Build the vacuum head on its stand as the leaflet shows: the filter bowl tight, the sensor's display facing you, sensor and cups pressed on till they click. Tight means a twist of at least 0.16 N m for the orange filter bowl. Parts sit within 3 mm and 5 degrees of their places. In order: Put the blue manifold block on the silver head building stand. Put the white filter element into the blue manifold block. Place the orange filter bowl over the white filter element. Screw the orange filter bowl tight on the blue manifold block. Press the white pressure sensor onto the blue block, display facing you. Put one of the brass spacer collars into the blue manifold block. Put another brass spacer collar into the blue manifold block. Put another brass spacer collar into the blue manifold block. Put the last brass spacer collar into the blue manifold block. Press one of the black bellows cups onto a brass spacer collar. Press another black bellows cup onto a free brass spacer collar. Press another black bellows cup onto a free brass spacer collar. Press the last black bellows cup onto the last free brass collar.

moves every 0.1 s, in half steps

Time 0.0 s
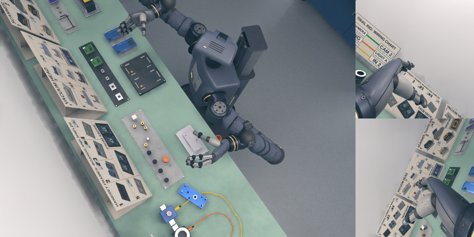C569 R471773453473502404408527527096t515488623i521606624m504606625r487607622l472604602e483820545 L534763326403503524524529593096t515512623i521394624m504394625r487393622l472396602e637832337

hold
R500498500 L500498500
R500492500e500492500 L500492500e500492500
R500484500e500484500 L500484500e500482500
R500476500e500476500 L500476500e500474500
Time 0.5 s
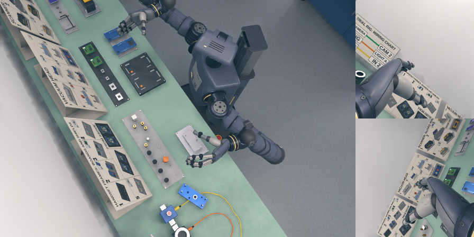C569 R471771453473502404408528527096t515488623i521606624m504606625r487607622l472604602e483818545 L534761326403503524524529593096t515512623i521394624m504394625r487393622l472396602e637830337

R500468500e500468500 L500468500e500468500
R500460500e500462500 L500460500e499462498
R501454502e499458498 L500454500e496456497
R501454502e499456498 L501454502e499456498
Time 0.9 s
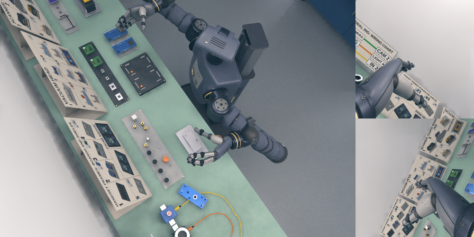C569 R471763453473502404408528527096t515488623i521606624m504606625r487607622l472604602e483810544 L534753326403503524524529593096t515512623i521394624m504394625r487393622l472396602e637822337

R500454500e499454498 L501454502e499456498
R500454500e500456500 L500454500e500456500
R500458500e500458500 L500458500e500458500
R500460500e500460500 L500460500e500460500
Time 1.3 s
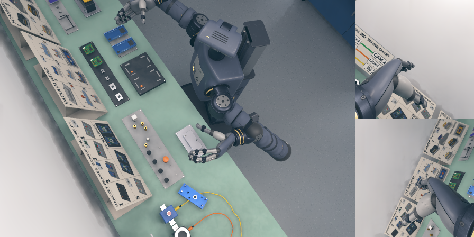C569 R471753453473502404408527527096t515488623i521606624m504606625r487607622l472604602e483800544 L534743326403503524524529593096t515512623i521394624m504394625r487393622l472396602e637812336

R500462500e501462502 L500462500e500462500
R500464500e501464502 L500464500e500464500
R500464500e500464500 L500464500e500464500
R500464500e500464500 L500464500e500464500
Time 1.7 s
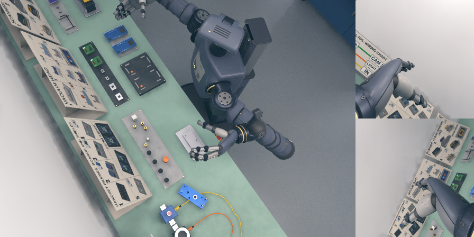C569 R471745453473502404408527527096t515488623i521606624m504606625r487607622l472604602e483792544 L534735326403503524524529593096t515512623i521394624m504394625r487393622l472396602e637803336

R500464500e500464500 L500464500e500464500
R500462500e500464500 L500462500e500462500
R501466502e500466500 L500466500e500466500
R500466500e500466500 L500466500e501466502
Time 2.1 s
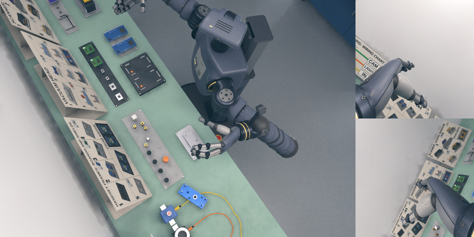C569 R471736453473502404408527527096t515488623i521606624m504606625r487607622l472604602e483784544 L534726326403503524524529593096t515512623i521394624m504394625r487393622l472396602e637795336

R500466500e500466500 L500466500e500466500
R500466500e500466500 L500466500e500466500
R500464500e500464500 L500464500e500464500
R500464500e500464500 L500464500e500464500
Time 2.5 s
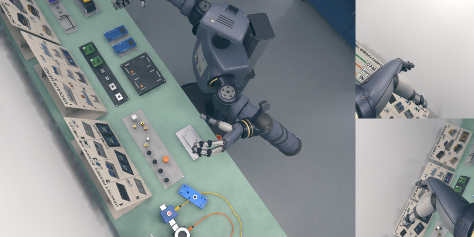C569 R471728453473502404408528527096t515488623i521606624m504606625r487607622l472604602e483776544 L534718326403503524524529593096t515512623i521394624m504394625r487393622l472396602e637788337

R500464500e500464500 L501464502e500464500
R500464500e500464500 L501464502e500464500
R500462500e500462500 L500462500e500462500
R501464502e500464500 L500464500e500464500
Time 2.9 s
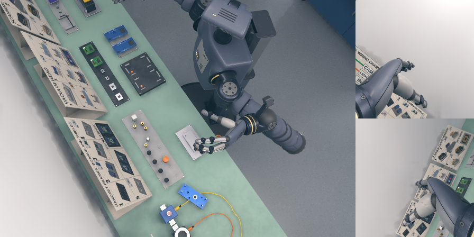C569 R471720453473502404408528527096t515488623i521606624m504606625r487607622l472604602e483768544 L534710326403503524524529593096t515512623i521394624m504394625r487393622l472396602e637779336

R501464502e500464500 L500464500e500464500
R500462500e500462500 L500462500e500462500
R500460500e500460500 L500460500e500460500
R500462500e500460500 L500460500e500460500
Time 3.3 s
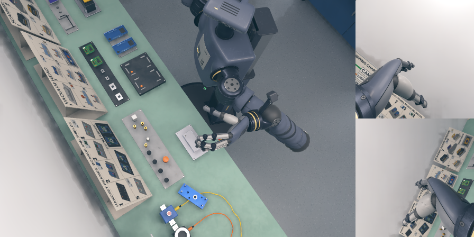C569 R471712453473502404408528527096t515488623i521606624m504606625r487607622l472604602e483759544 L534702326403503524524529593096t515512623i521394624m504394625r487393622l472396602e637771336

R500460500e500460500 L500458500e500458500
R500458500e500460500 L500460500e500460500
R500460500e500460500 L500462500e500462500
R500466500e501464502 L500466500e503464501
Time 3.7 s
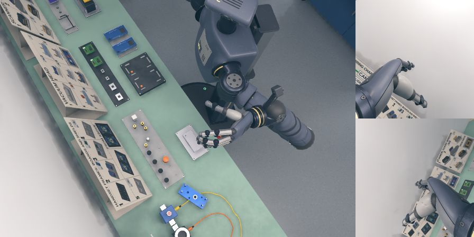C569 R471703453473502404408527527096t515488623i521606624m504606625r487607622l472604602e483750544 L534693326403503524524529593096t515512623i521394624m504394625r487393622l472396602e637762336

R500474500e501470506 L500472500e505470504
R500482500e500478504 L501480502e504480503
R501490502 L501490502e500490500
Le500498500
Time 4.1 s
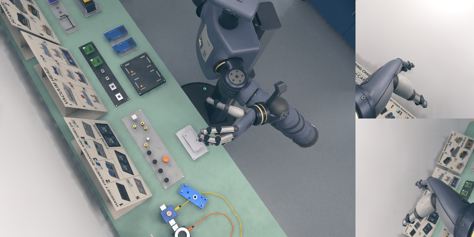C569 R471699453473502404408527527096t515488623i521606624m504606625r487607622l472604602e483745545 L534689326403503524524529593096t515512623i521394624m504394625r487393622l472396602e637757337

hold
hold
hold
hold
hold
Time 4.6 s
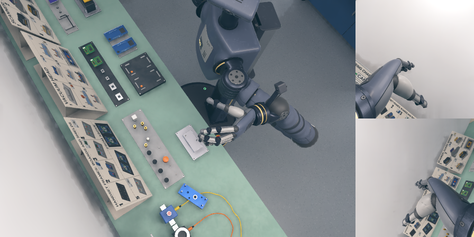C569 R471698453473502404408527527096t515488623i521606624m504606625r487607622l472604602e483745545 L534688326403503524524529593096t515512623i521394624m504394625r487393622l472396602e637757337

Ri498500500m500488501r500494501l500499500
Ri496500500m500457488r500467498l502482507
Ri495500500m502442464r502439474l505451500
Rm502458455r502446453l507438474
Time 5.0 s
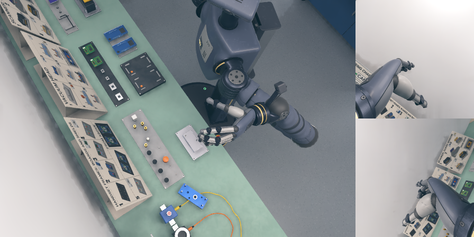C569 R471698453473502404408528527080t515488623i517606624m504561611r486568617l473581609e483745545 L534688326403503524524529593096t515512623i521394624m504394625r487393622l472396602e637757337

Ri498500500m502482467r504472453l505458454
Rl503485462
Rm500498493r500499492l500501483
Rr500500498l500502495
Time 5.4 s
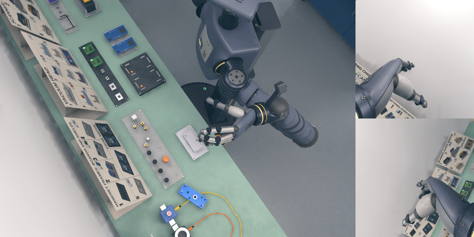C569 R471698453473502404408528527071t515488623i515605624m506543576r490540570l478539563e483745545 L534688326403503524524529593096t515512623i521394624m504394625r487393622l472396602e637757337

R499500498m500500497r500500498l500501497
R500502496499498498500r500500496l501500497
R504508491500492496500
R508516482501486493500e499508503
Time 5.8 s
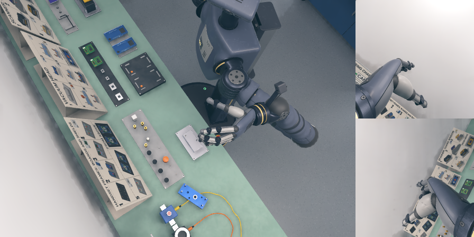C569 R472700452477502403407530523072t515488623i515606624m506544575r490540567l479539559e483746544 L534688326403503524524529593096t515512623i521394624m504394625r487393622l472396602e637757337

R513522474499480489500e499512503
R519526469497476483500e498512501
R526530465495470480500e497518499
R533532461494464476500e497522499
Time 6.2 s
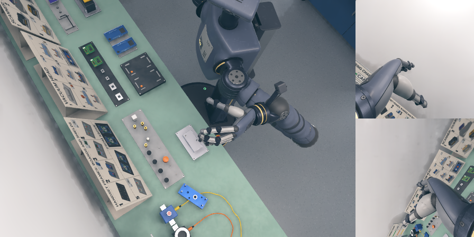C569 R478706444497501400410543503072t515488623i515606624m506544575r490540566l479539559e482749545 L534688326403503524524529593096t515512623i521394624m504394625r487393622l472396602e637757337

R540530461491460471500e496528500
R546526463487458464500e496530500
R552522466484456459500e496534500
R553514472481454453500e497538502
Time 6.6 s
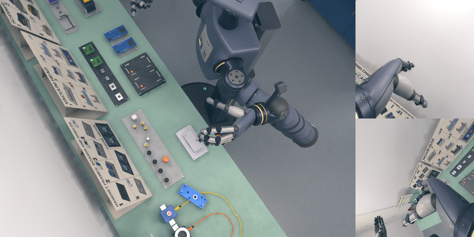C569 R489711436528487405430565471072t515488623i515606624m506544575r490540566l479539559e481756545 L534688326403503524524529593096t515512623i521394624m504394625r487393622l472396602e637757337

R554500481475454447500e499538503
R547488490470456441500e500544504
R534476499466458434500e502546503
R515464510464462426500e504546503
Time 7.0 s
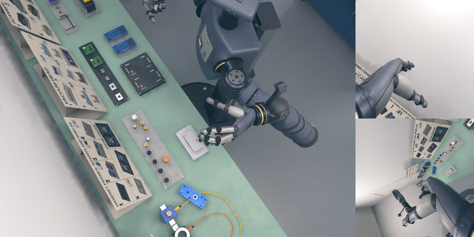C569 R499706435540449424479576438072t515488623i515606624m506544575r490540566l479539559e481764545 L534688326403503524524529593096t515512623i521394624m504394625r487393622l472396602e637757337

R491456517462468420500e504550503
R464456522461474414500e506550503
R435464527461478410500e509552504
R406478529462486404500e511552503
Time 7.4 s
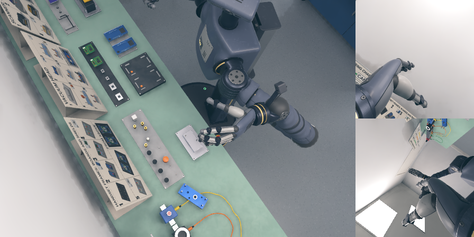C569 R487696441504414450537548420072t515488623i515606624m506544575r490540566l479539559e483774546 L534688326403503524524529593096t515512623i521394624m504394625r487393622l472396602e637757337

R381500530467492399500e514554504
R363528526470498397500e515550503
R354562522476504396500
R357598518484506394500
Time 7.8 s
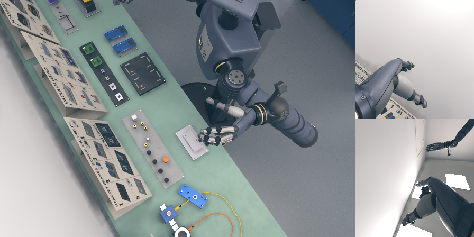C569 R454706447438429466554493416072t515488623i515606624m506544575r490540566l479539559e486785547 L534688326403503524524529593096t515512623i521394624m504394625r487393622l472396602e637757337

R368628514489508394500e522544506
R387654511495510397500e523544503
R410676507502510401500e524540505
R439688506507510402500e523532508
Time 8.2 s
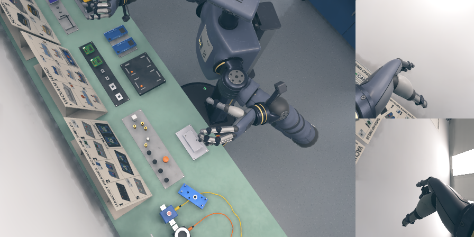C569 R430744450404494473527458413072t515488623i515606624m506544575r490540566l479539559e492794549 L534688326403503524524529593096t515512623i521394624m504394625r487393622l472396602e637757337

R470692508512508406500e524532507
R498688513517506411500e524530507
R518672524520506420500e525522511
R532646537523508434500e526514518
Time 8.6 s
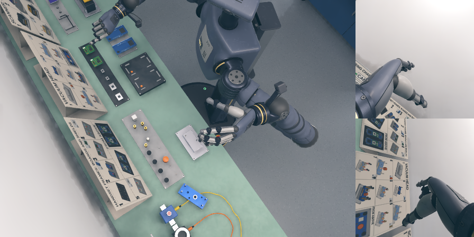C569 R431786454419555482495463407072t515488623i515606624m506544575r490540566l479539559e497801551 L534688326403503524524529593096t515512623i521394624m504394625r487393622l472396602e637757337

R537620546527508446500e523508517
R539600549527508455500e523506517
R542582547524506461500e520504516
R542568543521504468500e518502515
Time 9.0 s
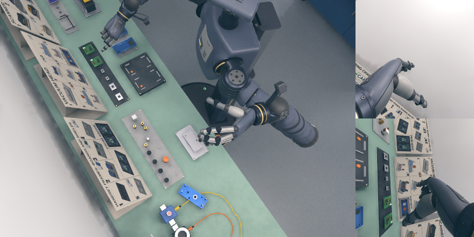C569 R441809465441581499482485403072t515488623i515606624m506544575r490540566l479539559e503802555 L534688326403503524524529593096t515512623i521394624m504394625r487393622l472396602e637757337

R537554537519502473500e513502511
R530540529515502478500e511500508
R524530523511502482500e507500505
R518520515509500488500e505500504
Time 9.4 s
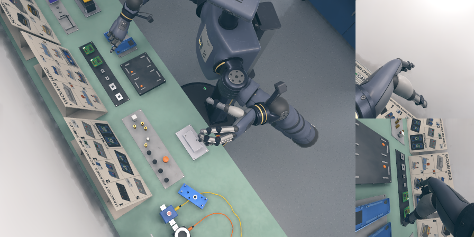C569 R448818472454588508480498402072t515488623i515606624m506544575r490540566l479539559e506803558 L534688326403503524524529593096t515512623i521394624m504394625r487393622l472396602e637757337

R508510507
R503502501501500497500
hold
hold
R500500500
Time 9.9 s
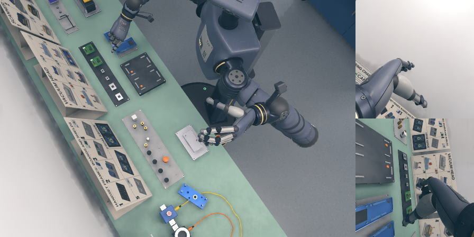C569 R449818472456589509480500402072t515488623i515606624m506544575r490540566l479539559e506802558 L534688326403503524524529593096t515512623i521394624m504394625r487393622l472396602e637757337

hold
Li501500500r500513502l500503502
Li502500500m501500500r501546492l502524507
Li502500500m502500500r502561468l506556494
Lr502548450l507560465
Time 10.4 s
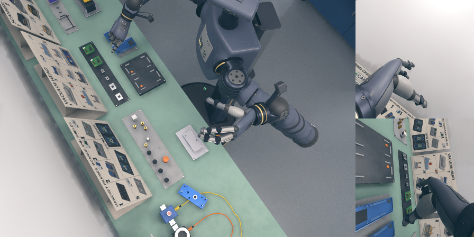C569 R449818472456589509480500402072t515488623i515606624m506544575r490540566l479539559e506802558 L534688326403503524524529593096t515512623i523395624m505394625r488441611l474426609e637757337

Lr502520459l504536454
Ll501507468
Ll500499487
Rt500502500i500499500 Lt500499501i500503501m500502500r500499495l501499495
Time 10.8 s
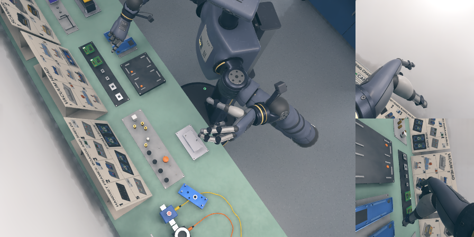C569 R449818472456589509480500402072t515488623i515606624m506544575r490540566l479539559e506802558 L534688326403503524524529593096t515512623i523394624m506394625r490461571l478461563e637757337

Rt500510502i500491502 L491506496492504493500t500490501i500513501m500510500
Rt500513501i500488501 L476516490480508484500t500488501i500514501m500512500
Rt500514501i500485501 L463524484471512482500t500492501i501504500m500511500
Rt500511500i500488500 L457532480471514482500t500494500i501502500m500505500r500500499
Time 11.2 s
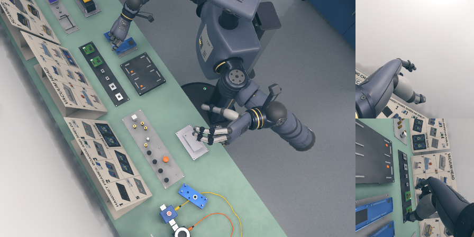C569 R449818473456589509480500402051t515501625i515592625m506544575r490540566l479539559e506802558 L529692324405516528532538587079t515501624i523407626m506406625r490460567l479461560e633758332

Rt500511500i500488500 L455536481471514482500t500494501i500503500l500500499
Rt500512500i500488500 L456538483470514483500t500499500i500499500
Rt500511500i500488500 L458540482469516485500t500495500i500501500m500503500
Rt500510500i500489500 L460542481471516484500t500486500i500505501m500508500r500500497l500500498
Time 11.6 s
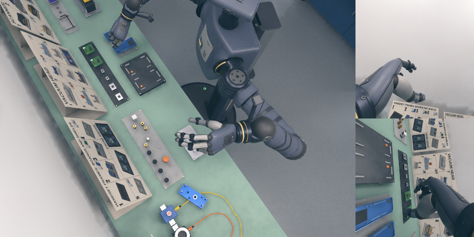C569 R449818473456589509480500402030t515515625i515577626m506544575r490540566l479539559e506802558 L520701320412535533547551572074t515497625i524407626m506408625r490460566l479461559e625760325

Rt500509500i500495500 L461544480472516486500t500501500i500499500m501500500r500499500l500500501
Rt500499500 L462548482470518487500i500499500r500500501l500500501
Rt501509498i501488497m500500498r500501498l500500499 L467552482471520489500i500498499m500496500
Rt500501500i500499500m501500500r500501500l500500501 L471554482471520489500
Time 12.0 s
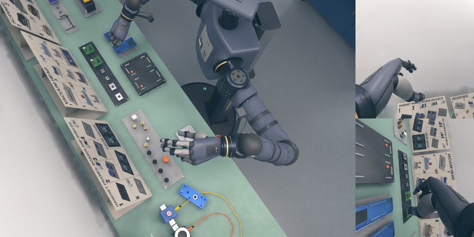C569 R449818472456589509480500402019t515522624i516569625m506543574r490540566l479539559e506802558 L512713316422551535562560551073t515497625i524409626m507409625r490460566l479461560e618762321

Rt501513498i501490498m500500499r500500499l500500499 L474556482470522492500
Rt499500500i499503501m500500501r500500501l500500501 L479558482472522491500
Ri499503501 L483560482473522492500
Rt499495501i499506501 L489562484473524492500
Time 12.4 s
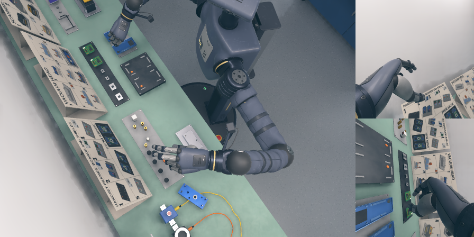C569 R449818472456589509480500402013t515527624i516567625m506543574r490540566l479539559e506802558 L507726312431564535572564526074t515498625i524408625m506409625r490460566l479461560e614765318

L494566485473526492500
L498566485474526494500
L504566486475526496500
L508566486475528496500
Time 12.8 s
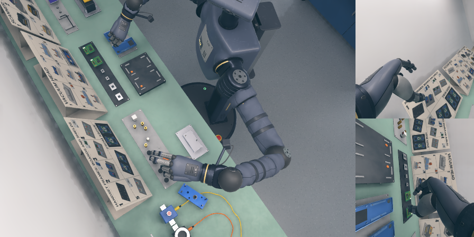C569 R449818472456589509480500402017t515524624i515569625m506543574r490540566l478539560e506802558 L507741309441573534578563498074t515498625i524408625m506409625r490460566l479461560e613766318

L512568489475528496500
L515568489475530496500
L521566488477530497500
L524566489477530497500
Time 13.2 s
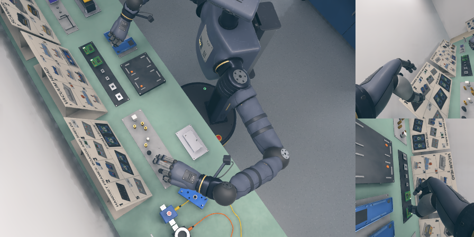C569 R449818472456589509480500402017t515524624i515569625m506543574r490540566l478539560e506802558 L511757306451581532576558469074t515498625i524408625m506409625r490460566l479461560e611767317

L526566490477530497500
L526566490480530497500
L529566491480532497500
L532566491480532497500
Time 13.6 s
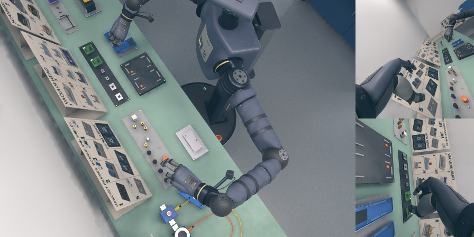C569 R449818472456589509480500402017t515524624i515569625m506543574r490540566l478539560e506802558 L517772304460587529566550444074t515498625i524408625m506409625r490460566l479461560e611767317

L534568490480532497500e495506498
L535568489481532499500
L534564490483532498500
L534564490483534498500
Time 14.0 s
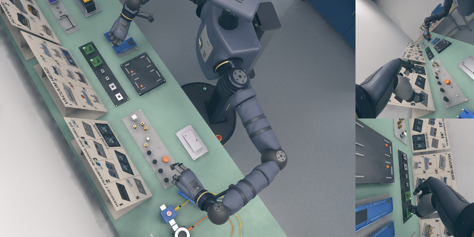C569 R449818472456589509480500402017t515524624i515569625m506543574r490540566l478539560e506803558 L525787301467591526550540423074t515498625i524408625m506409625r490460566l479461560e610767316

L534564490483534498500
L534562490483534498500
L531560490483534498500
L529558491485534497500
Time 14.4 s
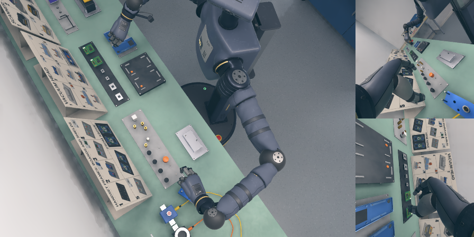C569 R449818472456589509480500402017t515524624i515569625m506543574r490540566l478539560e506803558 L533801299474594521527528408074t515498625i524408625m506409625r490460566l479461560e607766315

L526556490486534499500
L525554491486534499500
L522552490486534499500
L521550488487534498500
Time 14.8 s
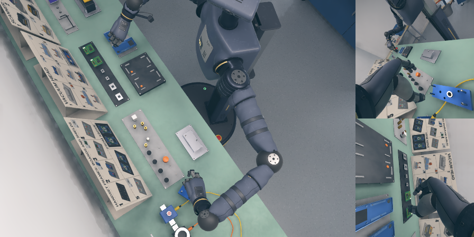C569 R449818472456589509480500402017t515524624i515569625m506543574r490540566l478539560e506803558 L538812297479596518505519402074t515498625i524408625m506409625r490460566l479461560e604765314

L519548489487534498500
L517546490487534498500
L515544489487536498500
L512542489487536498500
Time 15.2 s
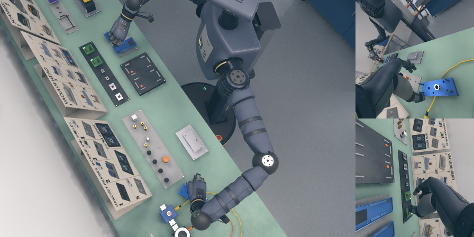C569 R449818472456589509480500402017t515524624i515569625m506543574r490540566l478539560e506803558 L543824294485598513476509403074t515498625i524408625m506409625r490460566l479461560e599765312

L510540490487534498500
L509540491487534498500
L509536491490532499500
L506534490493526499500
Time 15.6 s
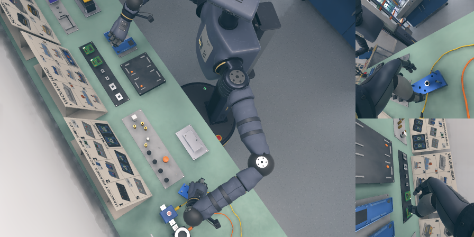C569 R449818472456589509480500402017t515524624i515569625m506543574r490540566l478539560e506803558 L545833291489599508451502413074t515498625i524408625m506409625r490460566l479461560e595764311

L503524494495514498500
L503508496497504499500
hold
L501498502500500500500
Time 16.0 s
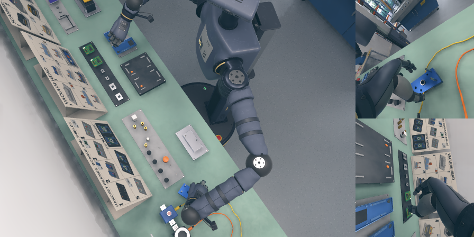C569 R449818472456589509480500402017t515524624i515569625m506543574r490540566l478539560e506803558 L546837290490599506446500416074t515498625i524408625m506409625r490460566l479461560e594764311

Li500502500m500502500
L498512501t500497500i500505500m500505500
L496530500i500505500
L496536500t500497500
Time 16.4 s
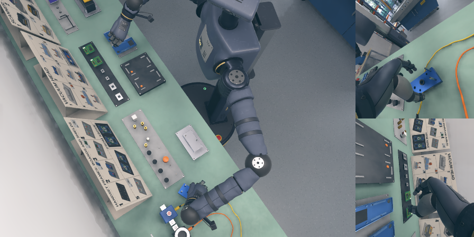C569 R449818473456589509480500402017t515524624i515569625m506543574r490540566l478539560e506803558 L545840291490599506446500416068t515496625i524413625m506413625r490460566l479461560e592764310

L498534501t499500500
L500526500t500492500i500505500m500505499r500500499l500500499
L500518500t500498500i500501500m500501500r500499500l501500500
L502510499i500499500m500499500r500499500
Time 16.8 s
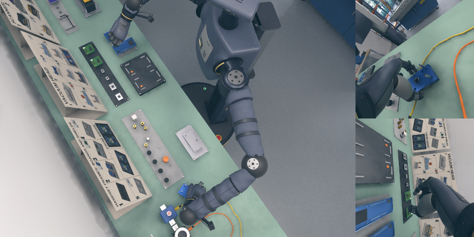C569 R449818472456589509480500402017t515524624i515569625m506543574r490540566l478539560e506803558 L545846291490599506446500416059t515491625i524416625m506416625r490460566l479461559e589765310

L500504500r500500501l500500501
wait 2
Li500502500m500502500
Lt500496500i500505500m500505500r500500499
Li500505500
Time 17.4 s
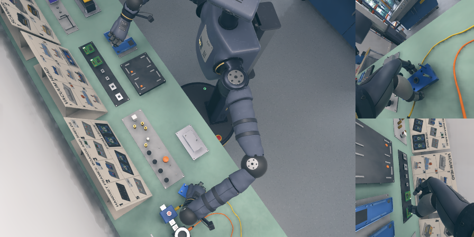C569 R449818472456589509480500402017t515524624i515569625m506543574r490540566l478539560e506803558 L545846291490599506446500416061t515492625i524416625m506416625r490460567l478461560e589765310

Li500505500m500505500
Lt500497500i500505500m500505500
Lt500497500i500505500m500505500
Lt500496500i500505500m500505500
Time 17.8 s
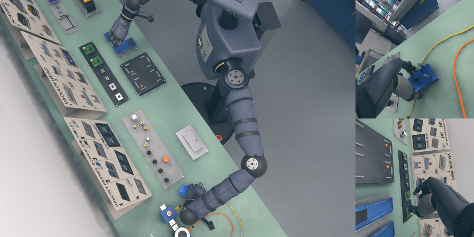C569 R449818472456589509480500402017t515524624i515569625m506543574r490540566l478539560e506803558 L545846291490599506446500416050t515488625i524423625m506423625r490460566l478461560e589765310

Lt500496500i500501500m501500500
Lt500493499i500503499m500503499l500500499
Lt501483498i499508499m500508498r500500497l501500497
Lt502474495i499513498m499513497
Lt502474495i499514498r500500497l501499497
Lt502472494i499515497m500514496r500500497l501500497
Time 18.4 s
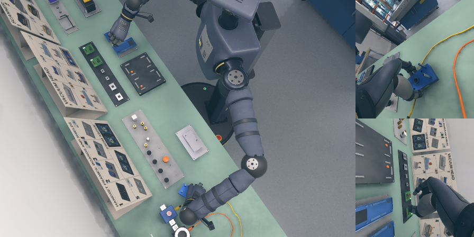C569 R449818472456589509480500402017t515524624i515569625m506543574r490540566l478539560e506803558 L545846291490599506446500416046t515486625i524424625m506424625r490460563l479460557e589765310

Lm500514496r500500497l500500498
Lr500500497l500500498
hold
Lr500499497l500499498
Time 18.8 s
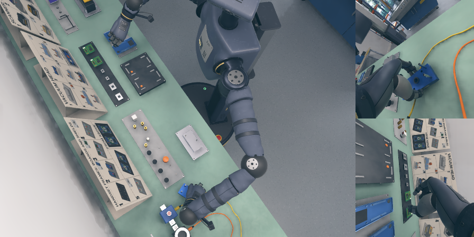C569 R449818472456589509480500402017t515524624i515569625m506543574r490540566l478539560e506803558 L545846291490599506446500416046t515485625i524424625m507424625r490460559l479460554e589765310

L500494500
L500488500
L501482502r499499499l500499498
L501474502
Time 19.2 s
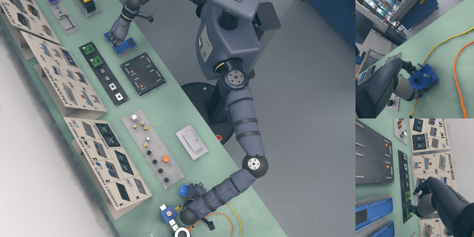C569 R449818472456589509480500402017t515524624i515569625m506543574r490540566l478539560e506803558 L545844291490599506446500416046t515486625i524424625m507424625r490459557l478459552e590765310

L489456518500488500500
L474442540500474500500r500499499
L461444558500466500500
Re501500502 L452458570500462500500e527508508
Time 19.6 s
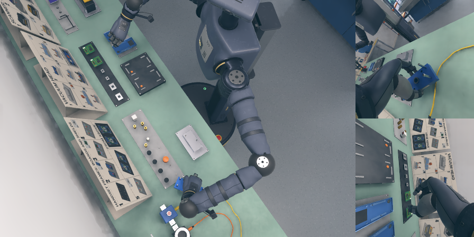C569 R449818472456589509480500402017t515524624i515569625m506543574r490540566l478539560e506803558 L539833300489599504464499407046t515486625i524424625m507424625r490458556l478458551e596764311

L446470576501462502500
L444476577501464502500
L447482578502464499500
L446484580503462501500
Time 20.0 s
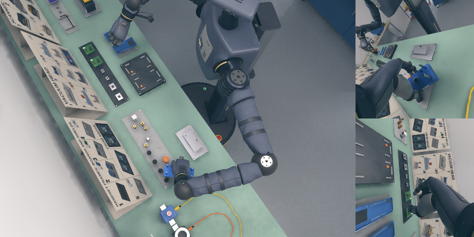C569 R449818472456589509480500402017t515524624i515569625m506543574r490540566l478539560e506803558 L526829317489599501491500400046t515486625i524424625m507424625r490458556l478458551e599765312

L446486580501462502500
L445486579501462502500
L444488580501462502500
L444490580501464502500
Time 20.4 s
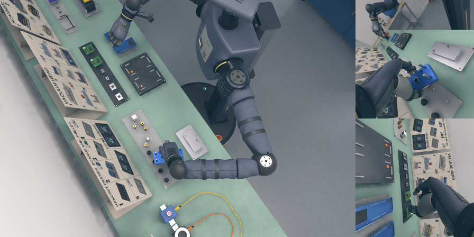C569 R449818472456589509480500402017t515524624i515569625m506543574r490540566l478539560e506803558 L514826334489599497520499402046t515486625i524424625m507424625r490458556l478458551e598764312

L444492580501464502500
L444492580499462503500
L444492580499462503500
L444492580501464502500
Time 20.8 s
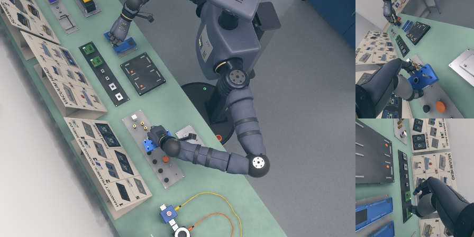C569 R449818472456589509480500402017t515524624i515569625m506543574r490540566l478539560e506803558 L502825352490599494547499412046t515486625i524424625m507424625r490458556l478458551e591764310

L444494580501464502500
L442494581501464502500
Re501500502 L443496582501462502500e413486496
L445496581499462503500
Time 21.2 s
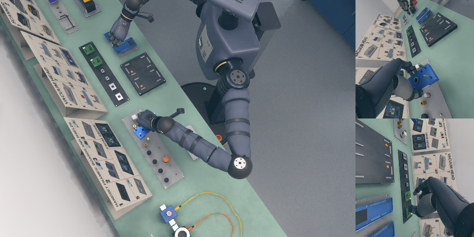C569 R449818472456589509480500402017t515524624i515569625m506543574r490540566l478539560e506803558 L490824369493599492570499429046t515486625i524424625m507424625r490458556l478458551e575762308

L444494580499464503500
L442496581501464502500t503472494r500499500
L442498581499464503500
L444498580499462503500
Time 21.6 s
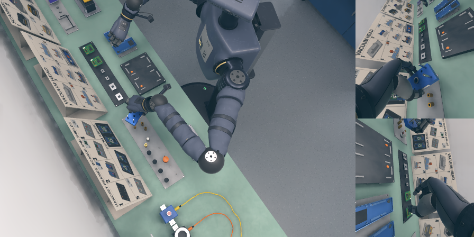C569 R449818472456589509480500402017t515524624i515569625m506543574r490540566l478539560e506802558 L477824386495599489587500451046t516486625i524424625m507424625r490457556l478458551e549761313

L444496580500462500500e375498556
L444498580500464500500
L442498581499464503500
L446500580498462501500
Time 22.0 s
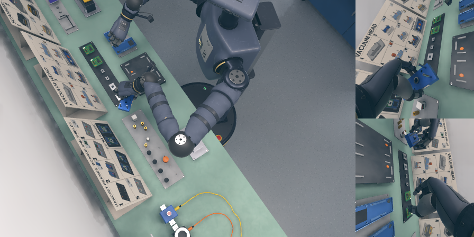C569 R449818472456589509480500402017t515524624i515569625m506543574r490540566l478539560e506802558 L465824404498599488597500477046t516486625i524424625m507424625r490457556l478458551e523762327

L462498555500474500500
L486498524501490502500
hold
L504496495
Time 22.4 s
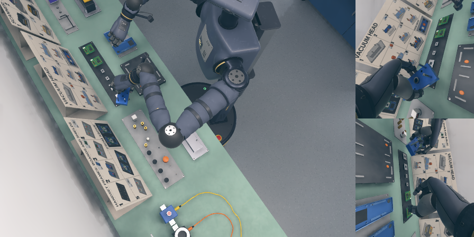C569 R449818472456589509480500402017t515524624i515569625m506543574r490540566l478539560e506802558 L461824409498599488599500486046t517486625i524424625m507425625r490457556l478458551e514763335

hold
hold
B500500501
B498500508
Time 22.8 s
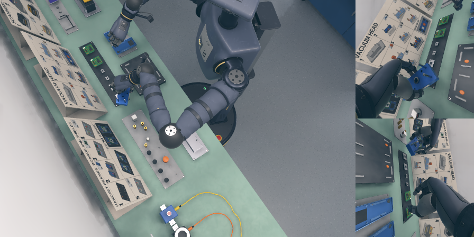C569 R449818473456589509480500402017t515524624i515569625m506543574r490540566l478539560e506802558 L461824409498599488599500486046t517486625i524424625m507425625r490457556l478458551e514763335

B494500519
B491500531
L505496497 B488500542
R503498496 Le499494498 B486499552
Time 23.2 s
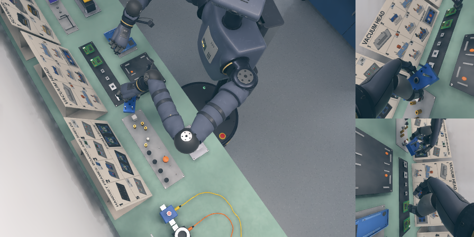C569 R451818459455589504490500400017t515524624i515569625m506543574r490540566l478539560e501802552 L471824397500599488600500496046t517486625i524424625m507424625r490457556l478458551e528763331

Lt500472493 B483499560
B481499566
L502496499 B480499571
B479498575
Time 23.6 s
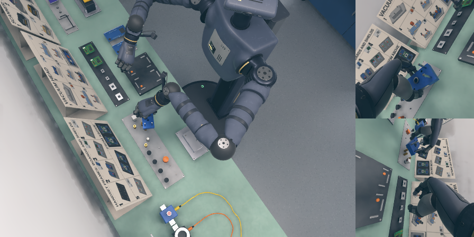C569 R460818434455589495512500401017t515524624i515569625m506543574r490540566l478539560e489803536 L492824378502599488599500517046t515486624i524424625m507424625r490457556l478458551e561762325

L502498500 B478498576
B479498574
B480498572
R500500500 B481499568
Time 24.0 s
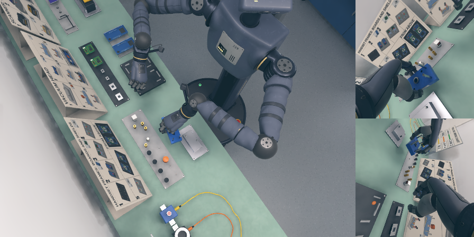C569 R476818410457589485534500406017t515524624i515569625m506543574r490540566l478539560e481803515 L520824362504599489592500540046t515486624i524424625m507424625r490457556l478458551e600763327

R500500500 B482499561
B484499555
B487499546
R498500502 Lt502472494 B490499535
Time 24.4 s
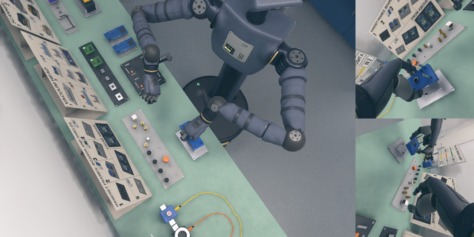C569 R490818396460589478549500413017t515524624i515569625m506543574r490540566l478539560e478803499 L541824356506599490584500554046t515486624i524424625m507424625r490457556l478458551e627763334

L496498501 B493499524
R497500503 B496500513
R497500503
L498498501
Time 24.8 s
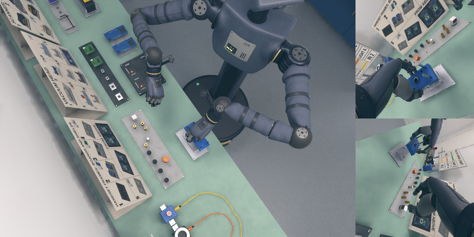C569 R493818394461589477551500414017t515524624i515569625m506543574r490540566l478539560e477802495 L545824356506599490583500556046t515486624i524425625m507424625r490457556l478458551e634763337

hold
hold
hold
hold
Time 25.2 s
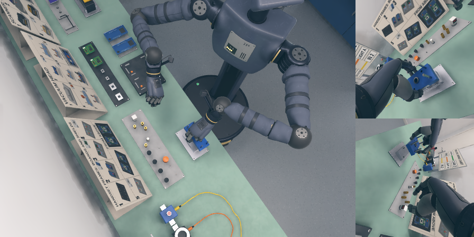C569 R493818394461589477552500414017t515524624i515569625m506543574r490540566l478539560e477802496 L545824356506599490583500556046t515486624i524425625m507424625r490457556l478458551e634763337

hold
E498501
E482505
E453513
E419523
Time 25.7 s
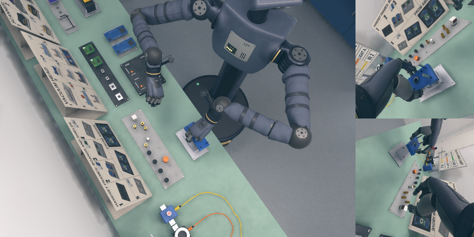C569 R493818394461589477552500414017t515524624i515569625m506543574r490540566l478539560e477802495 L545824356506599490583500556046t515486624i524425625m507424625r490457556l478458551e634763337

E391531
E376535
Lt503472494 E377534
E395529
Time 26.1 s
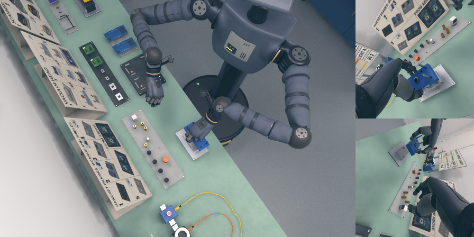C569 R493818394461589477552500414017t515524624i515569625m506543574r490540566l478539560e477802495 L545824356506599490583500556046t516486624i524424625m507424625r490457556l478458551e634763337

E427520
hold
hold
hold
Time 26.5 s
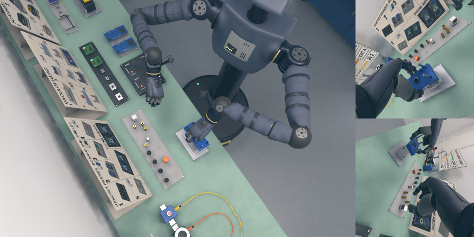C569 R493818394461589477552500414017t515524624i515569625m506543574r490540566l478539560e477802495 L545824356506599490583500556046t516486624i524424625m507424625r490457556l478458551e634763337

hold
hold
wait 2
L491524501497502499500
L483548504495504496500
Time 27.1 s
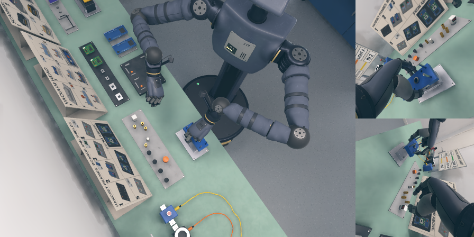C569 R493818394461589477552500414017t515524624i515569625m506543574r490540566l478539560e477802495 L544828356507599489583500556046t516486624i524424625m507424625r490457556l478458551e633764337

L488546503
L496530501
L500514500
hold
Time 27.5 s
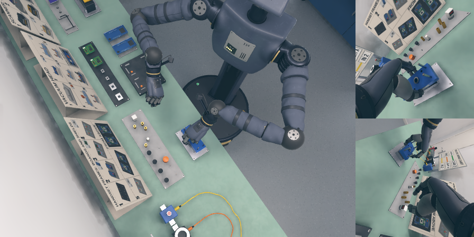C569 R493818394461589477552500414017t515524624i515569625m506543574r490540566l478539560e477802495 L543834356508599488584500555046t516486624i524424625m507424625r490457556l478458551e630769338

hold
hold
L501502502500502500500
L501506502
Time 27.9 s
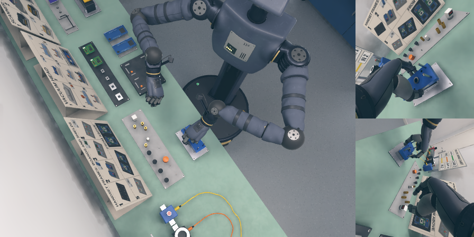C569 R493818394461589477552500414017t515524624i515569625m506543574r490540566l478539560e477802495 L543835356508599488584500554046t516486624i524424625m507424625r490457556l478458551e630769338

L501508502
L500506500
L500506500
L500504500498500501500
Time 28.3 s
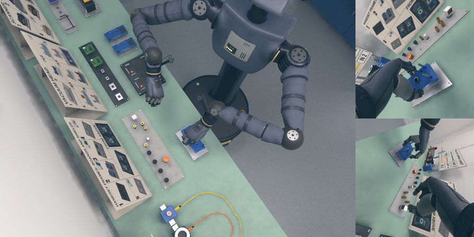C569 R493818394461589477552500414017t515524624i515569625m506543574r490540566l478539560e477802495 L543836356508599488584500554046t516486624i524424625m507424625r490457556l478458551e630770338

L501502502t501472494
hold
hold
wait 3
L499496503
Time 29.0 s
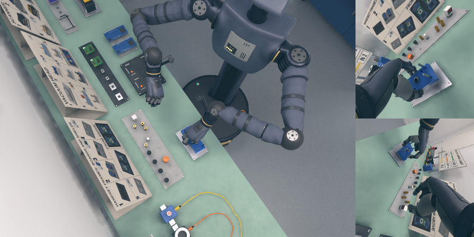C569 R493818394461589477552500414017t515524624i515569625m506543574r490540566l478539560e477802495 L543837356507599487584501554046t516486624i524424625m507424625r490457556l478458551e630771338

hold
hold
L501502502503500501500
L500506500
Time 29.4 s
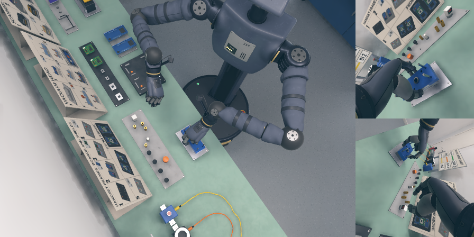C569 R493818394461589477552500414017t515524624i515569625m506543574r490540566l478539560e477802495 L543837356507599488584500554046t516486624i524424625m506424625r490457556l478458551e630771338

L501506502e502498499
L501504502e496494501
Le500500500
hold
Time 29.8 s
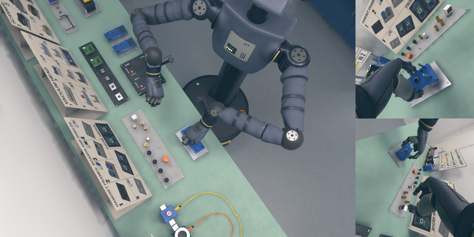C569 R493818394461589477552500414017t515524624i515569625m506543574r490540566l478539560e477802496 L543838356507599489584500554046t516486624i524424625m506424625r490457556l478458551e630771338

hold
R500504461500502500500 L501500502t500479496i499511498m500511497
R498510422500506500500 L501502502t500493499i500504499m500504499
R498516407499506503500 L500500500t500501500i500499500m500499500
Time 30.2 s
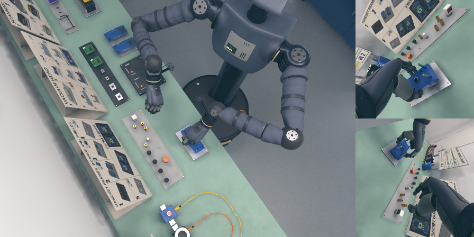C569 R492820383461589478549500413017t515524624i515569625m506543574r490540566l478539560e478806486 L543839356507599489584500554048t516487624i524424625m507424625r490457556l478458551e630771338

R499522409499506503500 Lt500502500i500498500m500498500
R499528413498506501500 L501494502t500503500i500497500m500497500
R500534418498506501500 L501490502t500503500i500496500m500496500
R498544426498506501500 L500478500t500506500i500492500m500492500r500502503l500501504
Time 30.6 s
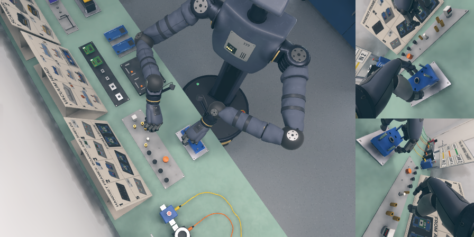C569 R492827364459589480545500411017t515524624i515569625m506543574r490540566l478539560e483810468 L543837356507599488584500554056t516490624i524419625m507419625r490457556l478459551e630771338

R499554438498506501500 L500462500t500504500i499494500m500494500r500501503l500501503
R499556460498504504500 L500448500t499502500r500502506l501502506e505468497
R498552479498504504500 L503442498500502500500t499500500r500501505l500500503e506462498
R498530494498502501500 L512446485496514498500r500500504l500500503e528462495
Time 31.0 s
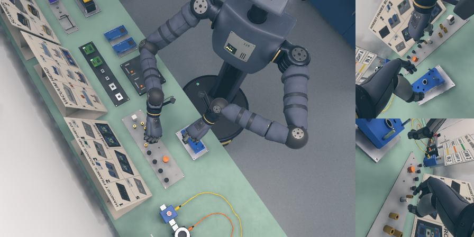C569 R492839356457588481542501409017t515524624i515569625m506543574r490540566l478539560e488814461 L543826355507599488585501552063t515493624i523415625m507415625r490459563l478460557e632764337

R500510500e503502505 L523456470492528496500t500499500r500500502l500500502e550466495
Re501504502 L532468459492532496500r500500502e564472498
L537480451493534497500e573480501
L536486447492534498500r500500502l501500501
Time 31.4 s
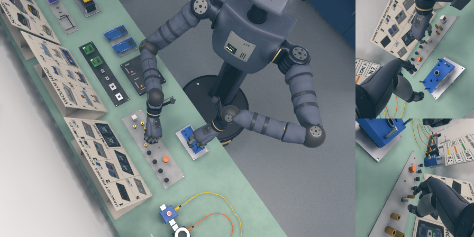C569 R492839356457588480542500409017t515524624i515569625m506543574r490540566l478539560e489815462 L550819345506598480596501529063t515493624i523415625m507415625r490459565l478460559e645758337

L536490447491534497500
L537494448491534497500
L537494448490534500500
L539496447490532500500l500501500
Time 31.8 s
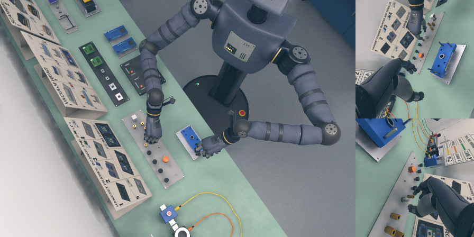C569 R492839356457588480542500409017t515524624i515569625m506543574r490540566l478539560e489815462 L558818333501596472600501504063t515493624i523415625m507415625r490459566l479460559e659757339

L539498447490534500500
L538498445491534501500e543494514
L538498445489534502500
L539500447489534502500
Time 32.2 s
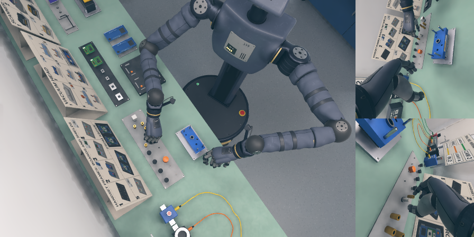C569 R492839356457588480542500409017t515524624i515569625m506543574r490540566l478539560e489815462 L567817321492594466598501478063t515493624i523415625m507415625r490459566l479461559e670756342

L539502447489534502500
L541502446489534502500
L541502446491534504500
L538502445491536504500
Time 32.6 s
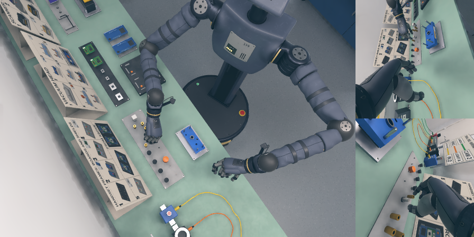C569 R492839356457588480542500409017t515524624i515569625m506543574r490540566l478539560e489815462 L575818309480591463589501454063t515493624i523415625m507415625r490459566l479461559e676761345

L536502449491534504500
L523502470495520503500
L506500491
hold
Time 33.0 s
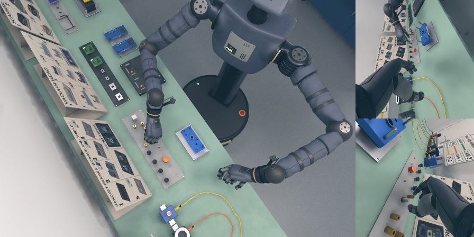C569 R492839356457588480542500409017t515524624i515569625m506543574r490540566l478539560e489815462 L579818303473589463582501443063t515493624i523415625m507415625r490459566l479461559e677764345

hold
hold
hold
L502502499
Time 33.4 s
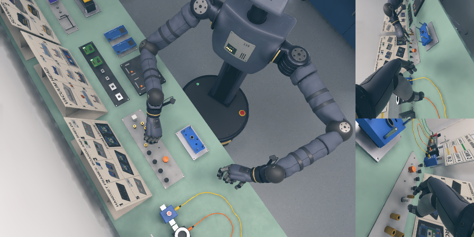C569 R492839356457588480542500409017t515524624i515569625m506543574r490540566l478539560e489815462 L579818303473589463582501443063t515493624i523415625m507415625r490459566l479461559e677764345

hold
L499500498
hold
hold
hold
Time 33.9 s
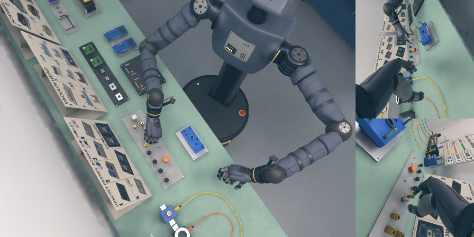C569 R492839356457588480542500409017t515524624i515569625m506543574r490540566l478539560e489815462 L579818303473589463582501443063t515493624i523415625m507415625r490459566l479461559e676764345

R500510500t500506500i500496500
R498518501
R498518501t500506500i500496500
R498514501t500505500i500496500
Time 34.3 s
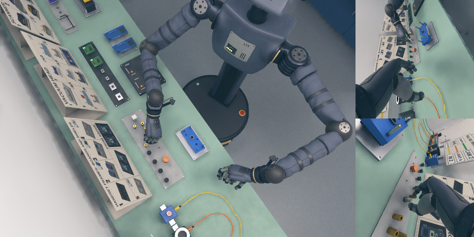C569 R492842356457588480542500409009t515530624i515566625m506543574r490540566l478539560e489816462 L579818303473589463582501443063t515493624i523415625m507415625r490459566l479461559e676764345

R501508502t500504500i500496500
Rt500504500i500495500
Rt500505500i500495500
Rt500505500i500495500
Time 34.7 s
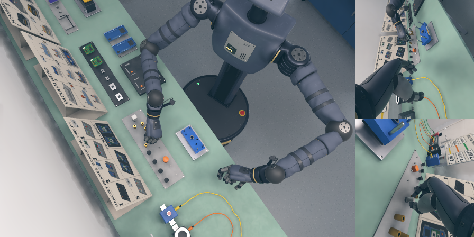C569 R492843356457588480542500409002t515535625i516560626m506543574r490540566l478539560e490817463 L579818303473589463582501443063t515493624i523415625m507415625r490459566l479461559e676764345

Rt500503500
Rt501504498i501495498m500500499r500500499l500500499
Rt501506497i501493497m500500497r500500497l501500497
Ri501494498
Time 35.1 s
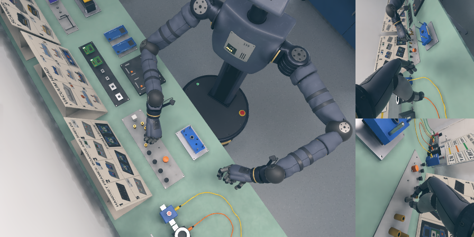C569 R492843356457588480542500409000t515536624i516558625m506544573r490540565l479539559e490817463 L579818303473589463582501443063t515493624i523415625m507415625r490459566l479461559e676764345

R500494500t501509498i501493499m500500497r500500497l501500497
R500488500m500500497r500500497
R500480500i501493498m500500497r500500497l500500498
R504472499
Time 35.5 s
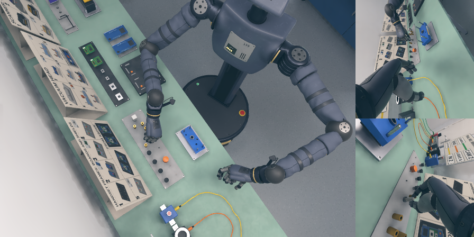C569 R492840356457588480542500409000t515536625i516559626m506544569r490540561l479539555e489816462 L579818303473589463582501443063t515493624i523415625m507415625r490459566l479461559e676764345

R524454500500502500500t500507498m500500497r500501498l500501498
R548438499500504500500
R568446500500506500500
R583464502500506500500m500501498r500501498l500501499
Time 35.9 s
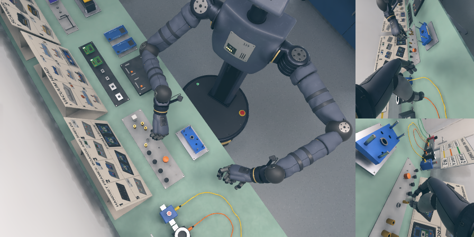C569 R501829356457588481540500408000t515536625i516559626m507544566r490541560l479540554e490814457 L579818303473589463582501443063t515493624i523415625m507415625r490459566l479461559e676764345

R590476502
R592484501500504500500
R593492502502506499500
R593496502502506499500
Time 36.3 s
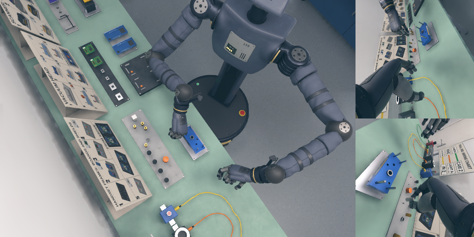C569 R522825356456588483536500407000t515536625i516559626m507545565r490542558l478541553e498817448 L579818303473589463582501443063t515493624i523415625m507415625r490459566l479461559e676764345

R590502502500504500500
R585508501500504500500
R569514502500504500500
R552520501
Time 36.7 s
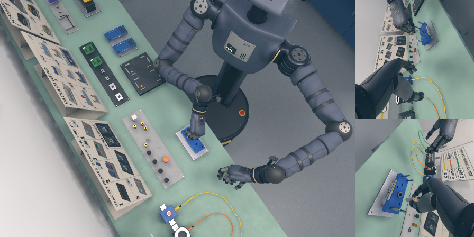C569 R540827357456588484533500406000t515536625i516559626m507545565r490542558l478541553e507820441 L579818303473589463582501443063t515493624i523415625m507415625r490459566l479461559e676764345

R527514501
hold
R500502500
hold
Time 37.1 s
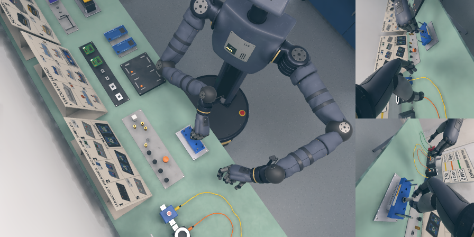C569 R543829357456588485533500406000t515536625i516559626m507545565r490542558l478541553e510821440 L579818303473589463582501443063t515493624i523415625m507415625r490459566l479461559e676764345

R500500500500502500500
hold
R498502504493500497500
R496506508484498491500
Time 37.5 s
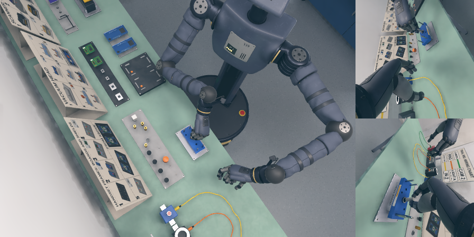C569 R543829357456588483532498405000t515536625i516559626m507545565r490542558l478541553e510822441 L579818303473589463582501443063t515493624i523415625m507415625r490459566l479461559e676764345

R494506509483498490500
R497506507
R500508500497500499500
R502508499
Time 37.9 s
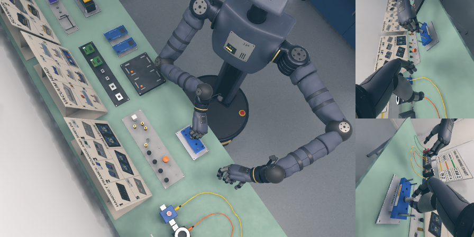C569 R543831358461589476533489406000t515536625i516559626m507545565r490542558l478541553e508825447 L579818303473589463582501443063t515493624i523415625m507415625r490459566l479461559e676764345

R500506500
hold
hold
hold
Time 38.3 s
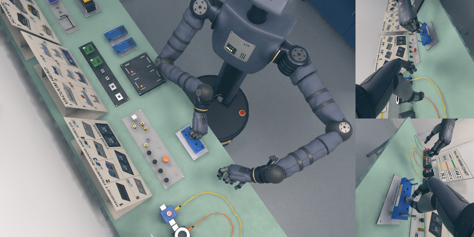C569 R543831358460589476533489406000t515536625i516559626m507545565r490542558l478541553e508825447 L579818303473589463582501443063t515493624i523415625m507415625r490459566l479461559e676764345

Rt502507498
R500506500
R500514500
R500516500
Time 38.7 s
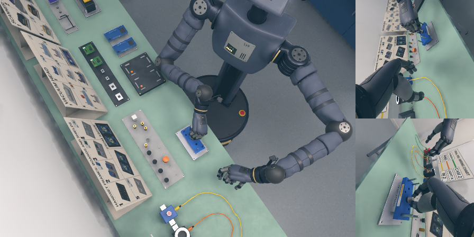C569 R543833358460589476533489406001t516536625i516559626m507545565r490542558l478541553e508825448 L579818303473589463582501443063t515493624i523415625m507415625r490459566l479461559e676764345

R500514500
R501510502
hold
hold
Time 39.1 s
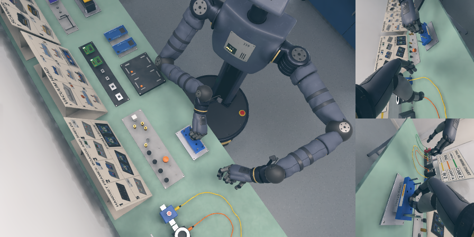C569 R543835358460589476533489406001t515536625i516559626m507545565r490542558l478541553e508826449 L579818303473589463582501443063t515493624i523415625m507415625r490459566l479461559e676764345

hold
Rt501504499i501496499
R499502498t501500500i500499500
Rt500498500i500501500
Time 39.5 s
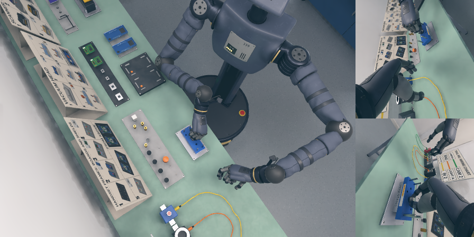C569 R543835358460589476533489406001t515535625i516559626m507545565r490542558l478541553e508826449 L579818303473589463582501443063t515493624i523415625m507415625r490459566l479461559e676764345

R500498500t500497500i499503500
R500484500t500496500i499504500 L500500500
R496468498501502497500t500492500i499508500m500500502r500500502l500500502
R483454485505510489500t501485500i500514500r500500503
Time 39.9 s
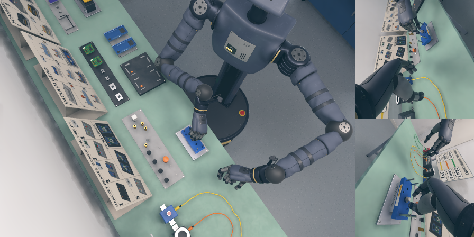C569 R542830357462590477531489406011t515529625i515566626m507545566r490542559l478541554e508825447 L579818303473589463582501443063t515493624i523415625m507415625r490459566l479461559e676764345

R464446469509518484500t501485500i500514500m500498505r500500504l501498503
R448456455509522482500m500498505r500500503l501498503
R438476448510524479500i500503499m500500506l500499504e495464465
R434494446508524480500t500499500r500500502e481456472
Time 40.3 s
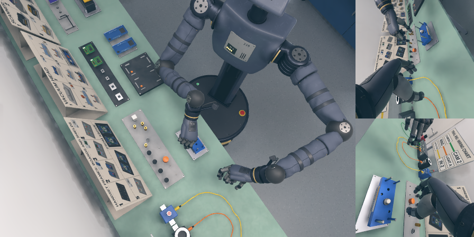C569 R531823347473596490513494401029t515516625i515577625m507543573r490541563l479539558e508818438 L579818303473589463582501443063t515493624i523415625m507415625r490459566l479461559e676764345

R434506446507522481500l500500502e479460476
R434520448505522479500m500500501r500500502
R438530450503524479500
R449544457503524479500r500499501
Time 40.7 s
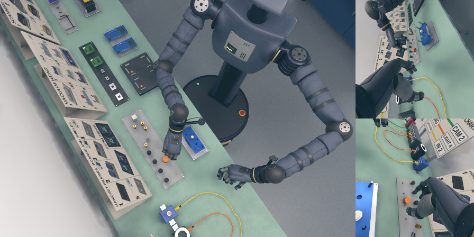C569 R517828336488599498494497400029t515516625i515577625m507544574r490541565l479539559e506812433 L579818303473589463582501443063t515493624i523415625m507415625r490459566l479461559e676764345

R458556466502522482500
R472560480502518484500r500499501
R484554491500516486500
R493534497
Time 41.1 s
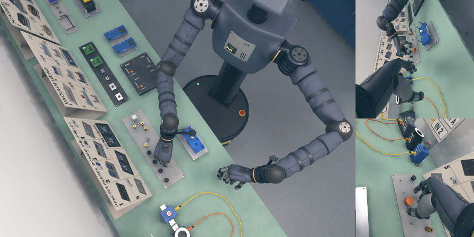C569 R512840332500600501481501402029t515516625i515577625m507544574r490540566l479539559e509813432 L579818303473589463582501443063t515493624i523415625m507415625r490459566l479461559e676764345

hold
hold
hold
R500510500t500506499i500496500
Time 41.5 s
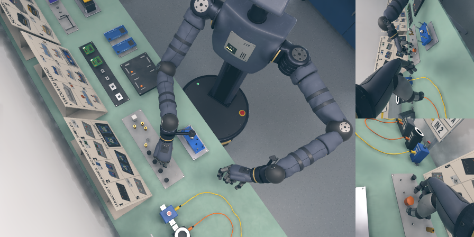C569 R512841332500600500481500402029t515516625i515577625m507544574r490540566l479539559e510814433 L579818303473589463582501443063t515493624i523415625m507415625r490459566l479461559e676764345

R500520500
R500520500t500505500i500496501
R500512500t500503500i500496500
R500506500t500503500i500495500
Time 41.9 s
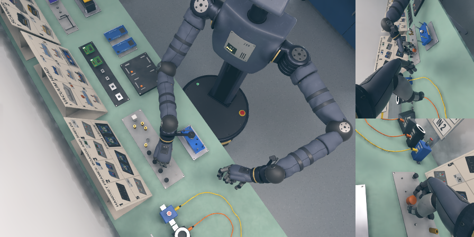C569 R512844332500600500481500402020t516523624i515571625m507544574r490540566l479539559e510815433 L579818303473589463582501443063t515493624i523415625m507415625r490459566l479461559e676764345

Rt500504500i500494500
Ri500495500
Rt499503500i500495500
Rt499504500i500494500
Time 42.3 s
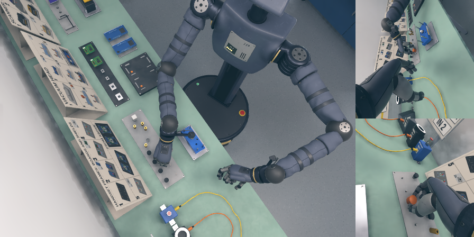C569 R512844332500600500481500402014t515526624i515566626m507544574r490540566l479539559e510815433 L579818303473589463582501443063t515493624i523415625m507415625r490459566l479461559e676764345

Rt500502499i500497499
Rt501509498i501491497m500500498r500500498l500500499
Rt502515496i503485495m500500497r500500497l501500497
R500494500t502517495i503484495m500500497
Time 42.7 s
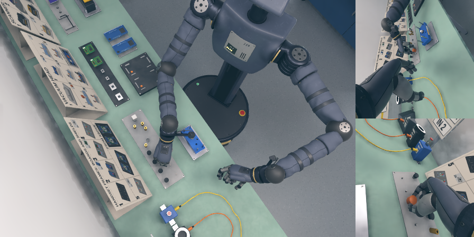C569 R512844332500600500481500402012t515527624i516564625m507544572r491540564l479539557e510815433 L579818303473589463582501443063t515493624i523415625m507415625r490459566l479461559e676764345

R500486500t501517495m500500497r500500497l501501497
R500480500m500500497r500500497
R502472503500498500500t502516496m500500497l500500498
R511458509500488500500m500500497r499500497l500500498
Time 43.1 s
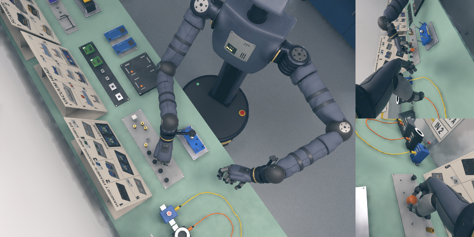C569 R513839332500600500483500401011t515527624i516564625m507544568r491540561l479540555e510814433 L579818303473589463582501443063t515493624i523415625m507415625r490459566l479461559e676764345

R521448517500474500500
R531452528500468500500m500500497r500501497l500501498
R541462535500468500500e480496513
R549472540502468499500m500500497r500501498l500501498e471492517
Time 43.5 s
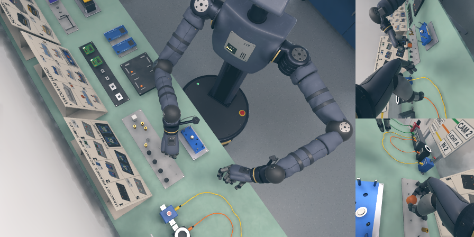C569 R521829339499600500507500400011t516527624i516564625m507544565r490541557l479541552e506813434 L579818303473589463582501443063t515493624i523415625m507415625r490459566l479461559e676764345

R552480542502466499500e471492517
R554488543502466499500e482500517
R554492543502468499500m500501499r500502499
R554496543502468499500
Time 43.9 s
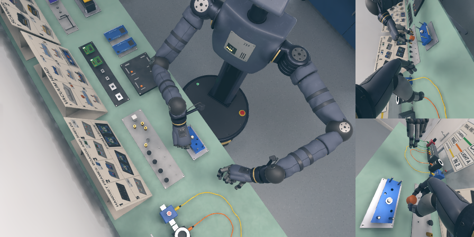C569 R533826348499600500531500405012t516527624i516564625m507545563r490542556l478541551e502812438 L579818303473589463582501443063t515493624i523415625m507415625r490459566l479461559e676764345

R554498543502468499500
R549506540502470499500
R540510534502474499500
R522508519499484498500
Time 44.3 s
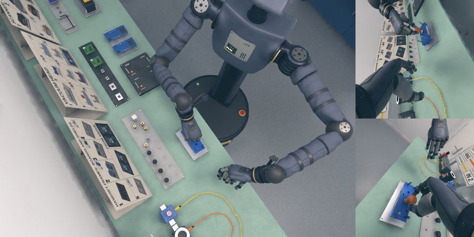C569 R542828356499600500551500414012t516527624i516564625m507545563r490543556l478541551e502815441 L579818303473589463582501443063t515493624i523415625m507415625r490459566l479461559e676764345

R509502506
R501500502502500499500
hold
hold
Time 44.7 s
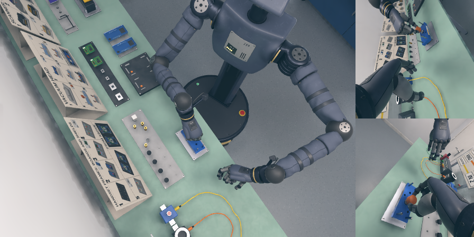C569 R543828357500600500551500414012t516527624i516564625m507545563r490543556l478541551e502815441 L579818303473589463582501443063t515493624i523415625m507415625r490459566l479461559e676764345

R498504501
R498510501
R498518501
R498520501
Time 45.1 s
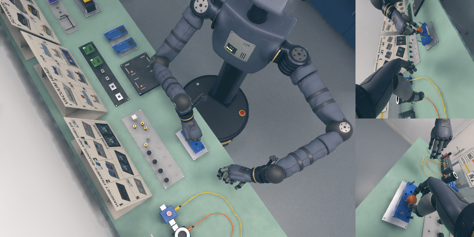C569 R543831357500600501551500414012t516527624i516564625m507545563r490543556l478541551e502816442 L579818303473589463582501443063t515493624i523415625m507415625r490459566l479461559e676764345

R500514500
R500508500
R500506500
R500506500
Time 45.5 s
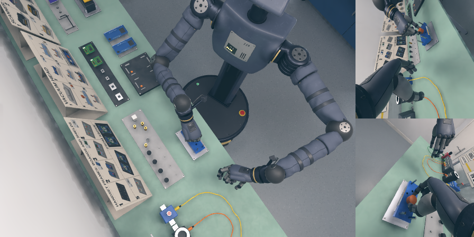C569 R543833357500600500551500414012t516527624i516564625m507545563r490543556l478541551e502817443 L579818303473589463582501443063t515493624i523415625m507415625r490459566l479461559e676764345

hold
hold
R500504500500542500500
R500504500500584500500
R499502503500598500500e533522495
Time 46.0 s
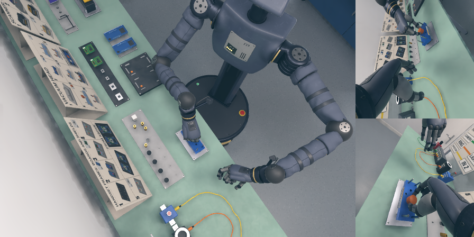C569 R542833357500600500523500403012t515527624i516564625m507545563r490543556l478541551e505820444 L579818303473589463582501443063t515493624i523415625m507415625r490459566l479461559e676764345

R499502503501600502500t503517495e528506481
R500504500501600502500e527492465
R500502500498596501500
R501502502498570501500
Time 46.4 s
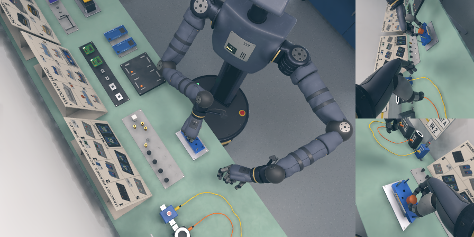C569 R542833357500600500451500413012t516528624i516564625m507545563r490543556l478541551e513821438 L579818303473589463582501443063t515493624i523415625m507415625r490459566l479461559e676764345

R501502502501542502500
R500502500501528502500e518496483
R500502500500526500500
R500502500500526500500
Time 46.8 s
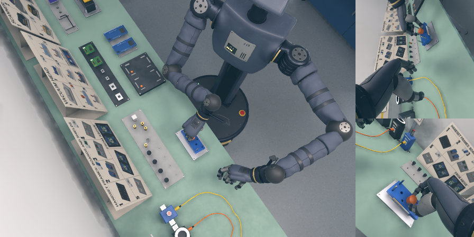C569 R542833357500600499430500429012t516528624i516564625m507545563r490543556l478541551e518821434 L579818303473589463582501443063t515493624i523415625m507415625r490459566l479461559e676764345

R500502500502526499500e513494484
R508500497500524500500e466450467
R503502501500522500500e427410460
R497502502t505515496i502482494e449434474
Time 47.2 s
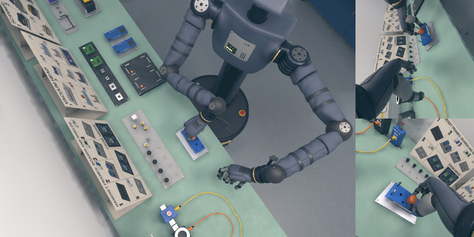C569 R543833357500600499418499443011t515529624i516565625m507545563r490543556l478541551e512811428 L579818303473589463582501443063t515493624i523415625m507415625r490459566l479461559e676764345

R497502502502504499500
hold
Rt501515496i502484495
R500500500t500509498i501490498
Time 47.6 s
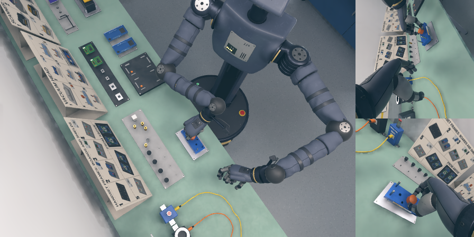C569 R542833357500600500417500444011t518528624i515565625m507545563r490543556l478541551e510808427 L579818303473589463582501443063t515493624i523415625m507415625r490459566l479461559e676764345

R499498498t500502500i501498500e495490496
R499496498500482500500t500499500i500501500e474476501
R499498498500440500500t500498500i500502500e441470523
R499496498500406500500t500498500i500502500
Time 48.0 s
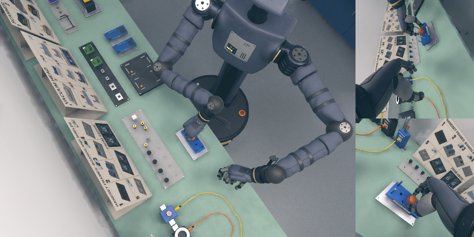C569 R543833357500600500430500428015t518526624i515567625m507545563r490543556l478541551e503804429 L579818303473589463582501443063t515493624i523415625m507415625r490459566l479461559e676764345

R498496501502394499500i500502500
R501496502502392499500
R502496499499390498500m500500501
R502496499498394497500t498500500i500501500m500499505r500497503l501498502
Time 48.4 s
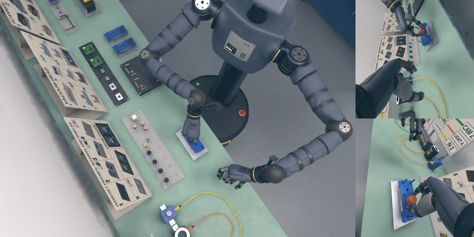C569 R543832357499600501505501400017t518525624i515568625m507545563r490543556l478541551e489798440 L579818303473589463582501443063t515493624i523415625m507415625r490459566l479461559e676764345

R502496499498402497500t498499500i500501500m500498507r500498506l500498505e462448516
R500496500499406498500t498499500i500501500m500498508r500499504e469424494
R497496499499412498500m500500503r500500503
R499498498501416497500m499500502r500500502l500500502
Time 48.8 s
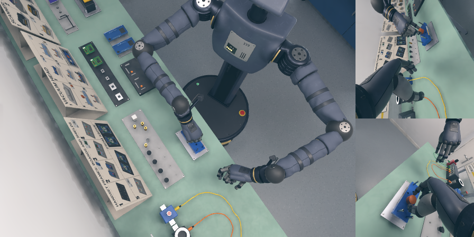C569 R543832357499600500569501428017t516524624i515570626m507543571r490541561l478539556e483787440 L579818303473589463582501443063t515493624i523415625m507415625r490459566l479461559e676763345

R502500499501414497500m499500502
R502498499499406498500r500500502l501500502
R503500501500398500500m500500502r500500502e553488435
R503500501500394500500m500501502l500500502
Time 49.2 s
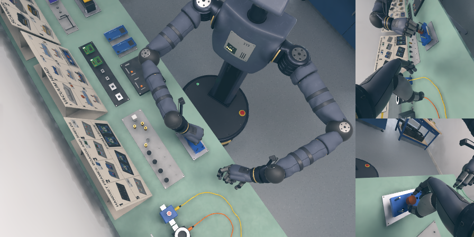C569 R543832357500600500600500491017t516524624i515570626m506543573r491541564l479539558e492786429 L579818303473589463582501443063t515493624i523415625m507415625r490459566l479461559e676764345

R500500500500392500500r500500502l500500502
R501502502500392500500e587466422
R501502502501406502500e580454436
R498500501501446502500
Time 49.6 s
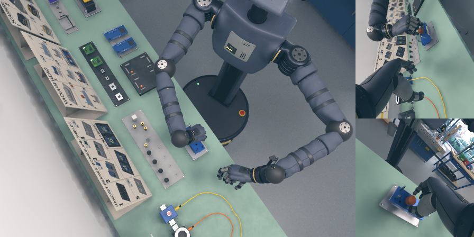C569 R543832357501600500577499564018t516523624i515570626m506543574r491541566l479539560e509779413 L579818303473589463582501443063t515493624i523415625m507415625r490459566l479461559e676764345

Rt499500500
hold
hold
hold
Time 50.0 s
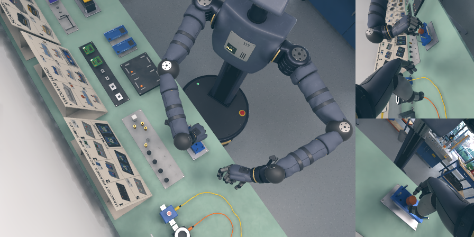C569 R543832357501600500572499569018t515523624i515570626m506543574r491541566l479539560e511778412 L579818303473589463582501443063t515493624i523415625m507415625r490459566l479461559e676764345

Rt500502500i500498500
R500502500t500505500i500494500e499492498
Rt500505500
Rt500499500i500494500
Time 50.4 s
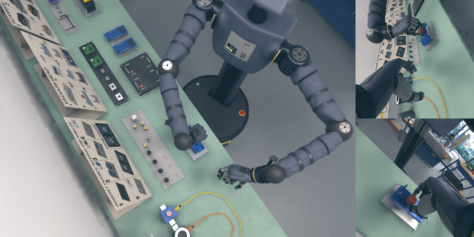C569 R543832357500600500572500569014t515526625i515566626m506543574r491541566l479539560e511777412 L579818303473589463582501443063t515493624i523415625m507415625r490459566l479461559e676763345

Rt500501500i500498500
R500500500500508500500t501508498i501492498m500500499r500500499l500500499
R499502498498546501500t502516496i502487495m500500497r500500497l501500497
R499502498498586501500t502519495i503483494e419514555
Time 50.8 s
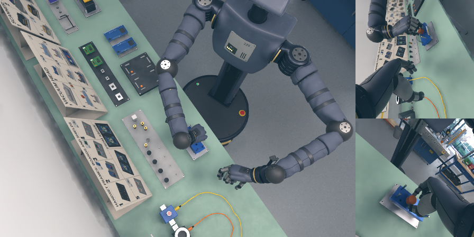C569 R543833357499600500582501558012t515527624i516564625m506544573r491541564l479539559e507779415 L579818303473589463582501443063t515493624i523415625m507415625r490459566l479461559e676764345

R497500499500604500500m500500497r499500497l501500497
R498500501499608498500m500500497r499500497l501500497
R498500501499604498500m500500497
R498500501499600498500t504517495m500500497r500501497l500500498e438492566
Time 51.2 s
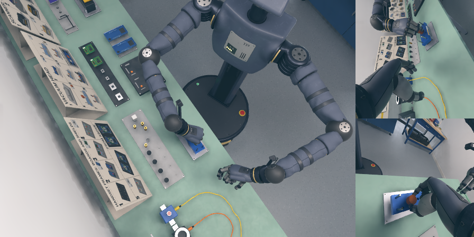C569 R543833357499600500598501482011t513528624i516564625m506544569r490540561l479539555e489781430 L579818303473589463582501443063t515493624i523415625m507415625r490459566l479461559e676764345

R500500500499590498500
R500500500499576498500m500500497r500501497l500500498
R500500500498570501500e477464520
R500500500498570501500t504517495m500500497r500501498l500501498
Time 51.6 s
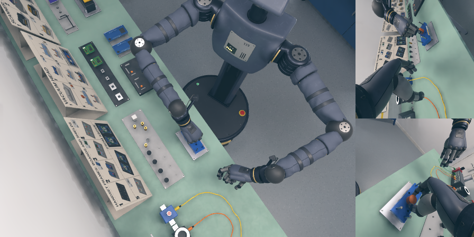C569 R542833357499600500569501428011t514528624i516564625m506544566r490541558l479539553e481776438 L579818303473589463582501443063t515493624i523415625m507415625r490459566l479461559e676764345

R500500500500570500500
R500500500502570499500
R501502502500576500500t504517495i501484495m500501499r500501499l500501499
R501500502498586501500e519516478
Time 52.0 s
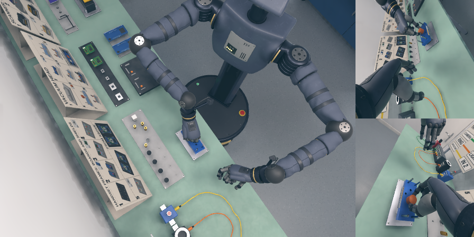C569 R542833357500600501522501402011t514528624i516564625m506544564r490542556l478541551e481775438 L579818303473589463582501443063t515493624i523415625m507415625r490459566l479461559e676764345

R500500500500596500500
R500502500500604500500
R500502500501608502500e561524437
R500500500501610502500
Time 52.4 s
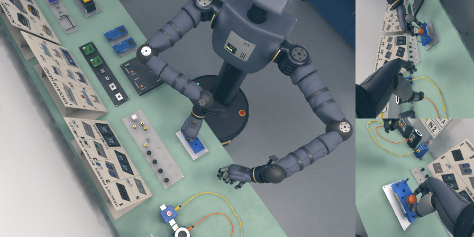C569 R542833357501600500448500415012t515528624i515564625m506545563r490543556l478541551e490780428 L579818303473589463582501443063t515493624i523415625m507415625r490459566l479461559e676764345

R500500500502592503500
R500500500502550503500
hold
R500500500
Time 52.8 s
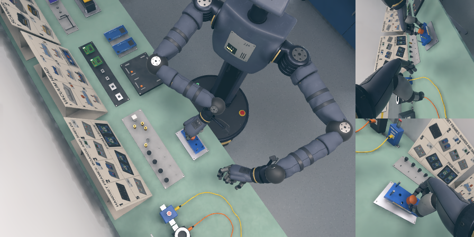C569 R542833357500600499417500444012t514527624i515564625m506545563r490543556l478541551e499783421 L579818303473589463582501443063t515493624i523415625m507415625r490459566l479461559e676764345

hold
Rt503511498i501490498
R502498499t500502500i500498500
R502498499500484500500t500499500i500501500e487486506
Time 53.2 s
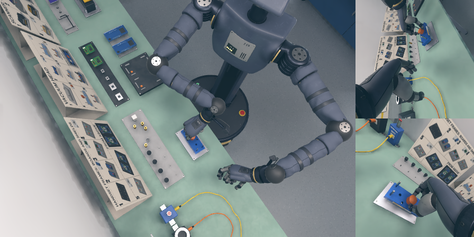C569 R542833357499600500417500444013t514527624i515565626m506545563r490543556l478541551e500783421 L579818303473589463582501443063t515493624i523415625m507415625r490459566l479461559e676764345

R499498498502440499500t500498500i500502500
R500496500502406499500t500497499i500503499
R499496503500394500500t500498500e432472560
R499498503499394498500t500498500
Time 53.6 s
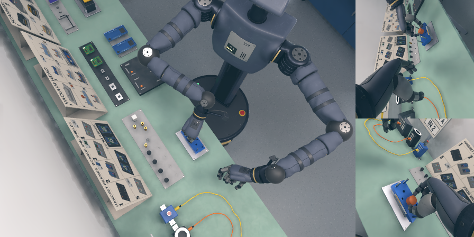C569 R542832357499600501464500407017t514524624i515568625m506545563r490543556l478541551e488778430 L579818303473589463582501443063t515493624i523415625m507415625r490459566l479461559e676764345

R500496500501398497500t501500500i500502500m500499504r500498503l501498502
R503498501501404497500m500500506r500498506l501498505e469460533
R502498499499416498500m500500506r500498506
R499498498499426498500m500501504r500500503
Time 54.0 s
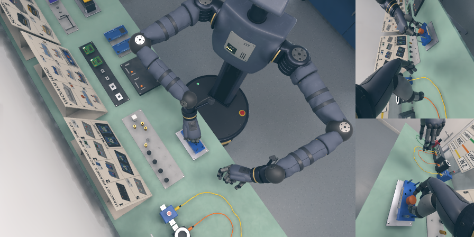C569 R543832357499600501535501406018t515523624i515570625m506544568r490540561l479539555e481771438 L579818303473589463582501443063t515493624i523415625m507415625r490459566l479461559e676764345

R498500501501430497500m500500502r500500502l500500502
R498500501501432497500m500500502r500500502
R500500500500432500500m500500502l500500502
R502500499500428500500m500500502r500500502e520522477
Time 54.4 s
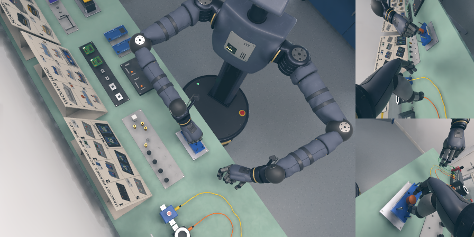C569 R542832357499600501577501436018t515523624i515570625m506544571r490540564l479539557e482772437 L579818303473589463582501443063t515493624i523415625m507415625r490459566l479461559e676764345

R503500501499418498500m500500502r500500502l500500502
R503500501500408500500e546520450
R501500502500400500500m500500502
R500500500500396500500
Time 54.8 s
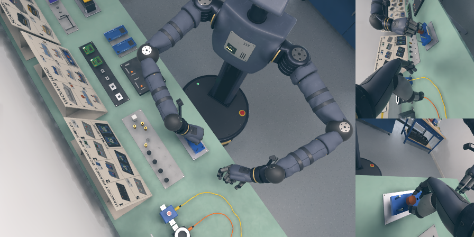C569 R543832357500600500600500500018t515523624i515570625m506544573r490540566l478539559e491777426 L579818303473589463582501443063t515493624i523415625m507415625r490459566l479461559e676764345

R501504502501392502500e589492425
R501504502501392502500
R500500500501420502500
R500498500501464502500
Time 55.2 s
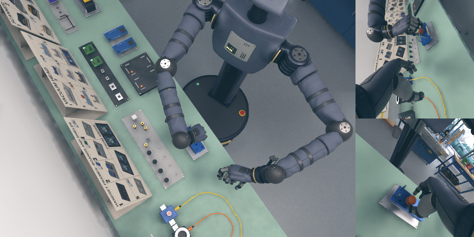C569 R543832357501600500578499563018t515523624i515570625m507544574r490540566l478539559e510776412 L579818303473589463582501443063t515493624i523415625m507415625r490459566l479461559e676764345

hold
hold
hold
hold
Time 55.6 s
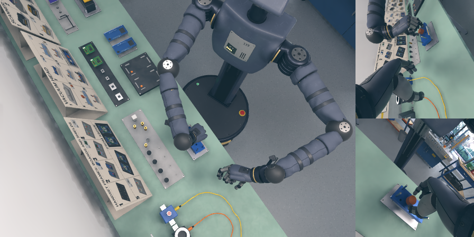C569 R543832357500600500572499569018t515523624i515570625m507544574r490540566l478539559e511775412 L579818303473589463582501443063t515493624i523415625m507415625r490459566l479461559e676764345

R500502500t500504500i500496500
R498504501
Ri500496500
Rt500498500i500496500
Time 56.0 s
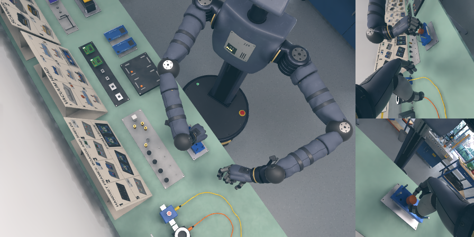C569 R543833357500600500572500569014t514526624i515567625m507544574r490540566l478539559e511775412 L579818303473589463582501443063t515493624i523415625m507415625r490459566l479461559e676764345

Ri500496500
R500500500500508500500t501504499i501497499
R500500500498546501500t501511498i501492497m500500497r500500498l501501498e453502527
R499500498498586501500i501493498r500500497
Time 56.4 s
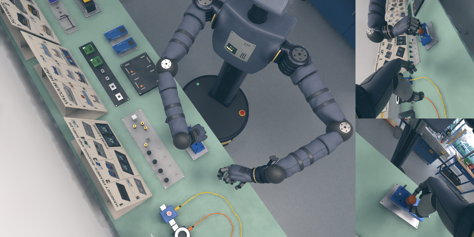C569 R543833357499600500582501558013t514526624i516564625m507544574r490540565l479539559e507776414 L579818303473589463582501443063t515493624i523415625m507415625r490459566l479461559e676764345

R497500499500604500500i501493498m500500497l501501497e409508569
R497500499499608498500t502510498i501491498m500500497r500500497
R498500501499608498500t503511498i502488497m500500497r500500497l500500498e421492575
R500500500499604498500t503514497i502486496m500500497l500500498e434468566
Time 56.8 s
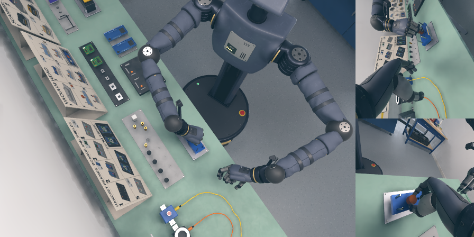C569 R543833357499600501598501482012t514527624i516564625m507544569r490540561l479540556e488776429 L579818303473589463582501443063t515493624i523415625m507415625r490459566l479461559e676764345

R500500500499590498500t504515496i502485495m500500497r500500497l500500498
R498500501499576498500t504517495i502484495m500500497l500501498
R498500501497568499500m500500497r500501497l500501498
R501500502498564501500m500500497l500501498
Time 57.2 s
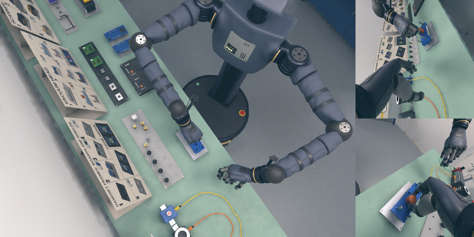C569 R542833357499600500570501428011t515528624i516564625m507544565r491541558l479541553e481767437 L579818303473589463582501443063t515493624i523415625m507415625r490459566l479461559e676764345

R501500502500564500500e496488505 Le501500502
R501500502502566499500t503516496m500501498r499501499l500501499
R500500500500570500500
R500502500500580500500
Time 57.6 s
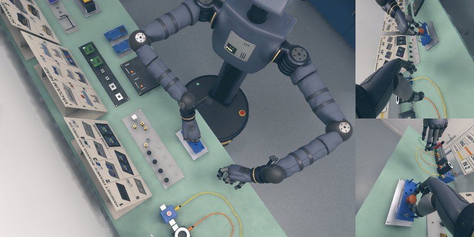C569 R542833357500600501526501404012t514528624i516564625m507545563r490542557l478542551e481766437 L579818303473589463582501443063t515493624i523415625m507415625r490459566l479461559e676764345

R501500502500590500500r500501499
R500500500498598501500
R502502499499604503500e555524441
R502502499501608502500
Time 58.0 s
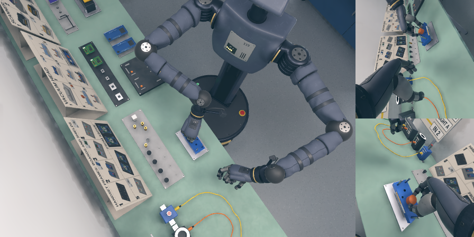C569 R542833357500600500455500411012t514527624i516563625m507545563r490543556l478542551e489772428 L579818303473589463582501443063t515493624i523415625m507415625r490459566l479461559e676764345

R500502500501604502500e573522436
R501500502501568502500t505518495i501486495
R503500501501526502500
R500500500
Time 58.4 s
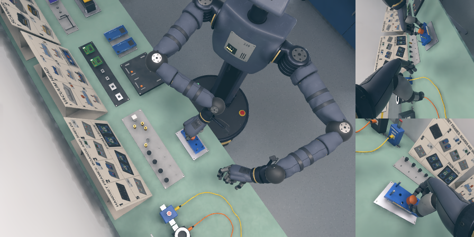C569 R542833357500600499417499444012t513527624i515564625m507545563r490543556l478542551e499775420 L579818303473589463582501443063t515493624i523415625m507415625r490459566l479461559e676764345

hold
Rt504514497i502488497
R502500499t501505499i501496499
R502498499502496499500t499499500i500501500
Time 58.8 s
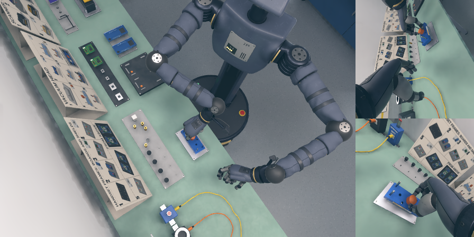C569 R542833357500600500417500444013t514527624i515564625m507545563r490543556l478542551e499775419 L579818303473589463582501443063t515493624i523415625m507415625r490459566l479461559e676764345

R502496499502460499500t500498500i500502500
R501496497500416500500t500497500i500502500e444476545
R500496500500396500500i500502500
R499498503500392500500e439472560
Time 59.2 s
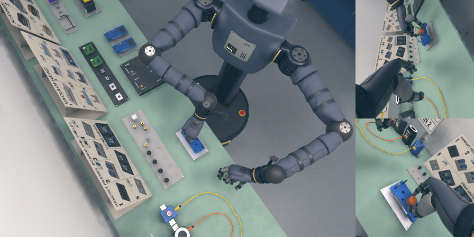C569 R543832356500600501457500410017t514523624i515567625m507545563r490543556l478542551e489772427 L579818303473589463582501443063t515493624i523415625m507415625r490459566l479461559e676764345

R499498503500398500500m500500501r500500501l500500501
R501498502502406499500t501500500i500501500m500499505r500500503l500498503e466470540
R500498500501416497500i500501500m500498507r500499503l501497504e479462526 Le499498498
R500498500501426497500i500501500m500498508r500498507l500499504
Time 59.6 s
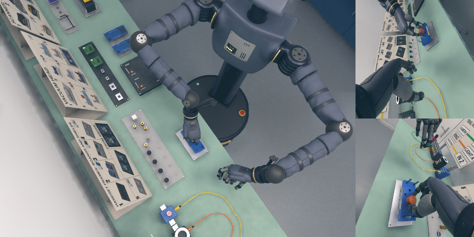C569 R543832357499600501527501404018t514523624i515569625m507544567r490542559l478540554e482764436 L579818303473589463582501443063t515493624i523415625m507415625r490459566l479461559e676764345

R500500500501434497500i500501500m499500506l500500503
R499500498499438498500m499501504r500500504l500500503
R499498498499436498500m500500502r500500502
R500500500500434500500m500500502r500500502e508558494
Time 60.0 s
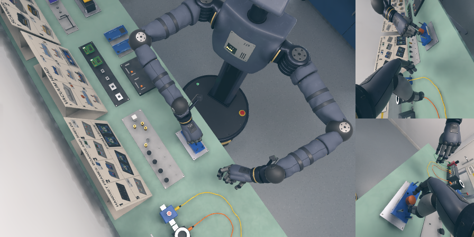C569 R543832357499600500570501428018t515523624i515570625m506543573r490541564l478540558e481765436 L579818303473589463582501443063t515493624i523415625m507415625r490459566l479461559e676764345

R501500502500434500500m500500501l501500501
R501502502502424499500
R500500500500410500500
R503500501500400500500l500499501
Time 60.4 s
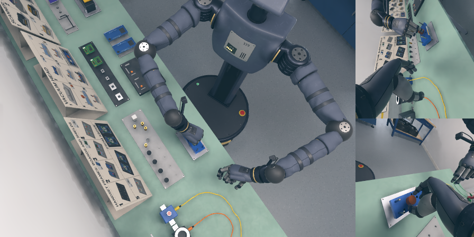C569 R543832357500600500598500479018t515523624i515570625m506543574r490541566l479540559e488776430 L579818303473589463582501443063t515493624i523415625m507415625r490459566l479461559e676764345

R503502501500394500500e578502423
R501504502500392500500
R498502501499392503500
R498500501501420502500
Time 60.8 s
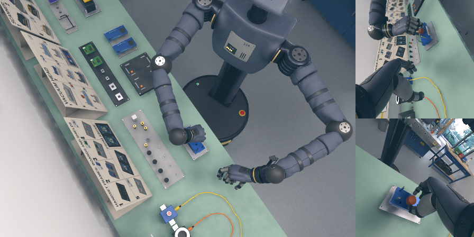C569 R543833357501600500582499557018t515523624i515570625m506543574r490541566l479539560e506776415 L579818303473589463582501443063t515493624i523415625m507415625r490459566l479461559e676764345

R500498500501464502500
R498500501
hold
hold
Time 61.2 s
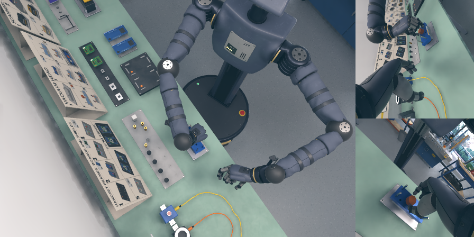C569 R543833357501600500572499569018t515523624i515570625m506543574r490541566l479539560e511776412 L579818303473589463582501443063t515493624i523415625m507415625r490459566l479461559e676764345

hold
Rt500505500i500495500
R500502500
R498502501t500502500i500495500
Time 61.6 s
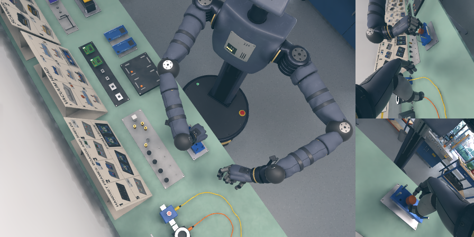C569 R543833357500600500572500569014t515525625i515567625m506543574r490541566l479539560e511776412 L579818303473589463582501443063t515493624i523415625m507415625r490459566l479461559e676764345

Rt500499500i500495500
Rt501504499i500497499
R500502500500508500500t501512497i501491497m500500498r500500498l500501498
R499502498498546501500t502518495i502486495m500500497r500500497l501500497e455500526
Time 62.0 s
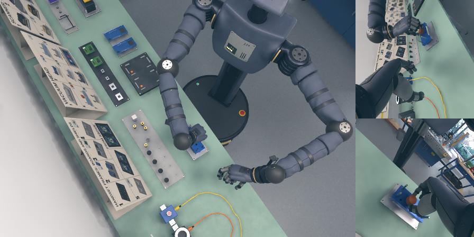C569 R543833357500600500577500564012t515526624i515564625m506543573r490541565l478539558e510776412 L579818303473589463582501443063t515493624i523415625m507415625r490459566l479461559e676764345

R499500498498586501500t502519495i502485495m500500497r500500497l501501497
R498500501500604500500m500500497r500500497l501501497e407506570
R498500501499608498500m500500497r500500497
R497500499499606498500t503517495m500500497r500500497l500500498
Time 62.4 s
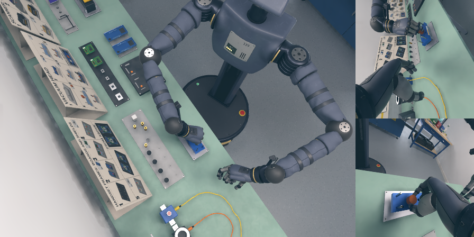C569 R543833357499600500600501491011t513528624i515564625m506544569r490541561l479540555e492777425 L579818303473589463582501443063t515493624i523415625m507415625r490459566l479461559e676764345

R499500498499604498500m500500497r500500497l500500498e437472564
R500500500499590498500
R500500500499574498500m500500497r500501497l500501498e471450529
R500500500500568500500
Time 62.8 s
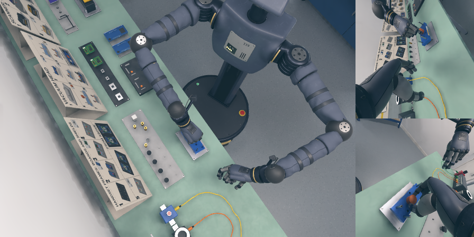C569 R542833357499600501574501433011t514528624i515564625m506544566r490541558l479541552e482769436 L579818303473589463582501443063t515493624i523415625m507415625r490459566l479461559e676764345

R500500500500564500500t503511497i502490497m500500497l500501498e491470511 Le500498500
R500500500500564500500t502507499i501494499m500501498r499501499e494498509 Le500494500
R500500500500564500500
R500502500500568500500t503510498i501492498r499502499
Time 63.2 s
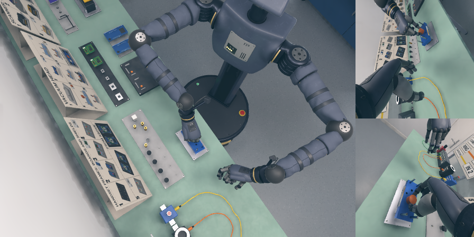C569 R542833357500600501534501406012t514527624i515565625m506544563r490542556l478541551e481765437 L579818303473589463582501443063t515493624i523415625m507415625r490459566l479461559e676763345

R500502500500578500500t503511497i501489497
R500502500498588501500t503513496i502487496
R500502500498596501500t503515496i502486496
R500502500500604500500t503517495i502485495e553522443
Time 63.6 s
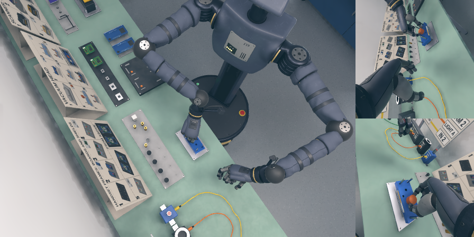C569 R542833357501600500467500406012t514528624i515564625m506545563r489543556l478541551e486771431 L579818303473589463582501443063t515493624i523415625m507415625r490459566l479461559e676763345

R500500500501608502500
R500500500501606502500
R500500500501572502500e555516456
R500500500501530502500
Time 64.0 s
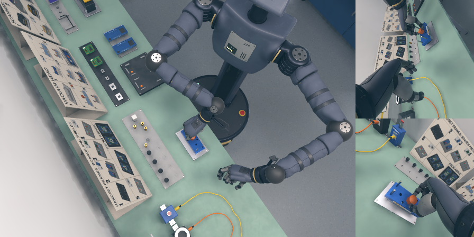C569 R542833357500600499418500443011t513528624i515564625m506545563r489543556l478541551e498775420 L579818303473589463582501443063t515493624i523415625m507415625r490459566l479461559e676763345

hold
hold
R500498500503500501500t504514496i502488496
R500498500503492501500t502506499i501495499
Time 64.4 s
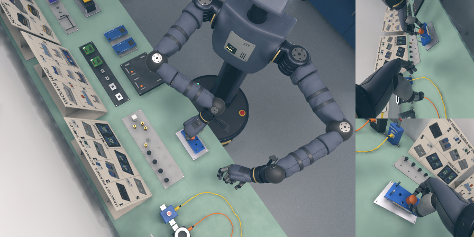C569 R542833357500600500418500443012t514528624i515564625m506545563r489543556l478541551e499775419 L579818303473589463582501443063t515493624i523415625m507415625r490459566l479461559e676763345

R501496497500454500500t499500500i500501500
R499496498500414500500t499498500i500502500
R500496500500396500500t500498500i500502500e434472559
R500496500500394500500
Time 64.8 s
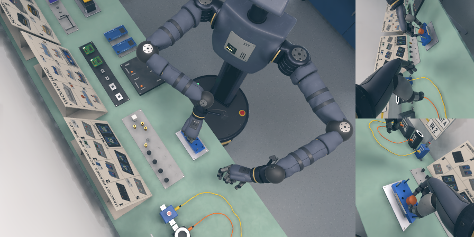C569 R542833357499600500468500405016t513525624i515567625m506545563r489543556l478541551e489771428 L579818303473589463582501443063t515493624i523415625m507415625r490459566l479461559e676763345

R500496500500400500500e450476555
R501500502502406499500e465462541
R501500502501416497500i500501500m500499503r500499502l500499501
R500498500501428497500m500499504r500500503l501498502
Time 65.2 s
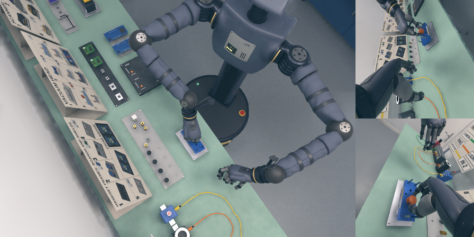C569 R543832357499600501535501406016t513524624i515568625m506544565r490543557l478541551e481764436 L579818303473589463582501443063t515493624i523415625m507415625r490459566l479461559e676763345

R499498498501434497500t501499500i500502500m500500506r500500504l501498505
R499500498501436497500m500500506r500500504
R500500500499436498500m500500505r500498505
R501500502500436500500t501500500m500499503l500500502e510554491
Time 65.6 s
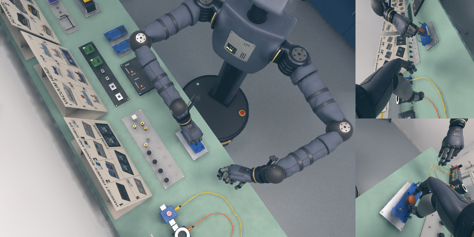C569 R543832357499600500575501434018t514524624i515570625m507543572r490541563l479539556e481766436 L579818303473589463582501443063t515493624i523415625m507415625r490459566l479461559e676763345

R501500502500432500500m500500502r500498503l500500502
R501502502500420500500m500500502r500500502
R502500499500408500500r500500502l500500502
R502500499500400500500
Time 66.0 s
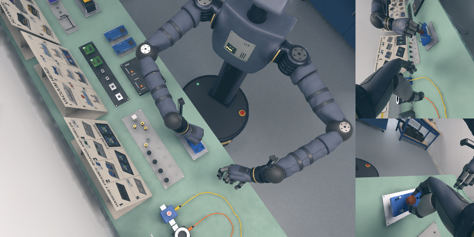C569 R543832357500600500598500482017t515524624i515570625m507543574r490541565l478539558e488776430 L579818303473589463582501443063t515493624i523415625m507415625r490459566l479461559e676763345

R501502502500394500500e578502426
R501504502501392502500l501500501
R500502500501394502500
R501500502501424502500
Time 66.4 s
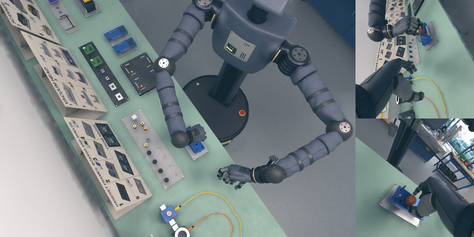C569 R543833357501600500577499564018t515523624i515570625m507543574r490541566l479539559e507776414 L579818303473589463582501443063t515493624i523415625m507415625r490459566l479461559e676763345

R498500501499468503500
R496500501
hold
hold
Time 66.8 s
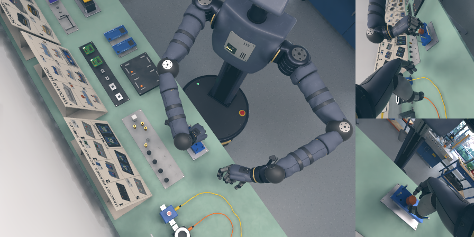C569 R543833357500600500572500569018t515523624i515570625m507543574r490541566l479539560e511776412 L579818303473589463582501443063t515493624i523415625m507415625r490459566l479461559e676763345

hold
R500502500t500505500i500496500
Re501496497
R498502501i500496500
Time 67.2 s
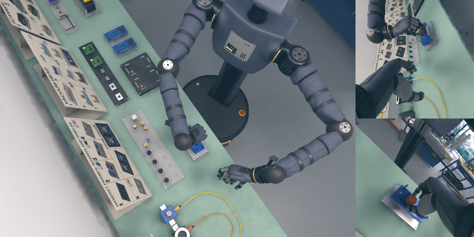C569 R543833357500600500572500569014t515526624i515567625m507543574r490541566l479539560e511775412 L579818303473589463582501443063t515493624i523415625m507415625r490459566l479461559e676763345

Rt500498500i500496500
Rt500502500i500498500
R500500500500508500500t501510498i501493498m500501499r500500498l500500499
R500502500500546500500t502517496i502487496m500500497r500500497l501500497
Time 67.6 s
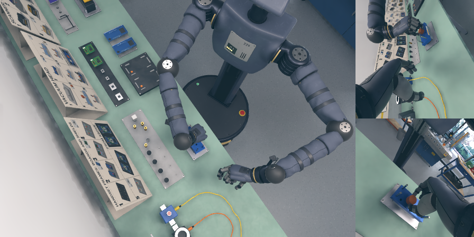C569 R543833357499600500577500564012t515527624i515565625m507543573r490541565l479539559e510775412 L579818303473589463582501443063t515493624i523415625m507415625r490459566l479461559e676763345

R500502500500586500500t501518495i502485495m500500497e419508552
R497500499500604500500t502518495m500500497r500500497l501501497
R498500501499608498500i502485496m500500497r500500497
R499500498497606499500m500500497l500500498e422492574
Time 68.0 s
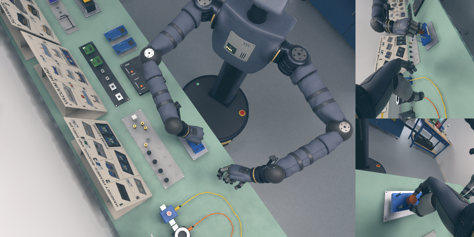C569 R543833357499600500600501491011t514528624i515565625m507543569r490541561l479540555e492777426 L579818303473589463582501443063t515493624i523415625m507415625r490459566l479461559e676763345

R499500498499602498500m500500497r500500497l500500498e438468561
R500500500499590498500
R500500500500574500500i502485495m500500497r500501497l500501498e473454528
R500500500500568500500
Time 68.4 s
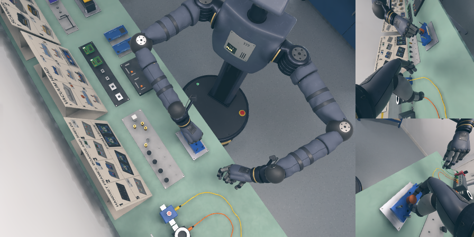C569 R543833357499600501574501433011t514528624i515564625m507544565r490541558l478540553e482769435 L579818303473589463582501443063t515493624i523415625m507415625r490459566l479461559e676763345

R500502500500566500500e491466511 Le502500499
R498500501499564498500m500501498r500501498l500501498
R500500500500564500500
R500502500500568500500e506518494 Le499500498
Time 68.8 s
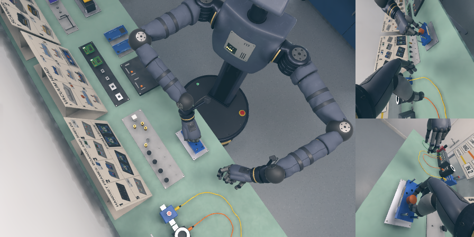C569 R542833357500600501534501406011t514528624i515564625m507544563r490542556l478541551e481763437 L579818303473589463582501443063t515493624i523415625m507415625r490459566l479461559e676763345

R500502500500578500500
R499500498500588500500
R499502498501596502500t505517495r500501499
R500502500501604502500e553524443
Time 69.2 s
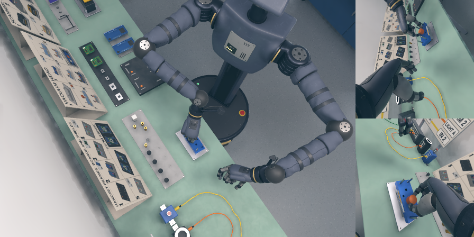C569 R542834357501600500467501406011t514528624i515564625m507545563r490543556l478541551e486770431 L579818303473589463582501443063t515493624i523415625m507415625r490459566l479461559e676763345

R500502500499608503500
R499502498499606503500e573524436
R500500500501574502500
hold
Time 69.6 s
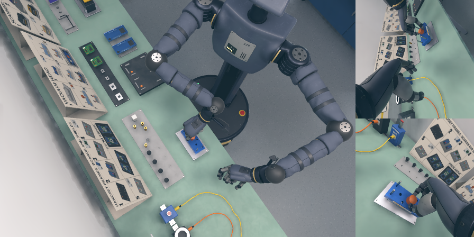C569 R542834357500600499418500443011t514528624i515564625m507545563r490543556l478541551e498775420 L579818303473589463582501443063t515493624i523415625m507415625r490459566l479461559e676763345

R500500500503506501500
hold
Rt504515496i502488497
Rt501507499i501495499
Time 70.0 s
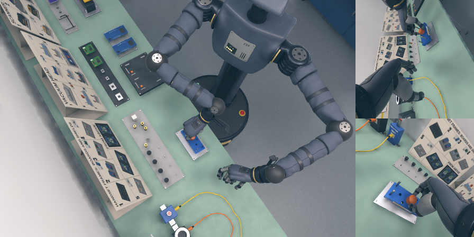C569 R542833357500600500417500444012t515528624i515564625m507545563r490543556l478541551e499775419 L579818303473589463582501443063t515493624i523415625m507415625r490459566l479461559e676763345

R501498497500498500500t499500500i500501500
R501496497500464500500t500498500i500501500
R499496498500420500500t500497500i500502500e448474540
R500498500500398500500i500502500
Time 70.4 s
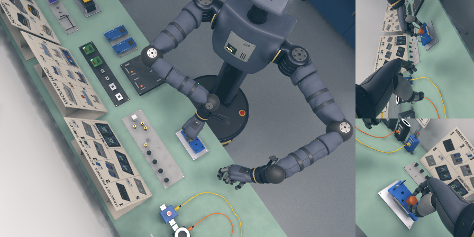C569 R542833356499600500446500416016t514524625i515567625m507545563r490543556l478541551e493772423 L579818303473589463582501443063t515493624i523415625m507415625r490459566l479461559e676763345

R499496503502392499500
R499496503502396499500e450474555
R501498502499404498500t500499500i500501500m500499505r500499502l500499501e466462540
R502500499499414498500t501500500i500501500m500499507r500498506l501498505
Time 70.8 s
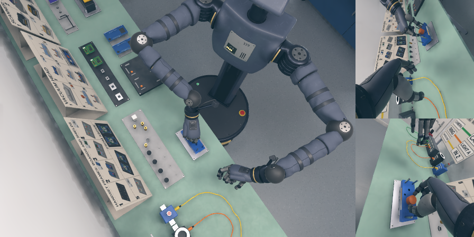C569 R543833357499600501519501402017t514524624i515569625m507544566r490542557l478541551e483766435 L579818303473589463582501443063t515493624i523415625m507415625r490459566l479461559e676763345

R500500500501428497500i500501500m500499507r500499504l500499504
R499498498501436497500i500501500m499500503r500499507l501499506
R499498498499438498500m499500502
R500500500499438498500m500500502r500499504l501499504
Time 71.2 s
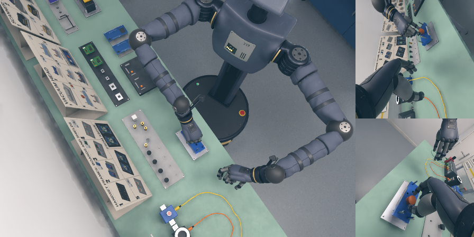C569 R543832356499600500563501423017t515524624i515570625m506543571r490540564l479539558e481763436 L579818303473589463582501443063t515493624i523415625m507415625r490459566l479461559e676763345

R500500500500436500500m500500502r500500502l500500502e507550496
R502500499500434500500m500500502
R501502502502424499500m500500502
R501500502500412500500m500501502
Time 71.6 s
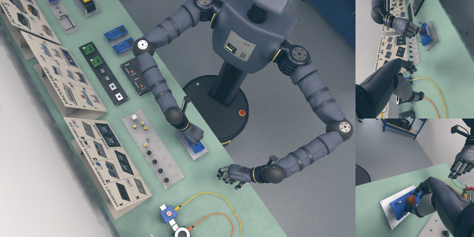C569 R543833357499600501595501467017t515524624i515570625m506543573r490541566l479539560e485774433 L579818303473589463582501443063t515493624i523415625m507415625r490459566l479461559e676763345

R501500502500402500500
R501502502500396500500
R501502502500392500500e587494422
R501502502501392502500
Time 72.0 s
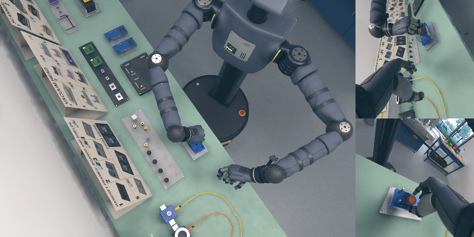C569 R543833357501600500589499545018t515524624i515570625m506544574r490541566l479539560e500777419 L579818303473589463582501443063t515493624i523415625m507415625r490459566l479461559e676763345

R500500500501412502500
R500500500501456502500
R498500501499488503500
hold
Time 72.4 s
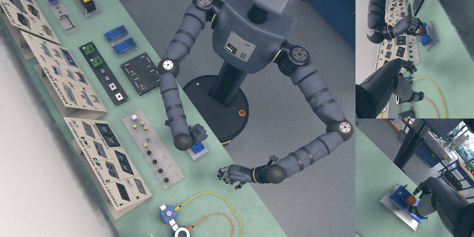C569 R543833357501600500572499570018t515523625i515570625m506544574r490541566l479539560e511776412 L579818303473589463582501443063t515493624i523415625m507415625r490459566l479461559e676763345

hold
hold
R500502500t500504500i500497500
Rt500506500i500495500
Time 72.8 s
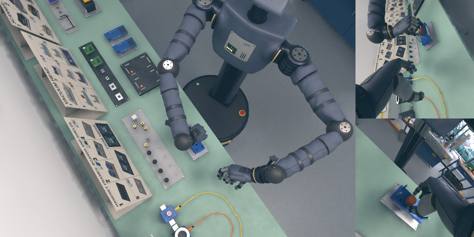C569 R543833357500600500572500569016t515525625i515569625m506544574r490541566l479539560e511775412 L579818303473589463582501443063t515493624i523415625m507415625r490459566l479461559e676763345

R498502501t500501500
R498502501i500495500
Rt500504499i500497499
R500500500500508500500t501512498i501492498m500500498r500500498l500500499
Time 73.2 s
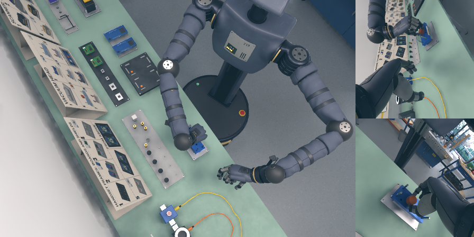C569 R543833357500600500573500569014t515526625i515565625m506544574r490541566l479539560e511776412 L579818303473589463582501443063t515493624i523415625m507415625r490459566l479461559e676763345

R499500498498546501500t502518496i502486496m500500497r500500497l501500497e455502526
R499502498498586501500t502519494i502484495m500500497
R498500501500604500500t502519495m500500497r500500497l501501497e407508570
R498500501499608498500t502518495i503483495m500500497r500500497
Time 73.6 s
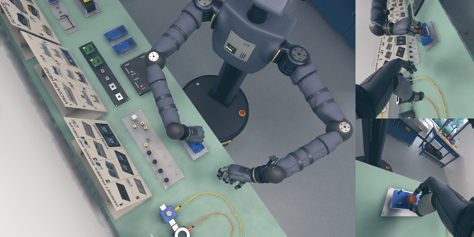C569 R543834357499600500599501512011t514528624i515565625m506544570r490541562l479540556e497777421 L579818303473589463582501443063t515493624i523415625m507415625r490459566l479461559e676763345

R499500498499606498500m500500497l500500498e424494573
R499500498499604498500m500500497r500500497l500500498e438468561
R500500500499590498500
R500500500499572498500m500500497r499501497l500501498e473454528
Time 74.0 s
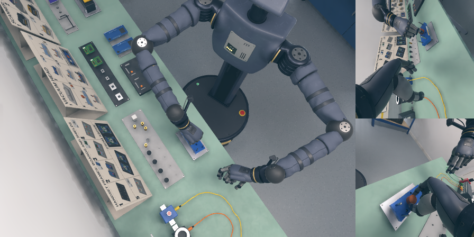C569 R543834357499600501582501443011t513528624i516564625m507544567r491540559l479540554e483771434 L579818303473589463582501443063t515493624i523415625m507415625r490459566l479461559e676763345

R500500500500564500500t504515496i501486496m500500497l500501498
R500502500500564500500t504514496i501488496m500500497e492466510
R500502500500564500500t504509498i500493498m500501497r500501498l500501498e494494509
R500502500500564500500t503510498l500501499
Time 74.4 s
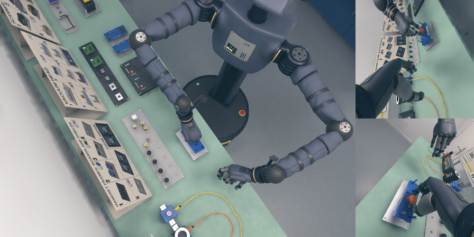C569 R542834357500600501546501411012t514528624i516565625m507545563r490542556l478541551e481765437 L579818303473589463582501443063t515493624i523415625m507415625r490459566l479461559e676763345

R500500500500566500500t503512497i501491497r500502499
R500502500500576500500t503513497i501489497
R500502500500586500500t503516496i502486496
R500500500501596502500t503517495i502485495
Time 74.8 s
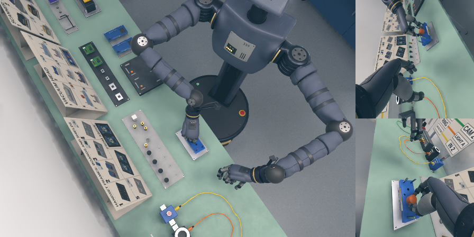C569 R542834357501600500488501401012t515528624i515565625m507545562r490543556l478542551e483768434 L579818303473589463582501443063t515493624i523415625m507415625r490459566l479461559e676763345

R499502498501606502500t503518495i502484495e553524443
R499502498499610503500
R500502500499608503500e571526437
R500500500501576502500
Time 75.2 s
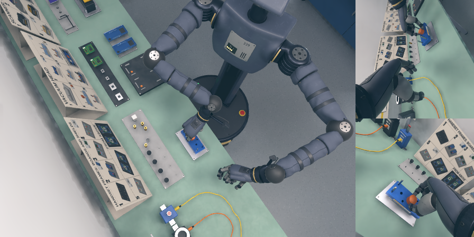C569 R542834357501600499422500438012t514528624i515565625m507545562r490543556l478542551e496774422 L579818303473589463582501443063t515493624i523415625m507415625r490459566l479461559e676763345

R500500500502532503500
hold
R498500501503502501500
Rt505517495i502485496
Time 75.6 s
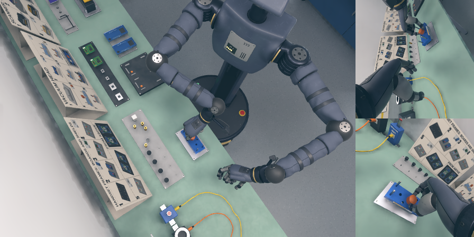C569 R542834357500600500417500444012t514528624i515564625m507545562r490543556l478542551e499775419 L579818303473589463582501443063t515493624i523415625m507415625r490459566l479461559e676763345

Rt504512497i502490498
Rt502505499i501496499
R499498498t499500500i500500499
R499498498500472500500t499498500i499501500
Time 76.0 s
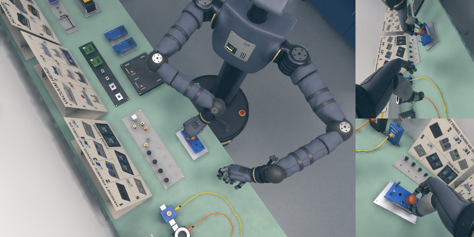C569 R542834357500600500419500441014t514526625i515566625m507545562r490543556l478542551e499775419 L579818303473589463582501443063t515493624i523415625m507415625r490459566l479461559e676763345

R501496497500432500500t500498500i500503500e455476533
R500496500500412500500t500498500i500503500
R498496501499408498500i500501500
R498496501501406497500e449476554
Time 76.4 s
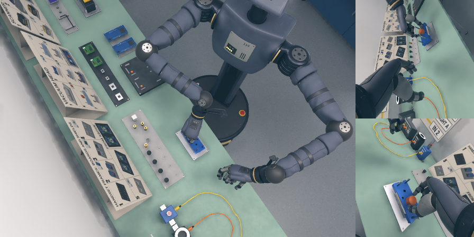C569 R542833357499600501471500404018t514524625i515568625m507545562r490543556l478542551e488771428 L579818303473589463582501443063t515493624i523415625m507415625r490459566l479461559e676763345

R501498502502406499500
R503498501499414498500t500499500i500501500m500499503r500498502l500499502
R503500501499422498500t501499500m500498507r500497504l501498503e481466522
R500498500499426498500t501500500m500499508r500497504l501498505
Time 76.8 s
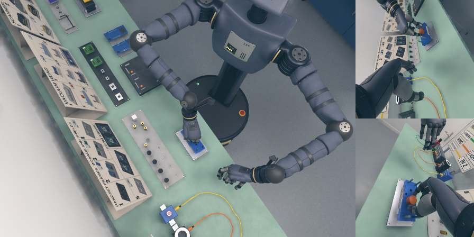C569 R543833357499600501535501406018t514523625i515569625m507543567r490541559l478540553e482764436 L579818303473589463582501443063t515493624i523415625m507415625r490459566l479461559e676763345

R499498498499432498500i500501500m500500506r500499506l500499503
R499498498501438497500m500500505
R500500500502438499500m500500502l500500502
R502500499500430500500m500500502r500500502e510568493
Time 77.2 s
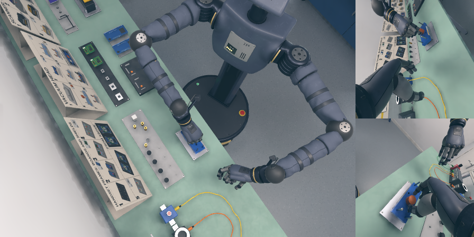C569 R543833356499600501575501434018t515523625i515570625m507543573r490540564l478539557e482765436 L579818303473589463582501443063t515493624i523415625m507415625r490459566l479461559e676763345

R500502500499424498500r500500502
R499504503500418500500l501500502
R501502502500412500500
R503502501500436500500
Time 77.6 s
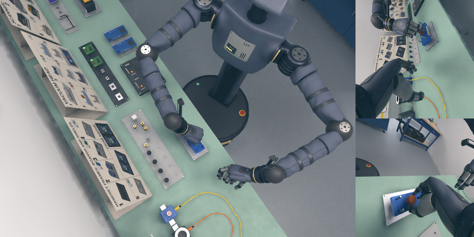C569 R543833357500600500599500489018t515523625i515570625m507543574r490540566l479539559e488777429 L579818303473589463582501443063t515493624i523415625m507415625r490459566l479461559e676763345

R502500499500472500500
hold
hold
hold
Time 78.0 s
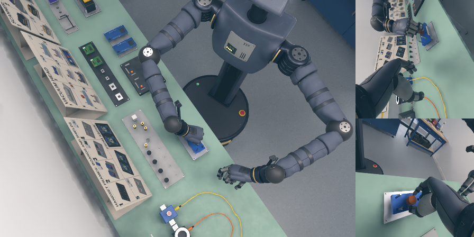C569 R543833357500600500600500496018t515523625i515570625m507543574r490540566l479539559e491778427 L579818303473589463582501443063t515493624i523415625m507415625r490459566l479461559e676763345

hold
R500502500t500506500i500495500
R500504500
Rt500502500i500495500
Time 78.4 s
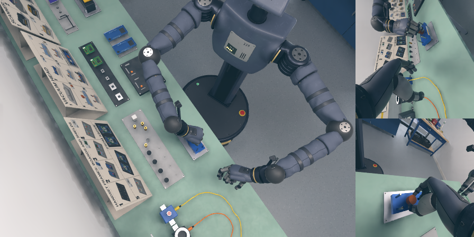C569 R543833357500600500600500495014t515526625i515567625m507543574r490540566l479539559e491778427 L579818303473589463582501443063t515493624i523415625m507415625r490459566l479461559e676763345

Rt501505498
Rt502513496i502490497m500500498r500501498l500500499
R501500502500506500500t502521494i503482494m500500497r500500497l500500497
R500500500500542500500t502523492i504480492m500500497r500500497
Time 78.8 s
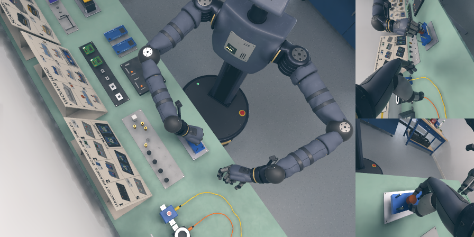C569 R543834357500600501599500489011t515528624i516564625m507543571r490540564l479539557e491778427 L579818303473589463582501443063t515493624i523415625m507415625r490459566l479461559e676763345

R500500500500578500500t503527491i504477491m500500497r500500497l501500498e455482547
R498500501498584501500m500500497r500500497l501501498e457464544
R500500500497576499500t504527490i502477491m500500497r500500497l501501498e468448531
R500500500499572498500m500500497r500500497l500500498
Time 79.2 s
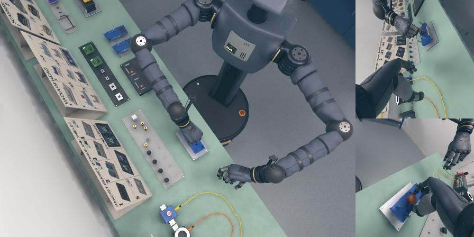C569 R542834357499600500575500434010t513529624i518564625m507543567r490540560l479540554e482771436 L579818303473589463582501443063t515493624i523415625m507415625r490459566l479461559e676763345

R500500500500568500500t506526490m500500497r500501497l500500498e491468508
R501502502500564500500t507525491i501478491m500500497l500500498e494504509
R501502502500566500500e498550511
R500502500502578499500t507524492i501479492m500501498r499501498l500501499e511580502
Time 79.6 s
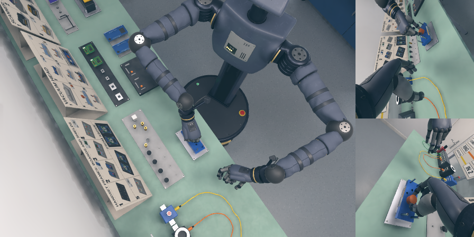C569 R542834357500600500533500406010t513529624i516564625m507543564r490541558l479540552e480771438 L579818303473589463582501443063t515493624i523415625m507415625r490459566l479461559e676763345

R499504498500590500500i502480493l500501499
R499504498501598502500t508523492i503481493m500501499r500501499
R499502498501590502500t509522493i503482494r500502499l500501499
R502502499498554501500t511521493i502483494
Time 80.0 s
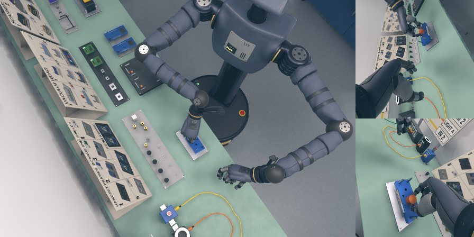C569 R542834357500600500474500404009t509529623i516563624m507545563r490542556l478542551e486782433 L579818303473589463582501443063t515493624i523415625m507415625r490459566l479461559e676763345

Rt513521494
Rt515521494i502485495
R502502499503502501500
Rt516520494i502486495
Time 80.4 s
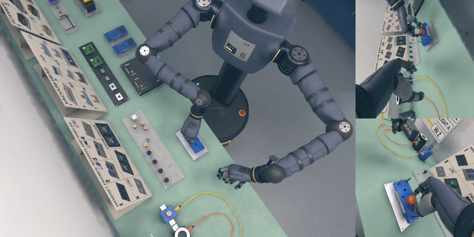C569 R542834357500600499466499406010t509529623i516563624m507545563r490543556l478542551e487783432 L579818303473589463582501443063t515493624i523415625m507415625r490459566l479461559e676763345

hold
R504502499500506500500
R504502499500522500500t517521493
R504502499503534501500
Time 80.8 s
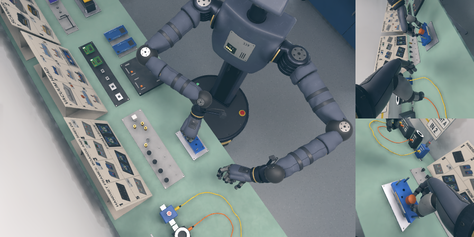C569 R541834357500600499457499410009t511530623i515563624m507545563r490543556l478542551e489783431 L578818303473589463582501443063t515493624i523415625m507415625r490459566l479461559e676763345

R508502497502524499500
Rt515522493i502485495
Rt516523492i503484495
hold
Rt512516495i502488496
R511500495t504505499i500497499
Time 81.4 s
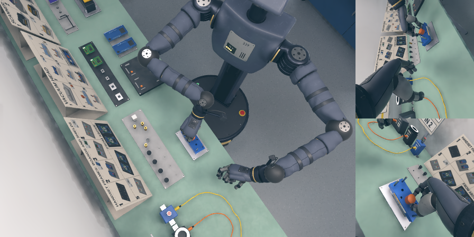C569 R541834357500600499451499413008t511530623i516562624m507545563r490543556l478542551e490784430 L578818303473589463582501443063t515493624i523415625m507415625r490459566l479461559e676763345

R511498495t500499500i499501500
Rt501498500i500502500
R508498497t503497500i500503500
R503498501503502501500t503496500i500504500m500500501
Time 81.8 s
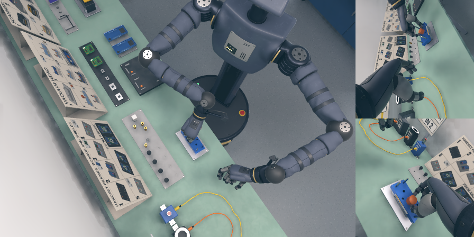C569 R543834357500600499451499413014t509526623i515566624m507545563r490543556l478542551e491784429 L579818303473589463582501443063t515493624i523415625m507415625r490459566l479461559e676763345

R500494500t505491500i500510500m500499505r500499502l500499501
R498484501t505492501i500509501m500500506r500498506l501498505 L498500501
R491474504499502498500t504495501i500505501m499500506r500498504l500498504
R466460513496508493500m499500506r500498506l501498505e471478525
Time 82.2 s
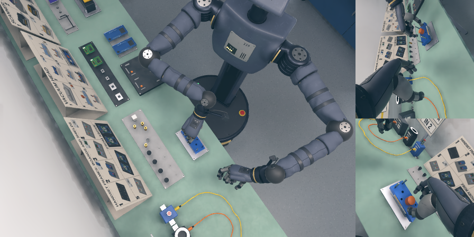C569 R542830357500600500450500414027t515518624i515576625m507544569r490541560l478540555e490783429 L579818303473589463582501443063t515493624i523415625m507415625r490459566l479461559e676763345

R437454525493514490500m500499505r500499505l501499504
R419464533492516488500t500501500l501500504
R411478536491516487500r500500502l500500502
R408488536491516487500r500500501
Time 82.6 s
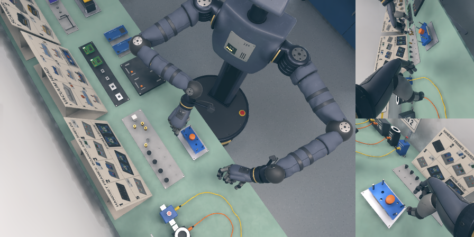C569 R526822363509599493440499420026t515518624i515575625m507543574r490540565l479539559e479780444 L579818303473589463582501443063t515493624i523415625m507415625r490459566l479461559e676763345

R408494536491516487500e456496592 L502500499
R408500536489516488500e463492592
R409504537490516490500
R408508538491516490500
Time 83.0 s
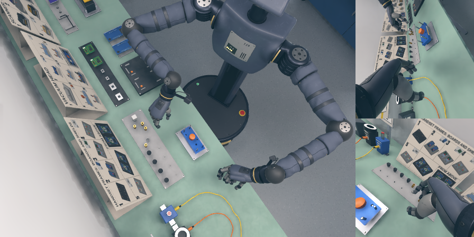C569 R505822371516597484430500428026t515518624i515575625m507543574r490540566l478539559e470780465 L579818303473589463582501443063t515493624i523415625m507415625r490459566l479461559e676763345

R408512536488516489500
R411520536488516489500
R413526535489516491500
R419534533489516491500
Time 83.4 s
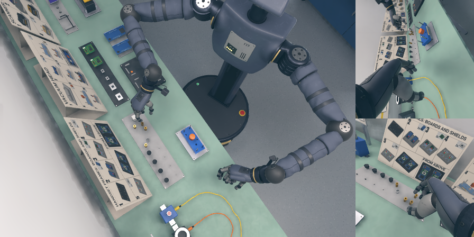C569 R485826378522594473422500437026t515518624i515575625m507543574r490540566l478539559e468781484 L579818303473589463582501443063t515493624i523415625m507415625r490459566l479461559e676763345

R431542530490516492500e502500557
R451550521489514495500
R472548512492510496500
R489528505495504496500
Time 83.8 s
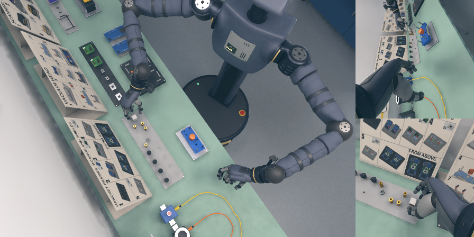C569 R474836383523590464416500445026t515518624i515575625m507543574r490540566l478539559e469783493 L579818303473589463582501443063t515493624i523415625m507415625r490459566l479461559e676763345

hold
hold
R500502500t500501500i500499500
R497514499t500505500i500495500
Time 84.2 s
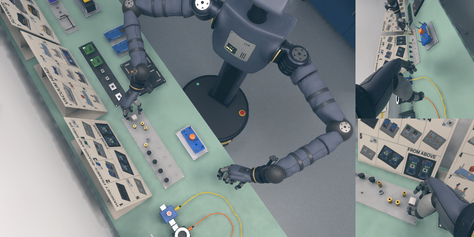C569 R474838383524590463416500446025t515519624i515574625m507543574r490540566l478539559e469783493 L579818303473589463582501443063t515493624i523415625m507415625r490459566l479461559e676763345

R496524501
R497522499t500505500i500495500
R500516500t500504500i500495500
Rt500504500i500495500
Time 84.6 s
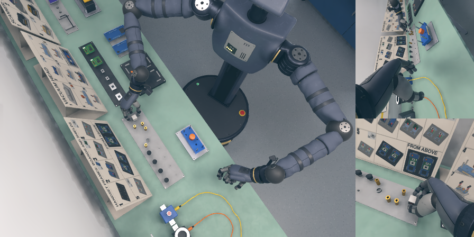C569 R473842383524590463416500446016t515525624i515568626m507543574r490540566l478539559e470785493 L579818303473589463582501443063t515493624i523415625m507415625r490459566l479461559e676763345

Rt500504500i500495500
R500500500t500504500i500495500
Rt500504500i500494500
Rt499505500i500494500
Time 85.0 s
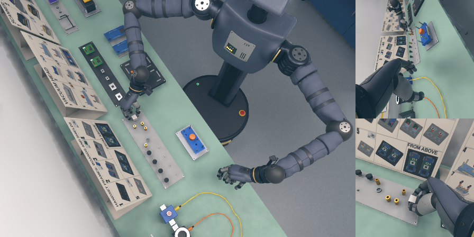C569 R473842383524590463416500446009t515528625i515563626m507543574r490540566l478539559e470785493 L579818303473589463582501443063t515493624i523415625m507415625r490459566l479461559e676763345

Rt500504499i501495499
Rt501514496i502486495m500500498r500500498l500500498
Rt502523491i504477490m500500497r500500497l501500497
Rt503525490i505476489m500500497r500500497
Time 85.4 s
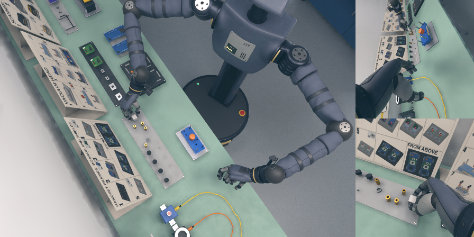C569 R473842383524590463416500446007t515530624i515561625m507543572r490540564l479539558e470785493 L579818303473589463582501443063t515493624i523415625m507415625r490459566l479461559e676763345

Rt503526490i505475489m500500497r500500497l501501497
R500494500m500500497r500500497
R500486500m500500497r500500497l500501498
R500478500m500500497r500500497l500500498
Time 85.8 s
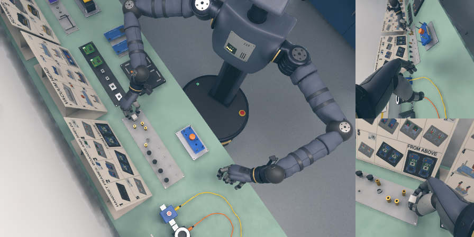C569 R473840383524590463416500446007t515530624i515560625m507544568r490540560l479540554e470785493 L579818303473589463582501443063t515493624i523415625m507415625r490459566l479461559e676763345

R503470498
R517448493m500500497r500501498l500501498
R536428485
R555432475m500500497r500501498e494488463
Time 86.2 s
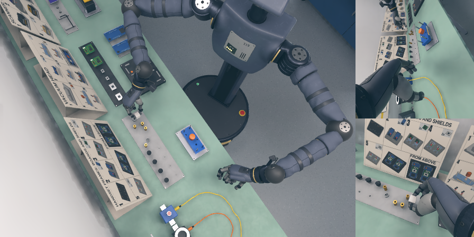C569 R479828380524590463416500446007t515530624i515560625m507544565r490541558l478541552e469782492 L579818303473589463582501443063t515493624i523415625m507415625r490459566l479461559e676763345

R571446466e496494445
R581462462m500501498r499501499l500501499e500502432
R585472462e506510423
R588478459e510514418
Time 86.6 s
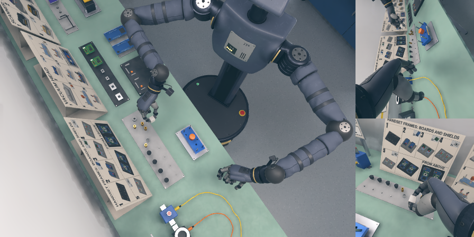C569 R497820372524590463416500446007t515530624i515560625m507545563r490542556l478542551e469782478 L579818303473589463582501443063t515493624i523415625m507415625r490459566l479461559e676763345

R588484459r500502499e517512414
R590490461e523514412
R590496461e530512409
R588502459
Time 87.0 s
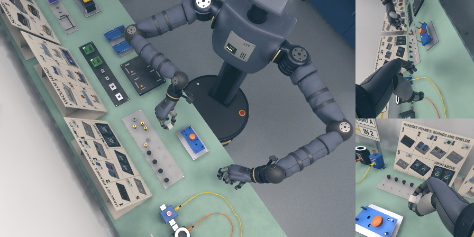C569 R517818363524590463416500446007t515530624i515560625m507545563r490543556l478542551e474785458 L579818303473589463582501443063t515493624i523415625m507415625r490459566l479461559e676763345

R588504459
R590512461
R588516462e553514421
R584526463e554514430
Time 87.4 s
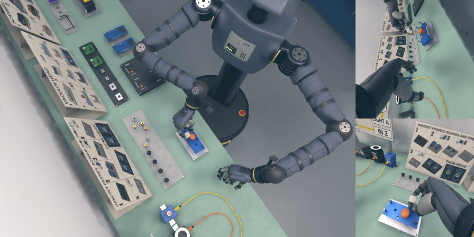C569 R537821354524590463416500446007t515530624i515560625m507545563r490543556l478542551e484789440 L579818303473589463582501443063t515493624i523415625m507415625r490459566l479461559e676763345

R574534467
R554542476
R532544486
R514528495
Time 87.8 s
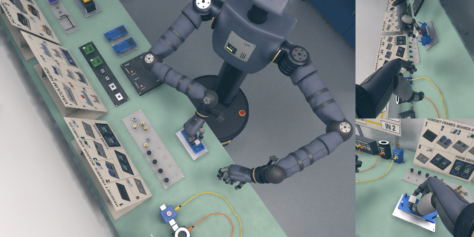C569 R547830350524590464416500446007t515530624i515560625m507545563r490543556l478542551e494795431 L579818303473589463582501443063t515493624i523415625m507415625r490459566l479461559e676763345

hold
R500498500
R500498500
R500500500
R498502501501504502500
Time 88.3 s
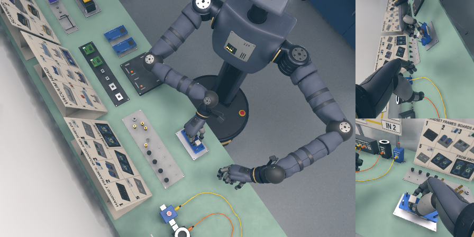C569 R547830349524590463416500446007t515530624i515560625m507545563r490543556l478542551e494795431 L579818303473589463582501443063t515493624i523415625m507415625r490459566l479461559e676763345

R497506499
R499508498498502501500
R500508500
R501506502
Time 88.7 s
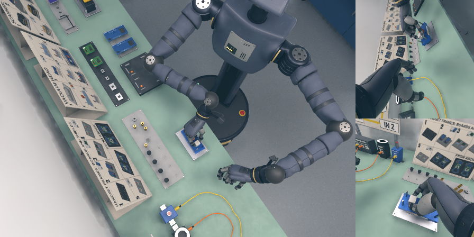C569 R547832349522590462415499447007t515530624i515560625m507545563r490543556l478542551e495796431 L579818303473589463582501443063t515493624i523415625m507415625r490459566l479461559e676763345

R499506503
R500506500
R500502500
hold
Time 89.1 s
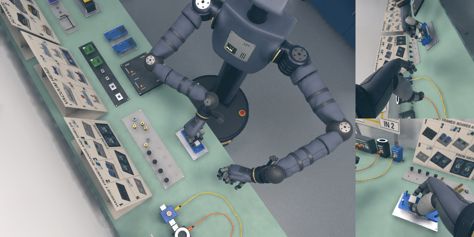C569 R547833349522590462415499447007t515530624i515560625m507545563r490543556l478542551e495797431 L579818303473589463582501443063t515493624i523415625m507415625r490459566l479461559e676763345

hold
R500504500
R500508500e499496498
R500510500
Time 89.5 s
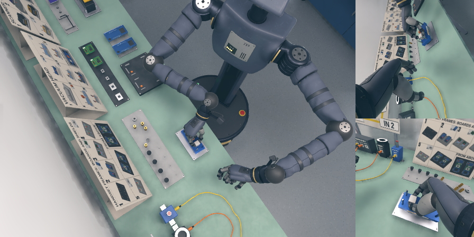C569 R547834349522590462415499447007t515530624i516560625m507545563r490543556l478542551e495797431 L579818303473589463582501443063t515493624i523415625m507415625r490459566l479461559e676763345

R498510501
hold
R500508500
R500502500
R500494500
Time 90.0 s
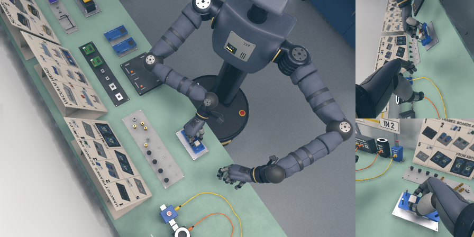C569 R547834350522590462415499447007t516530624i515561625m507545563r490543556l478542551e495796431 L579818303473589463582501443063t515493624i523415625m507415625r490459566l479461559e676763345

hold
R500496500500502500500
hold
R500496500500500500500
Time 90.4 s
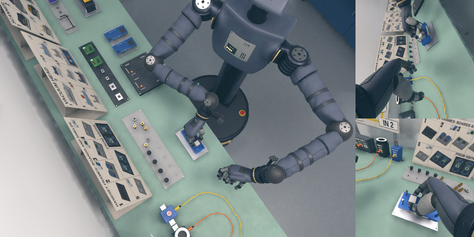C569 R547833350522590463415499448007t515530624i515560625m507545563r490543556l478542551e495796431 L579818303473589463582501443063t515493624i523415625m507415625r490459566l479461559e676763345

Rt502520494i503481493
R500498500t501507498i501493498
Rt500499500i500501500
Rt500498500i500502500
Rt501497500i500503500
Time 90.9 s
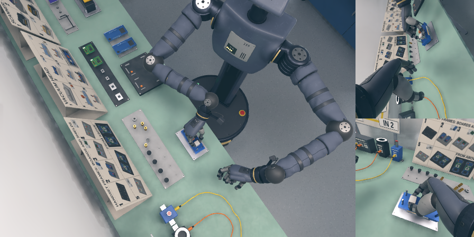C569 R547833349522590463415499448011t515527624i515563626m507545563r490543556l478542551e495796431 L579818303473589463582501443063t515493624i523415625m507415625r490459566l479461559e676763345

R500496500t501497500i500504500
R500494500t500494500i499507500m500499505r500498504l501498503
R501484502t500497500i500506500m500499504l500499503
R497472502501498502500m499500506r500498507l501498505
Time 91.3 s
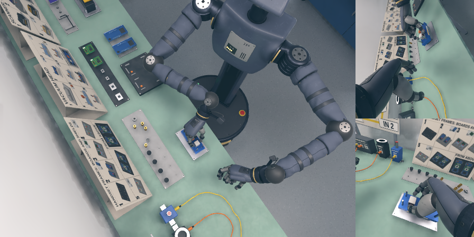C569 R547831349522590463415499448019t515523624i515569626m507544566r490542559l478541553e495796431 L579818303473589463582501443063t515493624i523415625m507415625r490459566l479461559e676763345

R478464507509490506500m499500506r500500504l500499503
R456464513518484512500m500500506r500500504
R441474516523480516500m500499504r500500502l500500502e462450516
R437484518523478516500m500500502r500500502e461450521
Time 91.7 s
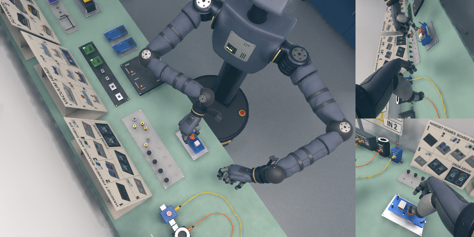C569 R538825352518595475421499439019t515523624i515571626m506543573r490541564l478540557e489788433 L579818303473589463582501443063t515493624i523415625m507415625r490459566l479461559e676763345

R436490519521480517500m500500501r500500502
R434494520520480518500l500500502
R434498520520478518500r500499501
R434500520520478518500l501500501
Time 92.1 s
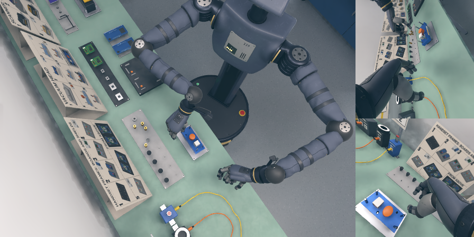C569 R524823357507599493432499426019t515523624i515571626m506543574r490541566l478539559e482780439 L579818303473589463582501443063t515493624i523415625m507415625r490459566l479461559e676763345

R436504519518480519500
R437508518517480522500
R439512520516480523500e482480524
R437514521513480523500e482478527
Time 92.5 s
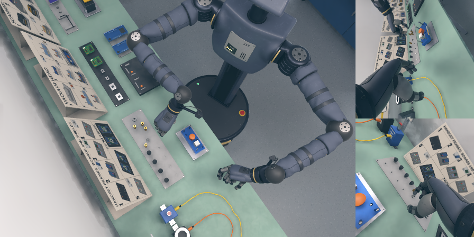C569 R509825362491599506445500417019t515523624i515571626m506543574r490540566l479540559e477776445 L579818303473589463582501443063t515493624i523415625m507415625r490459566l479461559e676763345

R440518521513480523500
R441524520513478523500
R444532521511478524500
R450540519511480524500
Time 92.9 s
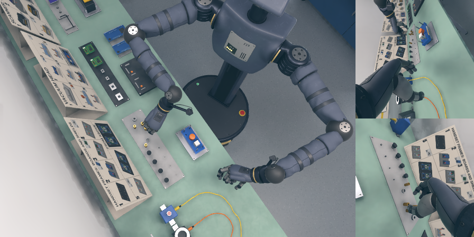C569 R495830367472595512459500409019t515523624i515571626m506543574r490540566l479540559e474774451 L579818303473589463582501443063t515493624i523415625m507415625r490459566l479461559e676763345

R466548514511482524500
R478550507507484522500
R491532504503490512500
R498510501501496504500
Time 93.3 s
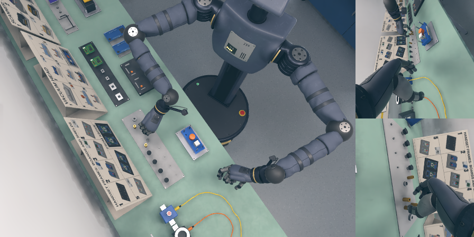C569 R489839369457589514470500405019t515523624i515571626m506543574r490540566l479540559e474777452 L579818303473589463582501443063t515493624i523415625m507415625r490459566l479461559e676763345

R500500500
hold
Rt500504500i500495500
R498510501
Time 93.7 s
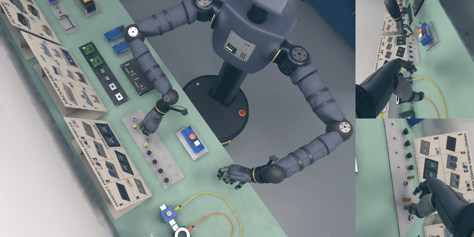C569 R489840369456589513471500404018t515524624i515570626m506543574r490540566l479540559e474777452 L579818303473589463582501443063t515493624i523415625m507415625r490459566l479461559e676763345

R498520501t500504500i500494500e502504499
R499520503t500504500i500494500e502502496
R501514502t500504500i500494500
R502508499i500494500
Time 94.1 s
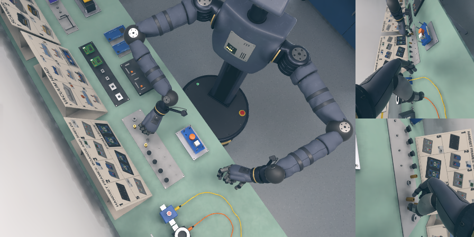C569 R488843369456589514471500404008t515529624i516562626m506543574r490540566l479540559e474778452 L579818303473589463582501443063t515493624i523415625m507415625r490459566l479461559e676763345

Rt500504500i501494500
R500500500i501494500
Rt500504500i501493500
Rt500501500i500497499
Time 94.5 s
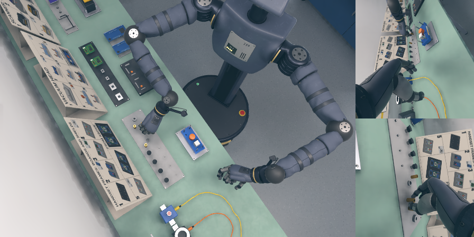C569 R488844369456589513471500404003t515532625i516557627m506543574r490540566l479540559e474778452 L579818303473589463582501443063t515493624i523415625m507415625r490459566l479461559e676763345

Rt500506498i501493497m500500499r500500498l500500499
Rt500507498i501493497m500500497r500500497l500500497
Rt501512497i501493497r500500497
R500494500t501511498m500500497r500500497l500500498
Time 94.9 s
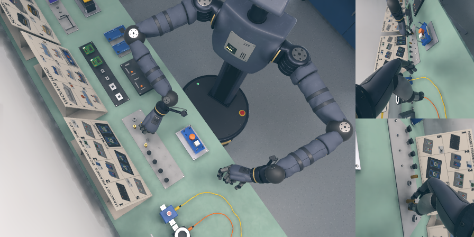C569 R488844369456589513471500404002t515530625i517552626m506543571r490540563l479540557e474778452 L579818303473589463582501443063t515493624i523415625m507415625r490459566l479461559e676763345

R500488500t501509499i500496499m500500497r500500497l500500498
R500480500m500500497r500501498l500501498
R503470501500498500500t502510498i501497499m500501498
R521444498500490500500
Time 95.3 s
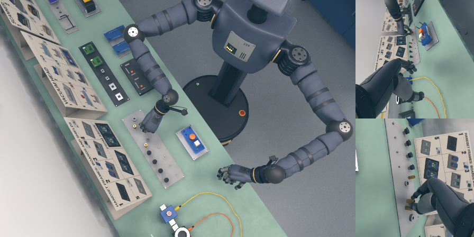C569 R489839369456589513471500404002t515531625i516554626m506544568r490541561l478540555e474776452 L579818303473589463582501443063t515493624i523415625m507415625r490459566l479461559e676763345

R542424498500482500500
R569428495500478500500e502464484
R588446491502476499500e510472469
R599464489502476499500e520480455
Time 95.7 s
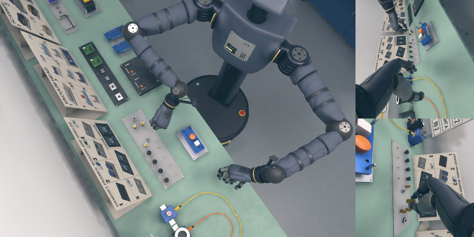C569 R503825368455589506487500401002t515531625i517553626m506544567r490541560l478541554e474769449 L579818303473589463582501443063t515493624i523415625m507415625r490459566l479461559e676763345

R601476489500478500500
R601486489500478500500
R597494490500478500500
R584502492500480500500
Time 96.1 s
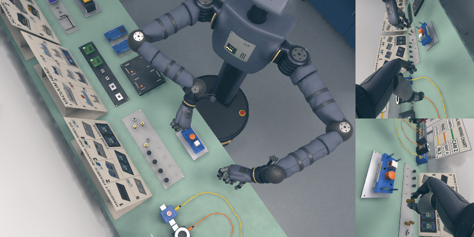C569 R525821365454589498505500400002t515531625i517553626m506544567r490541560l478541554e481769438 L579818303473589463582501443063t515493624i523415625m507415625r490459566l479461559e676763345

R566508494500484500500
R537508497
hold
hold
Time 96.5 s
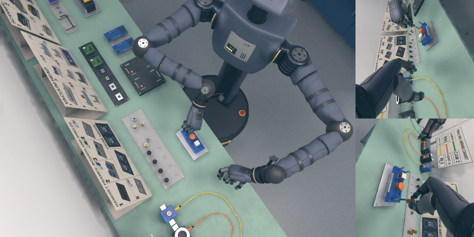C569 R534823364454589495512500401003t515531625i517553626m506544567r490541560l478541554e484770433 L579818303473589463582501443063t515493624i523415625m507415625r490459566l479461559e676763345

hold
R502502499497500499500e500498500
R505504497496500501500e504496495
R503506498e503504498
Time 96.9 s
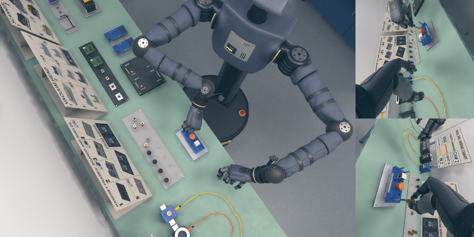C569 R534823363454589493511498401003t515531625i517553626m506544567r490541560l478541554e485770432 L579818303473589463582501443063t515493624i523415625m507415625r490459566l479461559e676763345

R502508499e502506499
R500508500
R500506500
R500502500
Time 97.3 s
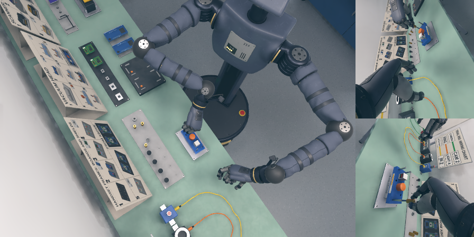C569 R535825363454589493511498401003t515531625i517553626m506544567r490541560l478541554e485771432 L579818303473589463582501443063t515493624i523415625m507415625r490459566l479461559e676763345

hold
hold
R500516500498500501500
R500532500
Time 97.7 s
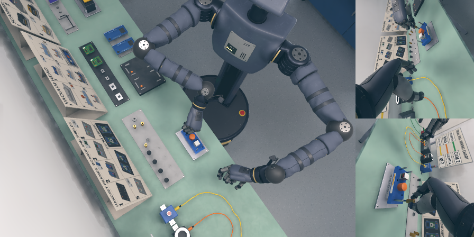C569 R535827363454588493511498401003t515531625i517553626m506544567r490541560l478541554e485772432 L579818303473589463582501443063t515493624i523415625m507415625r490459566l479461559e676763345

R500534500
R499528503
R498518501
R500510500
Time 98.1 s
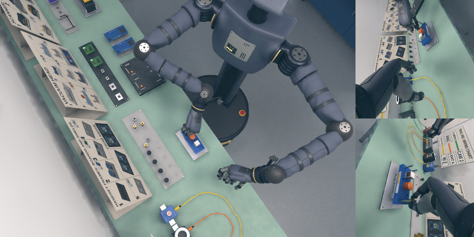C569 R535833363454588492512498401003t515531625i517553626m506544567r490541560l478541554e485776433 L579818303473589463582501443063t515493624i523415625m507415625r490459566l479461559e676763345

hold
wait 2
R500502500t501504499i500498500
Rt501500500i500501500
Rt500499500i500502500
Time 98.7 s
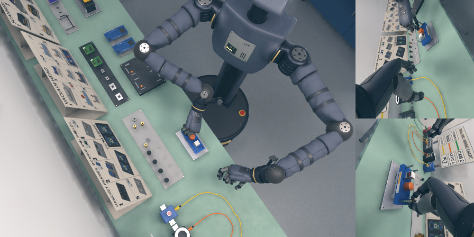C569 R535833363454588492511498401004t515530625i517554626m506544567r490541560l478541554e486776432 L579818303473589463582501443063t515493624i523415625m507415625r490459566l479461559e676763345

R498496501t500497500i500502500
R498482501t500496500i500503501
R494470502t500494499i499510500m500500502r500500501l500499501
R464474507t500491499i498514499m500499504r500500502l500499503e475474527
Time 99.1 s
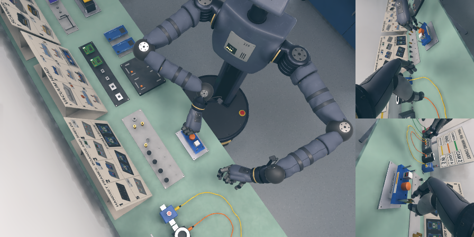C569 R534830363454588492511497401010t515526625i517559627m506544568r490541561l478540555e485774433 L579818303473589463582501443063t515493624i523415625m507415625r490459566l479461559e676763345

R429484517502500499500t500496499m500499505r500500503l500499504e458476555
R414492522t500500499m500500502l501499503e450482572
R409500523i500502500m500500502r500500502l501500502e457486572
R411504522t500502500m500500502r500500502
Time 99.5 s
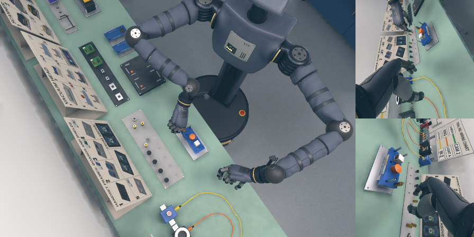C569 R516828367454589493511498401019t515523624i515570626m507544572r490541564l479539559e475770447 L579818303473589463582501443063t515493624i523415625m507415625r490459566l479461559e676763345

R414506519503500501500l500500501
R415512521
R415518521502500499500r500499501
R419526519
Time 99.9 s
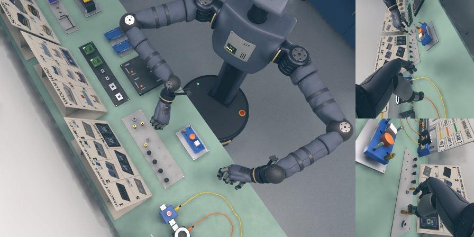C569 R498830372454589494512500401018t515524624i515570626m507543574r490540566l479539560e469770462 L579818303473589463582501443063t515493624i523415625m507415625r490459566l479461559e676763345

R427532518e490500546
R446538513500498500500
R468540507
R486528505
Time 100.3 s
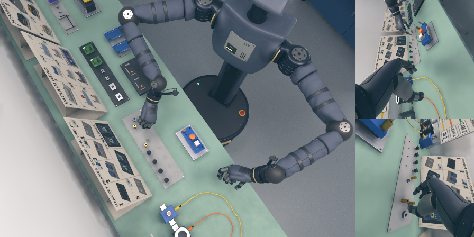C569 R485838375455589494512500401018t515524624i515570626m507543574r490540566l479539560e468771470 L579818303473589463582501443063t515493624i523415625m507415625r490459566l479461559e676763345

hold
hold
hold
hold
R498510501t500504500i500494499
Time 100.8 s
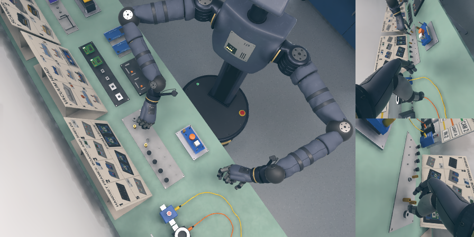C569 R485840375455589494512500401018t515524624i515570626m507543574r490540566l479539560e468772470 L579818303473589463582501443063t515493624i523415625m507415625r490459566l479461559e676763345

R498522501
R498522501t500504500i500494500
R500514500t500504500i500496500
R500506500t500504500i500496500
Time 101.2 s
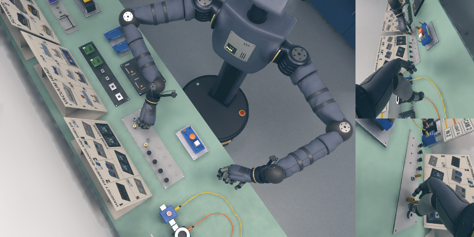C569 R484844375455589494512500401010t515529624i515564626m507543574r490540566l479539560e468774470 L579818303473589463582501443063t515493624i523415625m507415625r490459566l479461559e676763345

Rt500504500i500495500
Rt500504500i500495500
Rt500504500i501495500
Rt500504500i501495500
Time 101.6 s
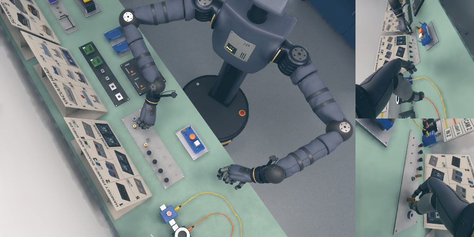C569 R484844375455589494512500401003t515533624i516559626m507543574r490540566l479539560e468774470 L579818303473589463582501443063t515493624i523415625m507415625r490459566l479461559e676763345

Rt500502499i500497499
Rt501506498i501494497m500500497r500500498l500500498
Rr500500497l501500497
R500494500t501508498i501493498m500500497r500500497
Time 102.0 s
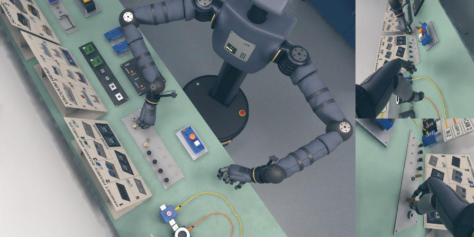C569 R484844375455589494512500401002t515533624i516557625m507543572r490540565l479539559e468774470 L579818303473589463582501443063t515493624i523415625m507415625r490459566l479461559e676763345

R500488500m500500497r500500497l501501497
R500480500m500500497r500500497
R504470499500498500500t500505499i501495499m500500497l500500498
R523446499500488500500r500501499l500501499
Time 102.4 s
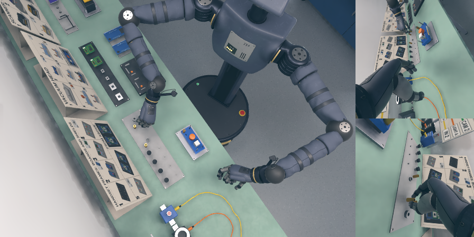C569 R485839375455589494513500401002t515534624i516557626m507544568r491540561l479540555e468772471 L579818303473589463582501443063t515493624i523415625m507415625r490459566l479461559e676763345

R544428497502478499500
R568434493502472499500t501505499e500458486
R586450492500470500500
R595464491500470500500
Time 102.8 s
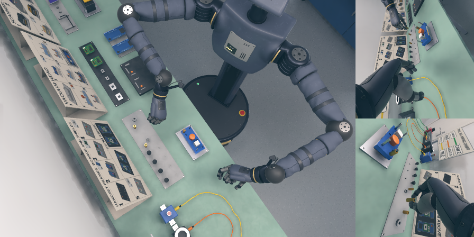C569 R499826373457589485532500405002t515533625i516557626m507544567r491541560l479541554e468765468 L579818303473589463582501443063t515493624i523415625m507415625r490459566l479461559e676764345

R599474489500472500500
R600484490500472500500
R600488490500470500500e516490446
R599494489500470500500
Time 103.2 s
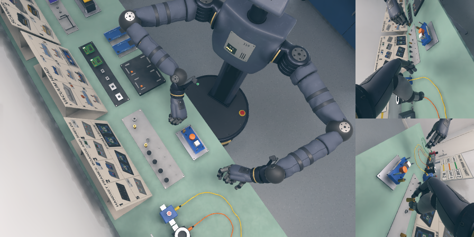C569 R521821371461589476553500415002t515533625i516557626m507544567r491541560l479541554e470763458 L579818303473589463582501443063t515493624i523415625m507415625r490459566l479461559e676763345

R594498489500474500500
R582504493502478499500
R563508493501480497500
R534508496499488498500
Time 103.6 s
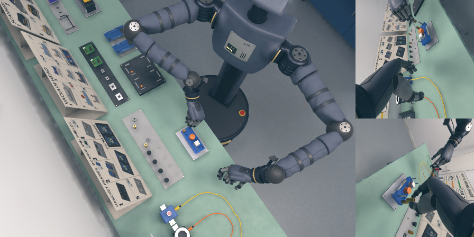C569 R540822369466589470567500426002t515533625i516557626m507544567r491541560l479541554e475764447 L579818303473589463582501443063t515493624i523415625m507415625r490459566l479461559e676763345

hold
R499500503
hold
R500500500
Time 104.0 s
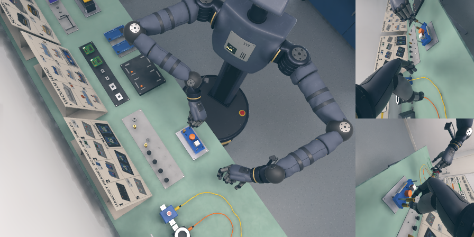C569 R541823369467589469568500427002t515533625i516557626m507544567r491541560l479541554e475764446 L579818303473589463582501443063t515493624i523415625m507415625r490459566l479461559e676763345

R500502500496500498500
R499504503492500496500
R501506504493500497500
R499508503
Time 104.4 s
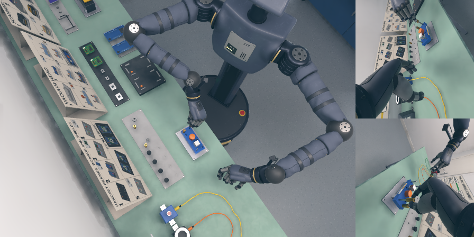C569 R541823369468588465568496427002t515533625i516557626m507544567r491541560l479541554e474767448 L579818303473589463582501443063t515493624i523415625m507415625r490459566l479461559e676763345

R500508500
R499508498t502506499i500496499m500500501r499501500l500499500
hold
hold
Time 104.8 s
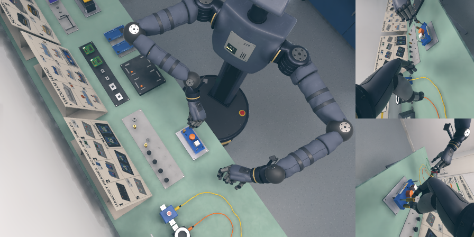C569 R541825369468588465568496427002t516534625i516558626m507544568r490541560l479540554e474768448 L579818303473589463582501443063t515493624i523415625m507415625r490459566l479461559e676763345

R501500502
hold
R500502500
R500514500499500503500e501504497
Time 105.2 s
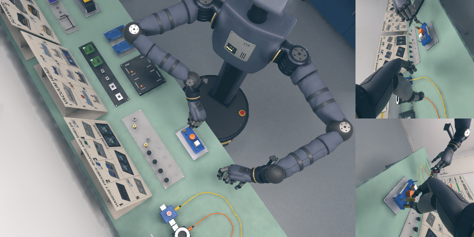C569 R541825369468588465568496427001t516534625i516558626m507544568r490541560l479540554e475768448 L579818303473589463582501443063t515493624i523415625m507415625r490459566l479461559e676763345

R501528502498500504500e504514495
R501532502
R500528500t500504498i501494498
R500520500
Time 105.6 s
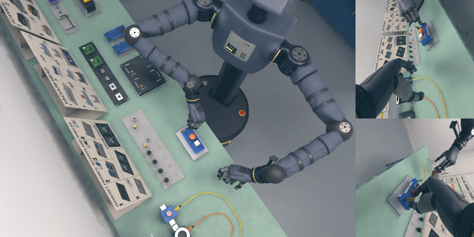C569 R541832369467587465568496427001t516534625i516558626m507544568r490541560l479540554e475772448 L579818303473589463582501443063t515493624i523415625m507415625r490459566l479461559e676763345

R501510502
hold
R500500500
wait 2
Rt501504499i501497499
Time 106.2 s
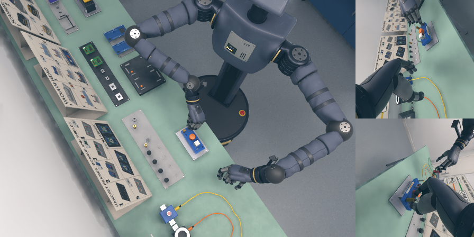C569 R541833369467587464568496427002t515533624i516557626m507544568r490541560l479540554e475773448 L579818303473589463582501443063t515493624i523415625m507415625r490459566l479461559e676763345

R500502500t500501500i500499500
R500500500t500499500i500501500
R500496500t500498500i500502500
R500482500t500497500i499503500
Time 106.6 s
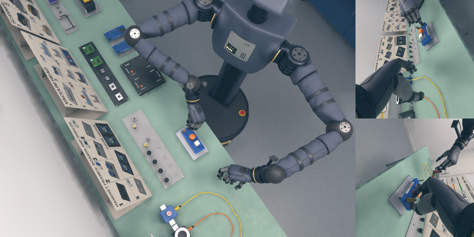C569 R541832369467587465568496427005t515531624i516559626m507544568r490541560l479540554e475773448 L579818303473589463582501443063t515493624i523415625m507415625r490459566l479461559e676763345

R496468501501502502500t500496500i499504500
R468456502501510502500t500491500i499511500m500500502r500500502l500500502
R435450503500520500500t500494500r500499503l500500503
R413460503502524499500m500500502r500498503e478466549
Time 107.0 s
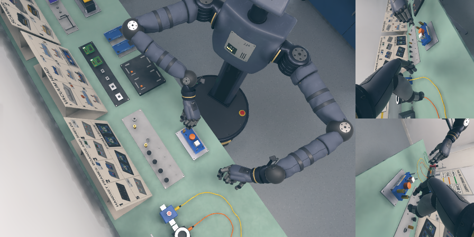C569 R531823369463587468560497420017t515524624i515569626m507544570r490541563l478540557e473767452 L579818303473589463582501443063t515493624i523415625m507415625r490459566l479461559e676763345

R401478504503526501500m500500502r500499503e480472549
R397492502503526501500m499500502l500500502e481484551
R397500502503524501500m499500502e485492549
R397506502501524502500m500500502r500500501e489496544
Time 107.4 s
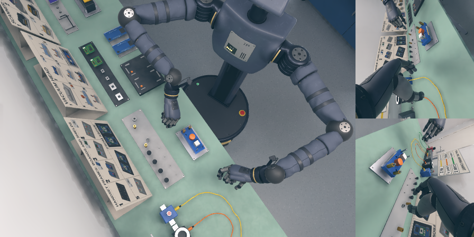C569 R508821370458588478544499410018t515524624i515571626m506543573r490540565l478540559e469763463 L579818303473589463582501443063t515493624i523415625m507415625r490459566l479461559e676763345

R399512503500526500500m500500502l501499501
R400520502502526499500
R405530502503524501500
R412544502501524502500
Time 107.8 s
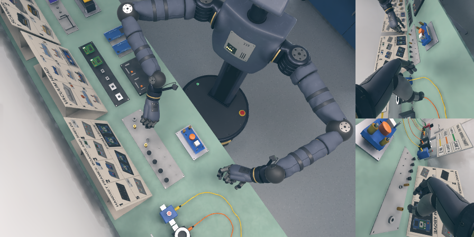C569 R486827371454588487526500403018t515524624i515571626m506543574r490540566l479539560e467764470 L579818303473589463582501443063t515493624i523415625m507415625r490459566l479461559e676763345

R423556501500522500500
R448560501500520500500
R474556501501516502500e504524488
R490534500501508502500
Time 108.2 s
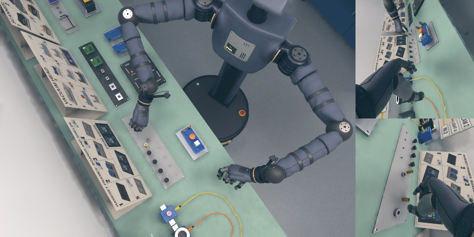C569 R476839371453588495513501401018t515524624i515571626m506543574r490540566l479539560e468771470 L579818303473589463582501443063t515493624i523415625m507415625r490459566l479461559e676763345

R499510498500502500500
hold
hold
R498510501t500504500i500494499
R498522501t500505500i500493499
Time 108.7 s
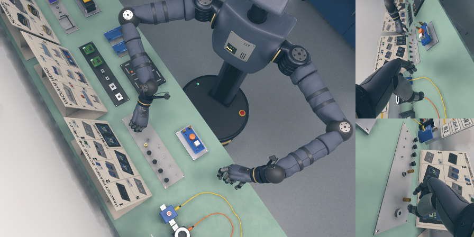C569 R476840371453588494512500401017t515524624i515569626m506543574r490540566l479539560e468772469 L579818303473589463582501443063t515493624i523415625m507415625r490459566l479461559e676763345

R500522500i500494500
R500514500t500504500i500496500
Rt500504500i501495500
Rt500504500i501495500
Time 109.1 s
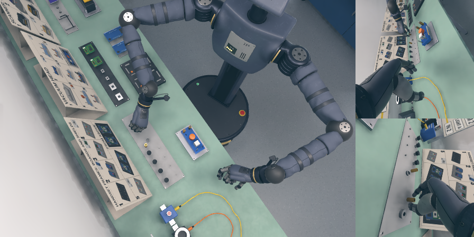C569 R476844371453588495512500401007t515530624i515562625m506543574r490540566l479539560e468773469 L579818303473589463582501443063t515493624i523415625m507415625r490459566l479461559e676763345

Rt499504500i500495500
R500500500t500504500i500495500
Rt500504500i500495500
Rt500503499i500497499
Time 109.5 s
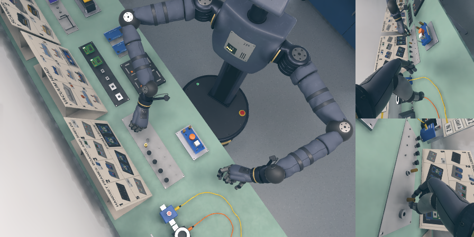C569 R476844371453588494512500401002t515533625i516558626m506543574r490540566l479539560e468773469 L579818303473589463582501443063t515493624i523415625m507415625r490459566l479461559e676763345

Rt501506498i501493497m500500497r500501498l500501498
Ri501494497r500500497l501500497
R500494500t501508498i501493498m500500497r500500497l501500497
R500486500m500500497r500500497l501500498
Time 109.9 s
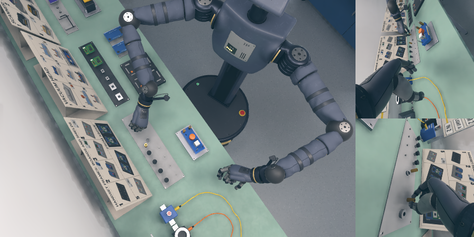C569 R476844371453588495512500401002t515533624i516557625m506544572r490540564l479539557e468773469 L579818303473589463582501443063t515493624i523415625m507415625r490459566l479461559e676763345

R500480500m500500497r500500497l500500498
R504472499500498500500t500507498m500500497l500500498
R522450493500486500500t500505499i501495499m500500497r500501498l500501498
R545434484500472500500m500500499l500501499
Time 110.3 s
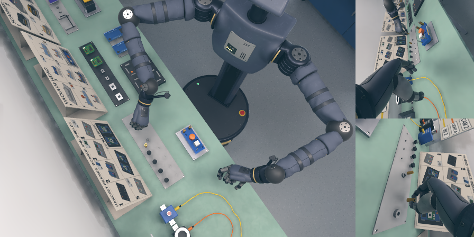C569 R478836370454588492517500401001t515534624i516557626m506544568r490540560l479540554e468770470 L579818303473589463582501443063t515493624i523415625m507415625r490459566l479461559e676763345

R568440476500464500500e500460486
R581456470500464500500r500501500l500500501e505466468
R586468466500464500500
R590476466500464500500 L500500500
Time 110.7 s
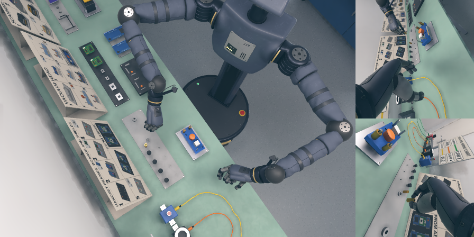C569 R495826364457588480543500410002t515534625i516557626m506544568r490541560l478540555e469763464 L579818303473589463582501443063t515493624i523415625m507415625r490459566l479461559e676763345

R590482466500464500500
R592484464502464499500
R592488464502466499500e523480441
R592490464499466498500
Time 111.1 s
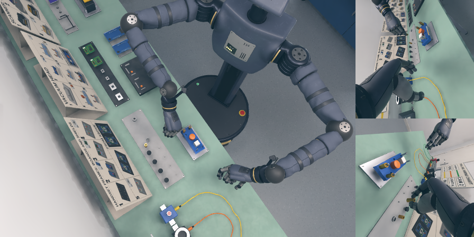C569 R515822355464588470566501425002t515534625i516557626m506544568r490541560l478540555e473760452 L579818303473589463582501443063t515493624i523415625m507415625r490459566l479461559e676763345

R591494463499464498500
R589496464500464500500
R589498467500466500500
R584500467499468498500t502506498e538496443
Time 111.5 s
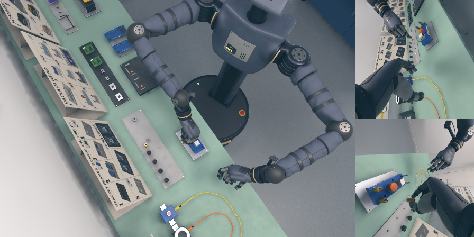C569 R536821347474588461584501445002t515534625i516557626m506544568r490541560l478540555e480758438 L579818303473589463582501443063t515493624i523415625m507415625r490459566l479461559e676764345

R574506470499470498500
R558510478500476500500i501494498
R531506489500486500500t501507498i501493497l501500499
R508500497t501506499i501494498m500500499
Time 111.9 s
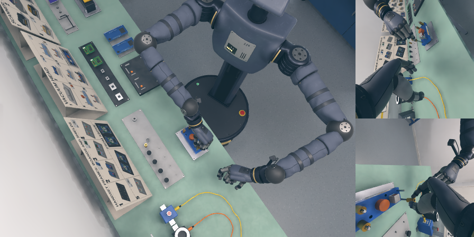C569 R549823342481588457592501461001t516534624i516557626m506544568r490541560l478540555e487759430 L579818303473589463582501443063t515493624i523415625m507415625r490459566l479461559e676763345

R499500503499500498500t500505499i500495499
R499500503m500500501
Rm500500501l500500501
R498502501495500496500t501505499
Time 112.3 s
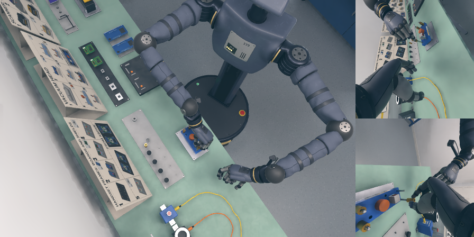C569 R549823342482588457592500461001t515534625i516557626m506544568r490541560l479540554e486760430 L579818303473589463582501443063t515493624i523415625m507415625r490459566l479461559e676763345

R496506505493500493500
R497508507495500496500
R499506503
R500506500
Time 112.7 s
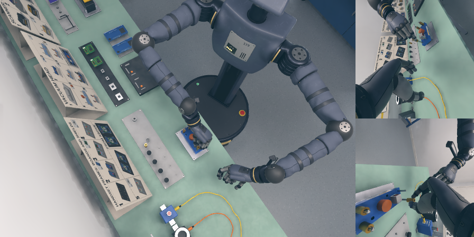C569 R548824343484587453592496461002t516534625i516557626m506544568r490541560l479540555e485762432 L579818303473589463582501443063t515493624i523415625m507415625r490459566l479461559e676763345

R500508500
hold
hold
hold
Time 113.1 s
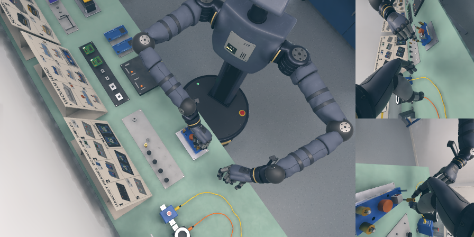C569 R548825342484587454592496461002t516534625i516557626m506544568r490541560l479540555e485762432 L579818303473589463582501443063t515493624i523415625m507415625r490459566l479461559e676763345

hold
R502516499501500502500
R502530499502500503500
R503532501
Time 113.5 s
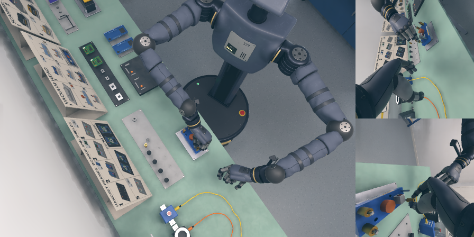C569 R549828342483587454592498461001t516534625i516557626m506544568r490541560l479540555e485764431 L579818303473589463582501443063t515493624i523415625m507415625r490459566l479461559e676763345

R500526500
R500518500
R501510502
R501504502e504498495
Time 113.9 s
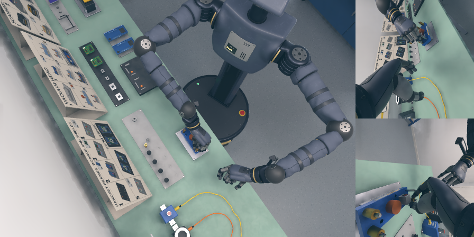C569 R549833342483587454592498461002t516534625i516557626m506544568r490541560l479540555e486767430 L579818303473589463582501443063t515493624i523415625m507415625r490459566l479461559e676763345

Re500494500
hold
hold
R500502500t500504499i501496499
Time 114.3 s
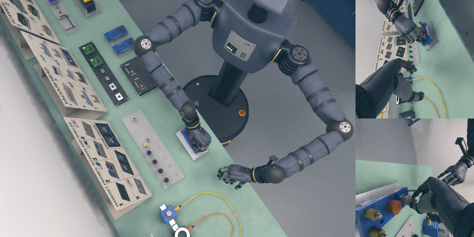C569 R549833342483587454592498461001t515534625i516557626m506544568r490541560l479540555e486766430 L579818303473589463582501443063t515493624i523415625m507415625r490459566l479461559e676763345

Rt500501500i500499500
Rt500499500i500501500
R500496500t500498500i499502500
R500484500t500497500i499503500
R497470499500502500500t500496500i499505500
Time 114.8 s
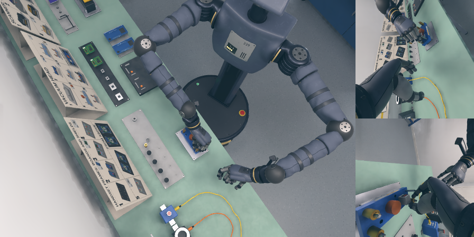C569 R549832342483587454592498461005t515531625i516559626m506544568r490541560l479540555e486765430 L579818303473589463582501443063t515493624i523415625m507415625r490459566l479461559e676763345

R484464501500516500500t500490499i499512499m500500502r500500502l500500502
R468466502500530500500t500493499l500499503
R456474503502536499500i500507499m500500502
R449484503503538501500i500502500m500500502r500500502l501499503
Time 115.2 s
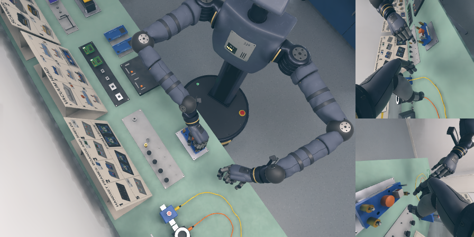C569 R542825343475588459583498444018t515523624i515570625m506544570r490541562l478539557e483763433 L579818303473589463582501443063t515493624i523415625m507415625r490459566l479461559e676763345

R447490504503538501500m500500502l500500502
R447494504502536499500m500500502r500500502e490504514
R447496504502536499500i500499500m500500502r500500502l500500501e490498514
R447498504502538499500m500500502
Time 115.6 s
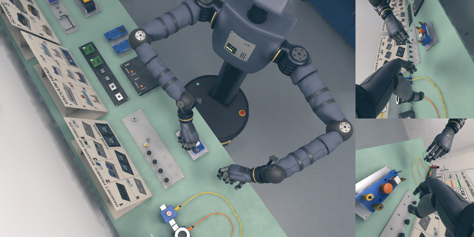C569 R531823344466588468567498426019t515523624i515571626m506544572r490541564l478539559e481763437 L579818303473589463582501443063t515493624i523415625m507415625r490459566l479461559e676763345

R447500504502538499500r500499501
R446502503502536499500m500500501r500499501
R446504503502536499500
R446506503502536499500
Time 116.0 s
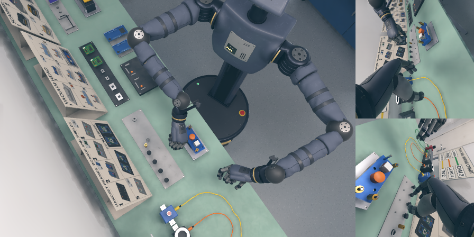C569 R518824345459589481539499408019t515523624i515570626m507544574r490540566l478539560e479765439 L579818303473589463582501443063t515493624i523415625m507415625r490459566l479461559e676763345

R446508503502536499500
R447510504502538499500
R447512504500538500500
R449514503500536500500e504506495
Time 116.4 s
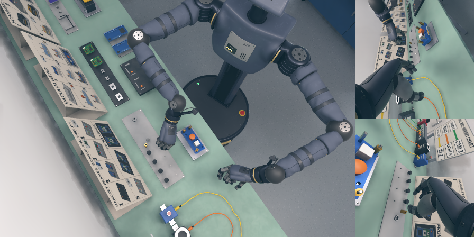C569 R506826347457590494512499401019t515523624i515570626m507544574r490540566l478539560e479767440 L579818303473589463582501443063t515493624i523415625m507415625r490459566l479461559e676763345

R449518503502536499500e504506495
R451524502501536497500e506514494
R453530503499536498500e508516490
R458534502500536500500
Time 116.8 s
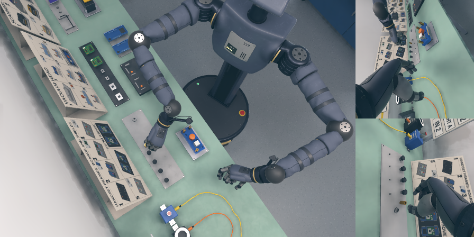C569 R494831348459591506483499401019t515523624i515570626m507544574r490540566l478539560e480770438 L579818303473589463582501443063t515493624i523415625m507415625r490459566l479461559e676763345

R469542501502536499500
R480544499499534498500
R490528500500522500500
hold
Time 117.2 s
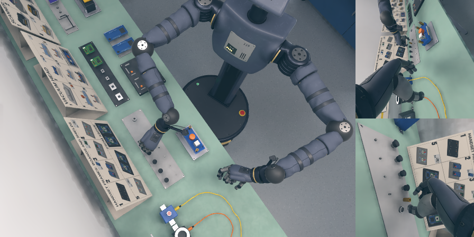C569 R490840348462591516461500408019t515523624i515570626m507544574r490540566l478539560e484775434 L579818303473589463582501443063t515493624i523415625m507415625r490459566l479461559e676763345

hold
hold
hold
R498512501t500503501i500495500
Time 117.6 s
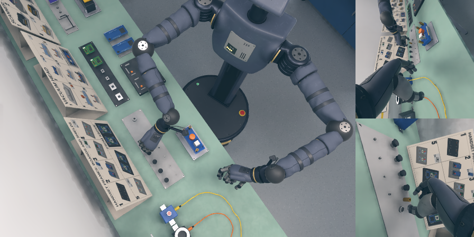C569 R490839348462591517461500408019t515523624i515570626m507544574r490540566l478539560e484775434 L579818303473589463582501443063t515493624i523415625m507415625r490459566l479461559e676763345

R496522501t500504501i500494500
R498522501t500504500i500494500
R500514500t500506500i500494500
R500506500t500506500i501494500
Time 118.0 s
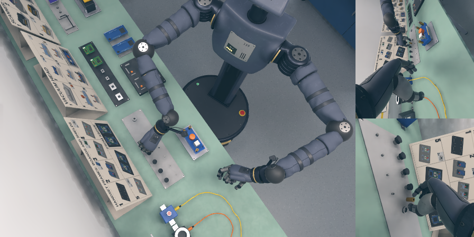C569 R489844348462591517461500408010t515528625i515563626m507544574r490540566l478539560e485777434 L579818303473589463582501443063t515493624i523415625m507415625r490459566l479461559e676763345

Rt500505500i501494500
Rt500505500i501494500
Rt500505500i501494500
Rt500502499i500497499
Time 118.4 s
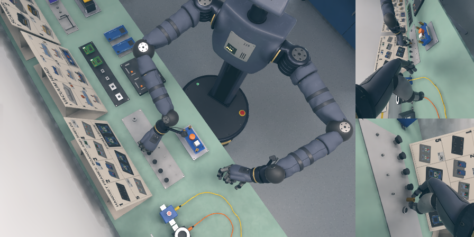C569 R489844348462591517461500408003t515533625i516558627m507544574r490540566l478539560e485777434 L579818303473589463582501443063t515493624i523415625m507415625r490459566l479461559e676763345

Rt501506498i501493497m500500499r500500499l500500498
Rt501507497i501493497m500500497r500500497l501500497
Rt501509498i501492498
R500494500t500507498i501494498m500500497r500500497l501501497
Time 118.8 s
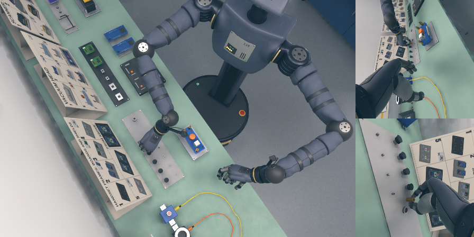C569 R489844348462591517461500408001t515534624i516557626m507544571r490540563l479539557e485778434 L579818303473589463582501443063t515493624i523415625m507415625r490459566l479461559e676763345

R500488500t500505499m500500497r500500497
R500480500i501494498m500500497
R506470501499498498500r499501499l500500499
R523448502500490500500e492468503
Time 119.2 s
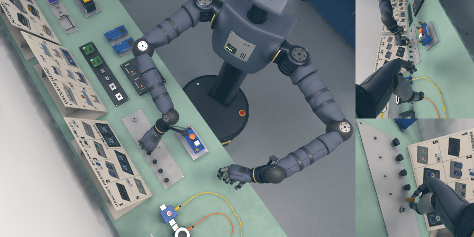C569 R490840348463591516461500408002t515533625i516557626m507544568r490540561l479540555e484776435 L579818303473589463582501443063t515493624i523415625m507415625r490459566l479461559e676763345

R543432500500484500500e494460499
R569438499500480500500e502464492
R587452497500480500500
R596466495500480500500
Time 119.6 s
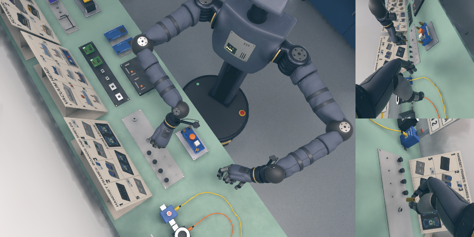C569 R504827348460591510475500403002t515533625i516557626m507544568r490541561l479540555e484768433 L579818303473589463582501443063t515493624i523415625m507415625r490459566l479461559e676763345

R597476497500480500500
R598482499502480499500
R597484497502480499500e531492467
R600490498500478500500e536492464
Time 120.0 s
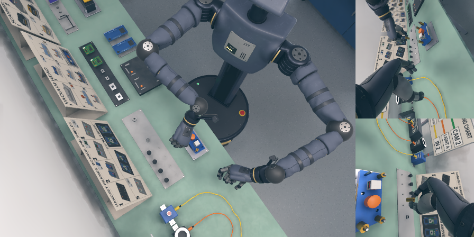C569 R525822347460591504490500400002t515533625i516557626m507544568r490541561l479540555e490767426 L579818303473589463582501443063t515493624i523415625m507415625r490459566l479461559e676763345

R600494498500478500500e539498464
R597498497500480500500e542500462
R592500496500482500500
R578506498500484500500
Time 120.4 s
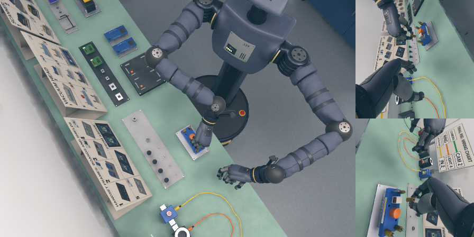C569 R547822346459591498506500400002t515533625i516557626m507544568r490541561l479540555e499767418 L579818303473589463582501443063t515493624i523415625m507415625r490459566l479461559e676764345

R561506497499488498500
R534508501502492499500
hold
R498498501499500498500
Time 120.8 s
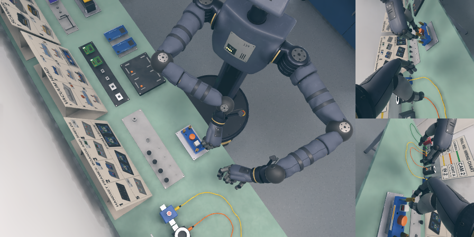C569 R556823345459591496512501401002t515533625i516557626m507544568r490541561l479540555e504768415 L579818303473589463582501443063t515493624i523415625m507415625r490459566l479461559e676764345

R498498501
hold
R500500500
R497504499497500502500
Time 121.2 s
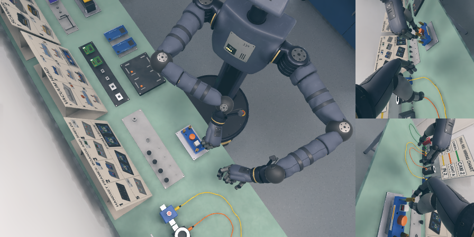C569 R555823346460591495512500401002t515533625i516557626m507544568r490541561l479540555e503768415 L579818303473589463582501443063t515493624i523415625m507415625r490459566l479461559e676764345

R494506499494500502500
R496508501
R498508501
R500508500
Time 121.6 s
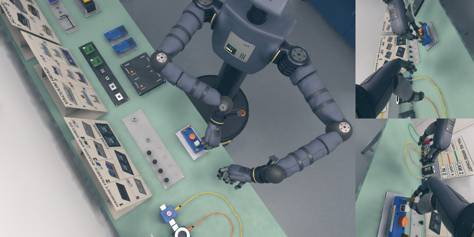C569 R555824345459591493512497401002t515533625i516557626m507544568r490541561l479540555e503769415 L579818303473589463582501443063t515493624i523415625m507415625r490459566l479461559e676764345

R500508500
hold
hold
hold
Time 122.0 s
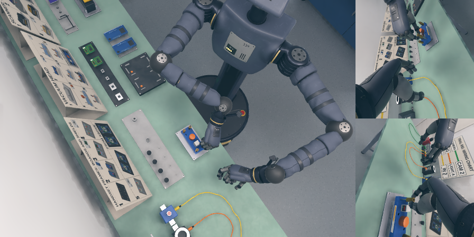C569 R555825345459591493512497401002t515533625i516557626m507544568r490541561l479540555e503770415 L579818303473589463582501443063t515493624i523415625m507415625r490459566l479461559e676764345

R500514500
R500530500
R500534500
R500528500
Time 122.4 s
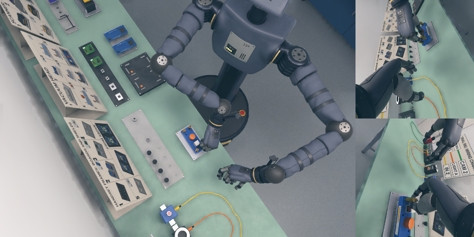C569 R555830345459591493512498401002t515533625i516557626m507544568r490541561l479540555e503773416 L579818303473589463582501443063t515493624i523415625m507415625r490459566l479461559e676764345

R501518502
R501508502
R500504500t502506499i501495499
hold
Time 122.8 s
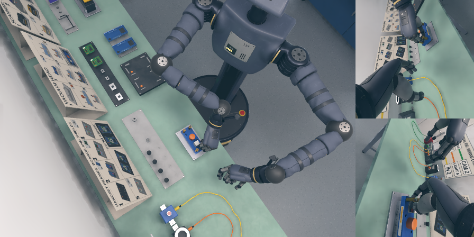C569 R555833345459591493512497401002t515533625i516557626m507544568r490541561l479540555e504774416 L579818303473589463582501443063t515493624i523415625m507415625r490459566l479461559e676764345

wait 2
R500502500t500505499i500496499
Rt500502500i500499500
Rt500499500i500501500
R500496500t500498500i500502500
R500484500t501496500i500503500
R495470496t501496500i500504500
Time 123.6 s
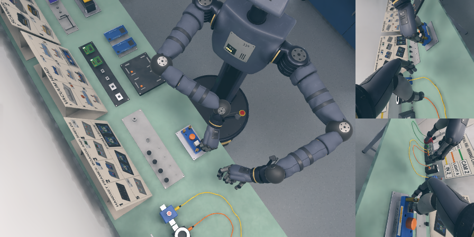C569 R555832345459591493512497401005t515531625i516559626m507544568r490541561l479540555e504774416 L579818303473589463582501443063t515493624i523415625m507415625r490459566l479461559e676764345

R472460476499494503500t500490499i499512499m500500502r500500502l500500502e489466502
R447458454501488504500t500489499i499515499m500499503r500499503l500499502
R431470441501486504500m500500505r500499504l500499503
R426488434501486504500t500496500i500505500m500499503r500500502
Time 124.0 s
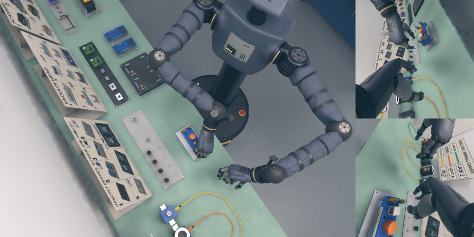C569 R545824336457590490519498402023t515520624i515573625m507543571r490540564l478539557e500768417 L579818303473589463582501443063t515493624i523415625m507415625r490459566l479461559e677765345

R424502431499486506500t500499500i500501500m500500503r500500502l501500502e493496504
R425508432499484506500e498500501
R426516434499484506500e505510497
R427528436499484506500l500500501e513518491
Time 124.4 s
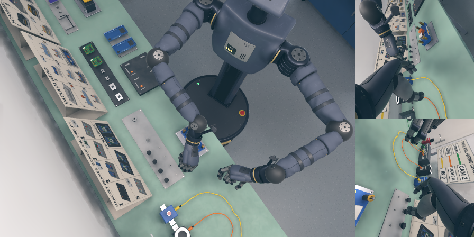C569 R528825321455588486530500405025t515519624i515574625m507543574r490540566l479539559e500768418 L579818303473589463582501443063t515493624i523415625m507415625r490459566l479461559e676764345

R434542441497486507500
R444552449496486505500
R462560465498488504500
R478558481498490504500
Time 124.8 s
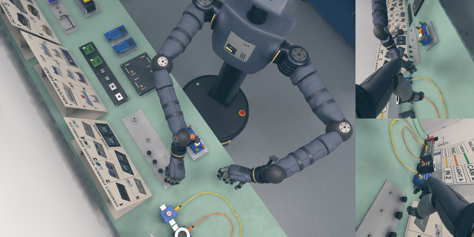C569 R515836309453586480539500408025t515519624i515574625m507543574r490540566l479539560e505775415 L579818303473589463582501443063t515493624i523415625m507415625r490459566l479461559e676764345

R493536493
hold
hold
hold
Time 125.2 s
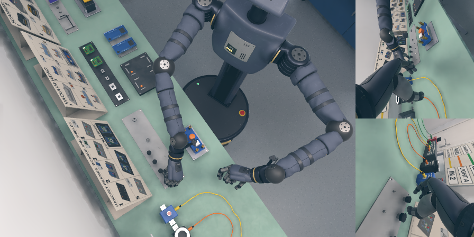C569 R514840308453586478542500409025t515519624i515574625m507543574r490540566l479539560e506778415 L579818303473589463582501443063t515493624i523415625m507415625r490459566l479461559e676764345

R500512500t500504500i500496500
R499522498t500505500i500495500
R499520498i500495500
R500514500t500504500i500495500
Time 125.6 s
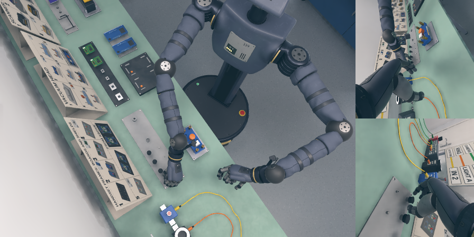C569 R514844308453586478542500409018t515523624i515570625m507543574r490540566l479539560e508780414 L579818303473589463582501443063t515493624i523415625m507415625r490459566l479461559e676764345

Rt500503500i500495500
Rt500504500i500495500
Rt500504500i500495500
Rt499504500i500495500
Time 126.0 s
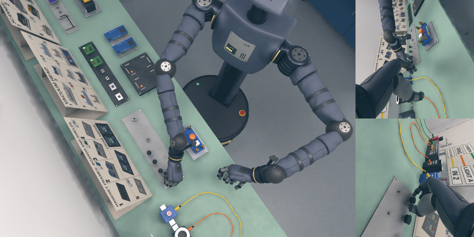C569 R514844308453586478542500409011t515527624i515564626m507543574r490540566l479539560e508781414 L579818303473589463582501443063t515493624i523415625m507415625r490459566l479461559e676764345

Rt499504500i500494500
Rt500504500i501494500
Rt501503499i501496498
Rt501509497i501491496m500500498r500501498l500500498
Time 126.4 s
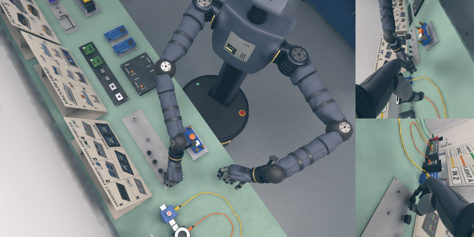C569 R514844308453586478542500409008t515529625i516561626m507543574r490540566l479539560e508781414 L579818303473589463582501443063t515493624i523415625m507415625r490459566l479461559e676764345

Rt501515495i502486494m500500497r500500497l501500497
Rt501516495i502486495m500500497r500500497
R498494501m500500497r500500497l501501497
R500488500t502515496m500500497r500500497
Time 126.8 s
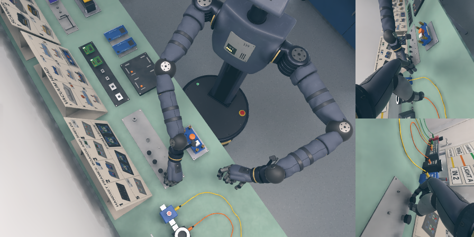C569 R514844308453586478542500409006t515530624i516560625m507543571r490540562l479539556e508781414 L579818303473589463582501443063t515493624i523415625m507415625r490459566l479461559e676764345

R500480500m500500497r500500497l500500498
R502470503500498500500m500500497r500500497l500500498
R511448512500492500500e472464509
R524432525502488499500m500500497r500501498l500501498e462452516
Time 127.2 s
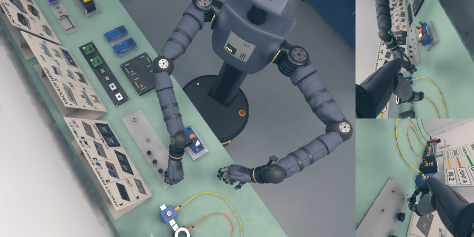C569 R515837309454585477544500410006t515530624i516560625m507544567r490540559l479540554e504776416 L579818303473589463582501443063t515493624i523415625m507415625r490459566l479461559e676764345

R540436541502486499500e458458524
R553450553500486500500m500500497r500501498l500501498e459466528
R559464559500486500500e463474527
R561472562502486499500e471480522
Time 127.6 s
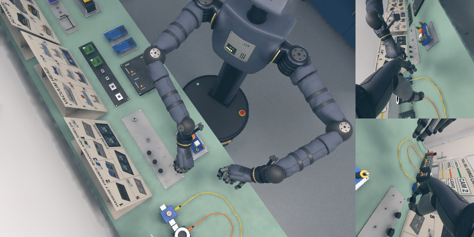C569 R526825319456585472554500416006t515530624i516560625m507544564r490541557l478541551e495768421 L579818303473589463582501443063t515493624i523415625m507415625r490459566l479461559e676764345

R564482563502486499500m500501499r499502499l500501499e476486521
R564486563502486499500e481488518
R563496564503486501500e484494516
R559498559500486500500e491496508
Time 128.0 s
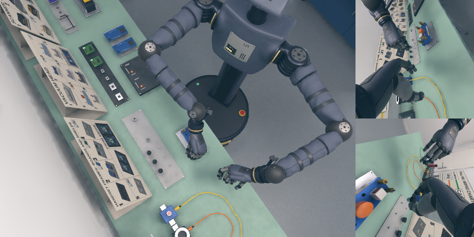C569 R540822333460586468563500422007t515530624i516560625m507545563r490543556l478542551e491766425 L579818303473589463582501443063t515493624i523415625m507415625r490459566l479461559e676764345

R551506550500488500500e494506506
R539510539502490499500e496510505
R522506521e500502500
Re500502500
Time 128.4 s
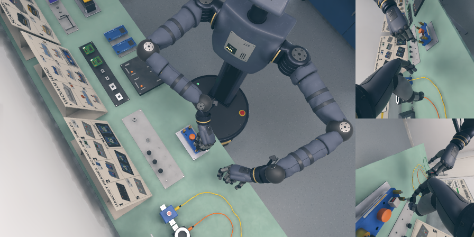C569 R549823342462586465568500427007t515530624i516560625m507545563r490543556l478542551e490767426 L579818303473589463582501443063t515493624i523415625m507415625r490459566l479461559e676764345

hold
hold
R500506500497500502500
R500508500495500503500
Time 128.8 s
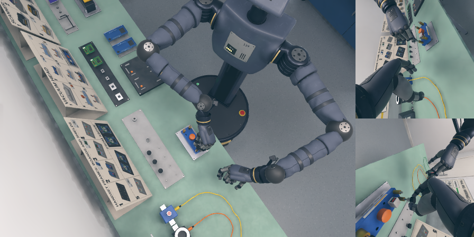C569 R549823341462585464568500427007t515530624i516560625m507545563r490543556l478542551e490767426 L579818303473589463582501443063t515493624i523415625m507415625r490459566l479461559e676764345

R501508502
R500508500
R500508500
R498506501
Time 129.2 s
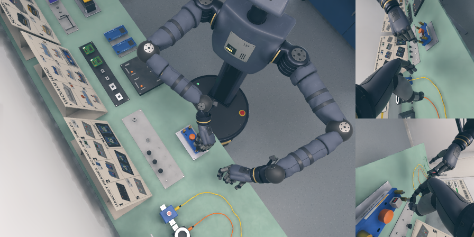C569 R549825341461584463568499427007t515530624i516560625m507545563r490543556l478542551e490769426 L579818303473589463582501443063t515493624i523415625m507415625r490459566l479461559e676764345

R500506500
R500502500
hold
hold
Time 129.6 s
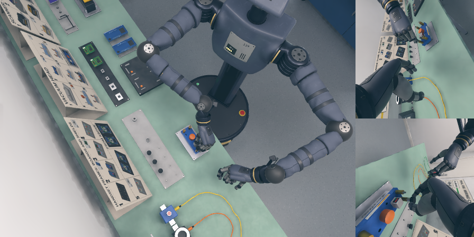C569 R549826342461584463568499427007t515530624i516560625m507545563r490543556l478542551e490769426 L579818303473589463582501443063t515493624i523415625m507415625r490459566l479461559e676764345

hold
R500504500
R500510500
R501512502
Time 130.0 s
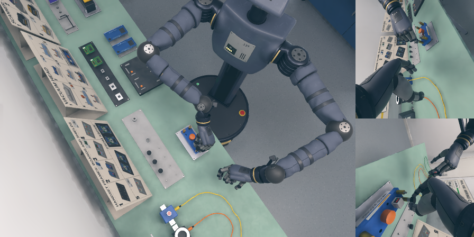C569 R549827342461584463568499427007t515530624i516560625m507545563r490543556l478542551e490770426 L579818303473589463582501443063t515493624i523415625m507415625r490459566l479461559e676764345

R499510503
R500508500500500500500
R500506500500500500500
R500500500
R500496500
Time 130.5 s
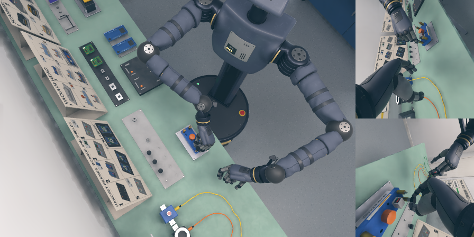C569 R549827342461584463568499427007t515530624i516560625m507545563r490543556l478542551e490771427 L579818303473589463582501443063t515493624i523415625m507415625r490459566l479461559e676764345

R500496500
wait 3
Rt502512497i502490497
Rt500504499i500497499
Rt500499500i500501500
Rt500498500i500502500
R500496500t500497500i500503500
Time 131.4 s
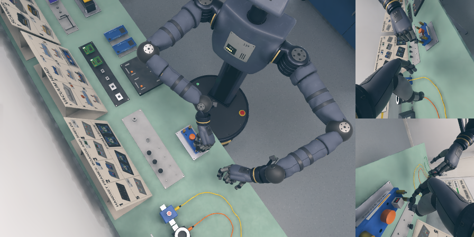C569 R549827342461584463568499427009t515528624i516562625m507545563r490543556l478542551e490770427 L579818303473589463582501443063t515493624i523415625m507415625r490459566l479461559e676764345

R500492500t500496500i500504500
R501486502t500491500i500511500m500501503r500498504l501498504
R493480497t500493500m499499506r500499504l500499503
R459482479500508500500m499500506r500498507l501498506e495478503
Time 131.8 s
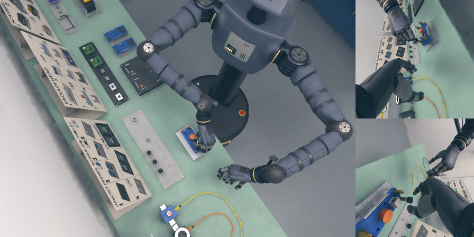C569 R548824341461584463568499427022t515521624i516571625m507545566r490541559l478540553e489768427 L579818303473589463582501443063t515493624i523415625m507415625r490459566l479461559e676764345

R426490458502516499500m499500506l500499503
R409500448502518499500m500500505r500500503l500500503
R406512447502518499500m500499504r500500502l500500502
R408522449502516499500m500500502r500500502
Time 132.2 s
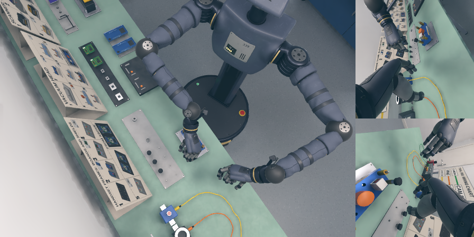C569 R530824331457585469558500419024t515519624i516574625m506544573r490541564l478540557e488767428 L579818303473589463582501443063t515493624i523415625m507415625r490459566l479461559e676764345

R413528450500516500500m500500501
R418540454500518500500i500501500m500500501r500500501l501500501e516520484
R429552459500518500500e520524484
R451558470500514500500
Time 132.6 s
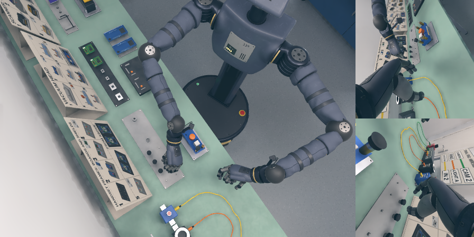C569 R511832321454586476547500412025t515519624i516574625m506544574r490540565l479539559e492771425 L579818303473589463582501443063t515493624i523415625m507415625r490459566l479461559e676764345

R472556483500510500500
R488536493
R500512500498502501500i499500500
hold
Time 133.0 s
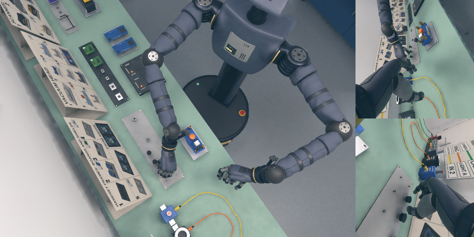C569 R508840319453586478542500409025t515519624i516575625m506544574r490540566l479539559e494776423 L579818303473589463582501443063t515493624i523415625m507415625r490459566l479461559e676764345

R501498502
hold
hold
R497510499t500505500i500496500
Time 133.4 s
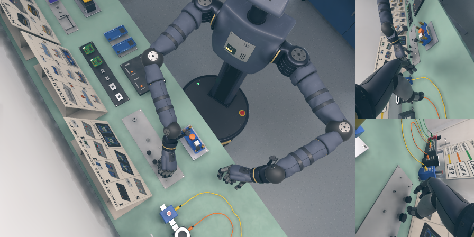C569 R508840319453585478542500409025t515519624i515575625m506544574r490540566l479539559e494776423 L579818303473589463582501443063t515493624i523415625m507415625r490459566l479461559e676764345

R496520498
R499520498i500495500
R500514500t500504500i500496500
Ri500496500
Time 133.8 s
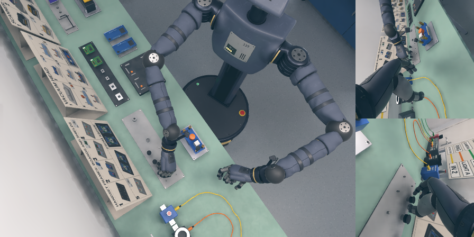C569 R507844318453586478542500409016t515525624i515569625m506544574r490540566l479539559e495779423 L579818303473589463582501443063t515493624i523415625m507415625r490459566l479461559e676764345

R500502500t500504500i500495500
Rt500504500
Rt500504500i500495500
Rt499504500i500495500
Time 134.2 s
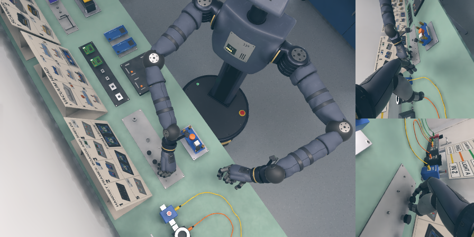C569 R507844318453585478542500409009t516530624i515564625m506544574r490540566l479539559e495779423 L579818303473589463582501443063t515493624i523415625m507415625r490459566l479461559e676764345

Rt499504500i500495500
Rt499500500i500499500
Rt501505498i501494498m500500499
Rt502512496i502488496m500500497r500500497l500500498
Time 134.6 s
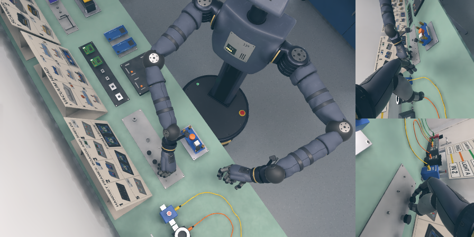C569 R507844318453585478542500409007t515530624i516562625m506544574r490540566l479539559e495779423 L579818303473589463582501443063t515493624i523415625m507415625r490459566l479461559e676764345

Rt502516495i502485495
R500494500m500500497r500500497l501500497
R500486500m500500497r500500497
R498478501m500500497l501501498
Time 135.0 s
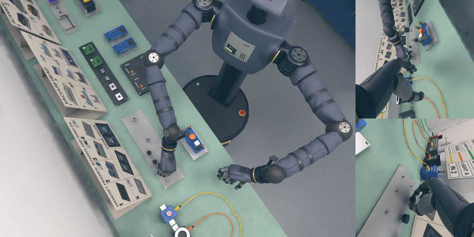C569 R507843318453585478542500409006t515531624i515561625m506544570r490540561l479540556e495778423 L579818303473589463582501443063t515493624i523415625m507415625r490459566l479461559e676764345

R501470502m500500497r500500497l500500498
R509444506500494500500
R521420513500490500500m500500497r500501497l500500498e479448512
R537418523500488500500e478444515
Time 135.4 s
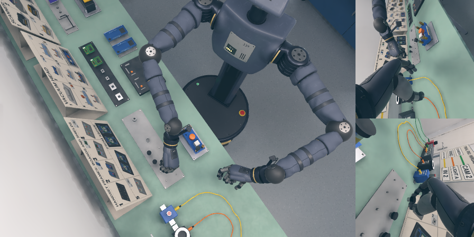C569 R510829320454585475547500412006t515531624i515561625m506544566r490541558l478540553e492771425 L579818303473589463582501443063t515493624i523415625m507415625r490459566l479461559e676764345

R554430533502488499500m500500497r500501498l500501498
R567444539502488499500
R575458543500488500500m500501498r500501498l500501499
R580470547500488500500
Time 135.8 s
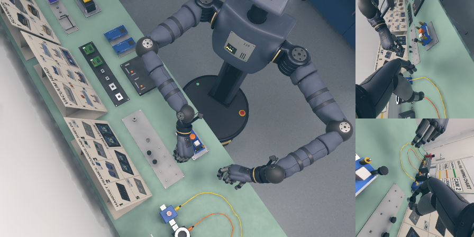C569 R526818329457585471555500417006t515531624i515561625m506545564r490542556l478541552e488764428 L579818303473589463582501443063t515493624i523415625m507415625r490459566l479461559e676763345

R580478547502488499500e500482500 Le502500499
R583490548502488499500e507484493
R586500548502488499500
R582510546500488500500
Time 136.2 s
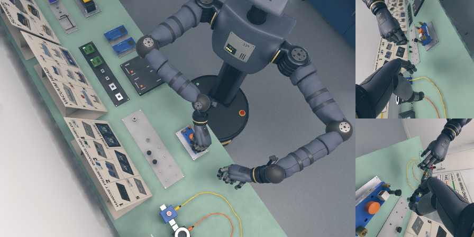C569 R545816340460586467563500422007t515531624i515561625m506545563r490542556l478541551e489761427 L579818303473589463582501443063t515493624i523415625m507415625r490459566l479461559e676764345

R572522543500488500500
R554534533502490499500
R536538521502492499500
R518526509
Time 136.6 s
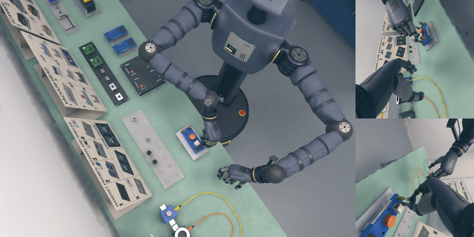C569 R556823346462586465568500427007t515531624i515561625m506545563r490542556l478541551e491766425 L579818303473589463582501443063t515493624i523415625m507415625r490459566l479461559e676764345

R505508504500498500500
hold
hold
R496504501492500496500
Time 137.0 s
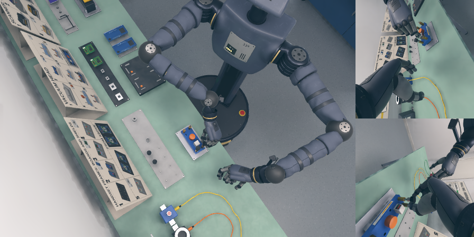C569 R556823346463586464568499427007t515531624i515561625m506545563r490542556l478541551e491767425 L579818303473589463582501443063t515493624i523415625m507415625r490459566l479461559e676764345

R493508500484500491500
R494510502488500493500
R498510501
R500508500
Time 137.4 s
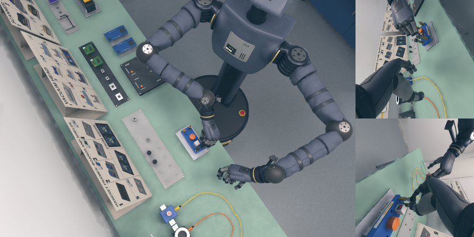C569 R555825346466584459568492427006t515531624i515561625m506545563r490542556l478541551e489772428 L579818303473589463582501443063t515493624i523415625m507415625r490459566l479461559e676764345

R500508500
hold
hold
hold
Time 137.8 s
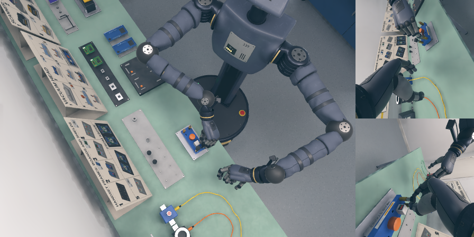C569 R555826346466584459568492427006t515531624i515561625m506545563r490542556l478541551e489773428 L579818303473589463582501443063t515493624i523415625m507415625r490459566l479461559e676764345

hold
R503504501498500501500e503500498
R503510501498500504500e506498494
R500512500e506502494
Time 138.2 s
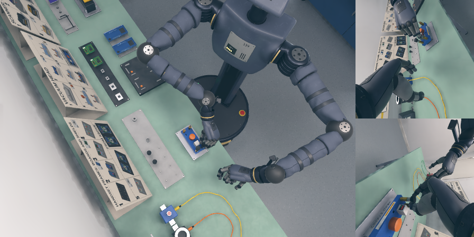C569 R555827346464583458568492427006t515531624i515561625m506545563r490542556l478541551e489773427 L579818303473589463582501443063t515493624i523415625m507415625r490459566l479461559e676763345

R500508500e503506498
R500508500
R500506500
R500500500
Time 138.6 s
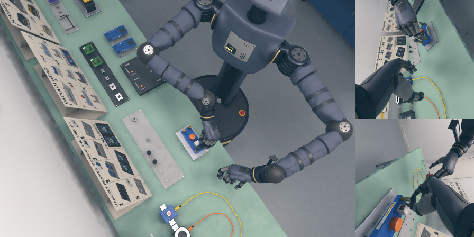C569 R555827346464583458568492427006t515532624i515561625m506545563r490542556l478541551e489773427 L579818303473589463582501443063t515493624i523415625m507415625r490459566l479461559e676764345

R500496500
R500496500
R500496500
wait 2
Rt501508498i501493498
R500500500t499500500i500500501
R500498500t500499500i500502500
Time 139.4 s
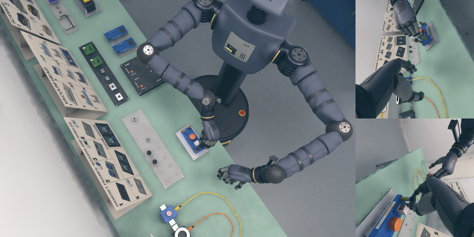C569 R555827346464583458568492427007t516531624i515561625m506545563r490542556l478541551e489773427 L579818303473589463582501443063t515493624i523415625m507415625r490459566l479461559e676764345

Rt500498500i500503500
R500496500t500497499i500503499
R500494500t500492500i500508500m500500502r500499502l500500502
R501486502t500491500i500510500m500501504r500497503l500499504
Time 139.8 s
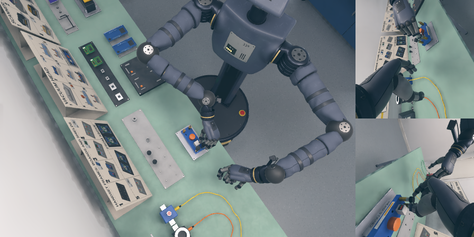C569 R555826346464583458568492427012t515528624i516565625m506545563r490542556l478541551e489772427 L579818303473589463582501443063t515493624i523415625m507415625r490459566l479461559e676764345

R494478499500502500500m500499506r500499506l500499503
R461474488501508502500m500500506r500500504l501498503
R424476477504516502500m500499505r500500503l501499503
R404486468504520499500m500499504r500500502l501499504
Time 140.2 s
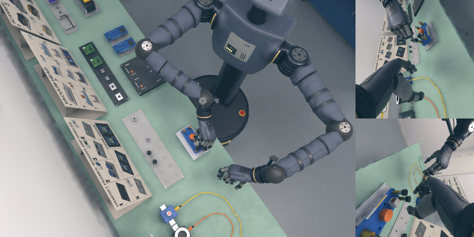C569 R546821343461584461563494423025t515520624i515574625m506545571r490540562l478539556e487768429 L579818303473589463582501443063t515493624i523415625m507415625r490459566l479461559e676764345

R401500468504520499500m500499503r500500502l500500503e483484518
R401510468504518499500r500500502l500500502
R401516468504518499500r500500502
R402524470504520499500r500500502
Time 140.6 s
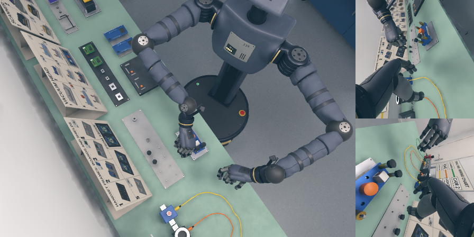C569 R524823336457585470551496414024t515519624i515574625m506544574r490540565l478539559e484766433 L579818303473589463582501443063t515493624i523415625m507415625r490459566l479461559e676764345

R405532470504520499500
R413546472504520499500
R426556476503518501500e511524488
R450560483503516501500
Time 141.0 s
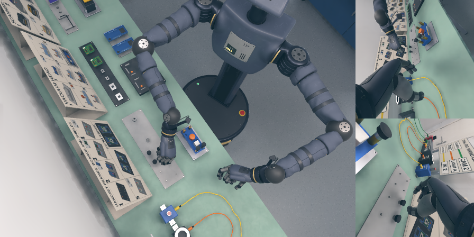C569 R504833330453586481538499407024t515519624i515574625m506544574r490540566l478539560e485771432 L579818303473589463582501443063t515493624i523415625m507415625r490459566l479461559e676764345

R474554491502512499500
R491534497500506500500
hold
hold
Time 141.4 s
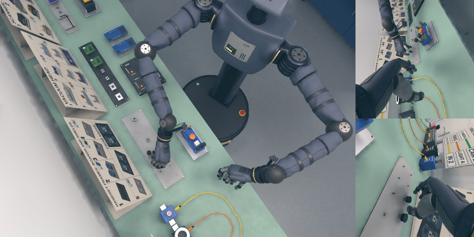C569 R501840329453587484532500405024t515519624i516574625m506544574r490540566l478539560e487775431 L579818303473589463582501443063t515493624i523415625m507415625r490459566l479461559e676764345

R501500502
R500502500t500504500i500496500
R499510498
R499518498t500504500i500496500
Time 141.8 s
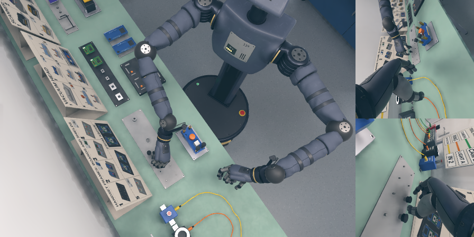C569 R501841329453586484533500405022t515521624i516572625m506544574r490540566l478539560e487776431 L579818303473589463582501443063t515493624i523415625m507415625r490459566l479461559e676764345

R499520498t499503500i499496500
R498514501t499503500i499496500
Rt500503500i500495500
R500502500t500503500i500495500
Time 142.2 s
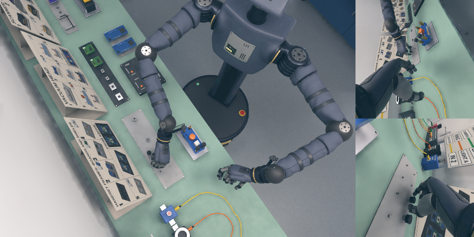C569 R500844329453587484533500405015t515525624i515567625m506544574r490540566l478539560e487778431 L579818303473589463582501443063t515493624i523415625m507415625r490459566l479461559e676764345

R500500500t500503500i500495500
Rt500503500i500495500
Rt500504500i501495500
Rt500504500i501494500
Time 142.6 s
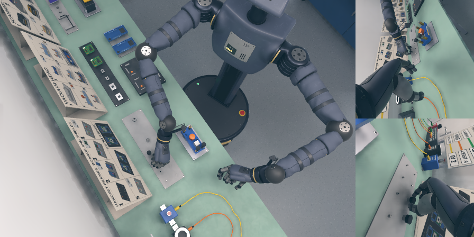C569 R500844329453587484533500405009t515528624i515562626m506544574r490540566l478539560e487778431 L579818303473589463582501443063t515493624i523415625m507415625r490459566l479461559e676764345

Rt500502500i500496499
Rt501508498i501491497m500500498r500500498l501500498
Rt501514495i502486494m500500497r500500497
Rt502516495i503485494m500500497r500500497l501500497
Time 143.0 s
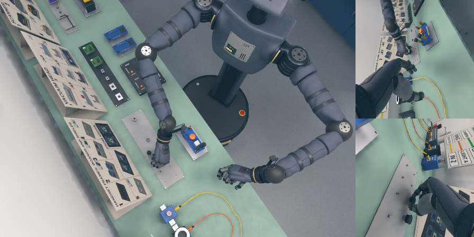C569 R500844329453586484533500405007t515529624i516560625m506544572r490540564l479539558e487778431 L579818303473589463582501443063t515493624i523415625m507415625r490459566l479461559e676764345

R500494500t502517495i503484494m500500497r500500497
R501486502t501516496m500500497r500500497l501500497
R501478502m500500497r500500497
R502472503m500500497r500500497l500500498
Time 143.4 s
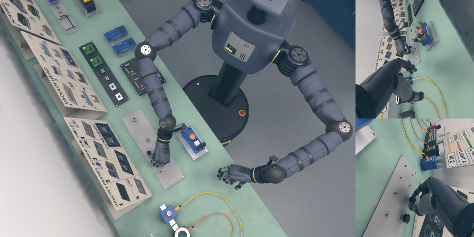C569 R501842329453587484533500405007t515530624i516559625m507544569r490540561l479539555e487776431 L579818303473589463582501443063t515493624i523415625m507415625r490459566l479461559e676764345

R511452512500496500500m500500497r500501497l500500498e487466509
R524432525500492500500
R538434542500490500500t502516495m500500497l500501498
R551450555502490499500m500500497r499501498
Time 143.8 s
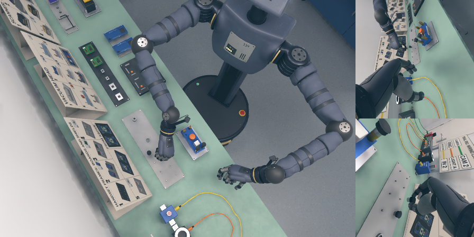C569 R506829334453586481537500407007t515530624i516560625m507544565r491541558l479539553e482769435 L579818303473589463582501443063t515493624i523415625m507415625r490459566l479461559e676764345

R558464560502490499500
R560474563500490500500e484482523
R562482567500492500500i502484495m500501499r500502499l500501499e488482518
R565488567503492501500
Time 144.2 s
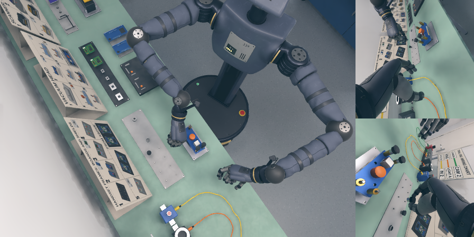C569 R519823348455586477544499410007t515530624i516560625m507544563r490542556l479540551e478765441 L579818303473589463582501443063t515493624i523415625m507415625r490459566l479461559e676764345

R561492565503490501500
R558498560502490499500
R549506551502492499500
R539510539500494500500
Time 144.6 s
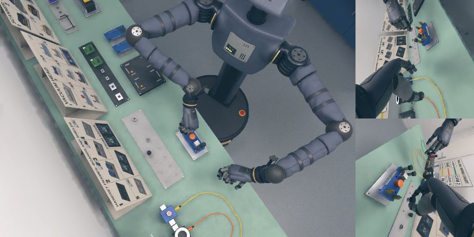C569 R531822361457587475550500414007t515530624i516560626m507545562r490543556l478541551e477766443 L579818303473589463582501443063t515493624i523415625m507415625r490459566l479461559e676764345

R522508521
hold
R500500500502500499500
hold
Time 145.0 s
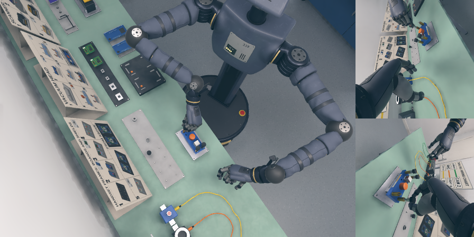C569 R534823364457587474551500414007t515530624i516560626m507545562r490543556l478541551e477767443 L579818303473589463582501443063t515493624i523415625m507415625r490459566l479461559e676764345

hold
R498504501499500498500
R498506501
R498508501497500499500
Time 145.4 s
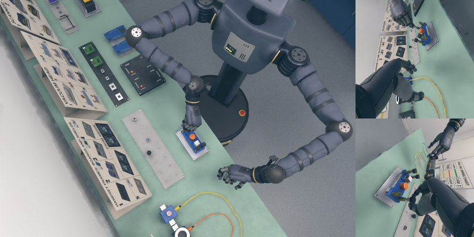C569 R534824364458587474551499414007t515530624i516560626m507545562r490543556l478541551e477767443 L579818303473589463582501443063t515493624i523415625m507415625r490459566l479461559e676764345

R500508500
R501508502
R500506500
R500504500
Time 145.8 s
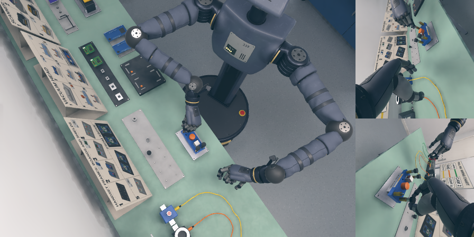C569 R534825364458586473551498414007t515530624i516560626m507545562r490543556l478541551e477769444 L579818303473589463582501443063t515493624i523415625m507415625r490459566l479461559e676764345

hold
hold
hold
R501506502
R501510502
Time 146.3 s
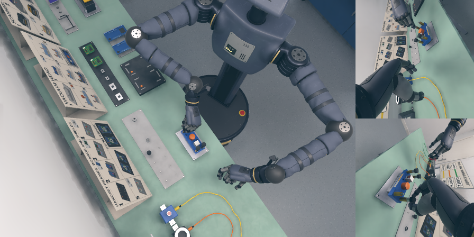C569 R534826364458587473551498414007t515530624i516560626m507545562r490543556l478541551e477769444 L579818303473589463582501443063t515493624i523415625m507415625r490459566l479461559e676764345

R500510500
R500510500
R500508500500500500500e500500500
Re498498501
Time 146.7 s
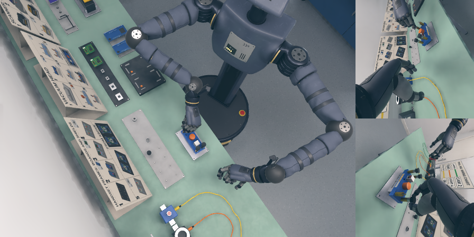C569 R534827364458586473551498414007t515530624i516560626m507545562r490543556l478541551e477770444 L579818303473589463582501443063t515493624i523415625m507415625r490459566l479461559e676764345

R500500500
R500496500
R500496500
hold
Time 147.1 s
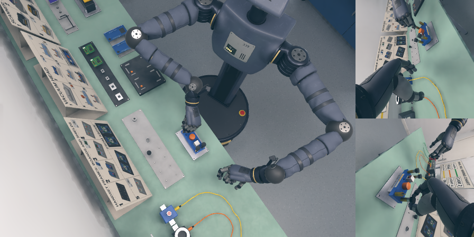C569 R534827364458586473551498414007t515530624i516560626m507545562r490543556l478541551e477769443 L579818303473589463582501443063t515493624i523415625m507415625r490459566l479461559e676764345

hold
Rt501508498i501492497
Rt499500500i500499500
Rt500499500i500501500
Rt500498500i500503500
R500496500t500497500i500503500
R500494500t500492500i499510500m500500502r500499502l500499501
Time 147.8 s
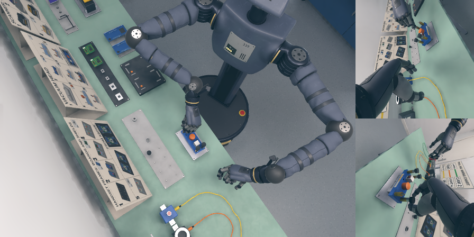C569 R534826364458586473551498414012t515527624i515563626m507545562r490543556l478541551e477769443 L579818303473589463582501443063t515493624i523415625m507415625r490459566l479461559e676764345

R501486502t500490500i500512500m500497504r500497503l500498505
R493478497t500494500i500509499m500500505r500498506
R460482476500506500500t500498500m500500506r500499504
R426490456500510500500m500500506l501500502e493480512
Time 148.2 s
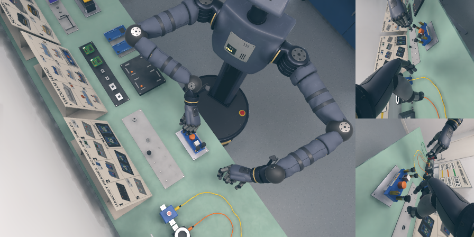C569 R531823362457586473550498413025t515519624i515574625m507544568r490540561l478539556e476767444 L579818303473589463582501443063t515493624i523415625m507415625r490459566l479461559e676764345

R413502446502512499500m499500505r500500502l501500502
R409510443502512499500m499500504
R410522445502512499500r500500502l500500502
R414530447502512499500m500500501r500500502
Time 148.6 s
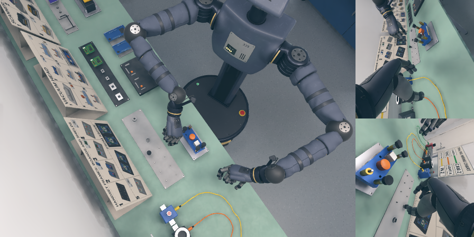C569 R510825350455587479542499409025t515519624i515575625m506544574r490540563l479539558e476766446 L579818303473589463582501443063t515493624i523415625m507415625r490459566l479461559e676764345

R421540452500510500500r500500502l500500502e509514484
R430552458500510500500i500499500r500500502
R451558470500510500500
R473558482500508500500
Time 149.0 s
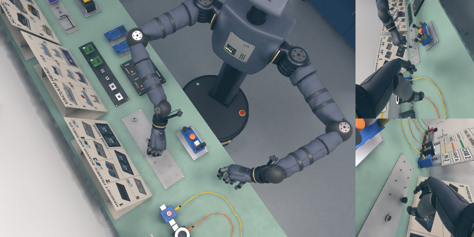C569 R495836341455588484534500406025t515519624i515575625m506544574r490540566l478539560e478771442 L579818303473589463582501443063t515493624i523415625m507415625r490459566l479461559e676764345

R490536492
hold
hold
R499500503
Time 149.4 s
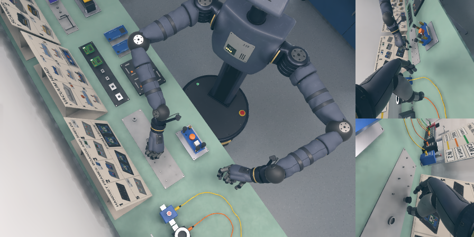C569 R494840340454587484532500405025t515519624i515574625m506544574r490540566l478539560e479774441 L579818303473589463582501443063t515493624i523415625m507415625r490459566l479461559e676764345

hold
R500500500
R500506500t500505500i500496500
R499516498
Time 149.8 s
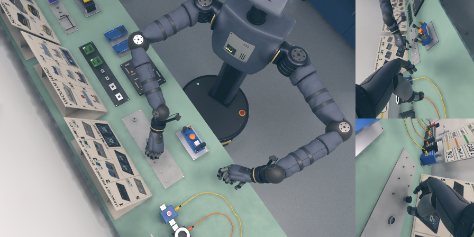C569 R494841340454587484532500405023t515520624i515574625m506544574r490540566l478539560e479774441 L579818303473589463582501443063t515493624i523415625m507415625r490459566l479461559e676764345

R499520498t500505500i500496500
R499516498t500504500i500496500
R499510498t500504500i500496500
Rt500504500i500496500
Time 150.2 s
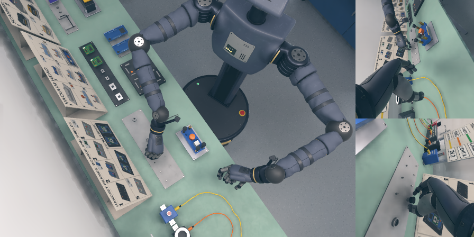C569 R494844339454587484532500405015t515526625i516569625m506544574r490540566l478539560e480776440 L579818303473589463582501443063t515493624i523415625m507415625r490459566l479461559e676764345

Rt500505500i500496500
Rt500505500i500496500
Rt500504500i500496500
Ri500495500
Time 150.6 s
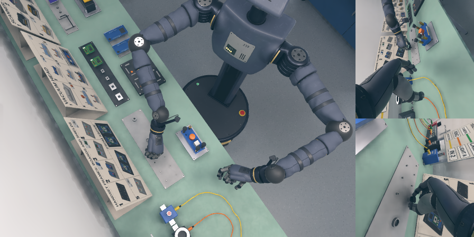C569 R494844339454587484532500405008t515531625i516564626m506544574r490540566l478539560e480776440 L579818303473589463582501443063t515493624i523415625m507415625r490459566l479461559e676764345

Rt500499500i500497500
Rt500507498i500495498
Rt501513496i501490496m500500497r500500497l501500497
Rt501518494i502486495
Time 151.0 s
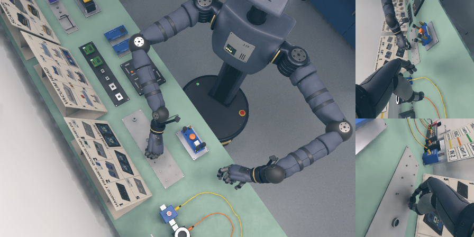C569 R494844339454587484532500405006t515531624i515562625m506544573r490540565l479539559e480776440 L579818303473589463582501443063t515493624i523415625m507415625r490459566l479461559e676764345

R499496503m500500497r500500497
R501490502t501516495m500500497r500500497l501501497
R500484500m500500497
R500478500m500500497r500500497l500500498
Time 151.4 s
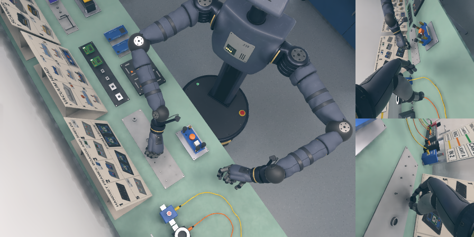C569 R494843339454587484532500405005t515532624i515562625m506544569r490540561l479540555e479775441 L579818303473589463582501443063t515493624i523415625m507415625r490459566l479461559e676764345

R505458504500498500500m500500497r500500497l500500498
R514430510500492500500e487452513
R528416517500488500500m500500497r500501498l500501498e487444516
R546422529500488500500e486452519
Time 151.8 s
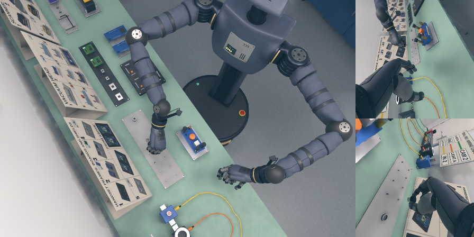C569 R496831341455587482536500407005t515532624i515562625m506544566r490540558l479540553e477767443 L579818303473589463582501443063t515493624i523415625m507415625r490459566l479461559e676763345

R560438539500488500500m500500497r499501498
R569452545502488499500
R575460546502488499500m500501498r500501499l500501499
R579476548501488502500
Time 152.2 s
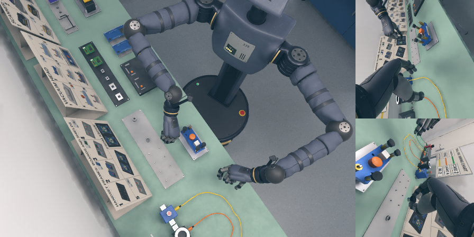C569 R512817351457587478546500411006t515533624i515562625m506544563r490541557l478541552e475761447 L579818303473589463582501443063t515493624i523415625m507415625r490459566l479461559e676764345

R580484550500488500500e502486499
R582494550502488499500r499501499
R580506550502488499500
R577516549502488499500
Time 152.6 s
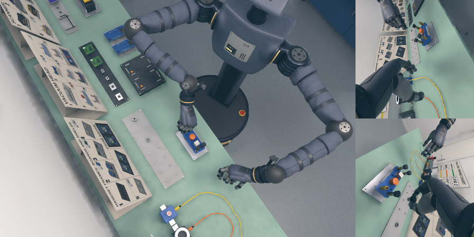C569 R530816362459587474554500416006t515533624i515562625m506545562r490542556l478542551e476760446 L579818303473589463582501443063t515493624i523415625m507415625r490459566l479461559e676764345

R564528541500490500500
R545538527500490500500
R526534516
R510516508
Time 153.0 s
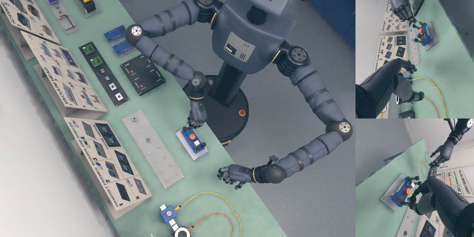C569 R541823368461587471560500420006t515533624i515562625m506545562r489543556l478542551e477766443 L579818303473589463582501443063t515493624i523415625m507415625r490459566l479461559e676764345

hold
hold
R497504502491500494500
R495508503485500488500
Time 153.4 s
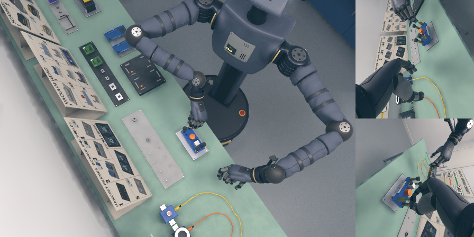C569 R541824369462587469560497420006t515533624i515562625m506545562r489543556l478542551e476767445 L579818303473589463582501443063t515493624i523415625m507415625r490459566l479461559e676764345

R496510505489500491500
R497508502
R500508500e500498500
R502508499
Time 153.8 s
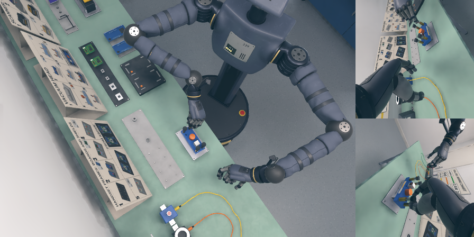C569 R540825369466587464559490420006t515533624i515562625m506545562r489543556l478542551e475771448 L579818303473589463582501443063t515493624i523415625m507415625r490459566l479461559e676764345

hold
R500502500
hold
hold
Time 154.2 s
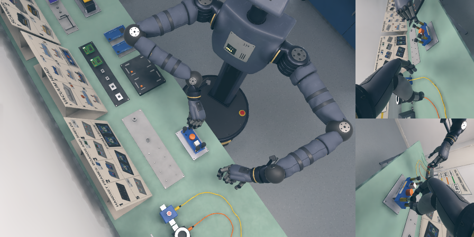C569 R540826369466587464559491420006t515533624i515562625m506545562r489543556l478542551e475771447 L579818303473589463582501443063t515493624i523415625m507415625r490459566l479461559e676764345

R500504500498500501500
R501510502
R501510502
R500510500
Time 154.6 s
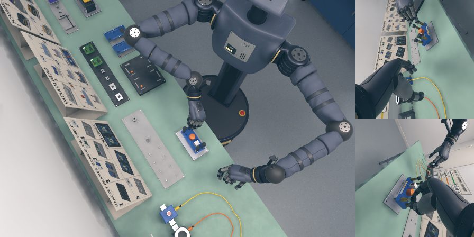C569 R540827369466587464559490420006t514533624i515562625m506545562r489543556l478542551e475772448 L579818303473589463582501443063t515493624i523415625m507415625r490459566l479461559e676764345

hold
R500506500
R499500498
R499494498
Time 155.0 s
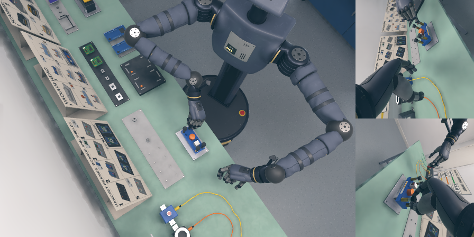C569 R540827369466587464559490420006t514533624i515562625m506545562r489543556l478542551e475772448 L579818303473589463582501443063t515493624i523415625m507415625r490459566l479461559e676764345

R500494500
R500496500
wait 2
R500498500t501507498i501493498
R500500500t500499500i500499500
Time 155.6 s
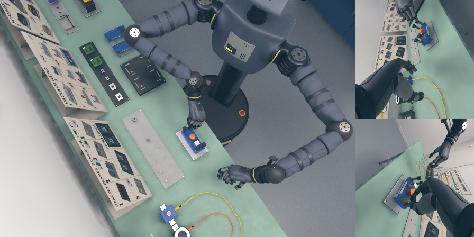C569 R540827369466587464559490420006t515532624i516562625m506545562r489543556l478542551e475772448 L579818303473589463582501443063t515493624i523415625m507415625r490459566l479461559e676764345

Rt500498500i500501500
R500496500t500498500i500503500
Rt500497500i500504500
R501494502t500492500i500508500m500500502r500499502l500499501
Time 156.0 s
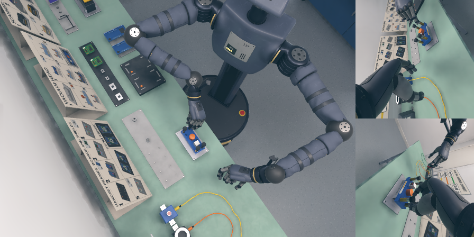C569 R540827369466587464559490420011t515529624i516565625m506545562r489543556l478542551e475772448 L579818303473589463582501443063t515493624i523415625m507415625r490459566l479461559e676764345

R501486502t500485500i500514500m500499506r501497503l501497503
R497474502r500498506l501498505
R482450510m500500506r500499504l500499503
R466432521m500500506r500500503l500500502
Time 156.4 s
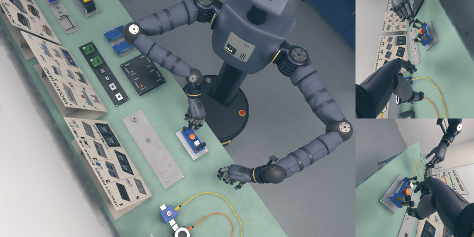C569 R539820370466587464559490420031t515515624i516579625m506544569r490540561l478539555e474767450 L579818303473589463582501443063t515493624i523415625m507415625r490459566l479461559e676764345

R444440531r500500502l500500502e472450570 Le502500499
R428460539m500499503r500500502e469460593
R419476545r500500502l501500502e474476604
R417484544m500500501r500500502l501500502e482486606
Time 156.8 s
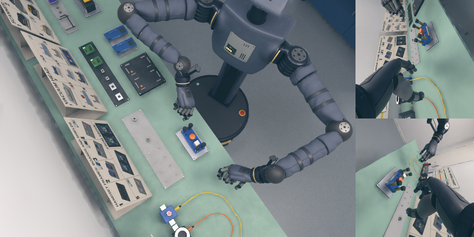C569 R524810378466587464559490420032t515514624i516579625m506543574r490540564l478539557e468759469 L579818303473589463582501443063t515493624i523415625m507415625r490459566l479461559e676764345

R417492544r500500502e490492606
R423500543r500500502l500500501e497498596
R452500525l500500501
hold
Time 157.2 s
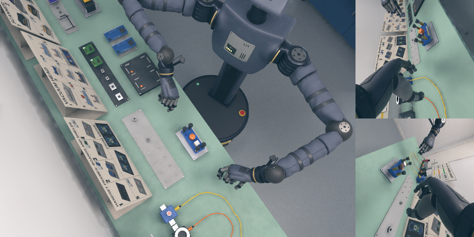C569 R509809386466587463560490420032t515514624i516579625m506544574r490540566l479539559e466758488 L579818303473589463582501443063t515493624i523415625m507415625r490459566l479461559e676764345

hold
hold
hold
hold
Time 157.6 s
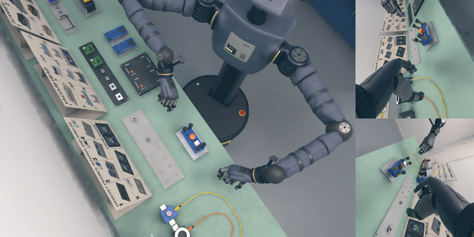C569 R509809386466587464559490420032t515514624i516579625m506544574r490540566l479539560e466758488 L579818303473589463582501443063t515493624i523415625m507415625r490459566l479461559e676764345

R499500503
hold
hold
hold
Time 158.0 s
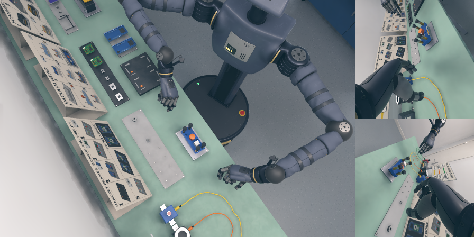C569 R509809386466587464559490420032t515514624i516579625m506544574r490540566l479539560e466758488 L579818303473589463582501443063t515493624i523415625m507415625r490459566l479461559e676764345

hold
hold
hold
hold
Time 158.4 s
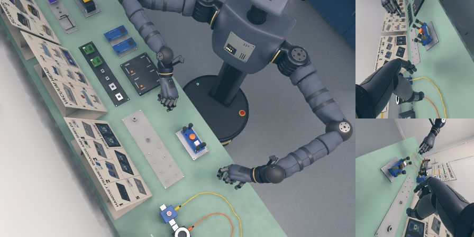C569 R509809386466587464559490420032t515514624i516579625m506544574r490540566l479539560e466758488 L579818303473589463582501443063t515493624i523415625m507415625r490459566l479461559e676764345

hold
hold
hold
hold
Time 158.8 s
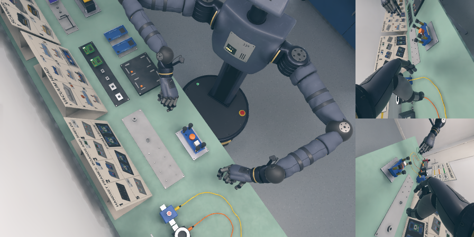C569 R509809386466587464559490420032t515514624i516579625m506544574r490540566l479539560e466758488 L579818303473589463582501443063t515493624i523415625m507415625r490459566l479461559e676764345

done
